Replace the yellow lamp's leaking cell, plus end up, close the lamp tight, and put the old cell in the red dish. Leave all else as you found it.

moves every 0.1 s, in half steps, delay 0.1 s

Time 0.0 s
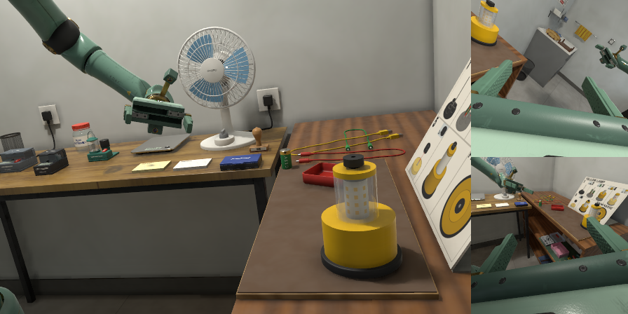C515 R405527354566507575573470439110e304507339 L455537460520507402408466479110e392485527

hold
B502501501
B507503504
B513505509
B519508513
B525510516
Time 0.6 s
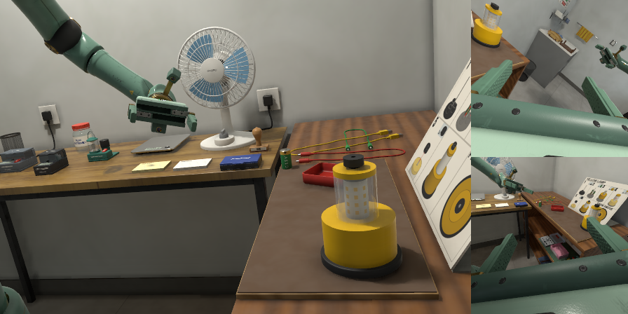C515 R413527355564507577575470441110e311507337 L460537462522507403409466477110e396485527

B530512518
B532514520
B534514521
B534514521
B532514521
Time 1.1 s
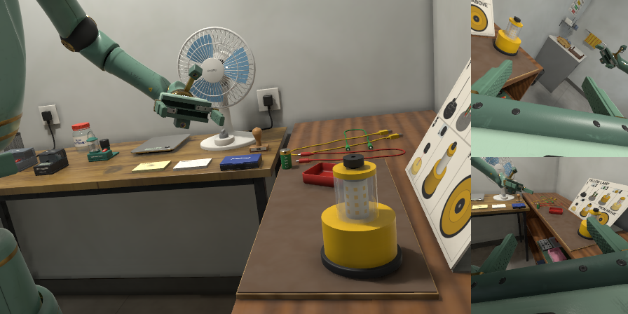C515 R439527357557507582579470447110e336507331 L477537468530507405411466469110e406485527

B529512519
B526510516
B520508513
B514506509
B508503504
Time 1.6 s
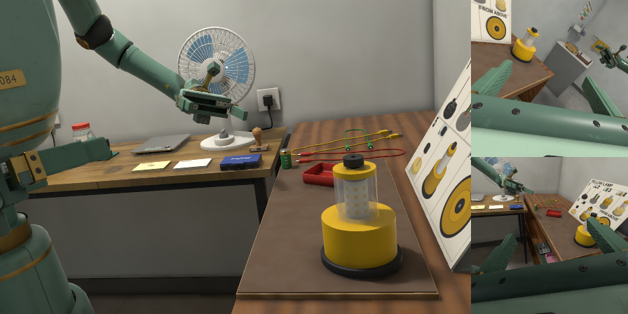C515 R453527359553507585582470451110e355507329 L486538472535507407413466465110e413485528

hold
L497498499
hold
hold
hold
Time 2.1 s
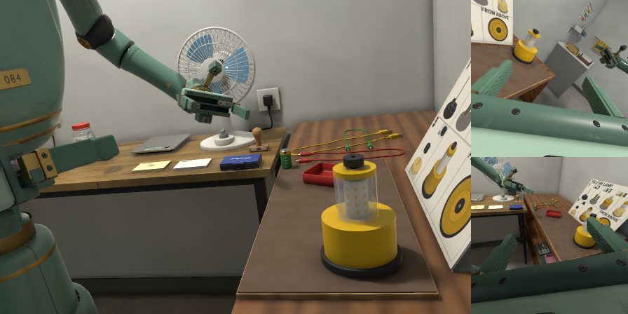C515 R454527360553507585582470451110e356507328 L486537472535507407413466465110e414485528

L502500499
L507500496499498498500
L517502489501494497500
L530504480501490494500e509510492
L542502472500486493500e517514489
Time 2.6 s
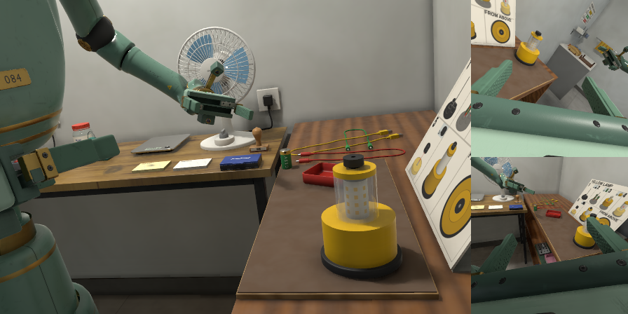C515 R454527360553507585582470451110e355507328 L491538469540506409414469460110e415487526

L552504466500484493500e519520482
L563504458500480493500e523526477
L572506450502476492500e527528472
L578506444503476493500e534530468
L585504436503474498500e538530463
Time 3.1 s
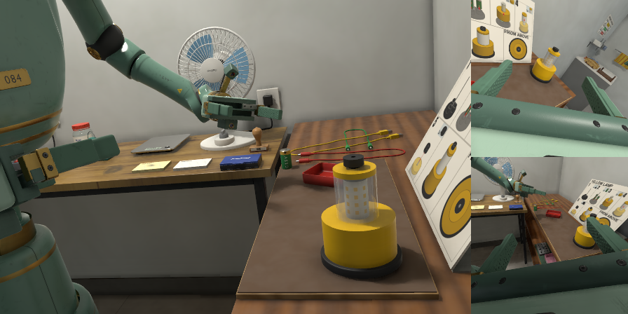C515 R454527360553507585582470451110e355507328 L508540457556503417420474446110e423494519

L587504428504474502500e544530458
L586502419506476506500e551526454
L583502411511478509500e555524449
L576502401513482513500e562520445
L567500391516486516500e568514443
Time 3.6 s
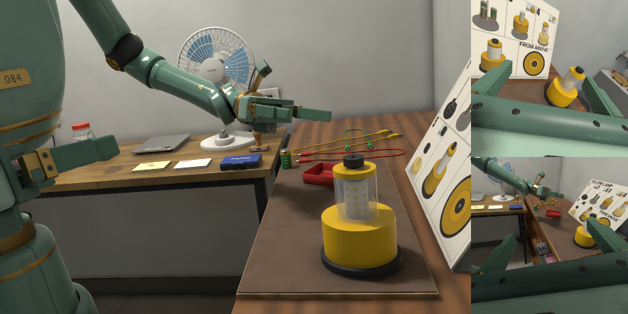C515 R454527360553507585582470451110e355507328 L532540434571512431434475429110e437501506

L554498382519492521500
L537494375523502523500
L520488371527508523500e579488435
L504484375534516523500e578480434
L489480385539522522500e582468439
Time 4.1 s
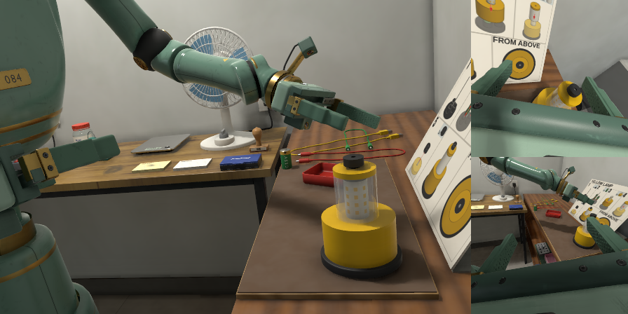C515 R454527360553507585582470451110e355507328 L541538397561544435435481426110e458500488

L481476407540526521500e583456447
L477472436543530522500e581444456
L473470463546534522500e578434465
L470466487548534521500e572428471
L467462505548536518500e563426475
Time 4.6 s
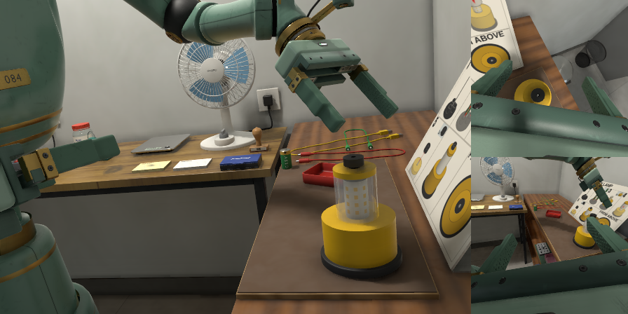C515 R454527360553507585582470451110e355507328 L534530384532579448418495443110e479485477

L469458518547538517500e555426478
L471454529546538515500e549426480
L472452538542536513500e539430483
L478450543539534512500e533432488
L482448545535532510500e528436488
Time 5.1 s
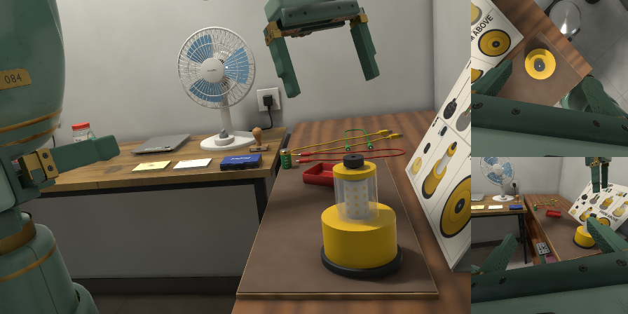C515 R454527360553507585582470451110e355507328 L527517394509597476404502473110e491466473

L487450545532528508500e521444491
L491456540529524507500e515452490
L493462536523520506500e513458491
L496466529518516505500e509464496
L498474523512512504500
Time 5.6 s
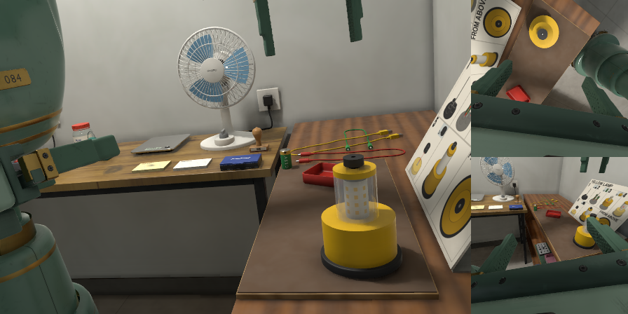C515 R454527359553507585582470451110e355507328 L525506403501600497400501494110e495453472

L498482516509508503500
L498490508
L499496503503502501500
hold
hold
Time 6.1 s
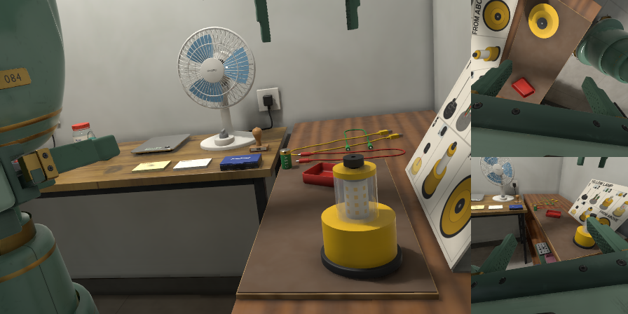C515 R454527360553507585582470451110e356507328 L525504405500600500400500497110e495451471

R513500506501504502500 L510506479498492501460
R533500514502508503500 L522510457498484501460
R563500523506512508500 L526512449500482500460
R589500532507518510500 L526510452500484500480
R601500541508520512500 L516506470499490498500
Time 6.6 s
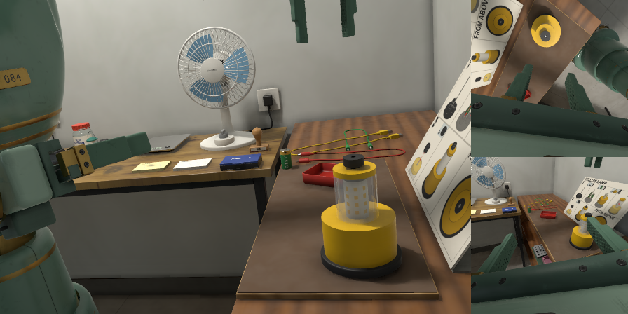C515 R467527365560507580579476443110e364510333 L530507395499600500401499485050e495452459

R605500543508522512500e570516547
R607500542506524513500e572512551
R607500542507524514475e573506548
R606502540507524514500e574500547
R606502540507522514500e578492549
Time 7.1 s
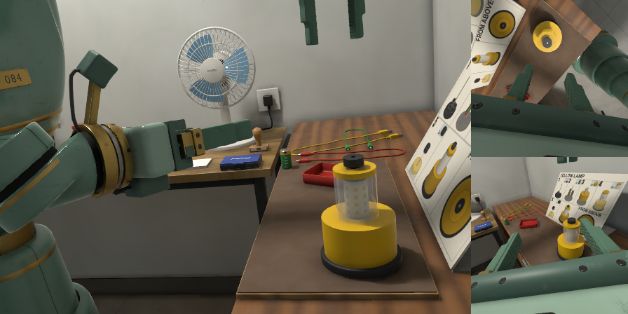C515 R499528378575510566567491426085e384512346 L531507394500600500401500484050e495452458

R602502538506522513500e577486547
R594502536506522513500
R571502527504518509500
R545500518503512505500
R520500508502506503500
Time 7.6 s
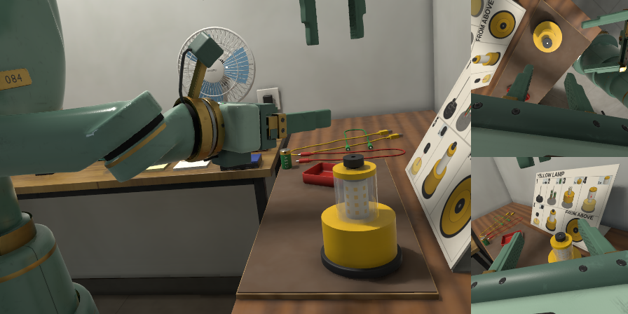C515 R517528385582513556556499417085e401508356 L531507394500600500401500484050e495452458

R506500501
hold
hold
R499504498 L500502500
R499514498e500514493 L500512500e501520497
R498528501e499530488 L500528500e501542497
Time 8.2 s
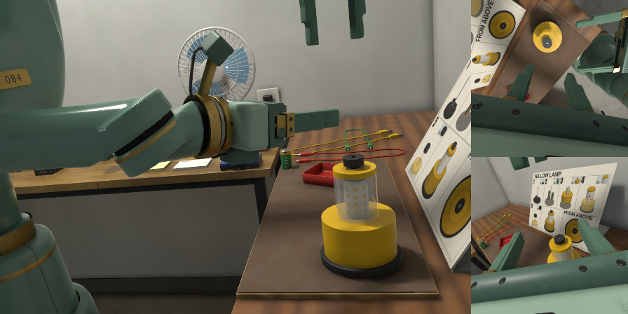C515 R518529385583514555555500417085e402509356 L531508394500600499401500484050e495453457

R500542500e499542491 L500542500e502556499
R500550500e503544493 L500550500e502560499
R500548500e502544492 L498550501e502558499
R500544500e500542493 L500544500e503552501
R498542501e500544493 L500540500500500500500e504548499
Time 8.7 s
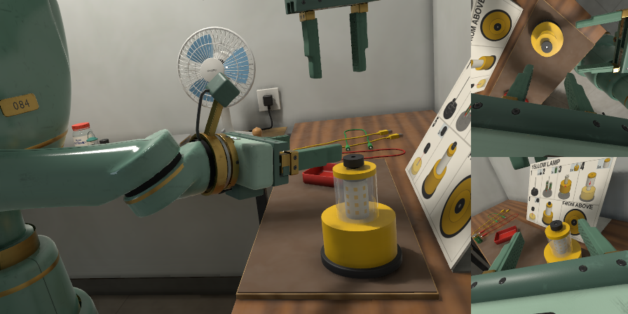C515 R518542385583514555555500417085e402520354 L531521394500600500401500484050e495469458

R498540501e498544494 L498540501e506548501
R500538500e500544493 L498540501e506548501
R500536500e499544491 L500538500e507546503
R499538498e499544491 L500538500e508544502
R499538498e499544491 L498538501e508544502
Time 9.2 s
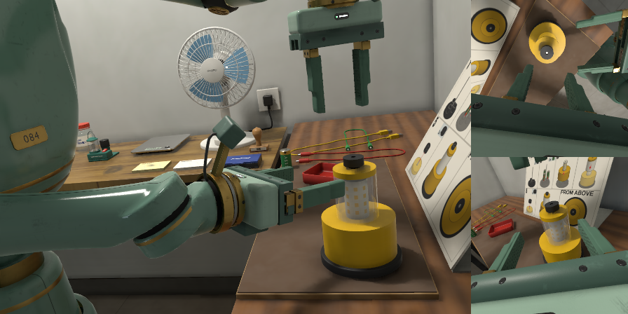C515 R518554385583514555555500417085e402532352 L531533394500600500401500484050e497482458

R500536500e501544490 L498536501e508546502
R498534501e499544488 L498534501e509544503
R498526501e499544484 L498526501e512538504
Re499528484 L500512500e508522502
L499500498
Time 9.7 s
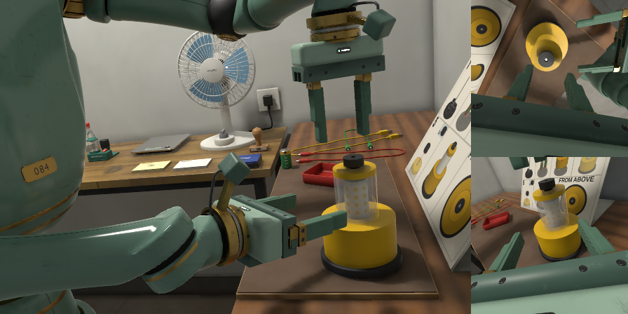C515 R518562385583514555555500417085e401543348 L531540394500600500401500484050e500492460

hold
hold
hold
R506502501 L502504499
R527506508 L509516492
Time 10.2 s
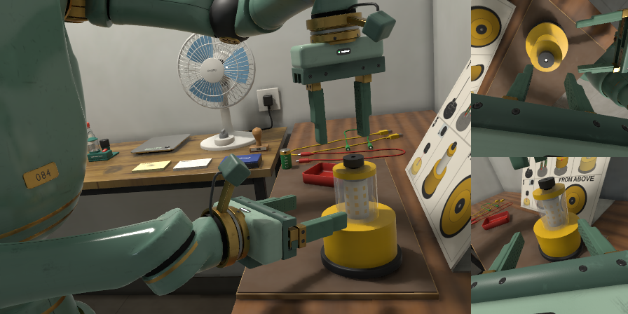C515 R519561386583514555555500417085e402543348 L531540394500600500401500484050e499492459

R548510514 L515526483
R538506511e544482495 L513520487
Re520490465
R499500498e508492454
Re510490457
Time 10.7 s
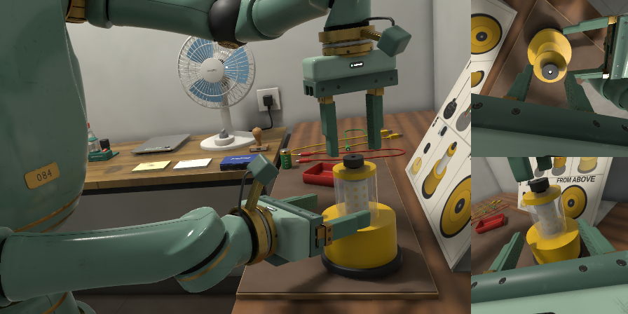C515 R526563388583514555555500417085e411539345 L533544391499600500401499484050e499494455

R501500502e511490466 L500502500500500500495
R514502510e521490496 L500514500
R529504519 L498524501
R539506527 L499524503
R540506528 L500518500
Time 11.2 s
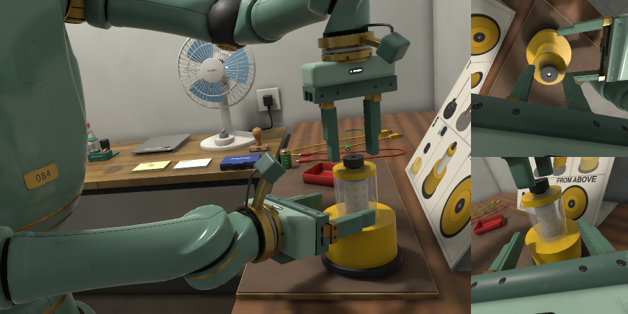C515 R530563390583514555555500417085e418536347 L533548391499600500401499484045e498496455

R530506523 L500510500
R519504514
R509502506
hold
hold
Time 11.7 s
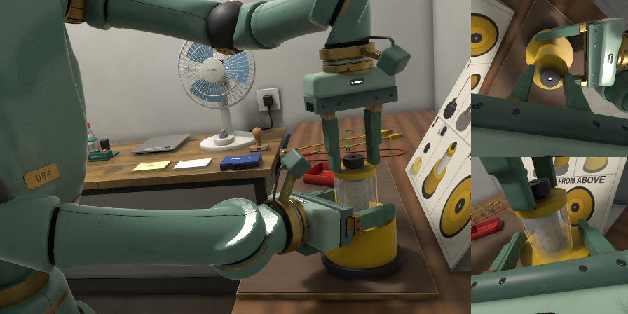C515 R536565395583514555555500417085e424532354 L533550391499600500401499484045e498497455

R498500501500500500460 L497498499500500500460
R498500501500500500460 L497498499500500500460
R500498500500500500460 L500500500500500500460
R498498501500500500490 L500500500
R498498501500500500490
R498498501500500500490
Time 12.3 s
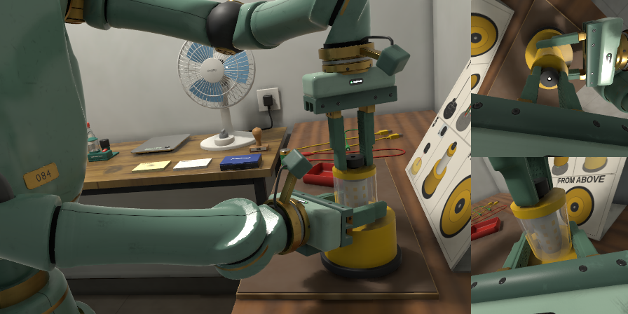C515 R536565394583514555555500417057e424532354 L533549391499600500401499484027e498497455

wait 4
L500500500500454500500
L500500500500408500500
L500500500500392500500
L500500500500392500500
L500500500501392502500
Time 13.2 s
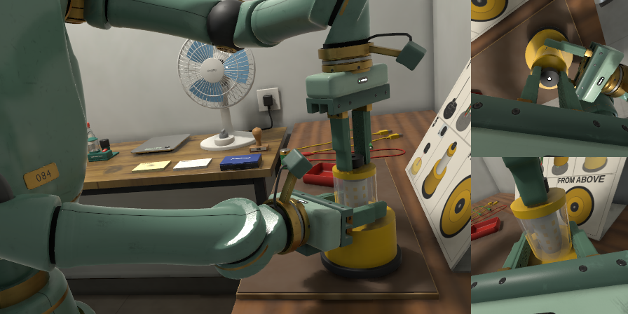C515 R536565395583514555555500417057e424532354 L533549391500600499431499427027e498495456

L500500500501392502500
R500498500 L499500498501392502500
L499500498501392502500
L499500498501392502500
L499500498501392502500
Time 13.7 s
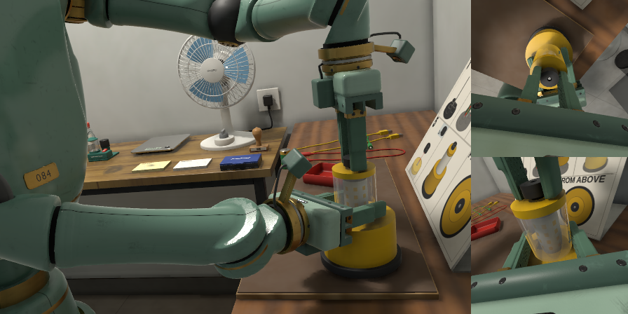C515 R536565395583514555555500417057e424532353 L533549391500600500536500407027e499492456

L499500498501394502500
L499500498501394502500
L497500499501392502500
L497500499499392503500
L499500498499392503500
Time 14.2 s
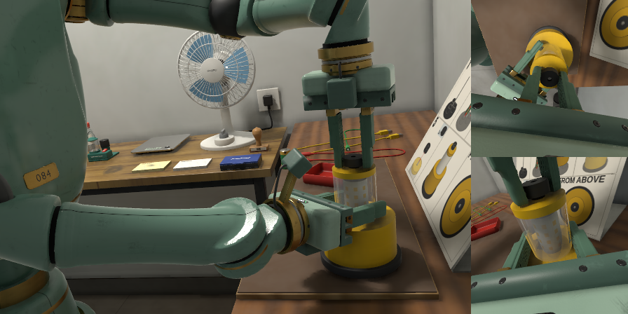C515 R536565395583514555555500417057e424532353 L533549391500600500596499472027e500490457

L499500498499392503500
L499500498499392503500e504480499
L499500498499392503500
L499500498499392503500
L499500498499392503500
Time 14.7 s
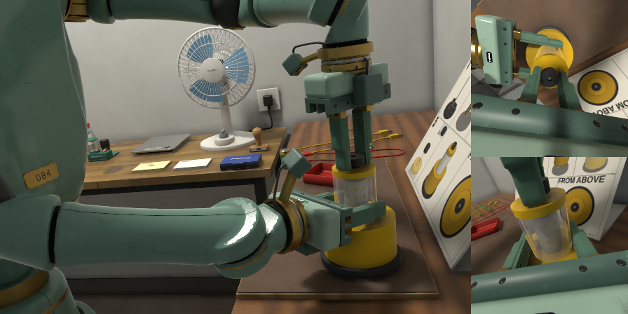C515 R536565395583514555555500417057e424532354 L533549391501600500566500575027e501485456

L499500498499392503500
L499500498499392503500
L499500498498392501500
L499500498498392501500
L499500498499392503500
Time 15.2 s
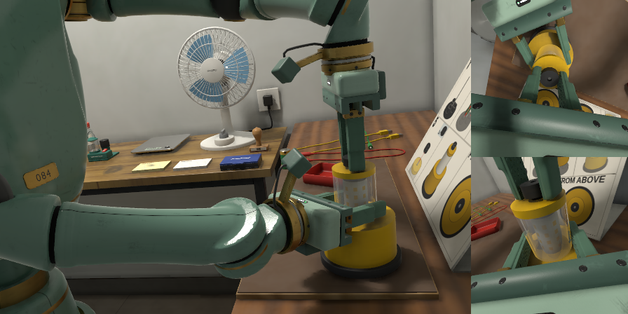C515 R536564395583514555555500417057e424532354 L533549391500600500470500595027e502482456

L499500498501392502500
L499500498500394500500
L499500498500402500515
L499500498501448502511
L500498500500506500500
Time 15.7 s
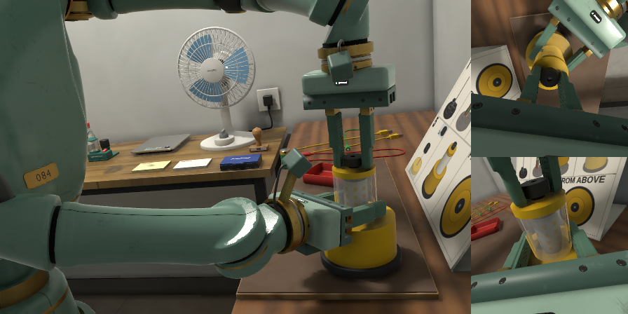C515 R536565395583514555555500417057e424532354 L533549391500600500408500540038e502478455

L498498501499558498500
L498498501499592498500
L498498501500606500500
L500500500500606500500e498508501
L500500500499606498500
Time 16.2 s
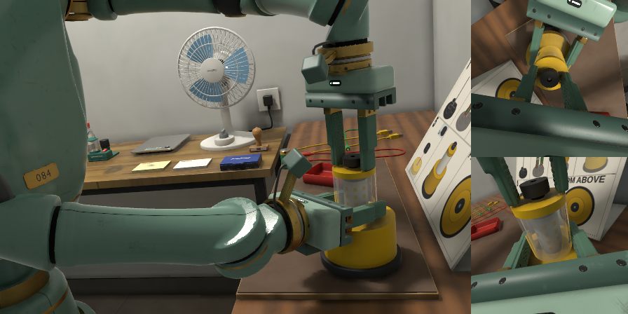C515 R536565395583514555555500417057e424532353 L533549391499600500456500590038e502481456

L500498500499608498500
L499498503500608500500
L498500501500606500500
L500500500499608498500
L500498500499608498500
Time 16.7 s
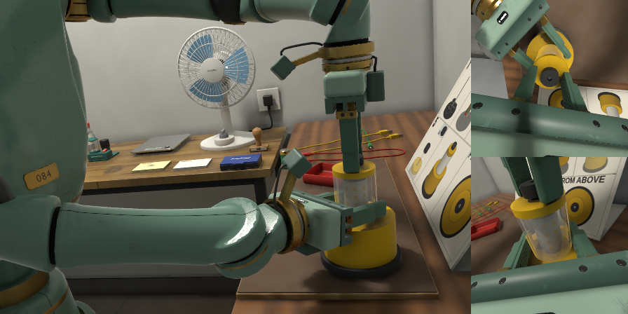C515 R536565395583514555555500417057e424532353 L533549391499600500553501584038e501485456

L498500501499606498500
L500500500499606498500
L500498500499608498500
L498498501501608497500
L498500501501608497500
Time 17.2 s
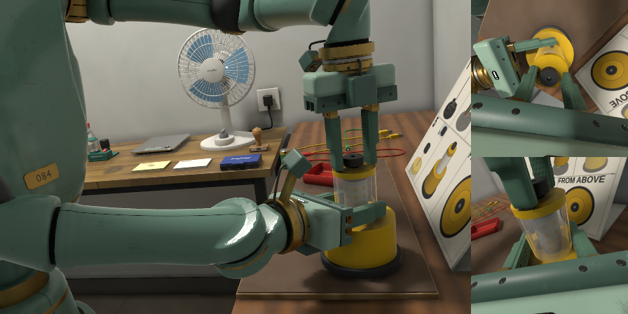C515 R536565395583514555555500417057e424532353 L533549391500600499599500488038e500489457

L499500498500606500500
L500498500500606500500
L500498500499608498500
L498500501499608498500e499504498
L497500499499606498500
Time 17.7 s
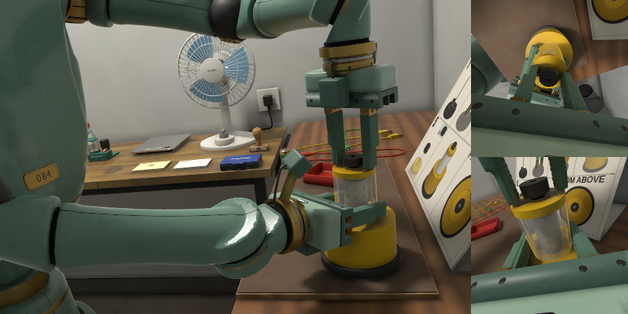C515 R536565395583514555555500417057e424532353 L533549391499600500550500413038e499492456

L500498500499606498500
L500498500499608498500
L500500500499608498500
L498500501500606500500
L498498501500606500500
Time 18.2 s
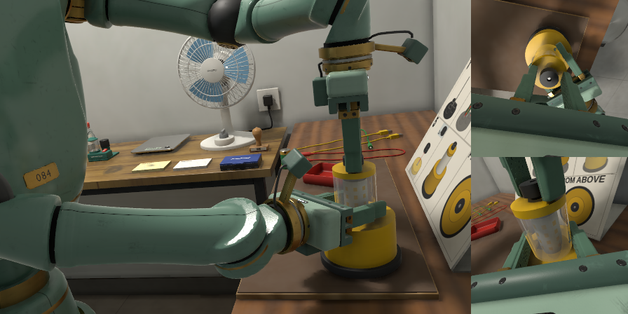C515 R536565395583514555555500417057e424532354 L533549391500600499452499412038e498495455

L498498501499608498500
L500500500499608498500
L500500500499598498500
L497500499500562500500
L498498501500522500500
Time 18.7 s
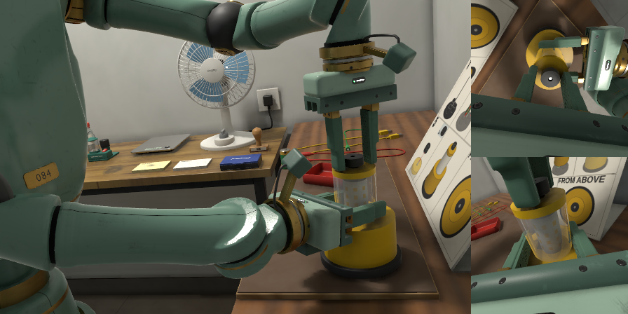C515 R536565395583514555555500417057e424532354 L533549391499600500400499490038e497497455

L500498500
L500498500500500500462
hold
hold
hold
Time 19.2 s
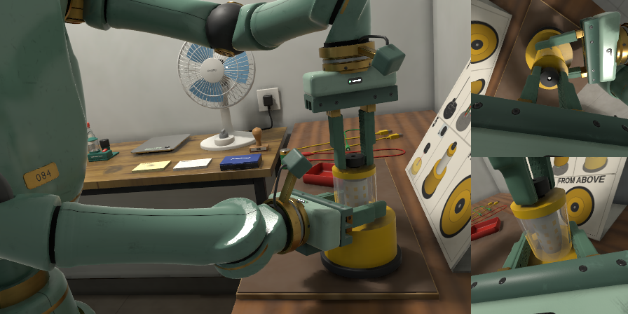C515 R536565395583514555555500417057e424532354 L533549391499600500400499492026e497497455

hold
hold
L500500500500452500500
L500500500500406500500
L500500500500392500500
L500500500501390502500
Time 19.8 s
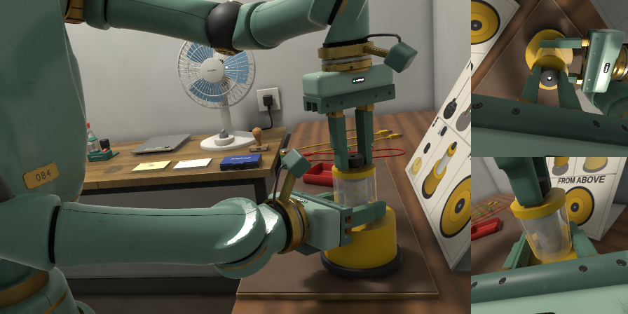C515 R536565395583514555555500417057e424532354 L533549391500600499419500441026e498496455

L500500500501390502500
L500500500501390502500
L500500500500390500500
L500500500500390500500
L500498500501392502500e506482501
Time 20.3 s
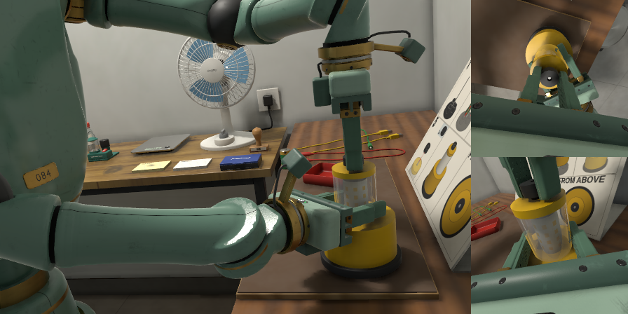C515 R536565395583514555555500417057e424532354 L533549391500600500510500401026e499494456

L500498500501390502500
L499500498501390502500
L499500498501390502500
L499500498501390502500
L499500498499392503500
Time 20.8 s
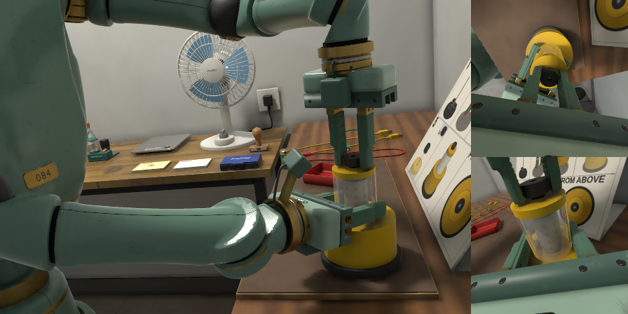C515 R536565395583514555555500417057e424532354 L533549391500600500586500450026e500490456

L499500498499392503500
L499500498499390503500
L499500498499390503500
L499500498499390503500
L499500498499390503500
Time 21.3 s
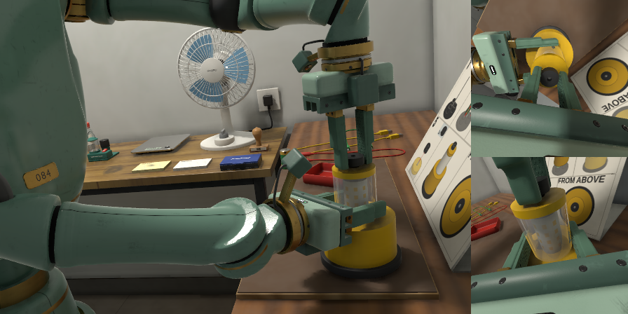C515 R536565395583514555555500417057e424532354 L533549391500600500582500558026e501487456

L499500498499390503500
L499498498498390501500
L499498498500390500500e504478499
L499498498499390503500
L499500498498392501500
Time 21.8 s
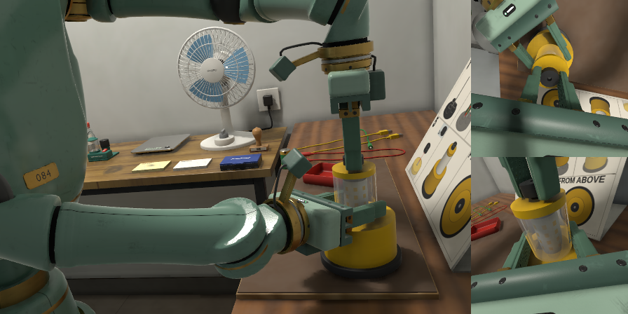C515 R536565395583514555555500417057e424532353 L533549391500600500491500600026e502482456

L499498498500392500500
L499498498501390502500
L499498498501390502500
L497500499501400502515
L497500499501448502512
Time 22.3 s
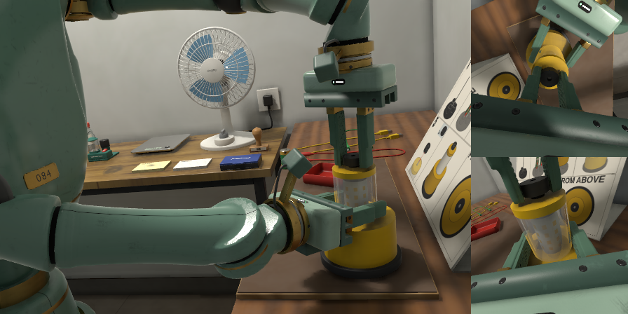C515 R536565395583514555555500417057e424532353 L533549391500600499415500553027e502478456

L500498500500504500500
L498498501500556500500
L498500501500592500500
L500500500499606498500
L498498501499608498500
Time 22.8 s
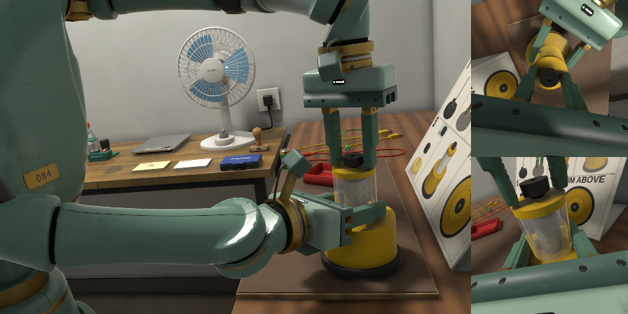C515 R536565395583514555555500417057e424532353 L533549391500600500447500585038e502481456

L498498501499608498500
L500500500500608500500
L500500500500608500500
L500500500499608498500e498508501
L499498503499606498500
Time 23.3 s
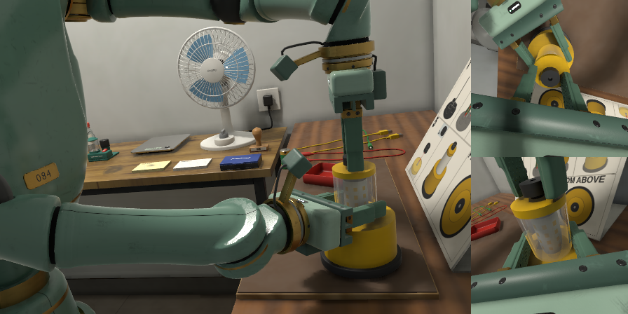C515 R536565395583514555555500417057e424532353 L533549391499600500536501593038e501485456

L498498501499606498500
L498500501500608500500
L500500500502608499500
L500498500499606498500
L497498499499608498500
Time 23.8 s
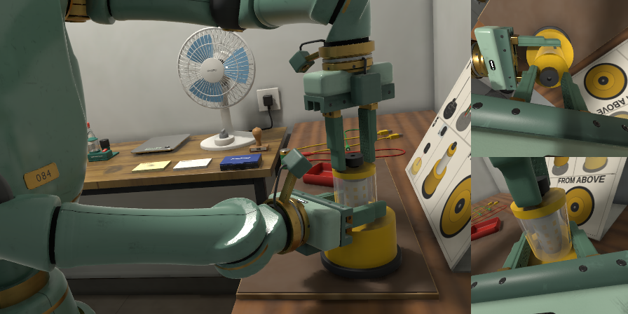C515 R536565395583514555555500417057e424532354 L533549391499600500598501519038e500488456

L500498500499608498500
L500500500499606498500
L498500501499606498500
L498498501499608498500
L500500500501608497500
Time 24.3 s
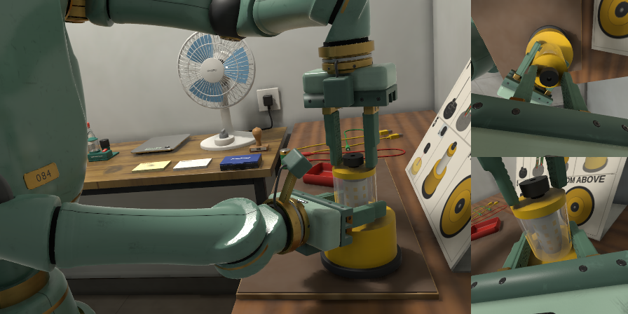C515 R536565395583514555555500417057e424532353 L533549391500600499567500426038e499492456

L499500498499608498500
L498500501500608500500
L498498501500608500500
L500498500499606498500
L500500500499606498500e498504501
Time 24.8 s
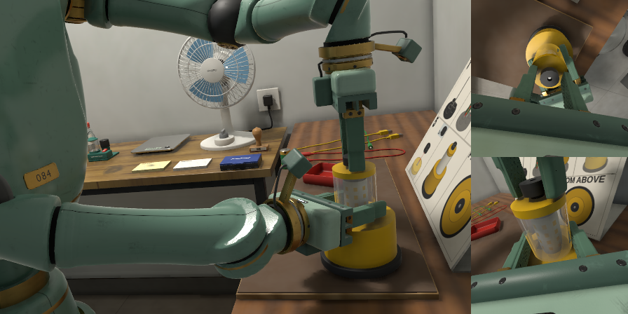C515 R536565395583514555555500417057e424532353 L533549391499600500471499404038e498495455

L500500500499608498500
L500498500499608498500
L498498501499608498500
L498498501499600498500
L498500501500562500500
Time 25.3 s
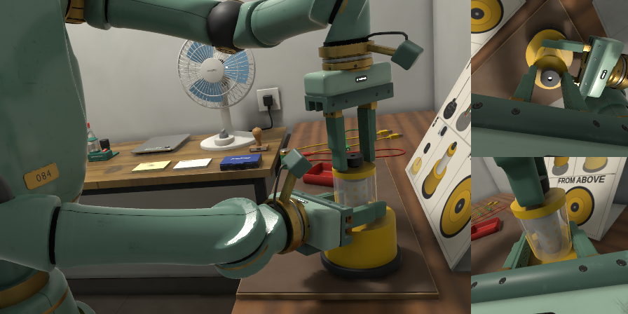C515 R536565395583514555555500417057e424532353 L533549391500600499403500474038e498497455

hold
hold
L499498498500500500462
hold
hold
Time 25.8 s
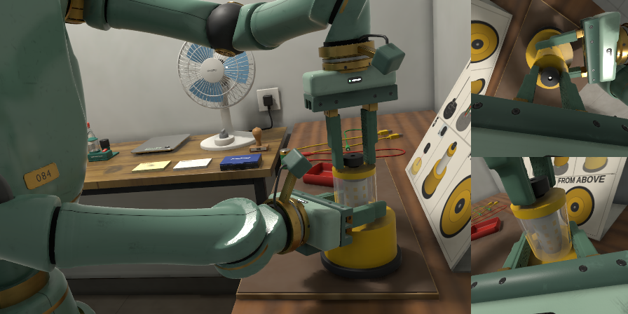C515 R536565395583514555555500417057e424532353 L533549391499600500400499492025e497497455

hold
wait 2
L501498502500452500500
L500498500500406500500
L500498500500392500500
L500498500500390500500
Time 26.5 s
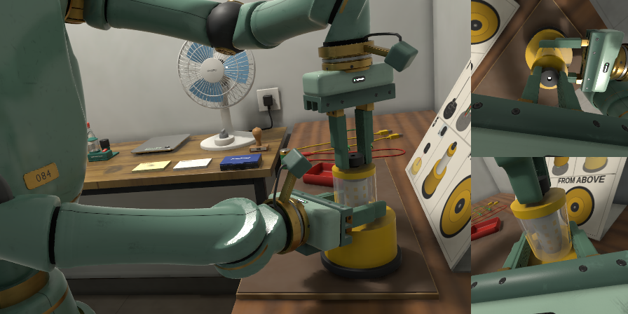C515 R536565395583514555555500417057e424532353 L533549391500600499419499441025e498496455

L500498500501390502500
L500498500501392502500
L500498500501390502500
L498498501501390502500
L498498501501390502500
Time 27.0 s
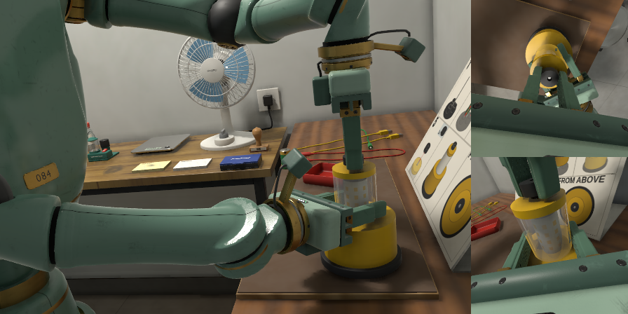C515 R536565395583514555555500417057e424532353 L533549391500600499511499401025e499493456

L500498500501390502500
L500498500501392502500
L499498498501392502500
L499498498499390503500
L497498499499390503500e506480501
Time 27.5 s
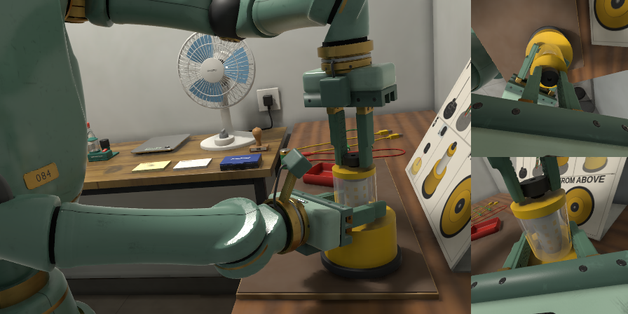C515 R536565395583514555555500417057e424532353 L533549391500600500591499459025e500490456

L497498499499390503500
L499498498499390503500
L499498498499390503500
L499498498499390503500
L499498498499392503500
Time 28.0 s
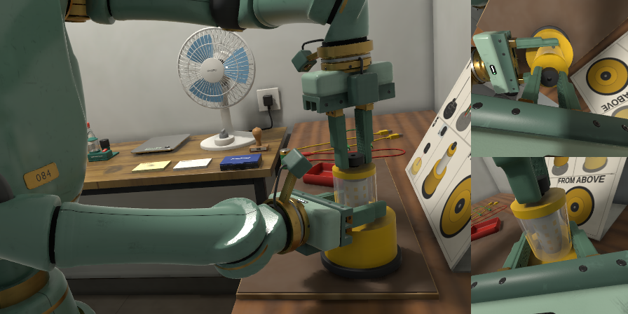C515 R536565395583514555555500417057e424532354 L533549391501600500581499558025e501486456

L499498498499392503500
L499498498498390501500
L499498498498390501500
L499498498498390501500
L499498498498392501500
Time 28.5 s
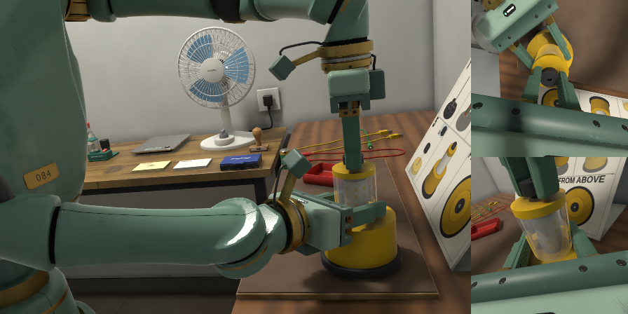C515 R536565395583514555555500417057e424532354 L533549391500600500502500600025e502482456

L499498498499392503500
L499498498498390501500
L497498499500390500500
L497498499501400502515
L497498499499448503513
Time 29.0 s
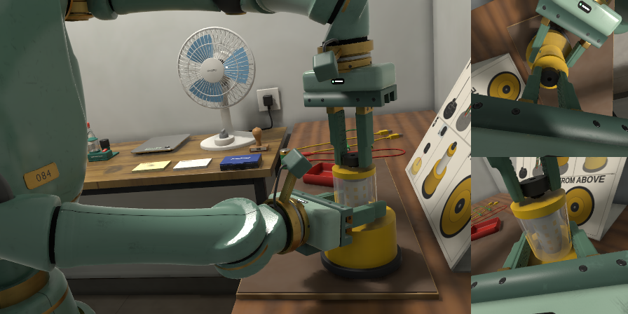C515 R536565395583514555555500417057e424532354 L533549391500600500415500553027e502479455

L500498500500504500500e500494500
L501500502499556498500e500502500
L498498501499592498500
L498498501500606500500
L500500500500608500500
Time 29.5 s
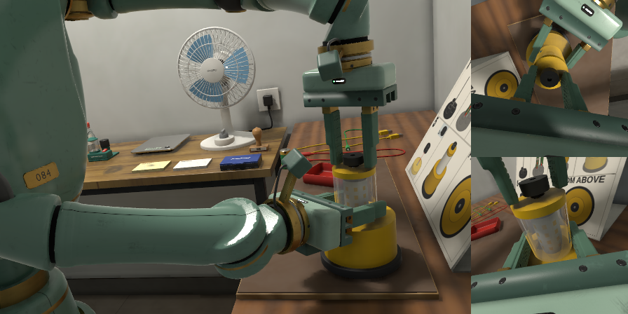C515 R536565395583514555555500417057e424532354 L533548391500600499438500579038e502480456

L500500500499608498500
L499500503499608498500
L499500503500606500500
L500498500500608500500
L500498500499608498500
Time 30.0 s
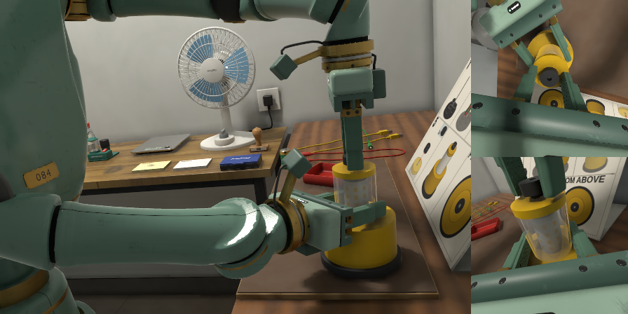C515 R536565395583514555555500417057e424532354 L533549391499600500545501590038e501485456

L498498501499606498500
L498500501499608498500
L500500500499608498500
L498500501499606498500
L500498500499606498500
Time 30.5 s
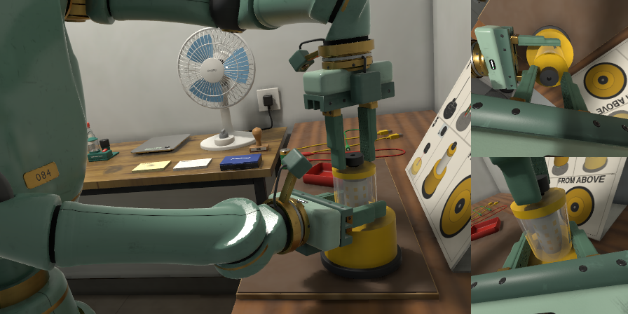C515 R536565395583514555555500417057e424532354 L533549391499600499600501509038e500489457

L500498500501608497500
L497500499501608497500
L497500499500608500500
L500498500500608500500e499504498
L500498500499606498500
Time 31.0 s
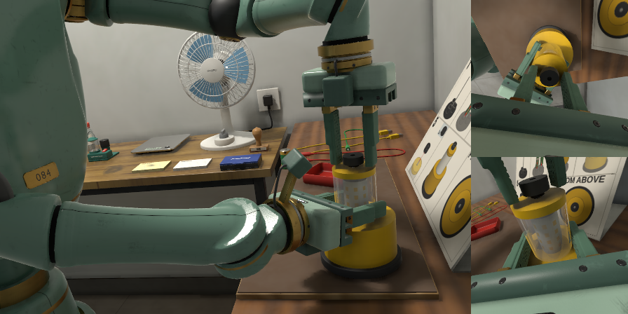C515 R536565395583514555555500417057e424532354 L533549391499600500567500426038e499492456

L500498500499606498500
L498500501499608498500
L498500501499608498500
L499500503499606498500
L500498500500606500500
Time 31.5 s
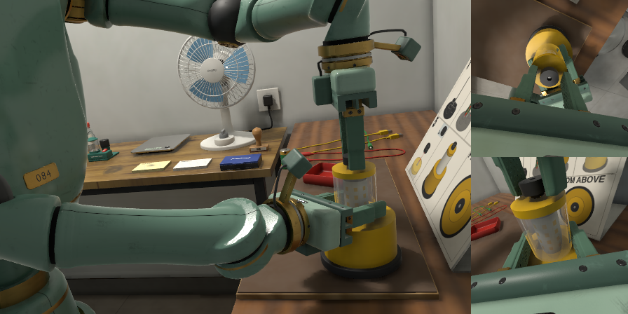C515 R536565395583514555555500417057e424532354 L533549391500600499472499404038e498495456

L499498498500608500500
L500500500499608498500
L498500501499606498500
L498498501499600498500
L499498498500562500500
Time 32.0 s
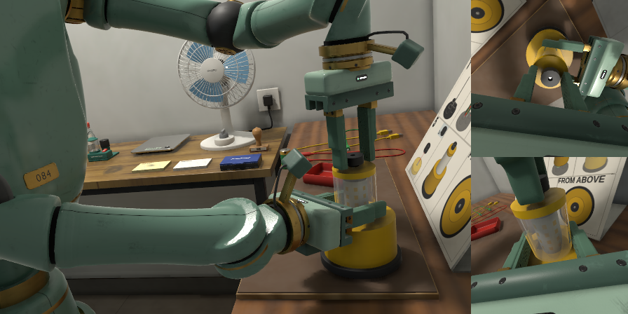C515 R536565395583514555555500417057e424532354 L533549391500600500404500473038e497497455

hold
L500498500500502500500
L499498503499500498462
hold
hold
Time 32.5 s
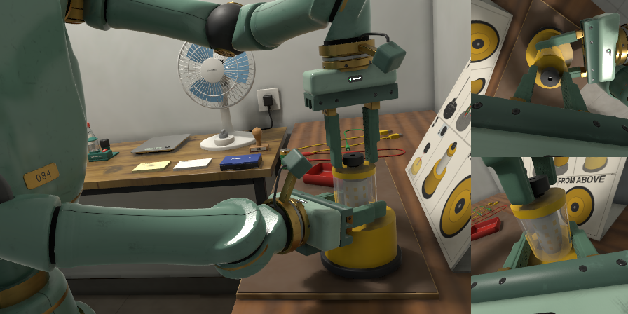C515 R536565395583514555555500417057e424532354 L533548391500600499400500491026e497498455

hold
L500500500500492500500
L500500500501454502500
L500500500501412502500
L500500500501394502500
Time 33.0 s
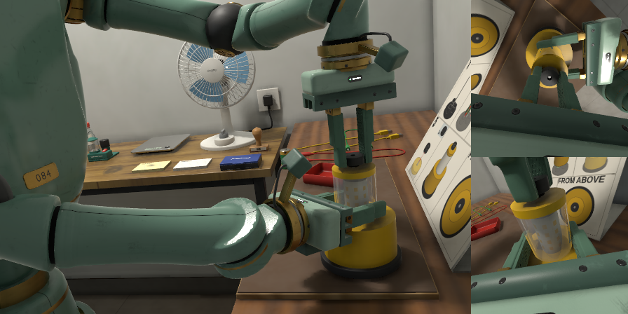C515 R536565395583514555555500417057e424532353 L533548391500600500405500468025e498497455

L500500500500390500500
L500500500500390500500
L500500500501390502500
L500500500500390500500
L500500500500390500500e506482506
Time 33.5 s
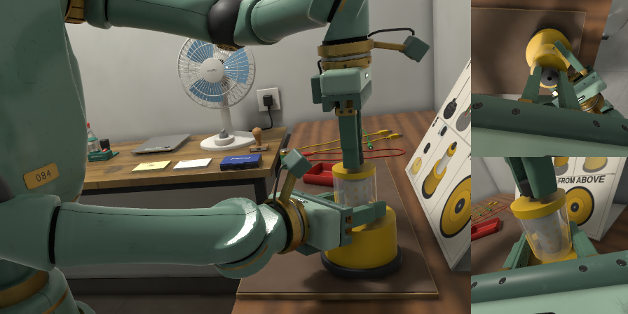C515 R536565395583514555555500417057e424532354 L533548391500600500480500402025e499494455

L500500500498390501500
L500500500498390501500
L500500500501390502500
L500500500499390503500
L498500501500392500500
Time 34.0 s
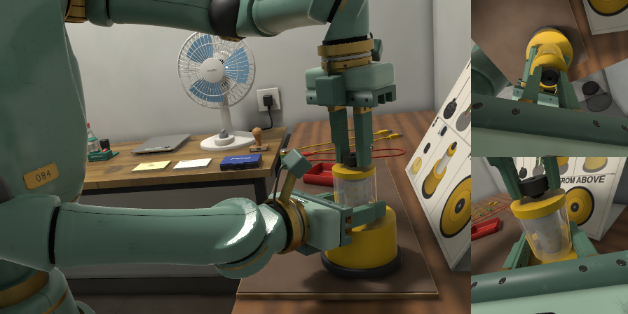C515 R536565395583514555555500417057e424532353 L533548391500600500574500433025e500490456

L498500501500392500500
L500498500501392502500
L498498501501398502500
L499496498500436500500
L500494500500478500500
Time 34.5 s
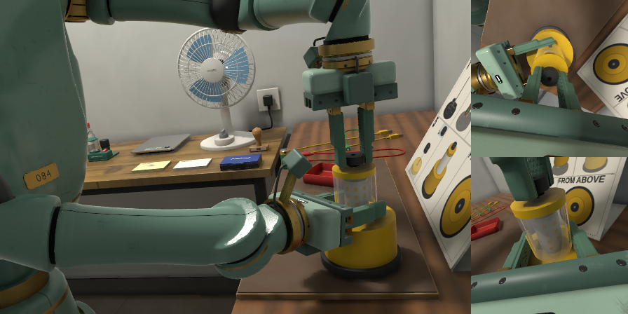C515 R536565395583514555555500417057e424532353 L533548391500600500597500523025e501487456

L498494501
L498494501
hold
hold
hold
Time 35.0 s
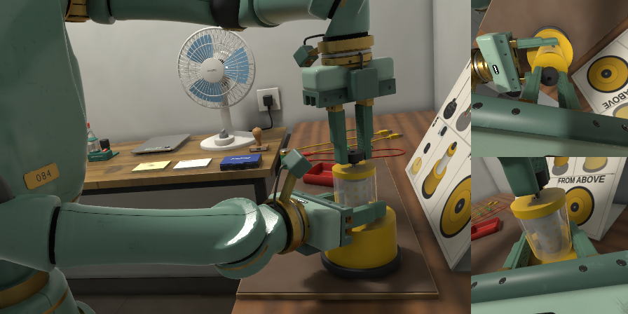C515 R536565395583514555555500417057e424532353 L533547391500600500596500527025e501487456

L498486501
L499476503500502500500
L502476511500508500500
L502484521500516500500
L502492532500524500500
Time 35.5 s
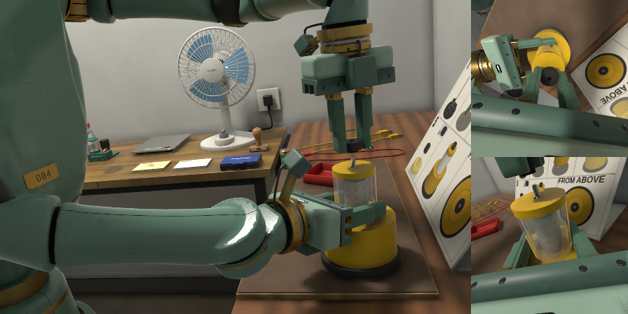C515 R536565395583514555555500417057e424532353 L534543394500600500598500521025e501485459

R498496501 L505498540500530500500
R500486500 L507500546500534500500
R500474500 L506498549500534500500
R500450500 L506498549500536500500
R498432501499498498500 L506500549500536500500
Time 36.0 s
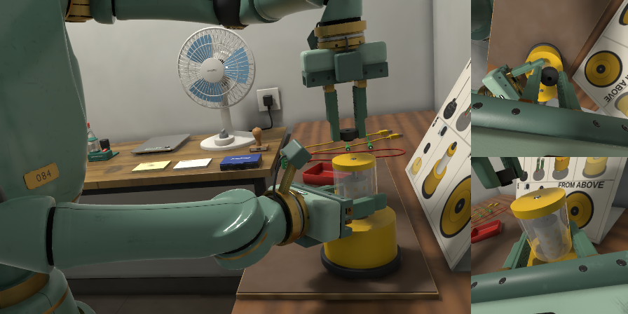C515 R537557395583514554555500416057e423532348 L535543407500600500599500486025e501486471

R498428504 L504500543500532500500
R499432506 L504502536500526500500
R497440502 L503506534500526500500
R493452493 L504516536500530500500
R489466476 L505528537500534500500
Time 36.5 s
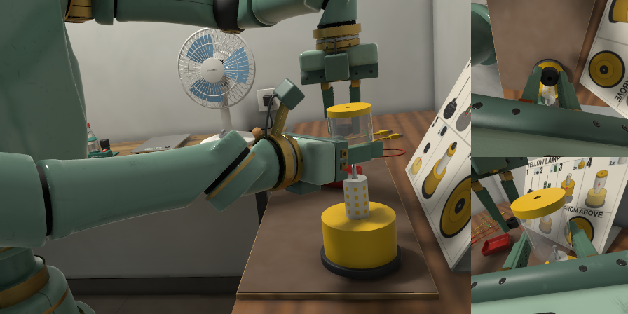C515 R536541393583514554555499417057e433515324 L537546417499600500591500458025e499488480

R484480458 L503538534500536500500
R479492432 L503546529501536497500
R473498412 L503556527501536497500
R469502398 L503564522499536498500
R467508392 L502574518499536498500
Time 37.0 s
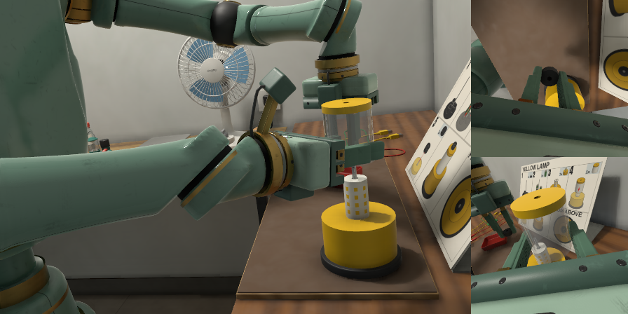C515 R530540371582515555556500417057e422519312 L538561425500600499571500430025e496496484

R466514388 L501582516500536500500
R467518392 L502582513500534500500
R470520397 L502576511501530497500
R472518408 L500564507501524497500
R475516423 L501548504499516498500
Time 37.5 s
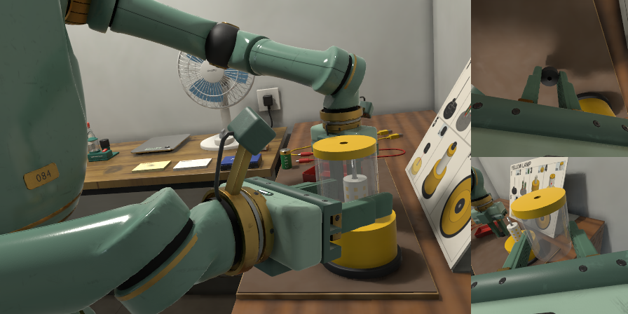C515 R522545344582514555556500417057e405528310 L538582428500600500549500413025e492506481

R485510448 L501530502
R492506469 L498516501
hold
hold
hold
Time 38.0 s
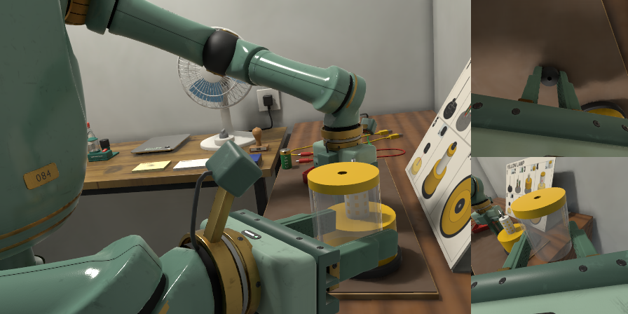C515 R520546338582514555556500417057e403528309 L538585428500600500548500412025e491508480

hold
L500500500500500500520
hold
hold
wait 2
L497486499
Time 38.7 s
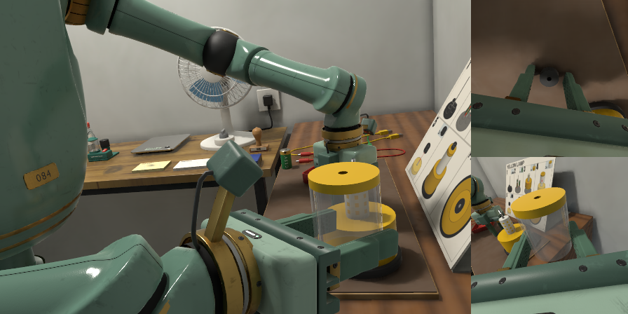C515 R520546338582514555556500417057e403528309 L538585428500600500548500412045e491508480

L497470499499502498500
L496464498499504496500
L491468494501508490500
L486476490500514486500e501486523
L481480486499520481515
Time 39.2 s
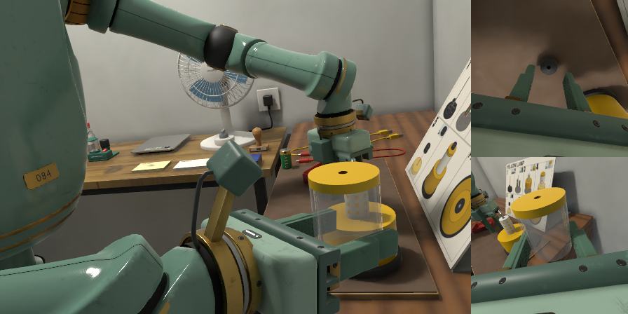C515 R520546338582514555556500417057e403528309 L536577426507600499542496409045e492505485

L478478481499524477500
L474476479499526474500
L475478481498526472500
L476478478498526472500
L477476477498526472500
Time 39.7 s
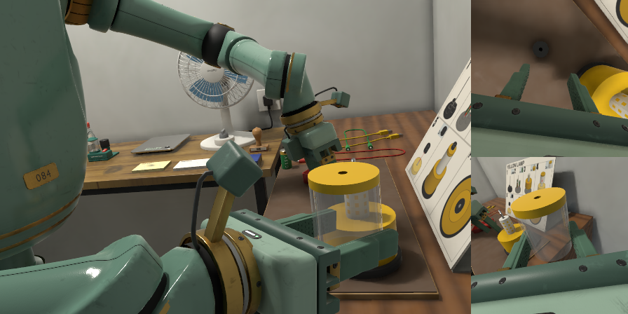C515 R520546338582514555556500417057e403528309 L530571421531595494517488402060e489504492

L481476474498526472500
L484476472498526472500
L486476468498526472500
L491476465498526472500
L495474463500526471500
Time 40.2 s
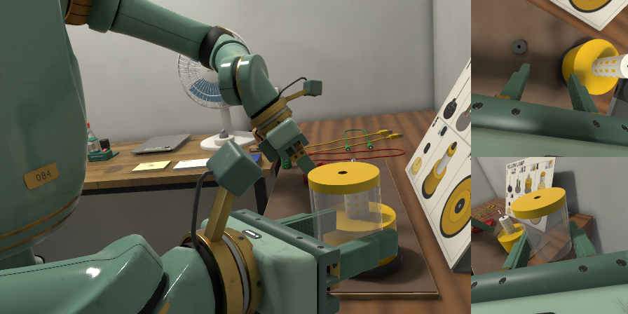C515 R520546338582514555556500417057e403528309 L526564411554582481485487402060e488506493

L496474462500526471500
L498474461499526474500
L501474461498526472500
L500474460498526472500
L498476461498526475500
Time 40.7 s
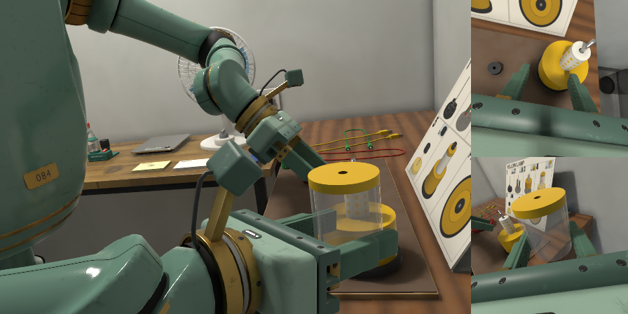C515 R520546338582514555556500417057e403528309 L526558401566568468462493408060e488507491

L500476464498524475500
L499480474498518479500
L499486484499512488500
L499494491498506494500
hold
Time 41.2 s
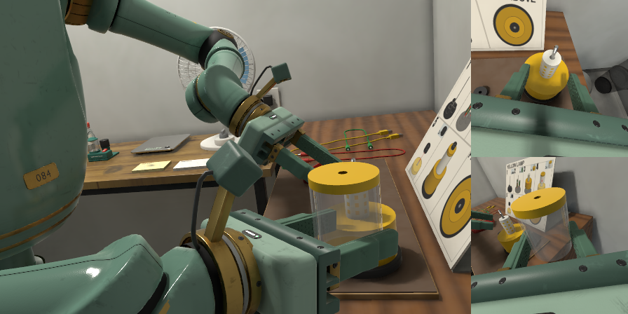C515 R520546338582514555556500417057e403528309 L526553395570557457448500415060e488507490

L500500500500500500500
hold
hold
L502502499
L507504496
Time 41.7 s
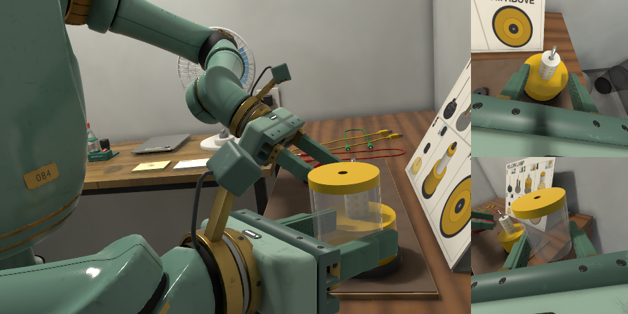C515 R520546338582514555556500417057e403528309 L527554395570557457448500415060e488507490

L515512490
L525520483
L531524482
L531524482
L524520486
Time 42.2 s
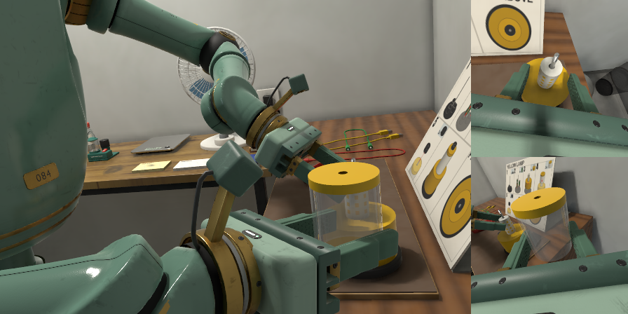C515 R520546338582514555556500417057e403528309 L534560390570557457448500415060e489509485

L513512491
L507506496
hold
hold
L498498501500500500460
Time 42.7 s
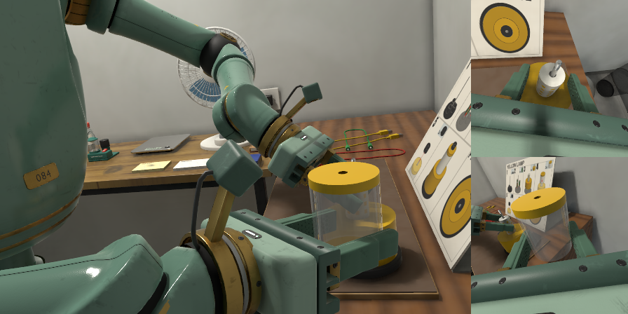C515 R520546338582514555556500417057e403528309 L536561389570557457448500415060e490509483

L498498501502500499460
L498498501502500499460
L500498500500500500490
L500498500500500500490
L498490501500500500490
L498476501
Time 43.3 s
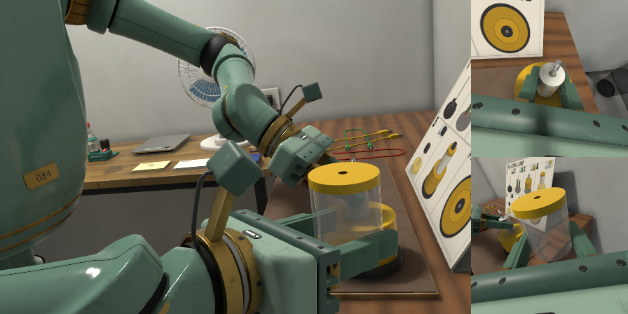C515 R520546338582514555556500417057e403528309 L536560389570557457448500415031e490509483

L500454500
L500430500
L497416499
L497410499
L500408500
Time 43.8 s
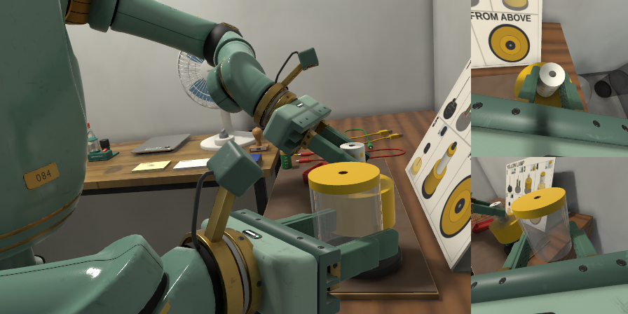C515 R520546338582514555556500417057e403528309 L536544389570557457448500415031e493502485

L500408500e518454502
L497418509
L494430523500502500500
L490454547500506500500
L488478573500508500500
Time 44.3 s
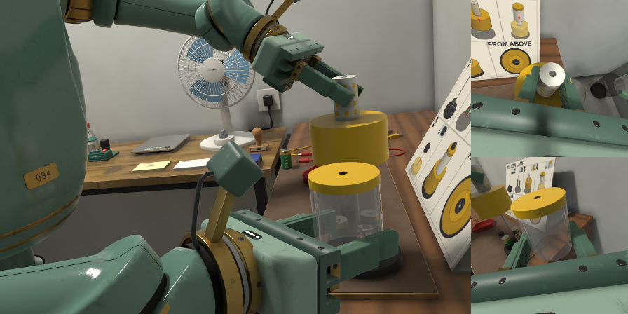C515 R520546338582514555556500417057e403528309 L535523393569557456447500415031e495491492

R498498501 L485500589500510500500
L481518594500510500500
L483540590500510500500
L486560584500508500500
L487572578500506500500
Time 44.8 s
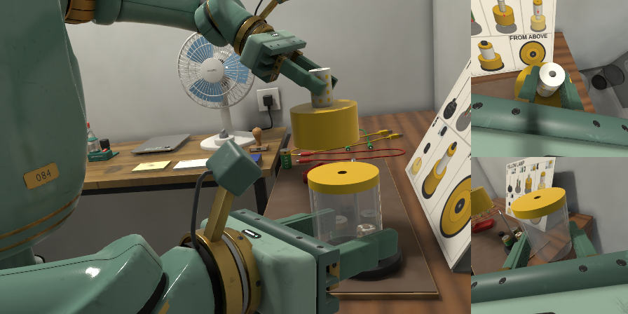C515 R520546338582514555556500417057e403528309 L530530419565557450439500421031e481486517

L486576577500506500500
L485580575500506500500
L487580574500506500500
L488570565
L490560554502504499500
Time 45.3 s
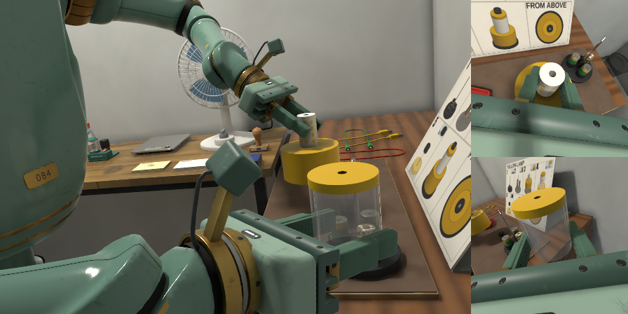C515 R520546338582514555556500417057e403528309 L527550437562557447435500424031e469484527

L494556538
L496556519
L497544507
L499528503
L498512501
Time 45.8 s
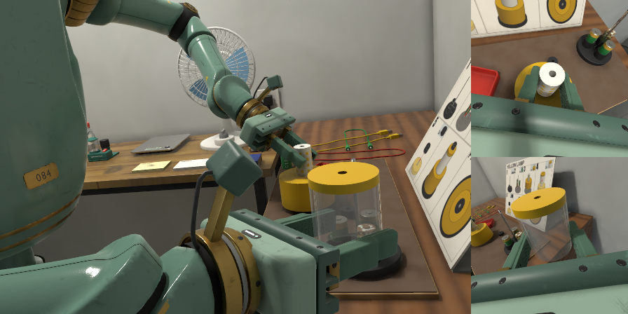C515 R520546338582514555556500417057e403528309 L525564444562557446434500425031e468489527

hold
L500500500
hold
L500500500500500500524
hold
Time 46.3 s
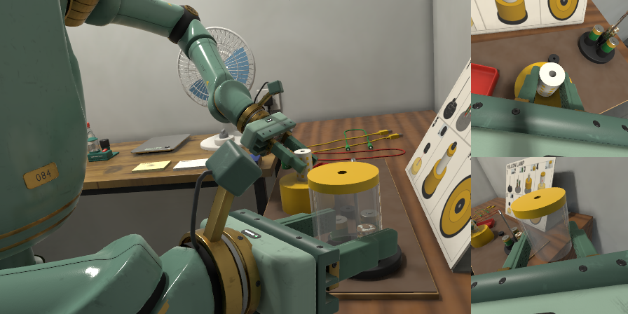C515 R520546338582514555556500417057e403528309 L525565444562557446434500425039e468489527

L500500500500500500500
hold
hold
L498490501
L498480501
L499462498
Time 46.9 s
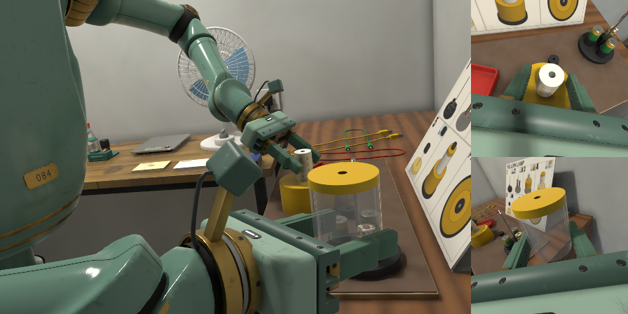C515 R520546338582514555556500417057e403528309 L525562444561558446434500425055e468488527

L501446497500502500500
L498450494497506499500
L499466488495510496500
L503478479491516494500
L503486472490522492500
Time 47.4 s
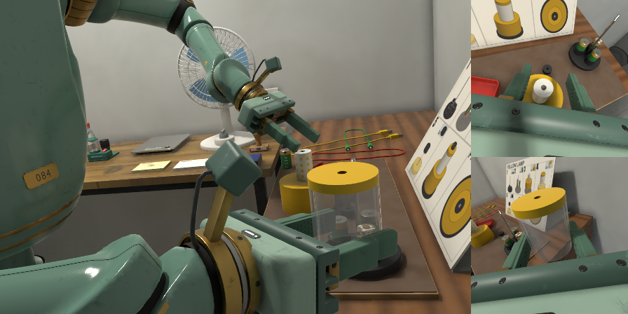C515 R520546338582514555556500417057e403528309 L526552441559554440429499430055e467483529

L501488466487528492500
L501488461484532491500
L501492454489532491500
L502498448494532492481
L506504436501532497500e514558467
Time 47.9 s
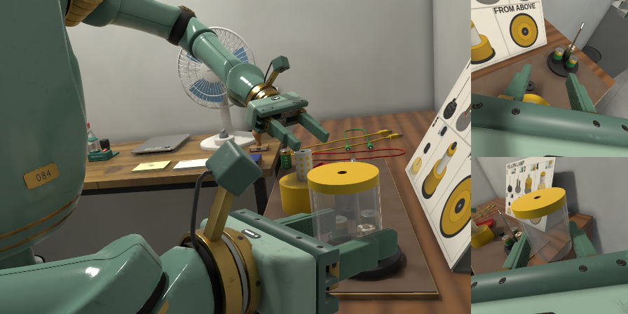C515 R520546338582514555556500417057e403528309 L527551428540543419410500456036e466493526

L508512425508528502500e542538451
L510518414515526504500e565516435
L513522407522522504500e576504423
L512524410526518507500e572502416
L512524420526514507500
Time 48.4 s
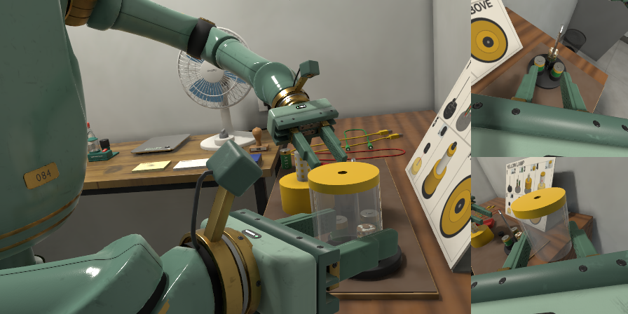C515 R520546338582514555555500417057e403528309 L530557403519559421403500476036e483499508

L510518438523510506500
L507512460517506503500
L503504479508502502500
L500500493
hold
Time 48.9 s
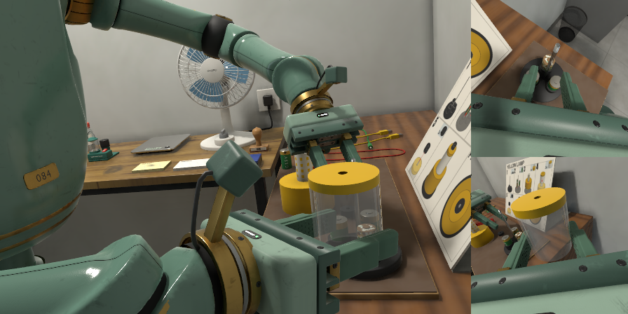C515 R520546338582514555556500417057e403528309 L532559396514567427402500480036e490499496

hold
L501504497
L502510492
L502518482
L504526473
L506532470
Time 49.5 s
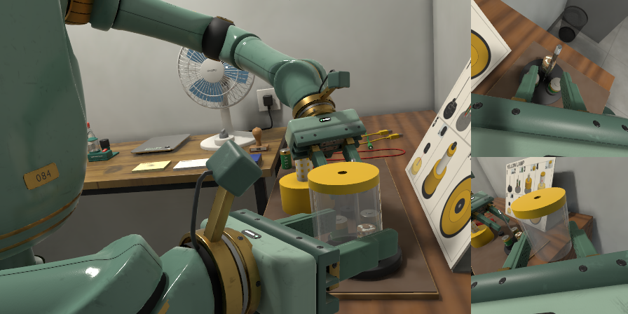C515 R520546338582514555556500417057e403528309 L532563392514567427402500480036e490502492

L507534467502502499500
L505532468
L503530472
L504522481
L502512489
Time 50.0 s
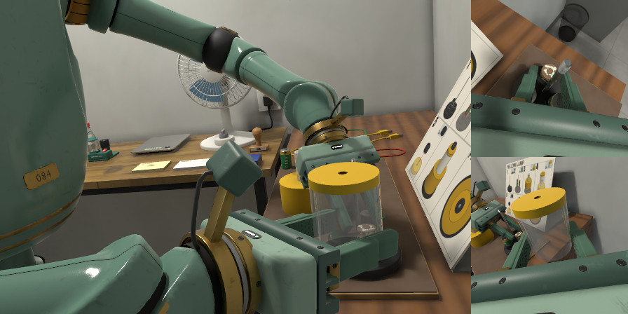C515 R520546338582514555556500417057e403528309 L534572384514567427402500481036e491508482

L501504494
hold
hold
L499498503499500498464
hold
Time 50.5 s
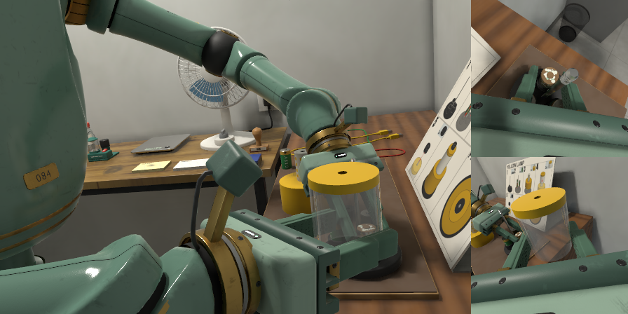C515 R520546338582514555556500417057e403528309 L534572383514567427402500481027e491508481

hold
hold
L499498498
L499488498
L500472500
L498448501
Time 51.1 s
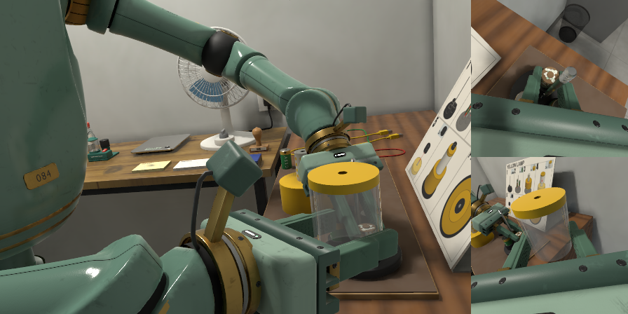C515 R520546338582514555556500417057e403528309 L534571383514567427402501481024e491507482

L497428499
L498418501
L498418501
L499432498
L502450499
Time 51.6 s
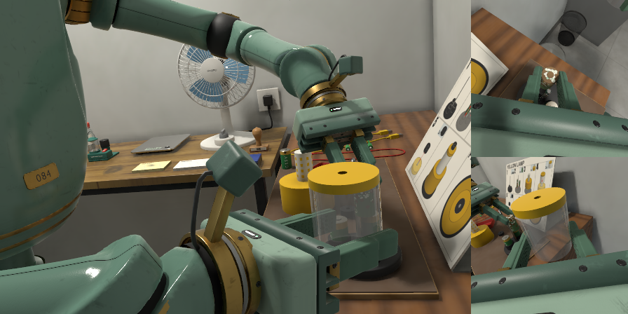C515 R520546338582514555556500417057e403528309 L534551383515567427402501481024e494497487

L512470507498498501500
L525486517
L547492527500496500500
L563492537500492500500
L575494551500490500500
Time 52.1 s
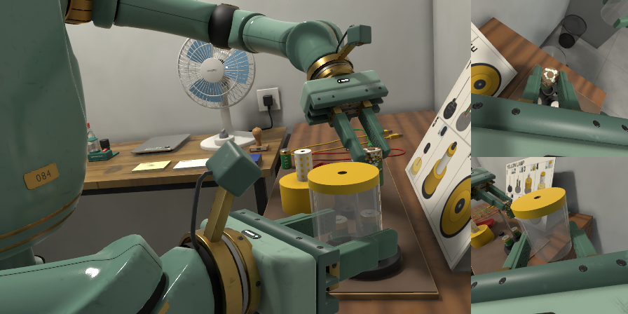C515 R520546338582514555556500417057e403528309 L544545389517567428403500478024e495495488

L578498566500488500500
L563504583502486499500
L543512597501486497500
L521518604499486498500
L502522604500488500500
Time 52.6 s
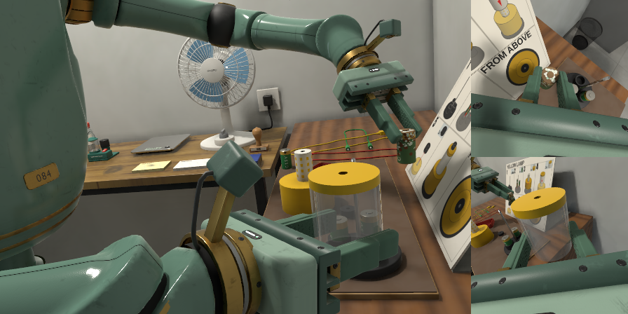C515 R520546338582514555556500417057e403528309 L558547409525567430406501467024e491494498

L487524603500490500500
L477528599500490500500
L474528599500490500500
L473528600500490500500
L473528600500490500500
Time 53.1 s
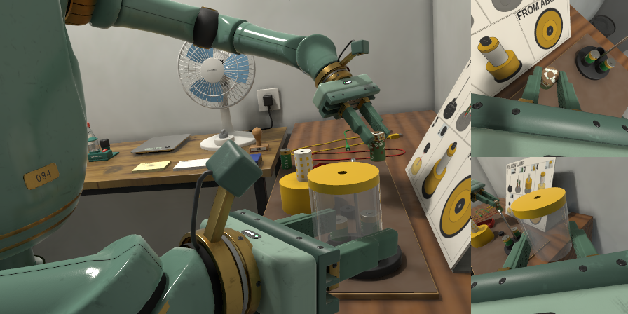C515 R520546338582514555556500417057e403528309 L552555440533567433410501456024e479492516

L472528598500490500500
L473528597500490500500
L475528596500490500500
L476526590500490500500
L479522581500492500500
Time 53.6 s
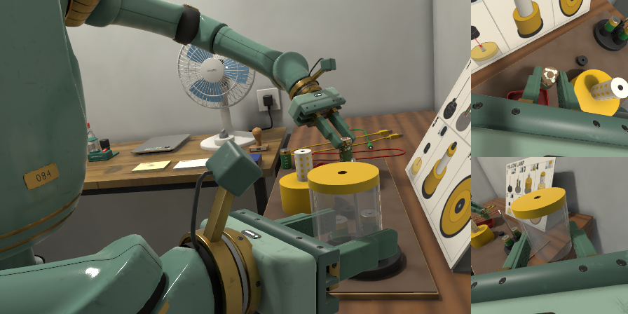C515 R520546338582514555556500417057e403528309 L545563467539567437415500448024e467488528

L485516558500494500500
L490510535
L494504516
hold
hold
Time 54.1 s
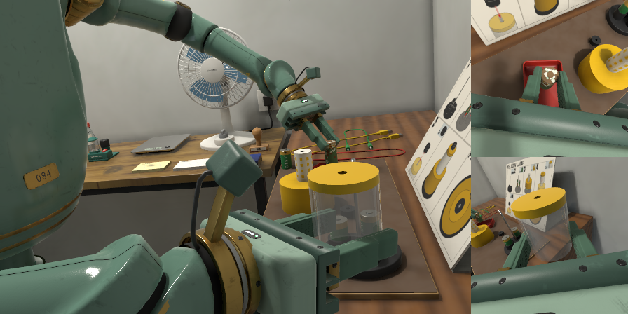C515 R520546338582514555556500417057e403528309 L542566476541567438416500445024e464486530

hold
L498510501
L498520501
L497532499
L497536499
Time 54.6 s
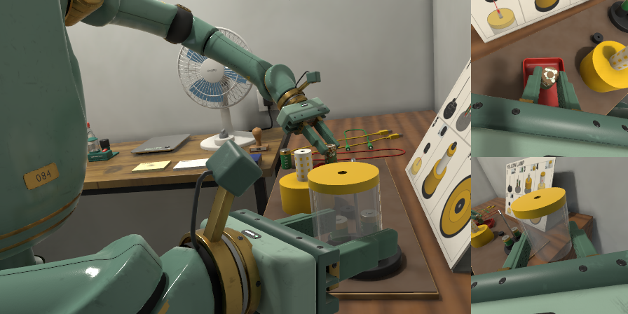C515 R520546338582514555556500417057e403528309 L542570476541567438416500445024e464490529

L498530501500498500500
L498520501
hold
hold
L500500500
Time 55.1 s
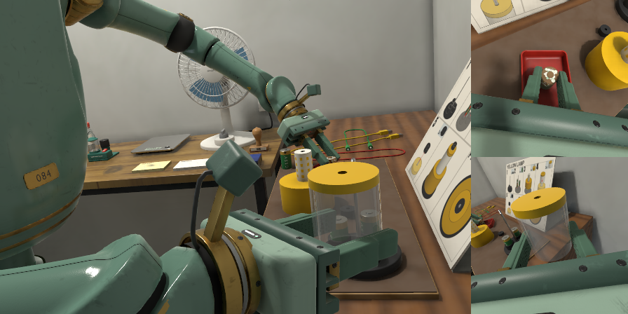C515 R520546338582514555556500417057e403528309 L542575476541567438417500445024e465493527

hold
L498500501500500500526
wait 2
L500498500
L500496500
L498488501
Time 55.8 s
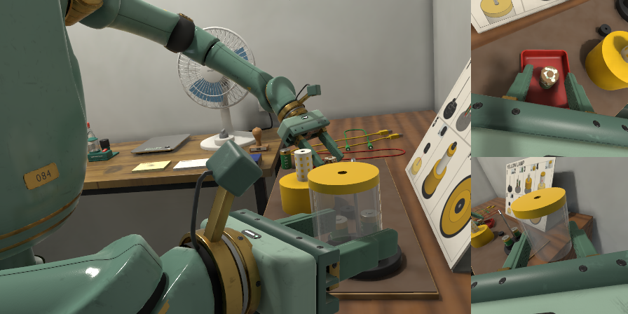C515 R520546338582514555556500417057e403528309 L542575476541567438417500445050e465493527

L496474505
L492454510
L489442512
L491450511
L493468507
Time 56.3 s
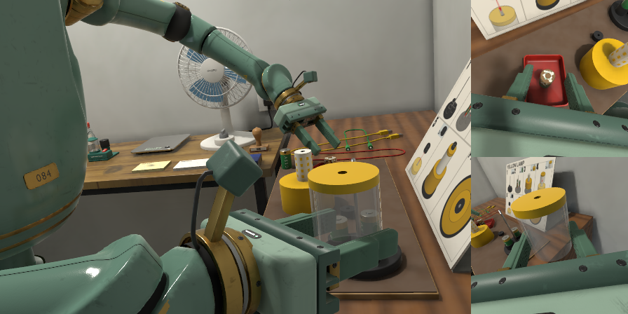C515 R520546338582514555556500417057e403528309 L540564478542567438417501444050e463483531

L497482502
hold
hold
L500500500
hold
L499500496500502500500
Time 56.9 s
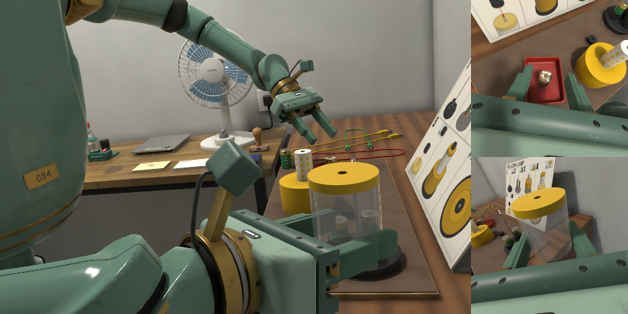C515 R520546338582514555556500417057e403528309 L540562479541567438417500445050e462481532

L497500488497504499500
L496500479496506501500
L493498468494508499500
L492498459492510498500e497526495
L488500457490510499500e494536494
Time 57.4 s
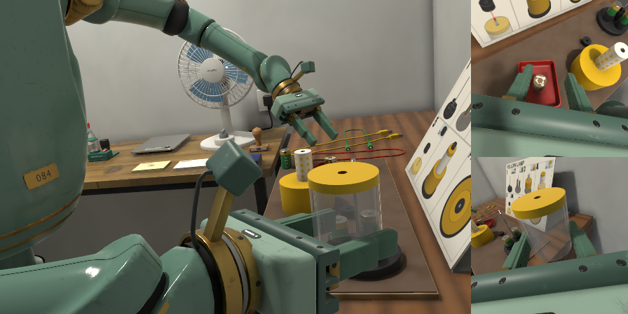C515 R520546338582514555556500417057e403528309 L539562472538563432413498450050e463485531

L485500459490510499500e489540495
L486498464489510498500e485544496
L485498474487506499500e476546497
L484498487489504498500e467548498
L483500507492500498500e460548500
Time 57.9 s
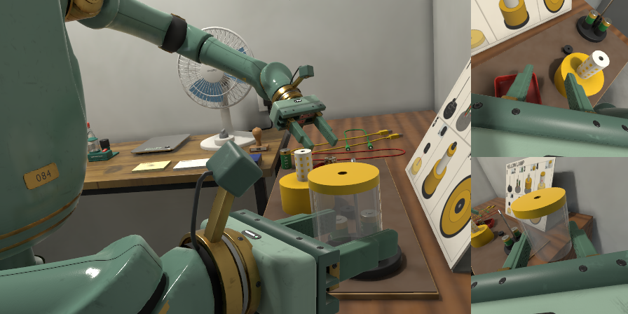C515 R520546338582514555556500417057e403528309 L535562464533556424410495457050e457497530

L482504527494496499500e452544503
L482506545497492499500e443540504
L480508564500488500500e438534505
L477510580503486501500e434526505
L474508594507484500500e432518507
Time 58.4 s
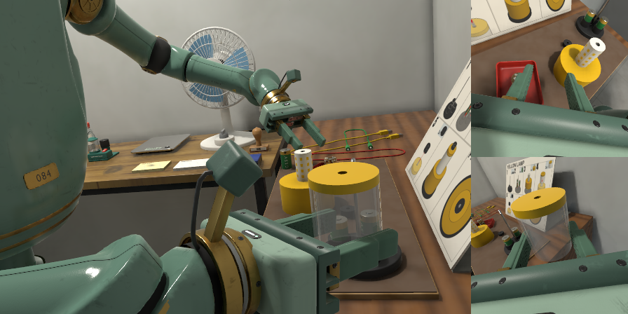C515 R520546338582514555556500417057e403528309 L530564476539554426413494450050e441506531

L471508601510482501500e433510508
L468506603511482502500e438504508
L465504600512482504500e444500506
L467502591512484504500e452496503
L472500577512488504500e461494502
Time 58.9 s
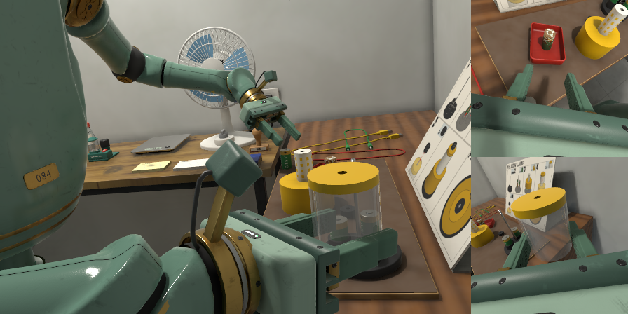C515 R520546338582514555556500417057e403528309 L520566504549562439423497436050e424507533

L477498559509490503500e471494503
L484496537506494501500e481494503
L492498517503498501500e491498501
hold
hold
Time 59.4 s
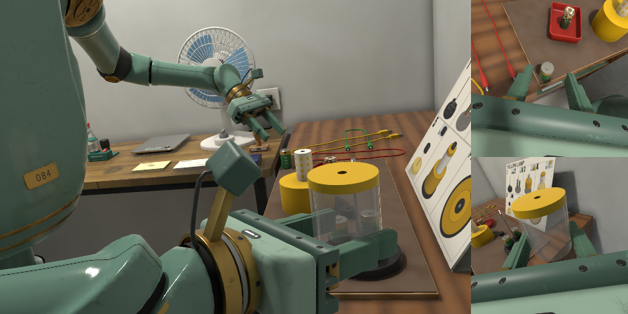C515 R520546338582514555556500417057e403528309 L515565515551567446427500431050e419506533

hold
hold
hold
L503504498
L506510494
L509522489500498500500
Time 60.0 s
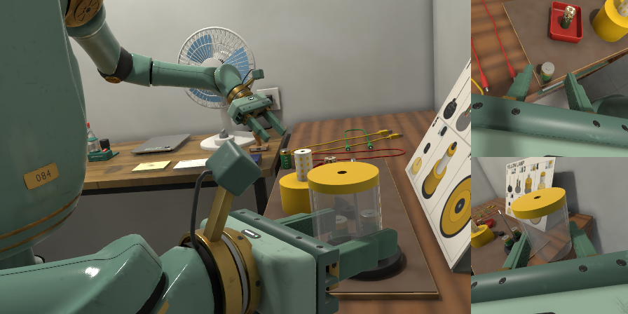C515 R520546338582514555556500417057e403528309 L516567514551567446427500431050e420507533

L514530486
L516534484
L516534484
L511526488
L506514494
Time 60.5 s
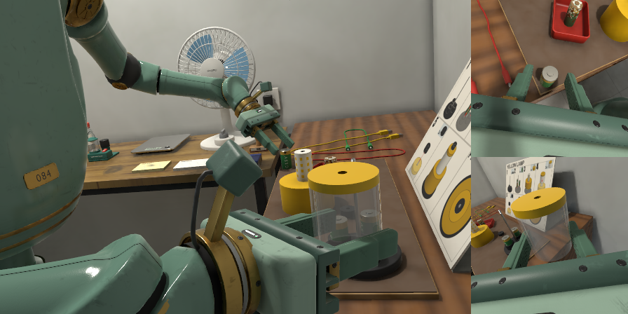C515 R520546338582514555556500417057e403528309 L520575510551567446428500431050e425512530

L501506497
hold
hold
L500498500500500500460
L500498500500500500460
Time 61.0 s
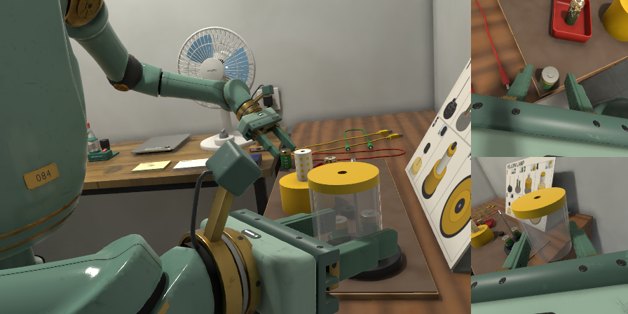C515 R520546338582514555556500417057e403528309 L520576510551567446428500431025e426512530

L500498500500500500470
L500500500
L500496500
L501480497
L502464492
L506464477500502500500
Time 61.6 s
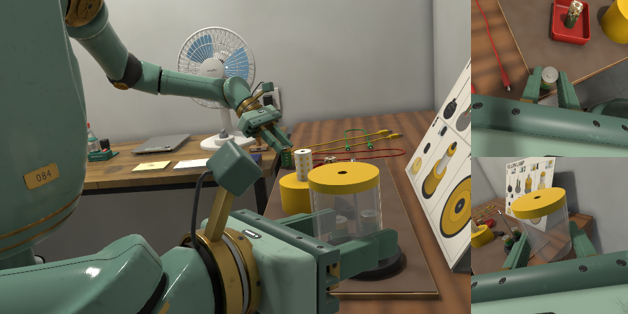C515 R520546338582514555556500417057e403528309 L521571509551567446428500431024e425510531

L514472460500506500500
L523476437500508500500
L531478420499510498500
L533478409499512498500
L534476403500512500500
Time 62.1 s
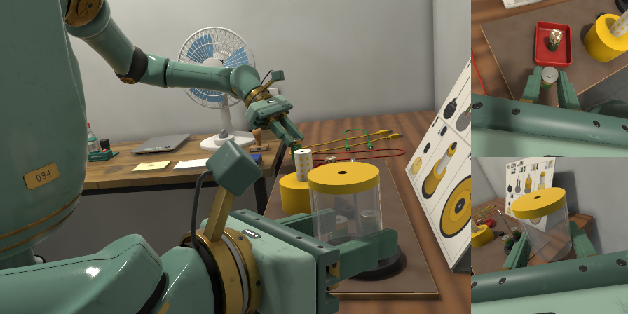C515 R520546338582514555555500417057e403528309 L528566491547567442422500437024e433508532

L534476403500512500500e559502487
L534476403500512500500e562506481
L537474404500512500500e565506476
L537474404500512500500
L536476402498512501500
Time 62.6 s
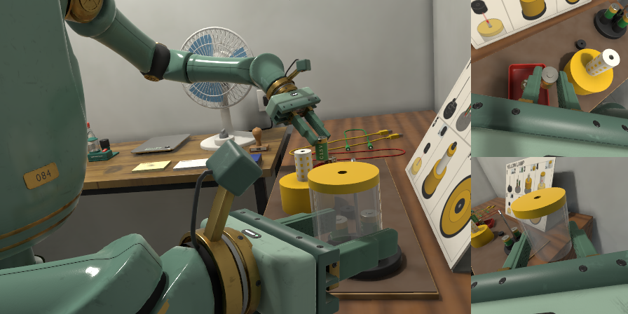C515 R520546338582514555555500417057e403528309 L540559462539567437415500447024e451509526

L536476402497512499500
L537476404499512498500
L537476404500510500500
L536474402500510500500
L535474400500512500500
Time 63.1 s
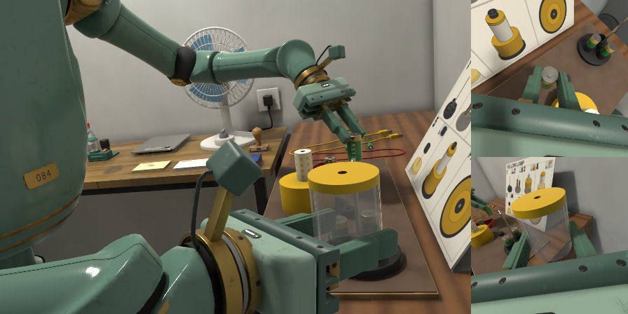C515 R520546338582514555555500417057e403528309 L550553435532567433410500457024e469514511

L529476399500512500500
L518476397499512498500e547510423
L498474396499514498500e537510430
L481476395500514500500
L464478399500514500500
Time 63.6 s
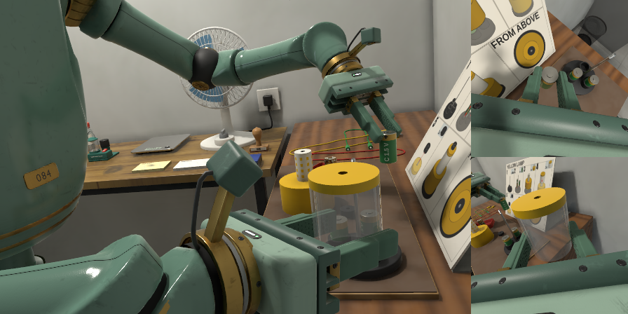C515 R520546338582514555556500417057e403528309 L552547409524567430405500468024e481516492

L450478403500514500500
L440482413498512501500
L435488421498512501500
L445508438499510498500
L460530457500506500500
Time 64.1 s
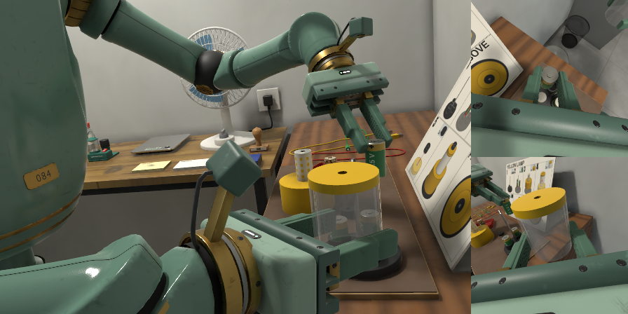C515 R520546338582514555556500417057e403528309 L538544386516567428402500479024e483518482

L477552477498504501500e481528479
L493564493e477528484
L497568499e479524487
L498564501e482520488
L499548503e486516490
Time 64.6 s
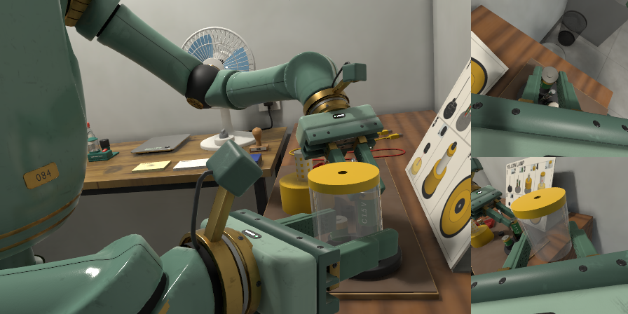C515 R520546338582514555556500417057e403528309 L535563383514567427402500481024e478525478

L498530501
hold
L498502501
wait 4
L500498500
L500496500
hold
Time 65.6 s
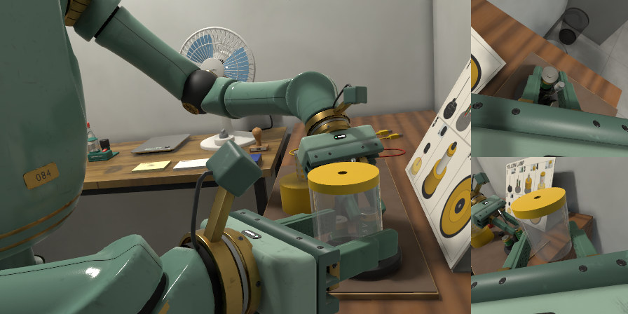C515 R520546338582514555556500417057e403528309 L535565383515567427402500480024e477526477

hold
hold
L497502502
L494506502
L494512502
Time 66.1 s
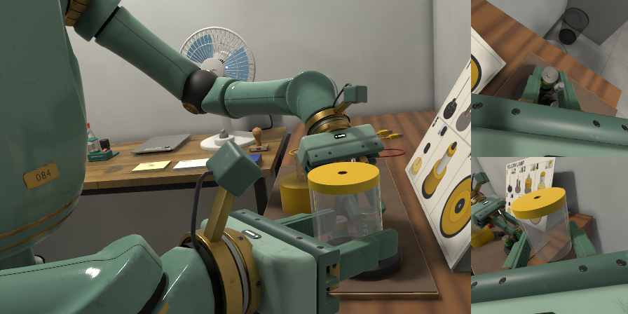C515 R520546338582514555556500417057e403528309 L534566383515567427402500480024e477526477

L497514502
L498512501
L500508500
hold
hold
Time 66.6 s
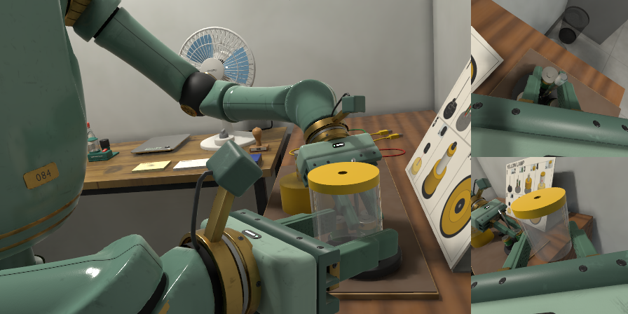C515 R520546338582514555556500417057e403528309 L534569383515567427402500480024e476527477

hold
L498506501
L498512501
L500516500
L500514500
L498508501
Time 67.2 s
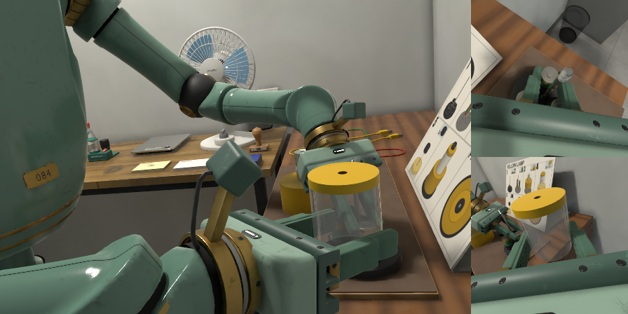C515 R520546338582514555556500417057e403528309 L534572383514567427402500480024e476528476

L498504501502500499514
L498504501503500501512
hold
hold
L499496503
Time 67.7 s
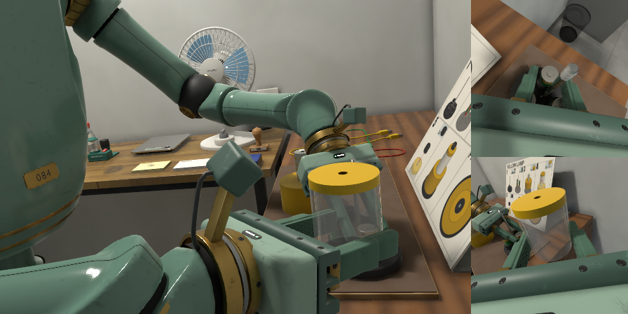C515 R520546338582514555556500417057e403528309 L534572383514567427402500480036e476528476

L498490508
L498478518
L493460533
L489446545500500500524
L488440551
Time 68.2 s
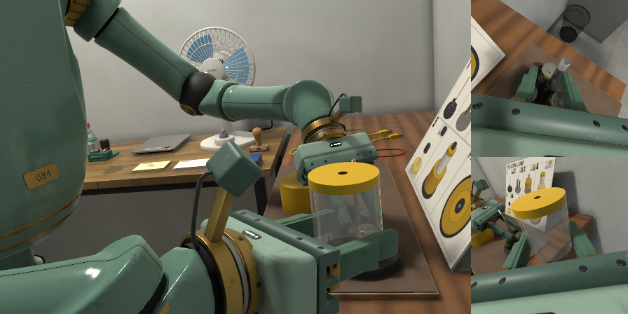C515 R520546338582514555556500417057e403528309 L533566389515567427402500480036e475525484

L489440548
L491454537
L494472523
L496486512
hold
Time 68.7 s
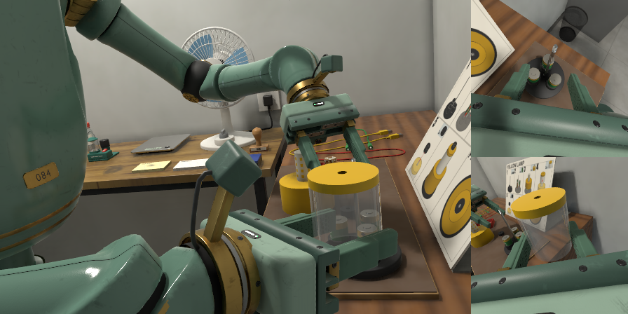C515 R520546338582514555556500417057e403528309 L531554399515567427402500480060e475521494

L500498500
hold
hold
L497498499499502498500
L492492498496504498500
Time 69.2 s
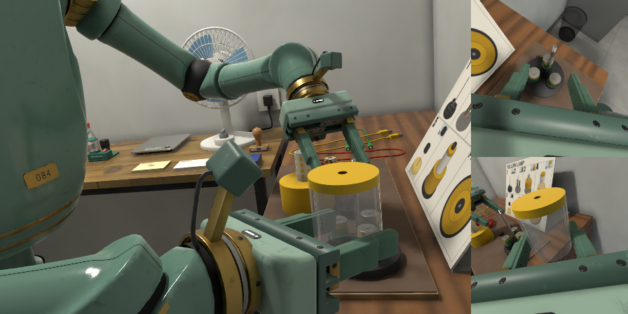C515 R520546338582514555556500417057e403528309 L531554399515567427402500481060e475521494

L485484496492508496500e501492516
L478478493486510493500e503480527
L472472494483512492500e503474534
L465468497480512492500e502468539
L461468502477510494500e499462546
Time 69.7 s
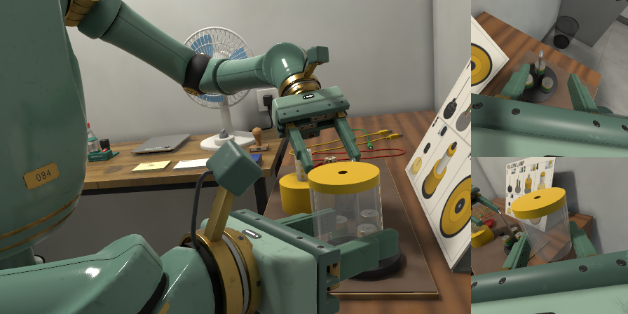C515 R520546338582514555556500417057e403528309 L524548397512556418401505489060e476516502

L462466511474506498500e498456552
L466468520476500499500e497450553
L471470532477492501500e492446556
L480476542480484506500e486442555
L492488556486474507500e484440552
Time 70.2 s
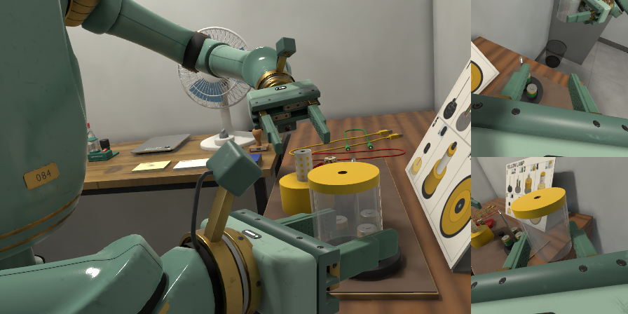C515 R520546338582514555556500417057e403528309 L517541403514539409401504486060e474501516

L503500570491466508500e480440549
L509512583499460510500
L513520592508456512500
L510526599512456511500
L508532603517458511500
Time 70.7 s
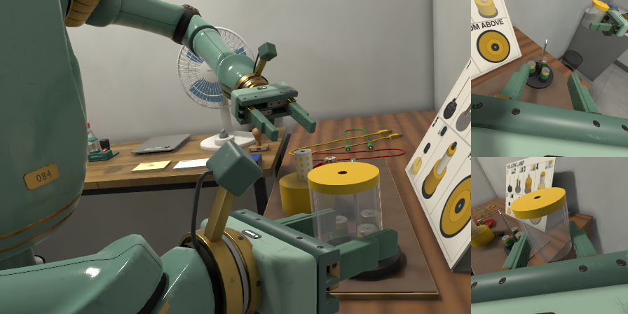C515 R520546338582514555556500417057e403528309 L518543425542540419412496452060e467484528

L503532599518462509500
L499530589518466509500
L494524574517474508500
L492518553513482506500
L496510529507490503500
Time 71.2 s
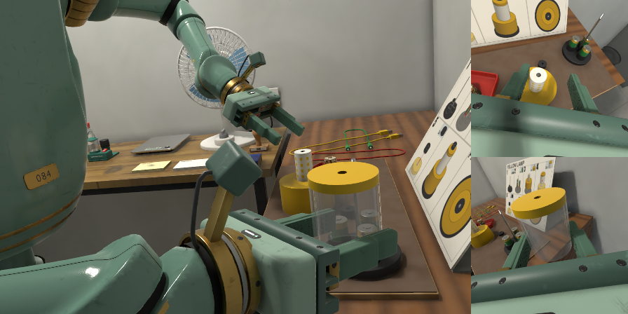C515 R520546338582514555556500417057e403528309 L518551450561556444432500426060e461475533

L499504513
L499500503501498502500
hold
hold
L504506495
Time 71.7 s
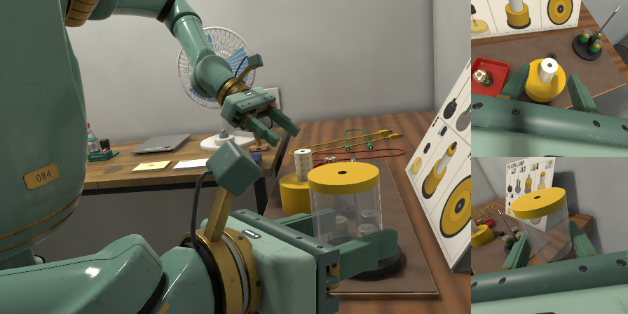C515 R520546338582514555556500417057e403528309 L517552451561558446434500425060e461475534

L509516489
L516528484
L522538478499500498500
L525542476
L525540476
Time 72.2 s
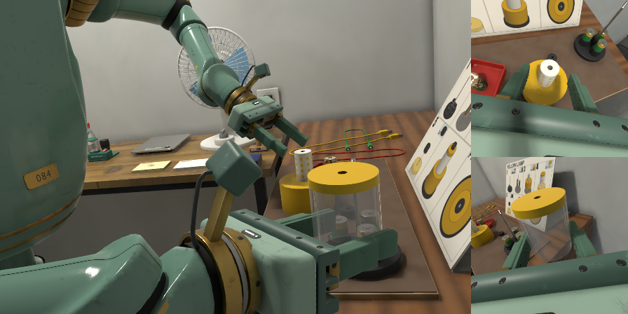C515 R520546338582514555556500417057e403528309 L522559447562557446434500425060e466484529

L519530482
L512518489
L504508495
L499502498
hold
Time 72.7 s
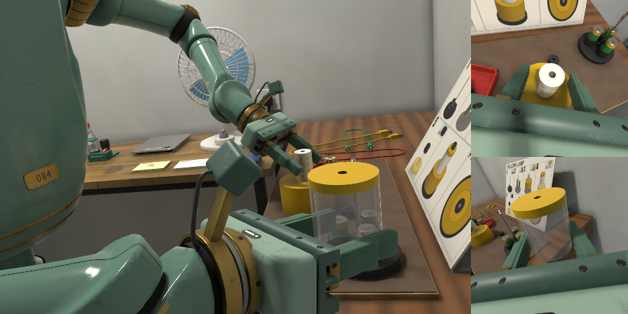C515 R520546338582514555556500417057e403528309 L526565444562557446434500425060e468489526

L498500501500500500460
L500498500500500500460
L500498500500500500460
L498498501500500500490
L498494501500500500490
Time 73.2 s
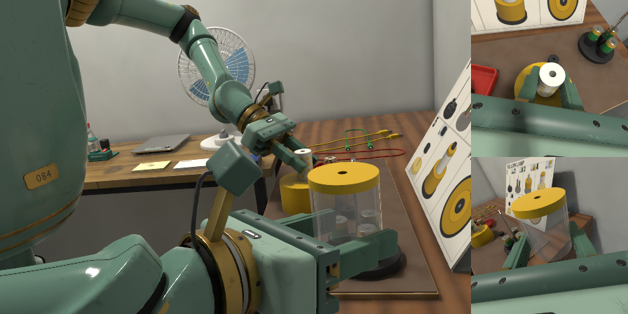C515 R520546338582514555556500417057e403528309 L526565444561557446434500425031e468489526

L499474498500500500490
L500452493
L503442479
L506438465500498500500
L508430447500496500500
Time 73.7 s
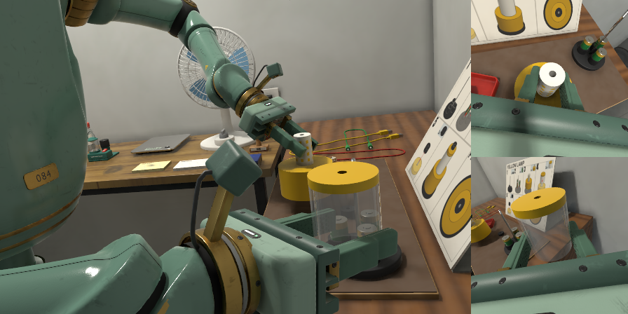C515 R520546338582514555556500417057e403528309 L527551438562557447435500424031e469484527

L509424434499494498500
L511422430499494498500
L510422428500496500500
L510422428500496500500
L512426427500494500500
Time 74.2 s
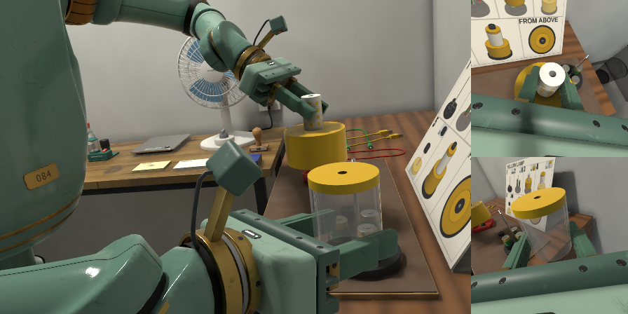C515 R520546338582514555556500417057e403528309 L530532421564557449438500421031e479486518

L513438422500492500500
L513454415500492500500
L514472409499490498500
L514488409497490499500
L512498425497492499500
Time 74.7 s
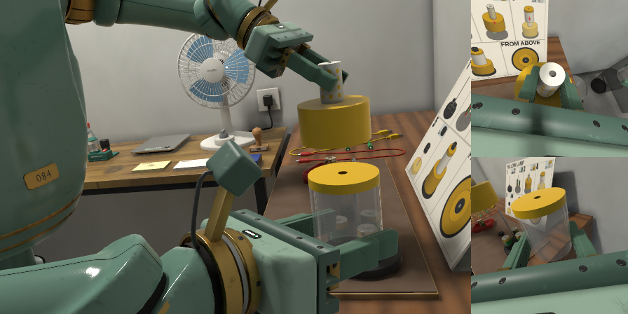C515 R520546338582514555555500417057e403528309 L534522397568557455445500417031e494491495

L508508447500494500500e519510435
L503526472500496500500
L501544490
L499554498
L500554500
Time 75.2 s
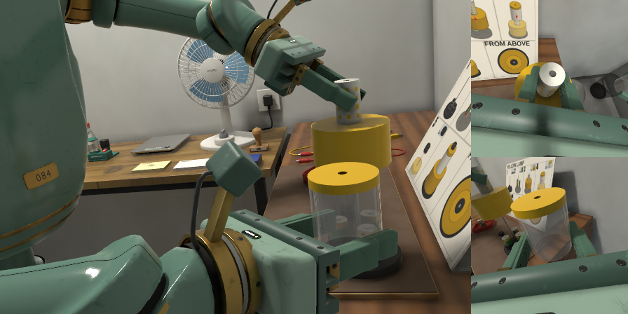C515 R520546338582514555556500417057e403528309 L536530389570557457447500415031e495496486

L498542501
L498526501
L498512501
hold
hold
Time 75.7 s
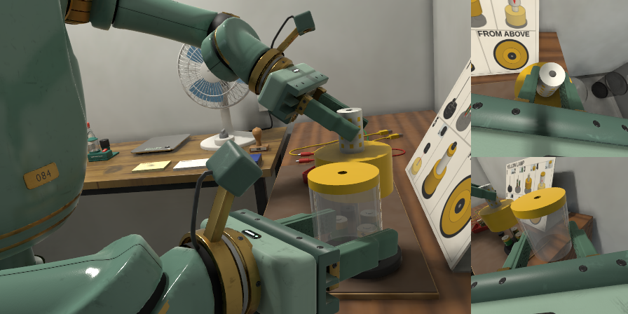C515 R520546338582514555556500417057e403528309 L536537389570557457447500415031e494499485

L498498501
hold
L501502502
L501508502
L501512502
L500512500
L498516501
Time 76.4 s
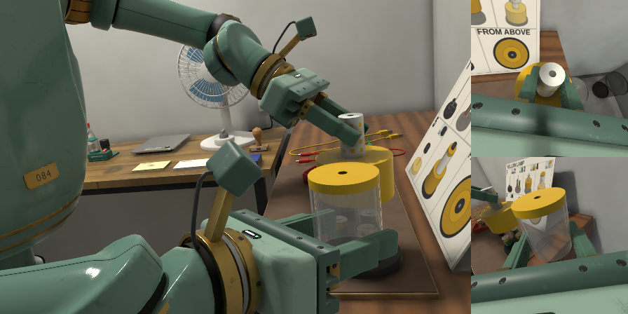C515 R520546338582514555556500417057e403528309 L536540389570557457447500415031e494500485

L498520501
L498516501
L499508498
hold
L498500501
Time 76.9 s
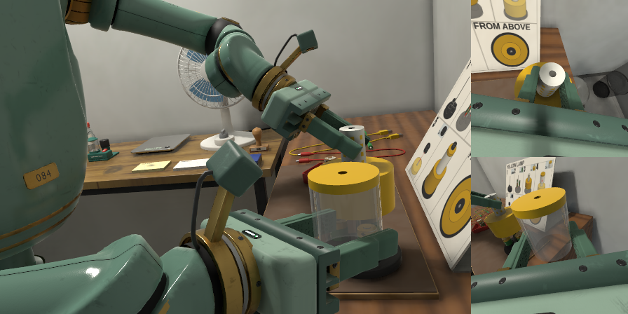C515 R520546338582514555556500417057e403528309 L536543389570557457447500415031e493502485

hold
hold
L498506501
L500518500
L500536500
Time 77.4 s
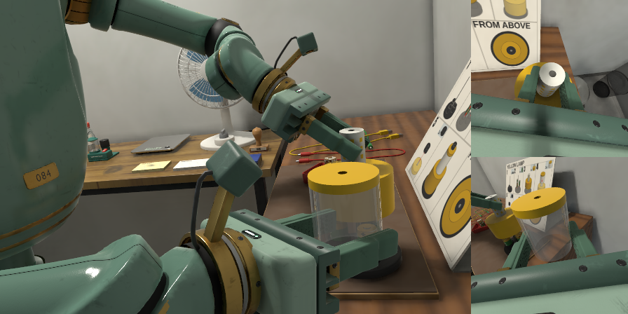C515 R520546338582514555556500417057e403528309 L536545389570557457447500415031e492503485

L498552501
L498552501
L498546501
L497536499
L498528501
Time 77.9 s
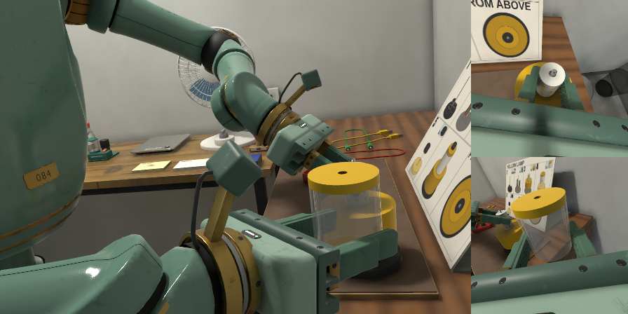C515 R520546338582514555556500417057e403528309 L536559389570557457447500415031e490508483

L498518501
L498512501
L498506501
L498504501500498500529
hold
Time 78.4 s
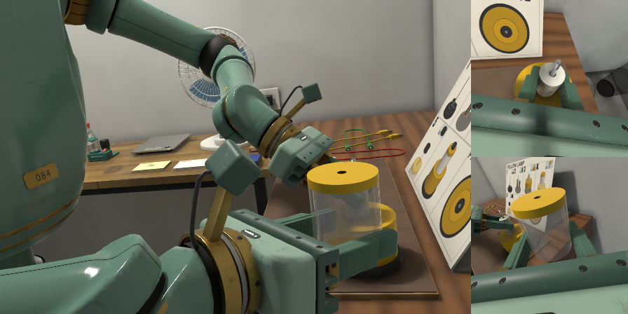C515 R520546338582514555556500417057e403528309 L536562389570557457448500415049e489510483

hold
hold
L498496501
L490488507
L480480513
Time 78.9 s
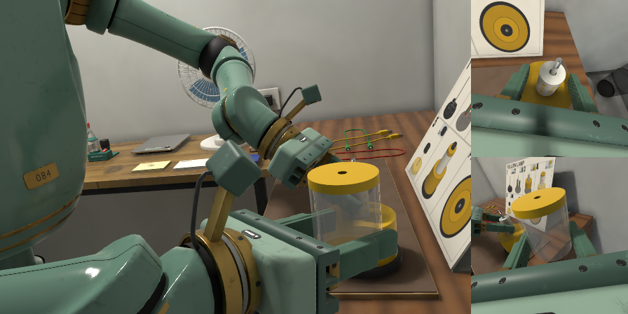C515 R520546338582514555556500417057e403528309 L534560390570557457448500415060e489510483

L467474522499498503500
L464474529501496504500
L471486529499490510500
L480502528501484516500
L485510532502478521500
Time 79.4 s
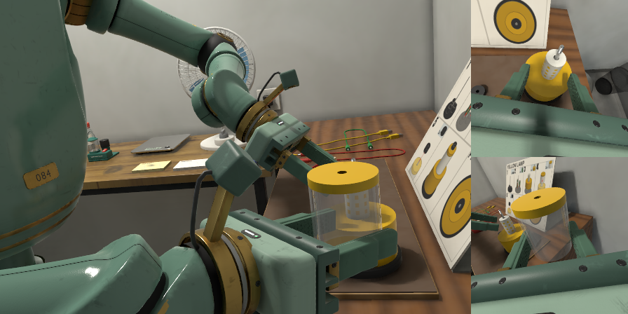C515 R520546338582514555556500417057e403528309 L527557398568564464456495410060e487509489

L487514535499474524490e501498504
L491516537499472527500
L494516535501472526500
R501496509 L501516533501472526500
R506492523 L505518533501472526500
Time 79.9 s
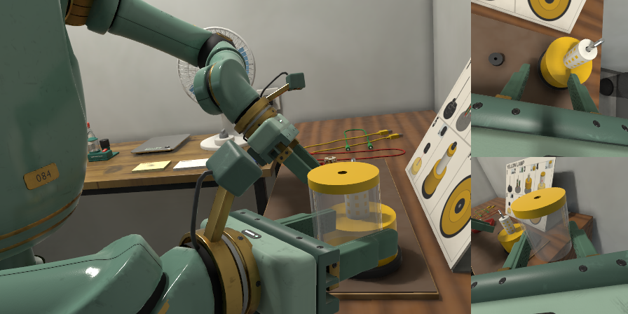C515 R520546339582514555556500417057e403528309 L526562407558579480484487402055e487509490

R513486544 L510518534500472529500
R519482562 L515518533499474527500
R524478580 L517518532501474526500
R527476595e542480506 L518516531501472526500
R528480599 L517516529501472526500
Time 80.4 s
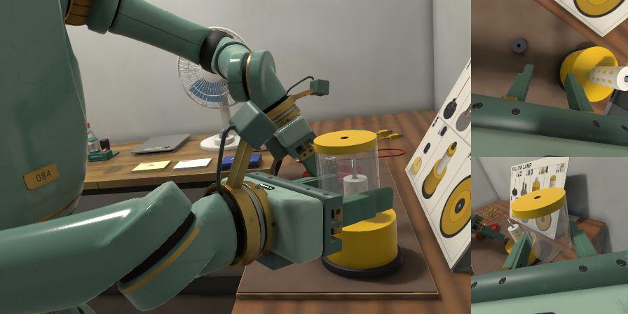C515 R527541360582514555555500417057e410526311 L530567416539592492513486402050e489507490

R527484602 L517518529501472526500
R528490604 L517518529499472527500
R527494602 L517516529499474527500
R526498593 L517514529501474526500
R525502577 L516516528501474526500
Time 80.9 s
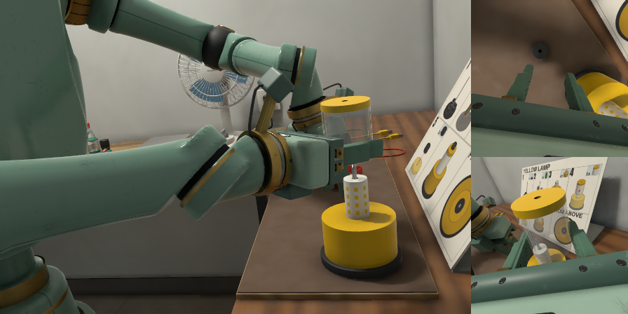C515 R533539385583513555555500417057e430513315 L534572423518598499538492408050e490505488

R518508560 L514514524499474524500
R510514541 L514510522500478522500
R504526524 L510506515500484514500
R502542506500502500500e482546538 L504504509501490509500
R499556498501502502500e504512524 L502502506501496504500
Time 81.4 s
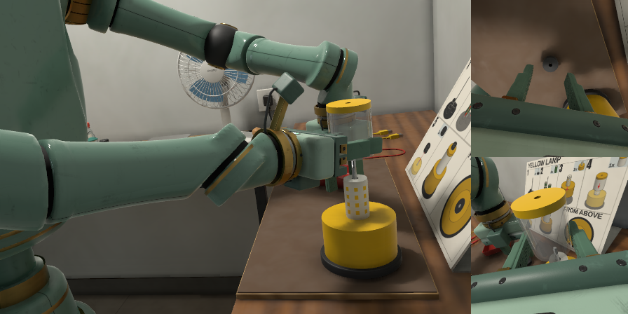C515 R536545395583514555555499417057e433517327 L537575428501600500555499417050e492505484

R497564499e524482518
R502556499e523484523
R500538500
R499520498500500500500
R497508499
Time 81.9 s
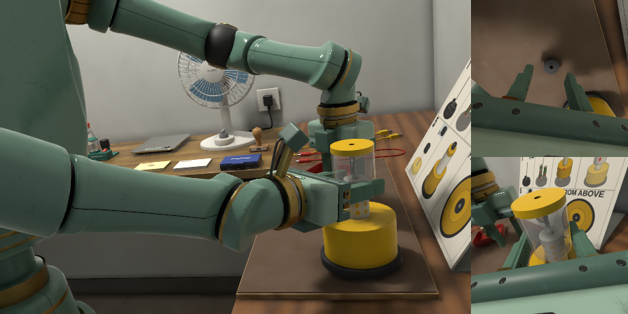C515 R536558394583514554555500417057e437514332 L538575429500600500555500417050e492505484

hold
hold
hold
hold
R501504497 L500508500
R499510496 L500518500
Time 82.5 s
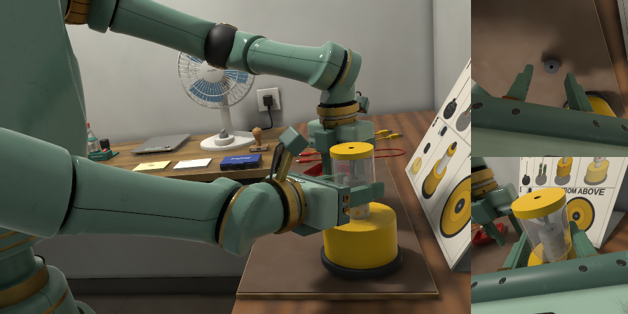C515 R536558394583514554555500416057e437514332 L538576429500600500555500417050e492505483

R501512497 L501532497
R500510500 L502542496500498500500
R498506501 L501536497
R499502498 L500522500
L499510498
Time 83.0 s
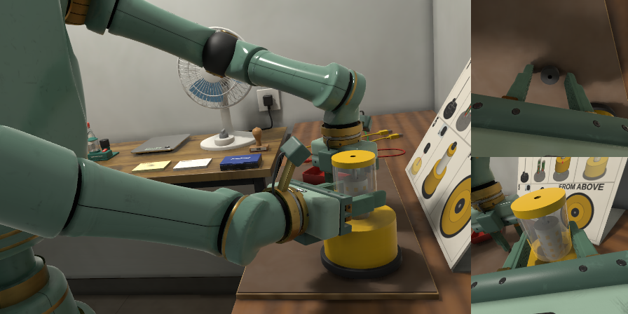C515 R536561394583514554555500416057e438514334 L538584428500600500556500417050e491509480

hold
L500498500
L500498500500500500460
L500498500500500500460
L500498500500500500462
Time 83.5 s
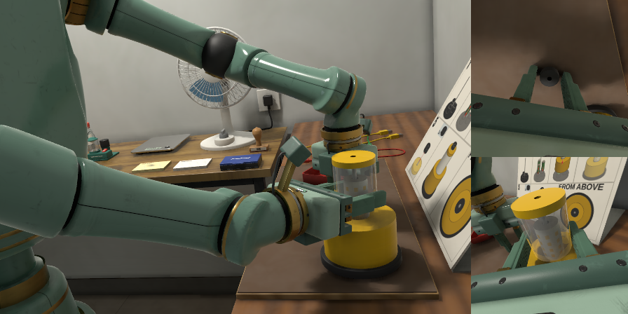C515 R536561394583514554555500416057e438514333 L538585428500600500556500417025e491509479

hold
hold
hold
R498504501 L498490501500496500500
R498510501 L497476499500492500500
R498514501 L498456497500484500500
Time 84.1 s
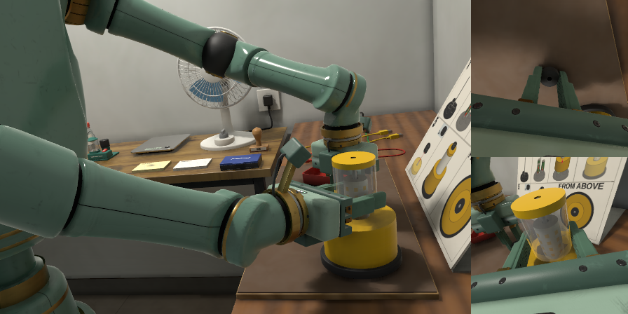C515 R536562394583514554555500416057e438515334 L538582428500600500558500419025e491508480

R498516501 L498440494500476500500
R500512500 L500424493500470500500
R500508500 L497414492501464502500
L498408494501462502500
L499408491501462502500
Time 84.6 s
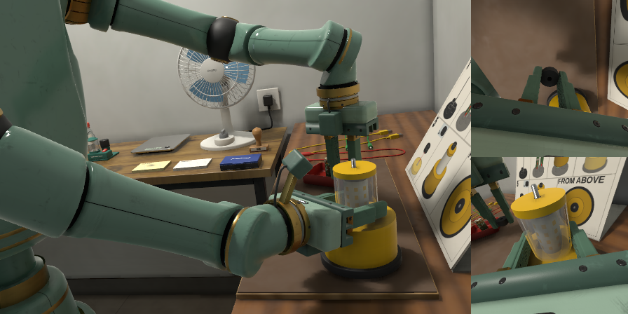C515 R537565394583514554555500416057e438515337 L538559426501600500582499442025e494499484

L498414487501462502500
L498424482500462500500
L497438473498464501500
L496448464499464503500
L495462456501462502500
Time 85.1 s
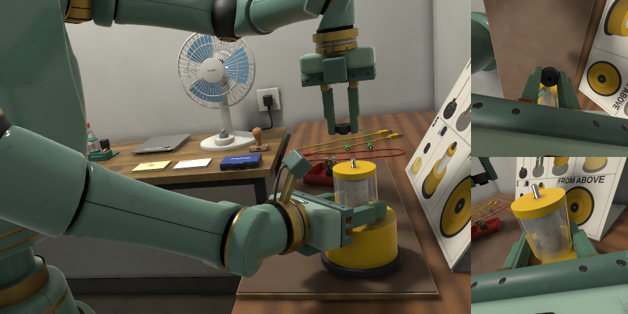C515 R537565394583514554555500416057e438515337 L537543420500600500596500471025e498490481

L495474448500462500500
L495484441500464500500
L493492435500464500500
L492496433500462500500
L492496433500462500500
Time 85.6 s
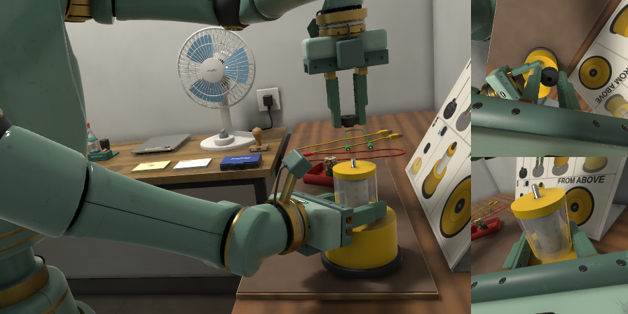C515 R537565394583514554555500416057e438515337 L536539404500600501600500507025e501486467

L492496438499466498500
L492498445499470498500
L495498460500478500500
L498498475500480500500
L498498489499454498500
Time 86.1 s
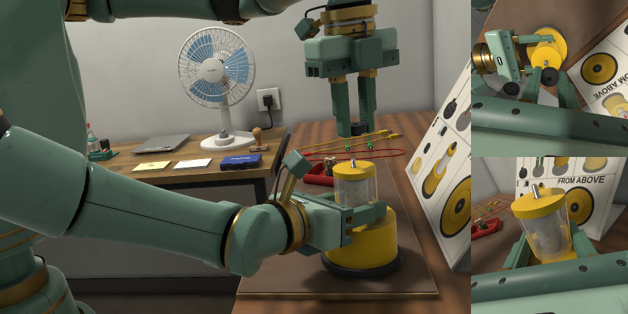C515 R537565394583514554555500416057e438515337 L535538390500600501593500537025e501484455

L499498498499422498500
L501498502498406501500
L500500500498402501500
L498500501500402500500
L498498501501410502500
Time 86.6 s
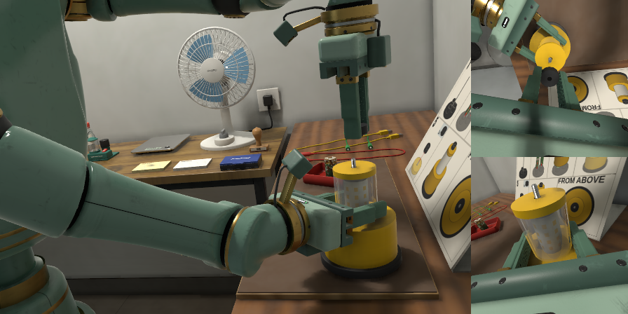C515 R537565394583514554555500416057e438515337 L535538390500600500538500593025e502480455

L499498498501444502500
hold
hold
L499500503499500498500
hold
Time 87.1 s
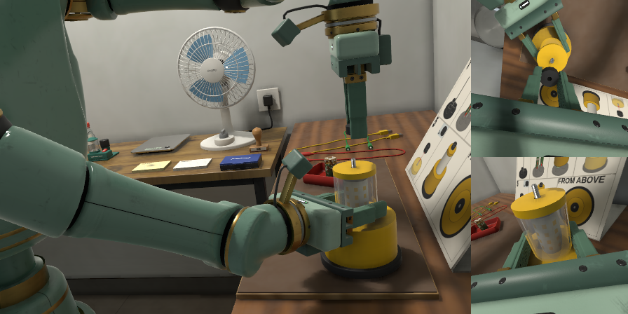C515 R537565394583514554555500416057e438515337 L535538390500600500514500599025e502479455

L498500501500500500500
hold
L497504499
L496510501
L495520503
L493528504
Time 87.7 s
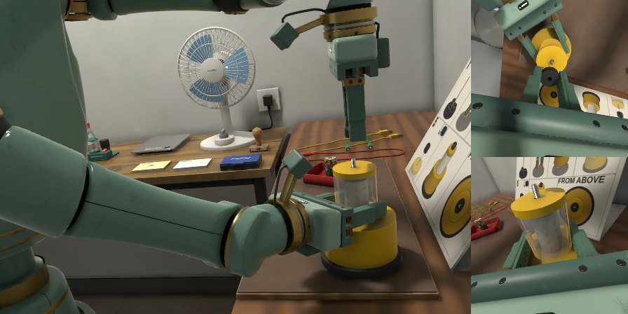C515 R537565394583514554555500416057e438515337 L534540390500600500514500599025e502481456

L493526504
L495518503
L498512501
L498512501
L497514499
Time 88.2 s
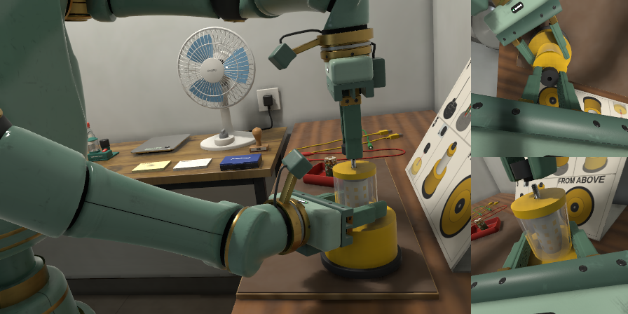C515 R537565394583514554555500416057e438515337 L533546391500600500514500599025e501484456

L500516500
L500512500
L500506500
L497502499
hold
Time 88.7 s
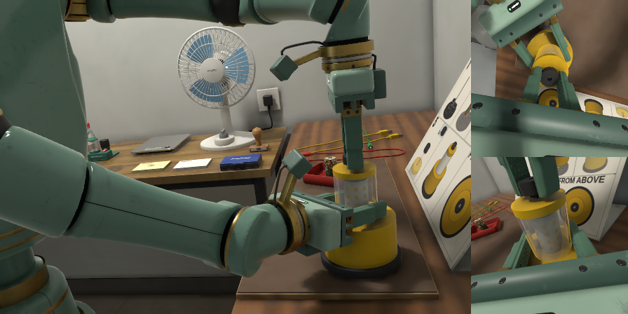C515 R536565394583514554555500416057e438515337 L533549391500600500514499599025e501485456

hold
L497502499500546500500
L497502499500592500500
L499502498498608501500
L500502500498610501500
L500500500500612500500
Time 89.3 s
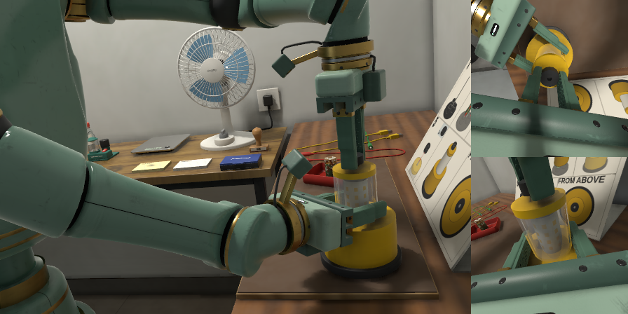C515 R536565394583514554555500416057e438515337 L533549391500600501570500571025e500488456

L500500500500612500500
L500500500498610501500
L500500500500608500500
L500500500500608500500
L500500500498610501500
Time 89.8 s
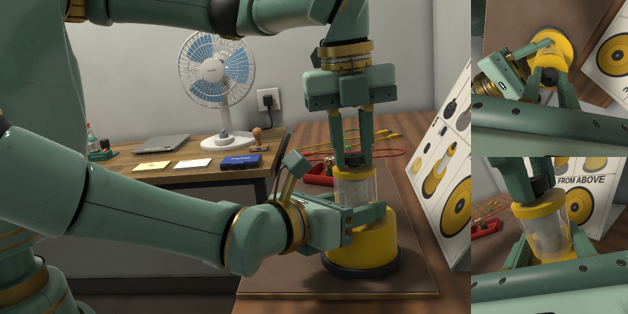C515 R536565394583514554555500416057e438515337 L533549391500600501594500465025e499492456

L500500500500610500500e499504498
L500500500500610500500
L500500500500610500500
L500500500500610500500
L500500500500610500500
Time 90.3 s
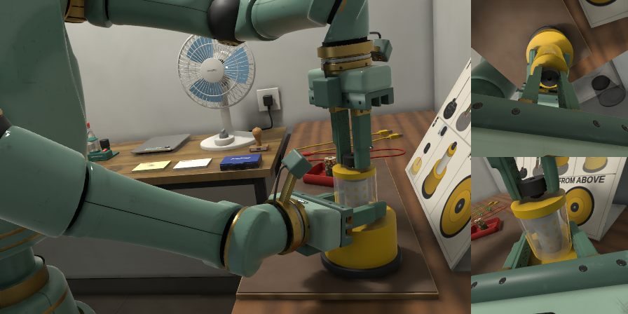C515 R536565394583514554555500416057e438515337 L533549391500600500516500401025e499494455

L500498500500608500500
L500498500500608500500
L500498500500610500500
L500498500500610500500
L500498500500600500514
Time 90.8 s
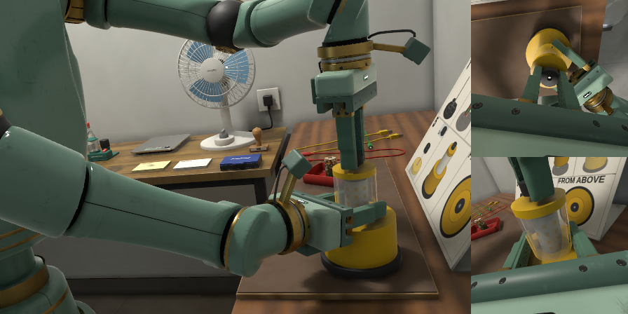C515 R536565394583514554555500416057e438515337 L533549391500600500430500429025e497497455

L500498500500552500513
L500500500500496500500
L500500500500444500500
L500500500501408502500
L500500500501394502500
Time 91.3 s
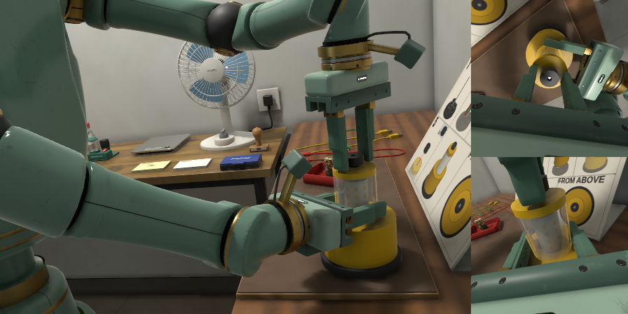C515 R536565394583514554555500416057e438515337 L533549391500600500426500432038e498496454

L498498501500392500500
L498498501502392499500
L500498500502392499500
L500500500500390500500
L500500500500392500500
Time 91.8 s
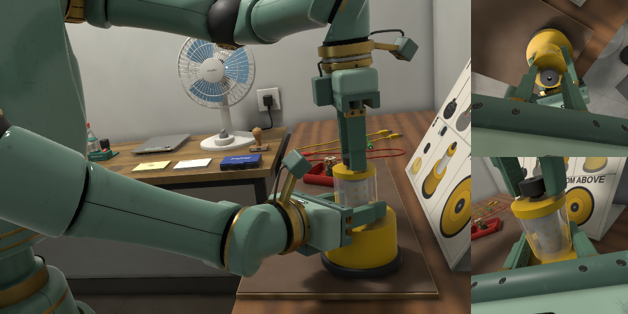C515 R536565394583514554555500416057e438515337 L533549391500600501520501402038e499494455

L500500500500392500500
L500498500500392500500
L498498501500392500500
L498500501500392500500
L499500498500392500500
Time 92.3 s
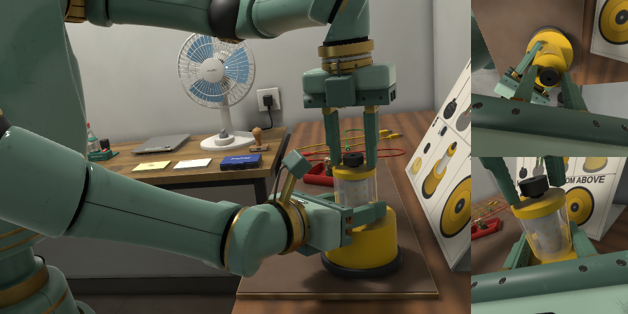C515 R536565394583514554555500416057e438515337 L533549391500600500597500477038e500491456

L499500498501392502500
L500498500501392502500e504480499
L498498501500392500500
L498500501500392500500
L500500500500394500500
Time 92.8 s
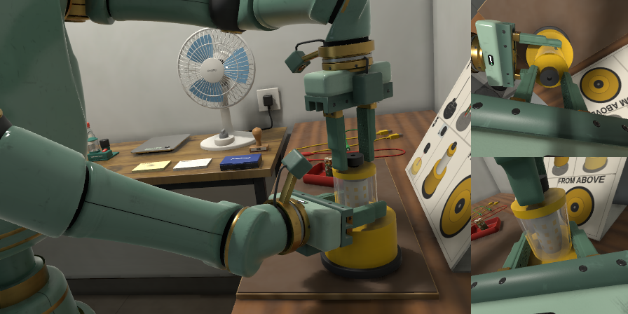C515 R536565394583514554555500416057e438515337 L533549391500600501577500564038e501487456

L500500500500392500500
L500498500500392500500
L500498500500392500500
L498500501500392500500
L497498499500392500500
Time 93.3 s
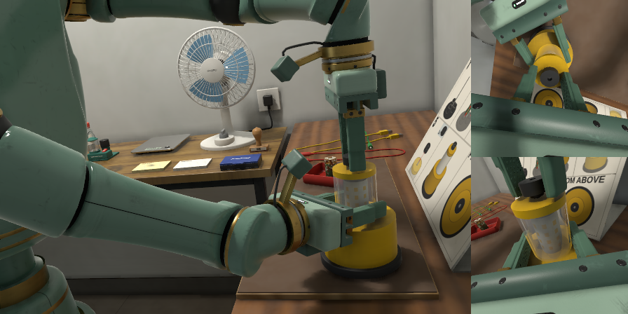C515 R536565394583514554555500416057e438515337 L533549391500600500475500597038e501484456

L500498500500392500500
L500500500500392500500
L498500501500400500500
L497498499500438500500
L500498500
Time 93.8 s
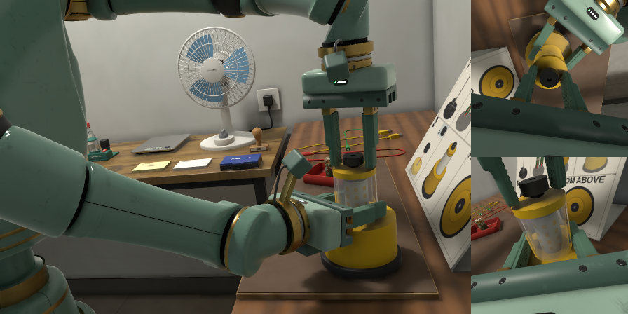C515 R536565394583514554555500416057e438515337 L533549391500600501411500545038e502480456

hold
L500500500500500500462
hold
hold
hold
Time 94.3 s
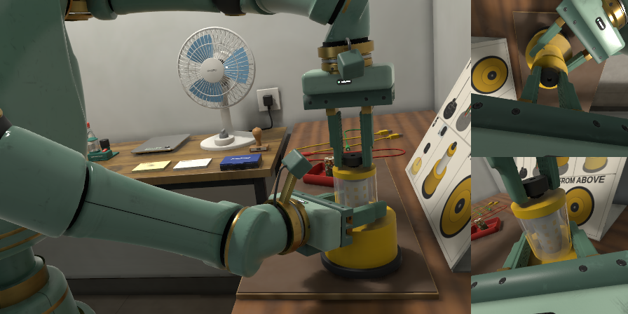C515 R536565394583514554555500416057e438515337 L533549391500600500409500541026e502480455

L498498501500508500500
L498498501500546500500
L498500501500588500500
L500500500500606500500
L500498500500608500500
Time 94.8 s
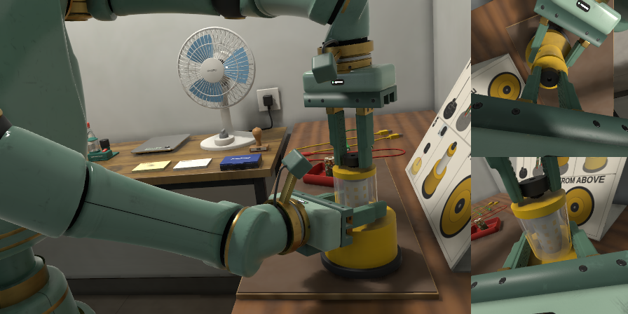C515 R536565394583514554555500416057e438515337 L533549391500600501453499588026e502483456

L500498500498610501500e498508501
L500498500498610501500
L500500500500608500500
L500498500500608500500
L500498500498610501500
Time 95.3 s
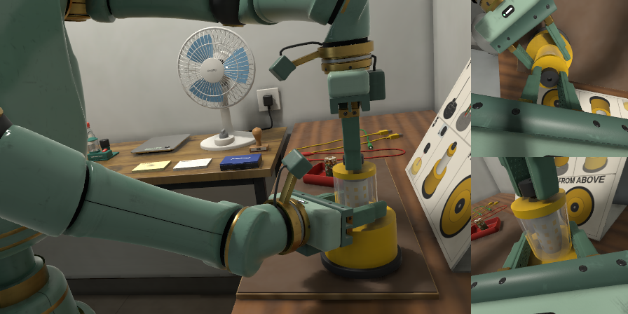C515 R536565394583514554555500416057e438515338 L533549391500600501543499590026e501486456

L500498500498610501500
L499500498498608501500
L499500498498608501500
L499500498498610501500
L499500498498610501500
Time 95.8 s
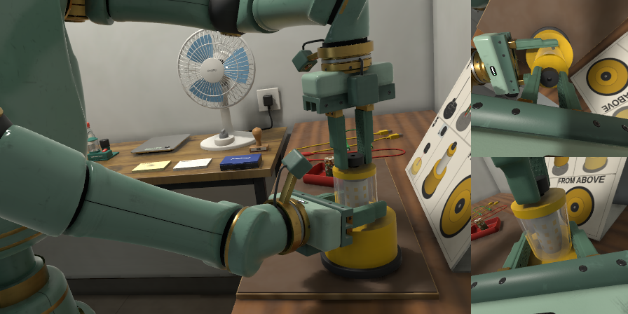C515 R536565394583514554555500416057e438515338 L533549391500600501600500498026e500490456

L499500498498610501500
L499500498500608500500
L499500498500608500500
L499500498498610501500
L499500498500610500500
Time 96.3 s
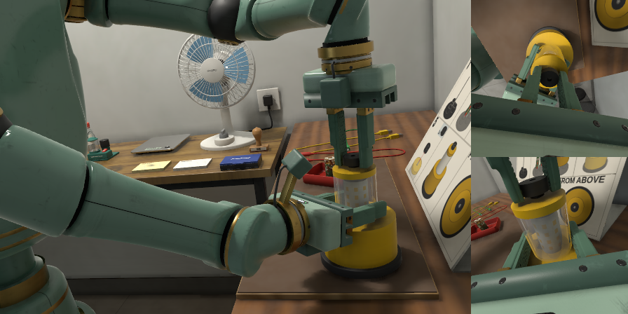C515 R536565394583514554555500416057e438515337 L533549391500600500558500419026e499493455

L499500498500608500500
L500500500500610500500
L500500500500610500500
L500500500500610500500
L498500501500608500500
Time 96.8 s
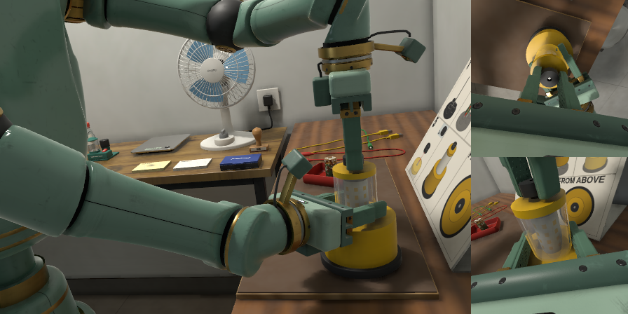C515 R536565394583514554555500416057e438515338 L533549391500600500450500413026e498496455

L498500501500608500500
L500500500500610500500
L500500500500610500500
L501500502500602500500
L501500502500562500500
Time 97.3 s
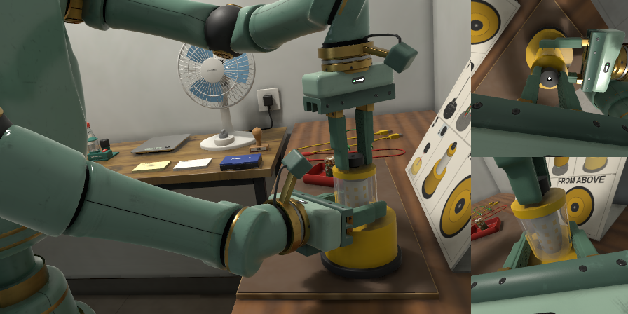C515 R536565394583514554555500416057e438515338 L533549391500600500400500492026e497499454

L501500502500520500500
hold
hold
L501500502500488500514
L501500502500472500512
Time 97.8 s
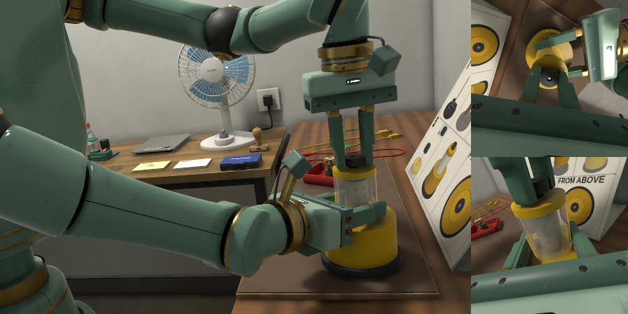C515 R536565394583514554555500416057e438515338 L533549391500600500401500490040e496499454

L501500502500438500500
L498498501500408500500
L497498499500396500500
L499500498500394500500e507484503
L500500500500392500500
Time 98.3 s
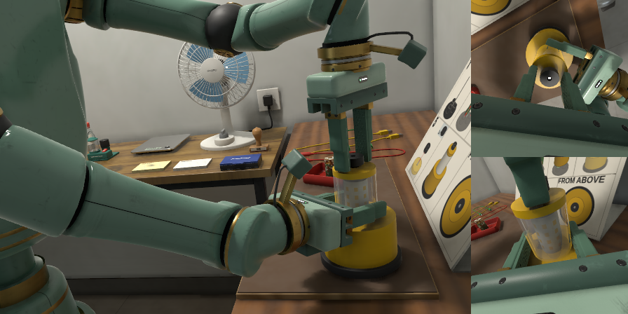C515 R536565394583514554555500416057e438515338 L533549391500600501445501417038e498496455

L500498500500392500500
L500498500500394500500
L500498500500394500500
L498500501500392500500
L498500501500392500500
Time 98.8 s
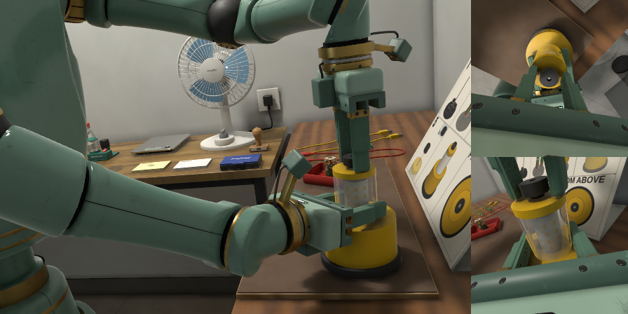C515 R536565394583514554555500416057e438515338 L533549391500600500542500409038e499494455

L500498500500394500500
L500498500500394500500
L500500500501392502500
L500500500501392502500
L497498499500394500500
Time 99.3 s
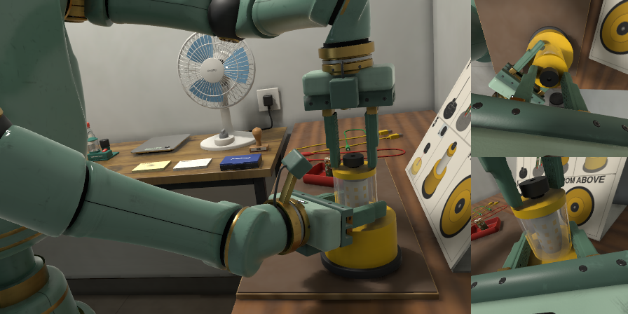C515 R536565394583514554555500416057e438515337 L533549391500600501598501479038e499491455

L498498501500394500500
L500500500500392500500
L500500500500392500500
L497500499500394500500
L498498501500394500500
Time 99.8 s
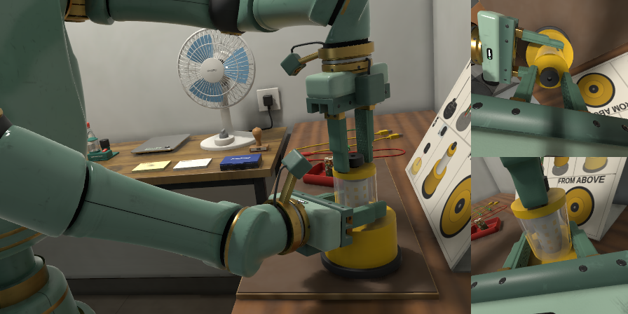C515 R536565394583514554555500416057e438515338 L533549391500600500569500572038e500488456

L500498500500392500500
L500500500500392500500
L499500498500394500500e505480497
L500498500500394500500
L498498501500394500500
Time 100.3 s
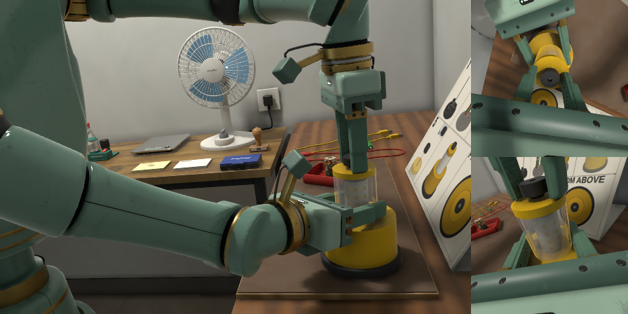C515 R536565394583514554555500416057e438515337 L533549391500600501475500597038e501483456

L498498501500392500500
L500500500500392500500
L500500500500400500500
L500500500500438500500
L499498498
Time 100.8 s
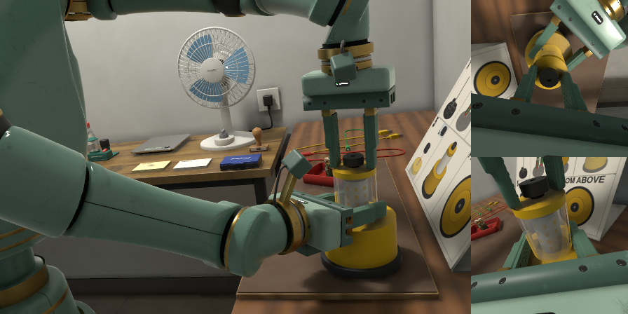C515 R536565394583514554555500416057e438515337 L533549391500600501409500542038e502480455

hold
L498498501500500500462
hold
hold
hold
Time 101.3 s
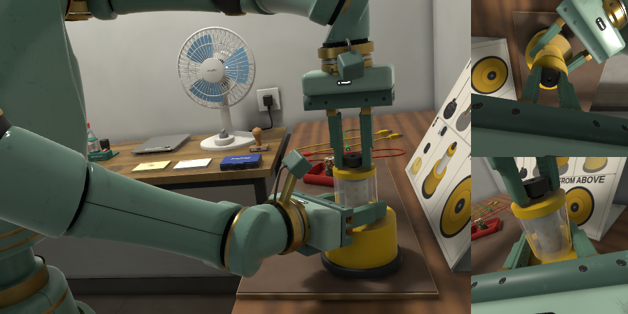C515 R537565394583514554555500416057e438515337 L533549391500600500409500541025e502480455

L498500501500508500500
L498500501500548500500
L498500501500588500500
L500500500500606500500
L500500500500608500500
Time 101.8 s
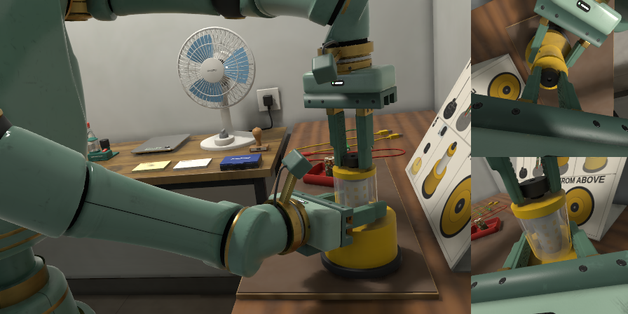C515 R537565394583514554555500416057e438515337 L533549391500600501444500583025e502483456

L500500500500608500500
L500500500498610501500
L500500500498610501500
L500500500500608500500
L500500500500608500500
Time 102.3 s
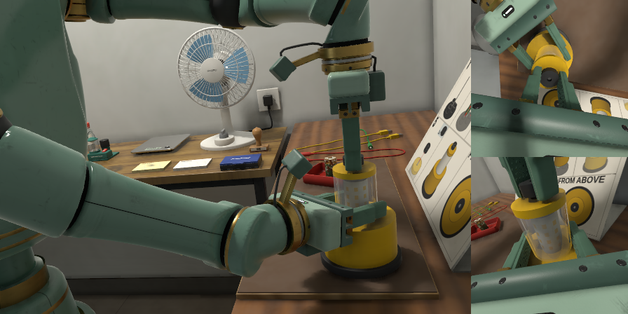C515 R536565394583514554555500416057e438515337 L533549391500600500543500590025e501487456

L500500500500610500500
L500500500500610500500
L499500498500610500500
L499500498498610501500
L499500498498608501500
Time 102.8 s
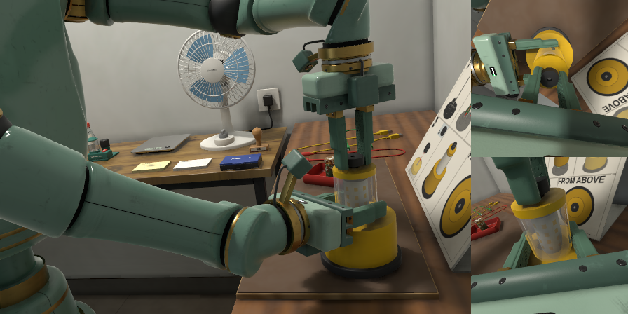C515 R536565394583514554555500416057e438515337 L533549391500600501600500498025e500491456

L499500498498608501500e498506501
L499500498498610501500
L499500498498610501500
L499500498498608501500
L499500498498610501500
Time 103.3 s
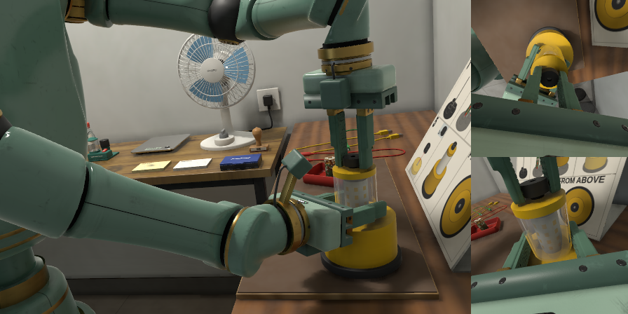C515 R536565394583514554555500416057e438515337 L533549391500600501558500419025e499493455

L499500498499610503500
L500500500500608500500
L498500501500608500500
L498500501500610500500
L498500501500610500500
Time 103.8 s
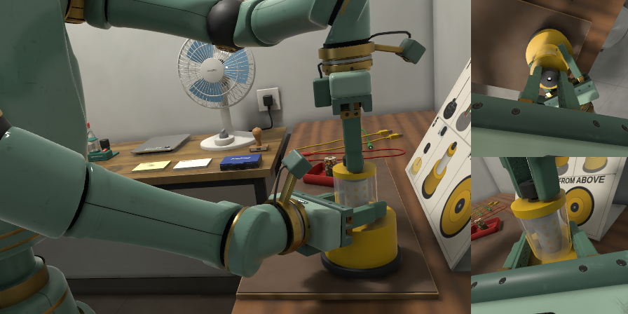C515 R536565394583514554555500416057e438515337 L533549391500600500450500413025e498496455

L500500500500610500500
L500500500500610500500
L500500500500608500500
L501500502500600500500
L501500502500564500500
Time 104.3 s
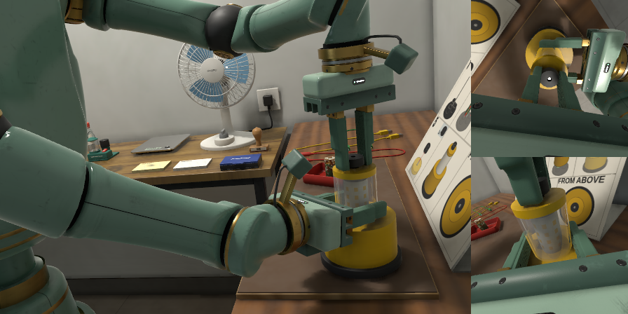C515 R536565394583514554555500416057e438515337 L533549391500600501401500486025e497499454

hold
hold
hold
L501500502500488500515
L501500502500472500513
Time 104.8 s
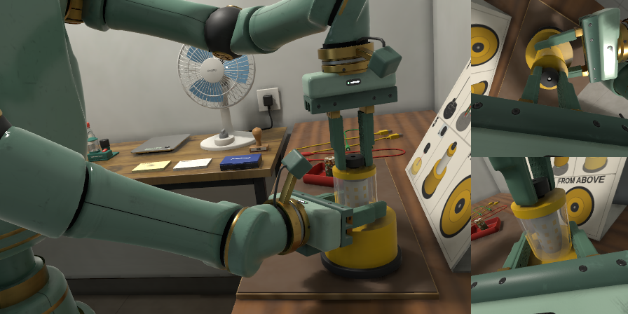C515 R536565394583514554555500416057e438515337 L533549391500600501400500493030e497499454

L500500500500438500500
L497500499500408500500
L498498501500396500500
L501498502500394500500
L500500500500392500500
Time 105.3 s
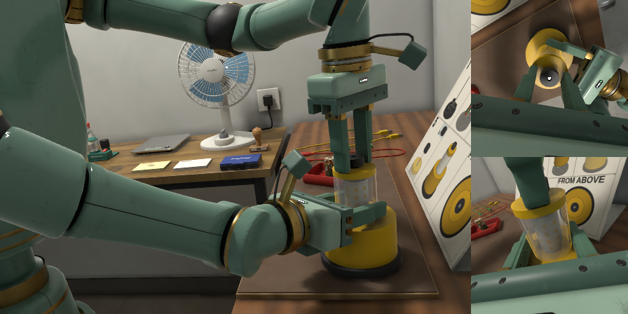C515 R536565394583514554555500416057e438515337 L533549391500600500445500417038e497497454

L499500498500392500500
L500498500500394500500
L500498500500392500500
L500498500500392500500
L498500501500394500500e507484503
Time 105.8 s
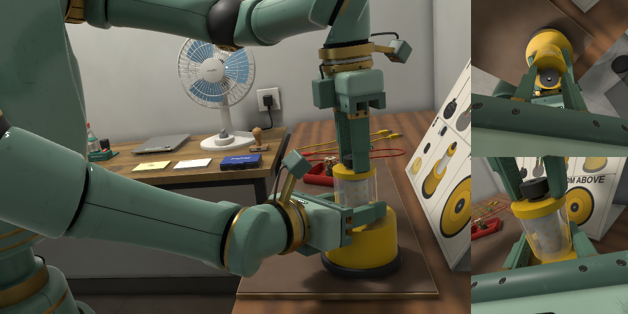C515 R536565394583514554555500416057e438515337 L533549391500600500533500406038e498495455

L498500501500394500500
L500498500501392502500
L500500500501392502500
L499500498500394500500
L498498501500394500500
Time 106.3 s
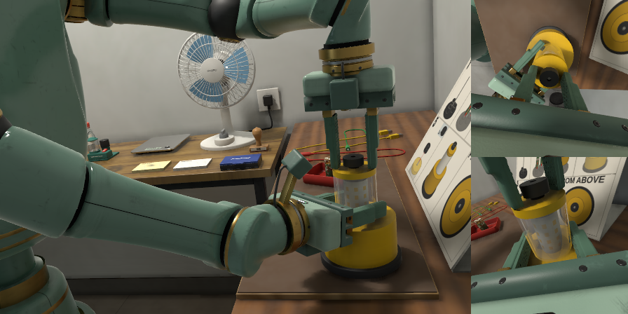C515 R536565394583514554555500416057e438515337 L533550391500600500598500479038e500491456

L498498501500392500500
L500500500500392500500
L500498500501394502500
L500500500501394502500
L499500498500394500500
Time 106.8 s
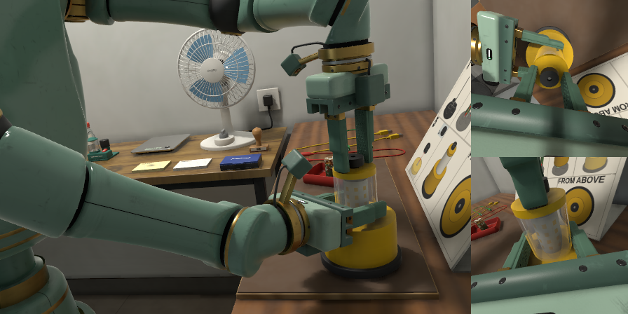C515 R536565394583514554555500416057e438515337 L533550391500600501562500579038e500488456

L497498499500394500500
L498498501500392500500
L500500500500392500500
L500500500500392500500
L498500501500394500500
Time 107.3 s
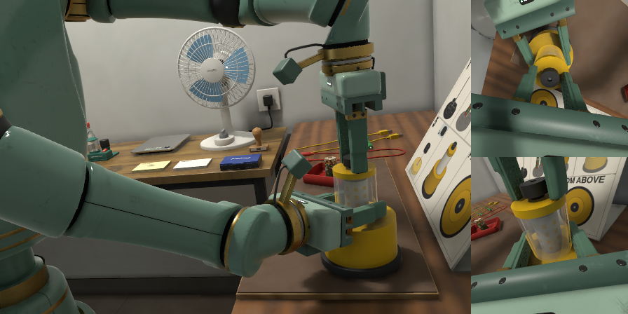C515 R536565394583514554555500416057e438515337 L533550391500600500474500597038e501485456

L498498501500394500500e504478499
L500498500501394502500
L500498500501400502500
L500500500500438500500
hold
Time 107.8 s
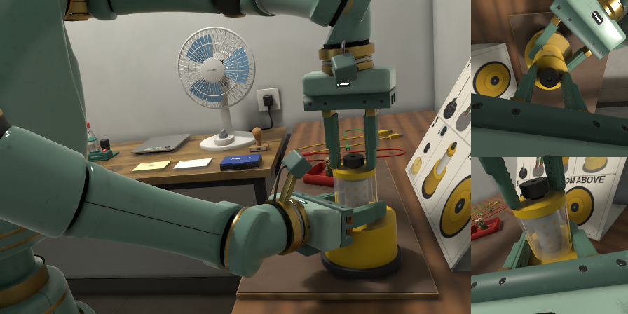C515 R536565394583514554555500416057e438515337 L533550391500600500409499542038e502480455

L500498500500498500500
L497498499500500500462
hold
L500500500
hold
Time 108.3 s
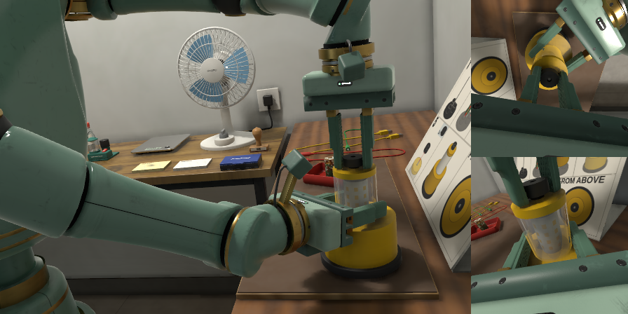C515 R537565394583514554555500416057e438515337 L533549391500600500409499541027e502480455

L498500501500508500500
L498500501500546500500
L498500501500588500500
L500500500499606498500
L500500500499608498500
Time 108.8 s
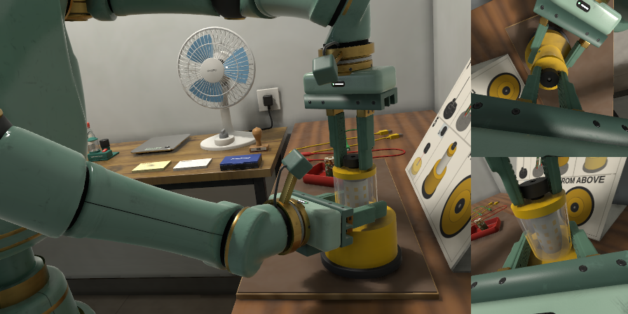C515 R537565394583514554555500416057e438515337 L533549391500600501444499583027e501483455

L500500500498608501500
L500500500498610501500
L500500500498610501500
L502500499498608501500
L502500499497608499500
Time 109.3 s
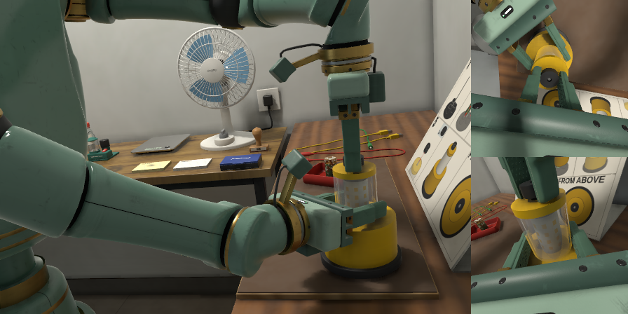C515 R536565394583514554555500416057e438515337 L533549391500600501543499590027e501487455

L502500499497610499500
L502500499498610501500
L501500497498608501500
L499500498498608501500
L499500498498608501500
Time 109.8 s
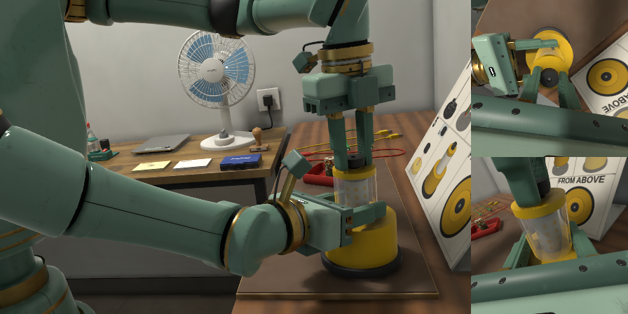C515 R536565394583514554555500416057e438515337 L533550391501600501600499499027e500491456

L499500498499610503500
L499500498499610503500
L499500498499608503500
L499500498498610501500
L499500498498610501500e499504498
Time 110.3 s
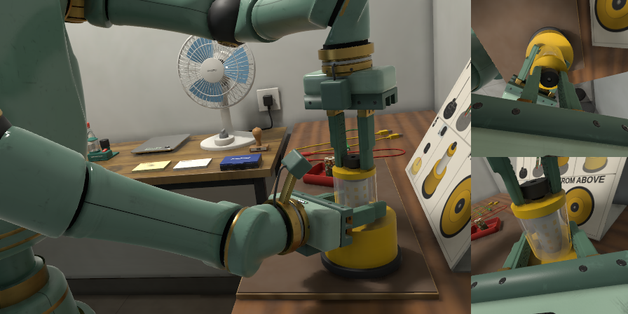C515 R536565394583514554555500416057e438515337 L533550391500600500558500419027e499494455

L499500498500610500500
L497500499500610500500
L497500499500610500500
L498500501500612500500
L500500500500610500500
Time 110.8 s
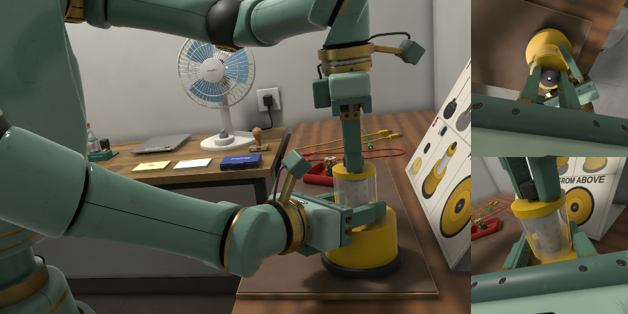C515 R536565394583514554555500416057e438515338 L533550391500600500451500413025e498496455

L500500500500610500500
L500500500500610500500
L500500500500612500500
L500500500500604500500
L500500500500566500500
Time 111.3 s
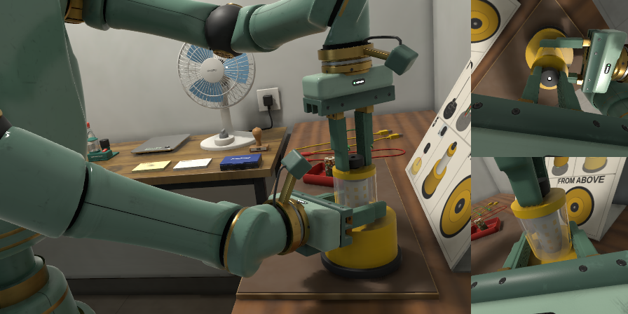C515 R536565394583514554555500416057e438515338 L533550391500600501400500490025e497498454

L500500500500526500500
hold
hold
hold
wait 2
L500502500
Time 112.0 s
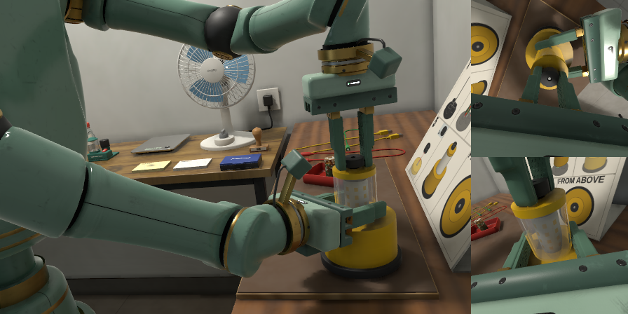C515 R536565394583514554555500416057e438515338 L533550391500600501400500496025e497499454

hold
hold
R499502498500498500528 L502502499500500500525
hold
R500498500
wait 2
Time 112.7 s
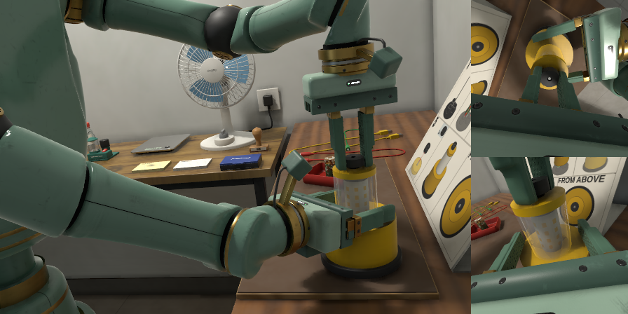C515 R536565394583514555555500417085e438515338 L533550391500600501400500495048e497499454

R500500500 L500502500
hold
hold
R494498499 L498494501
R487498492 L498482501
R475496483 L496462505
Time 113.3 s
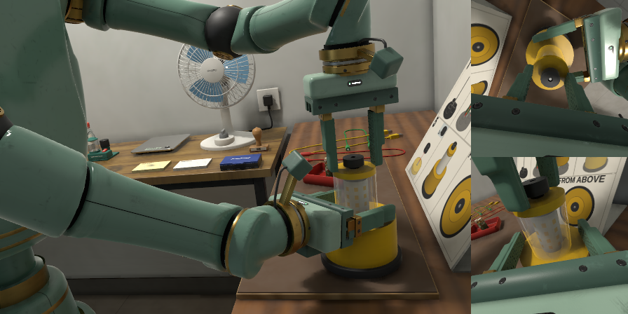C515 R536565393583514555555500417085e437515336 L533549391500600501400500496050e497498454

R459492474 L493442514
R448488465500500500500 L486438533
R441486458 L477452559
R436482451 L470466578
R435478445 L465476588
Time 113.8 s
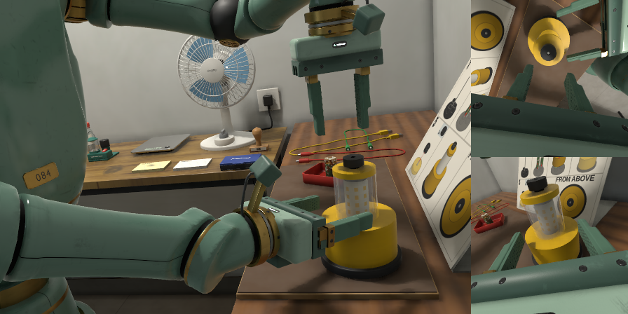C515 R521562383583515554555500416085e424519316 L529535403501600500400501495050e499492469

R433476439 L462480590
R432474434 L464482586
R434476436 L471486572
R437476438e449464438 L480490549
R450480449 L489494527
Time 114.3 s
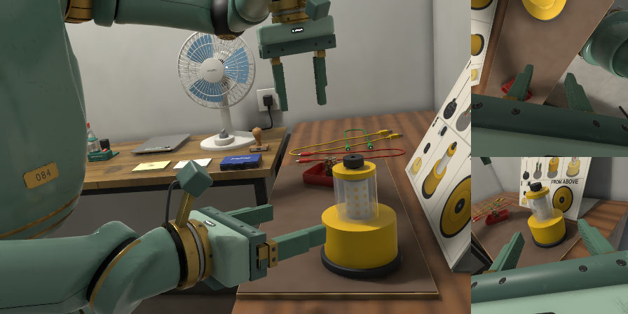C515 R504556365583515554555500416085e407514297 L520531423501600500400501496050e496489490

R467488464 L495498511
R482492483
R492496496
hold
hold
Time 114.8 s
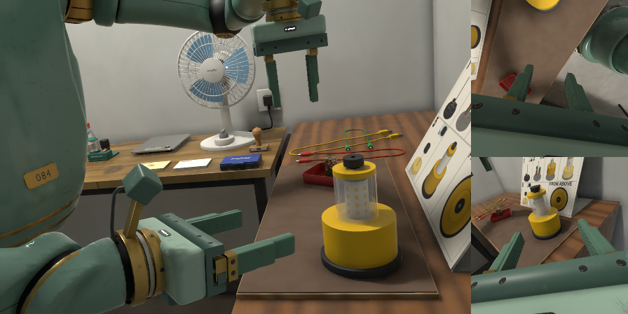C515 R499554360583514555555500417085e403511292 L520531424500600500400500495050e496489492

hold
hold
hold
hold
hold
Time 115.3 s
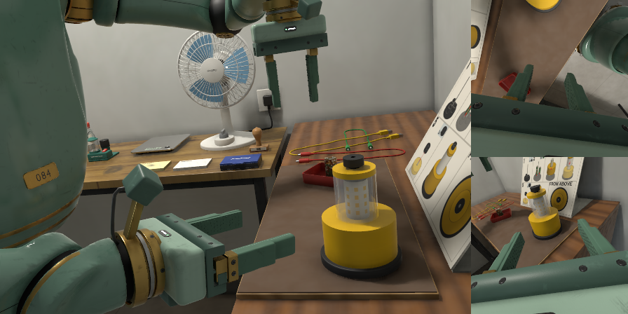C515 R499554360583514555555500417085e403511292 L520531424500600500400500495050e496489492

hold
hold
hold
hold
hold
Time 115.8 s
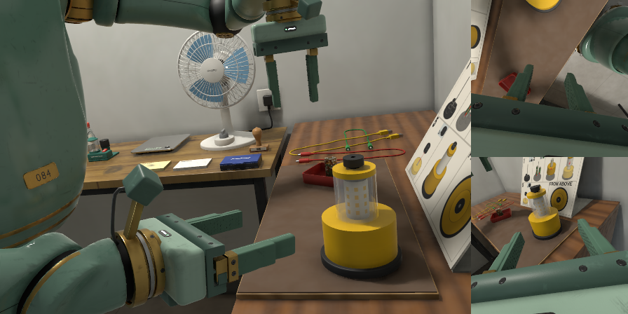C515 R499554360583514555555500417085e403511292 L520531424500600500400500495050e496489492

done
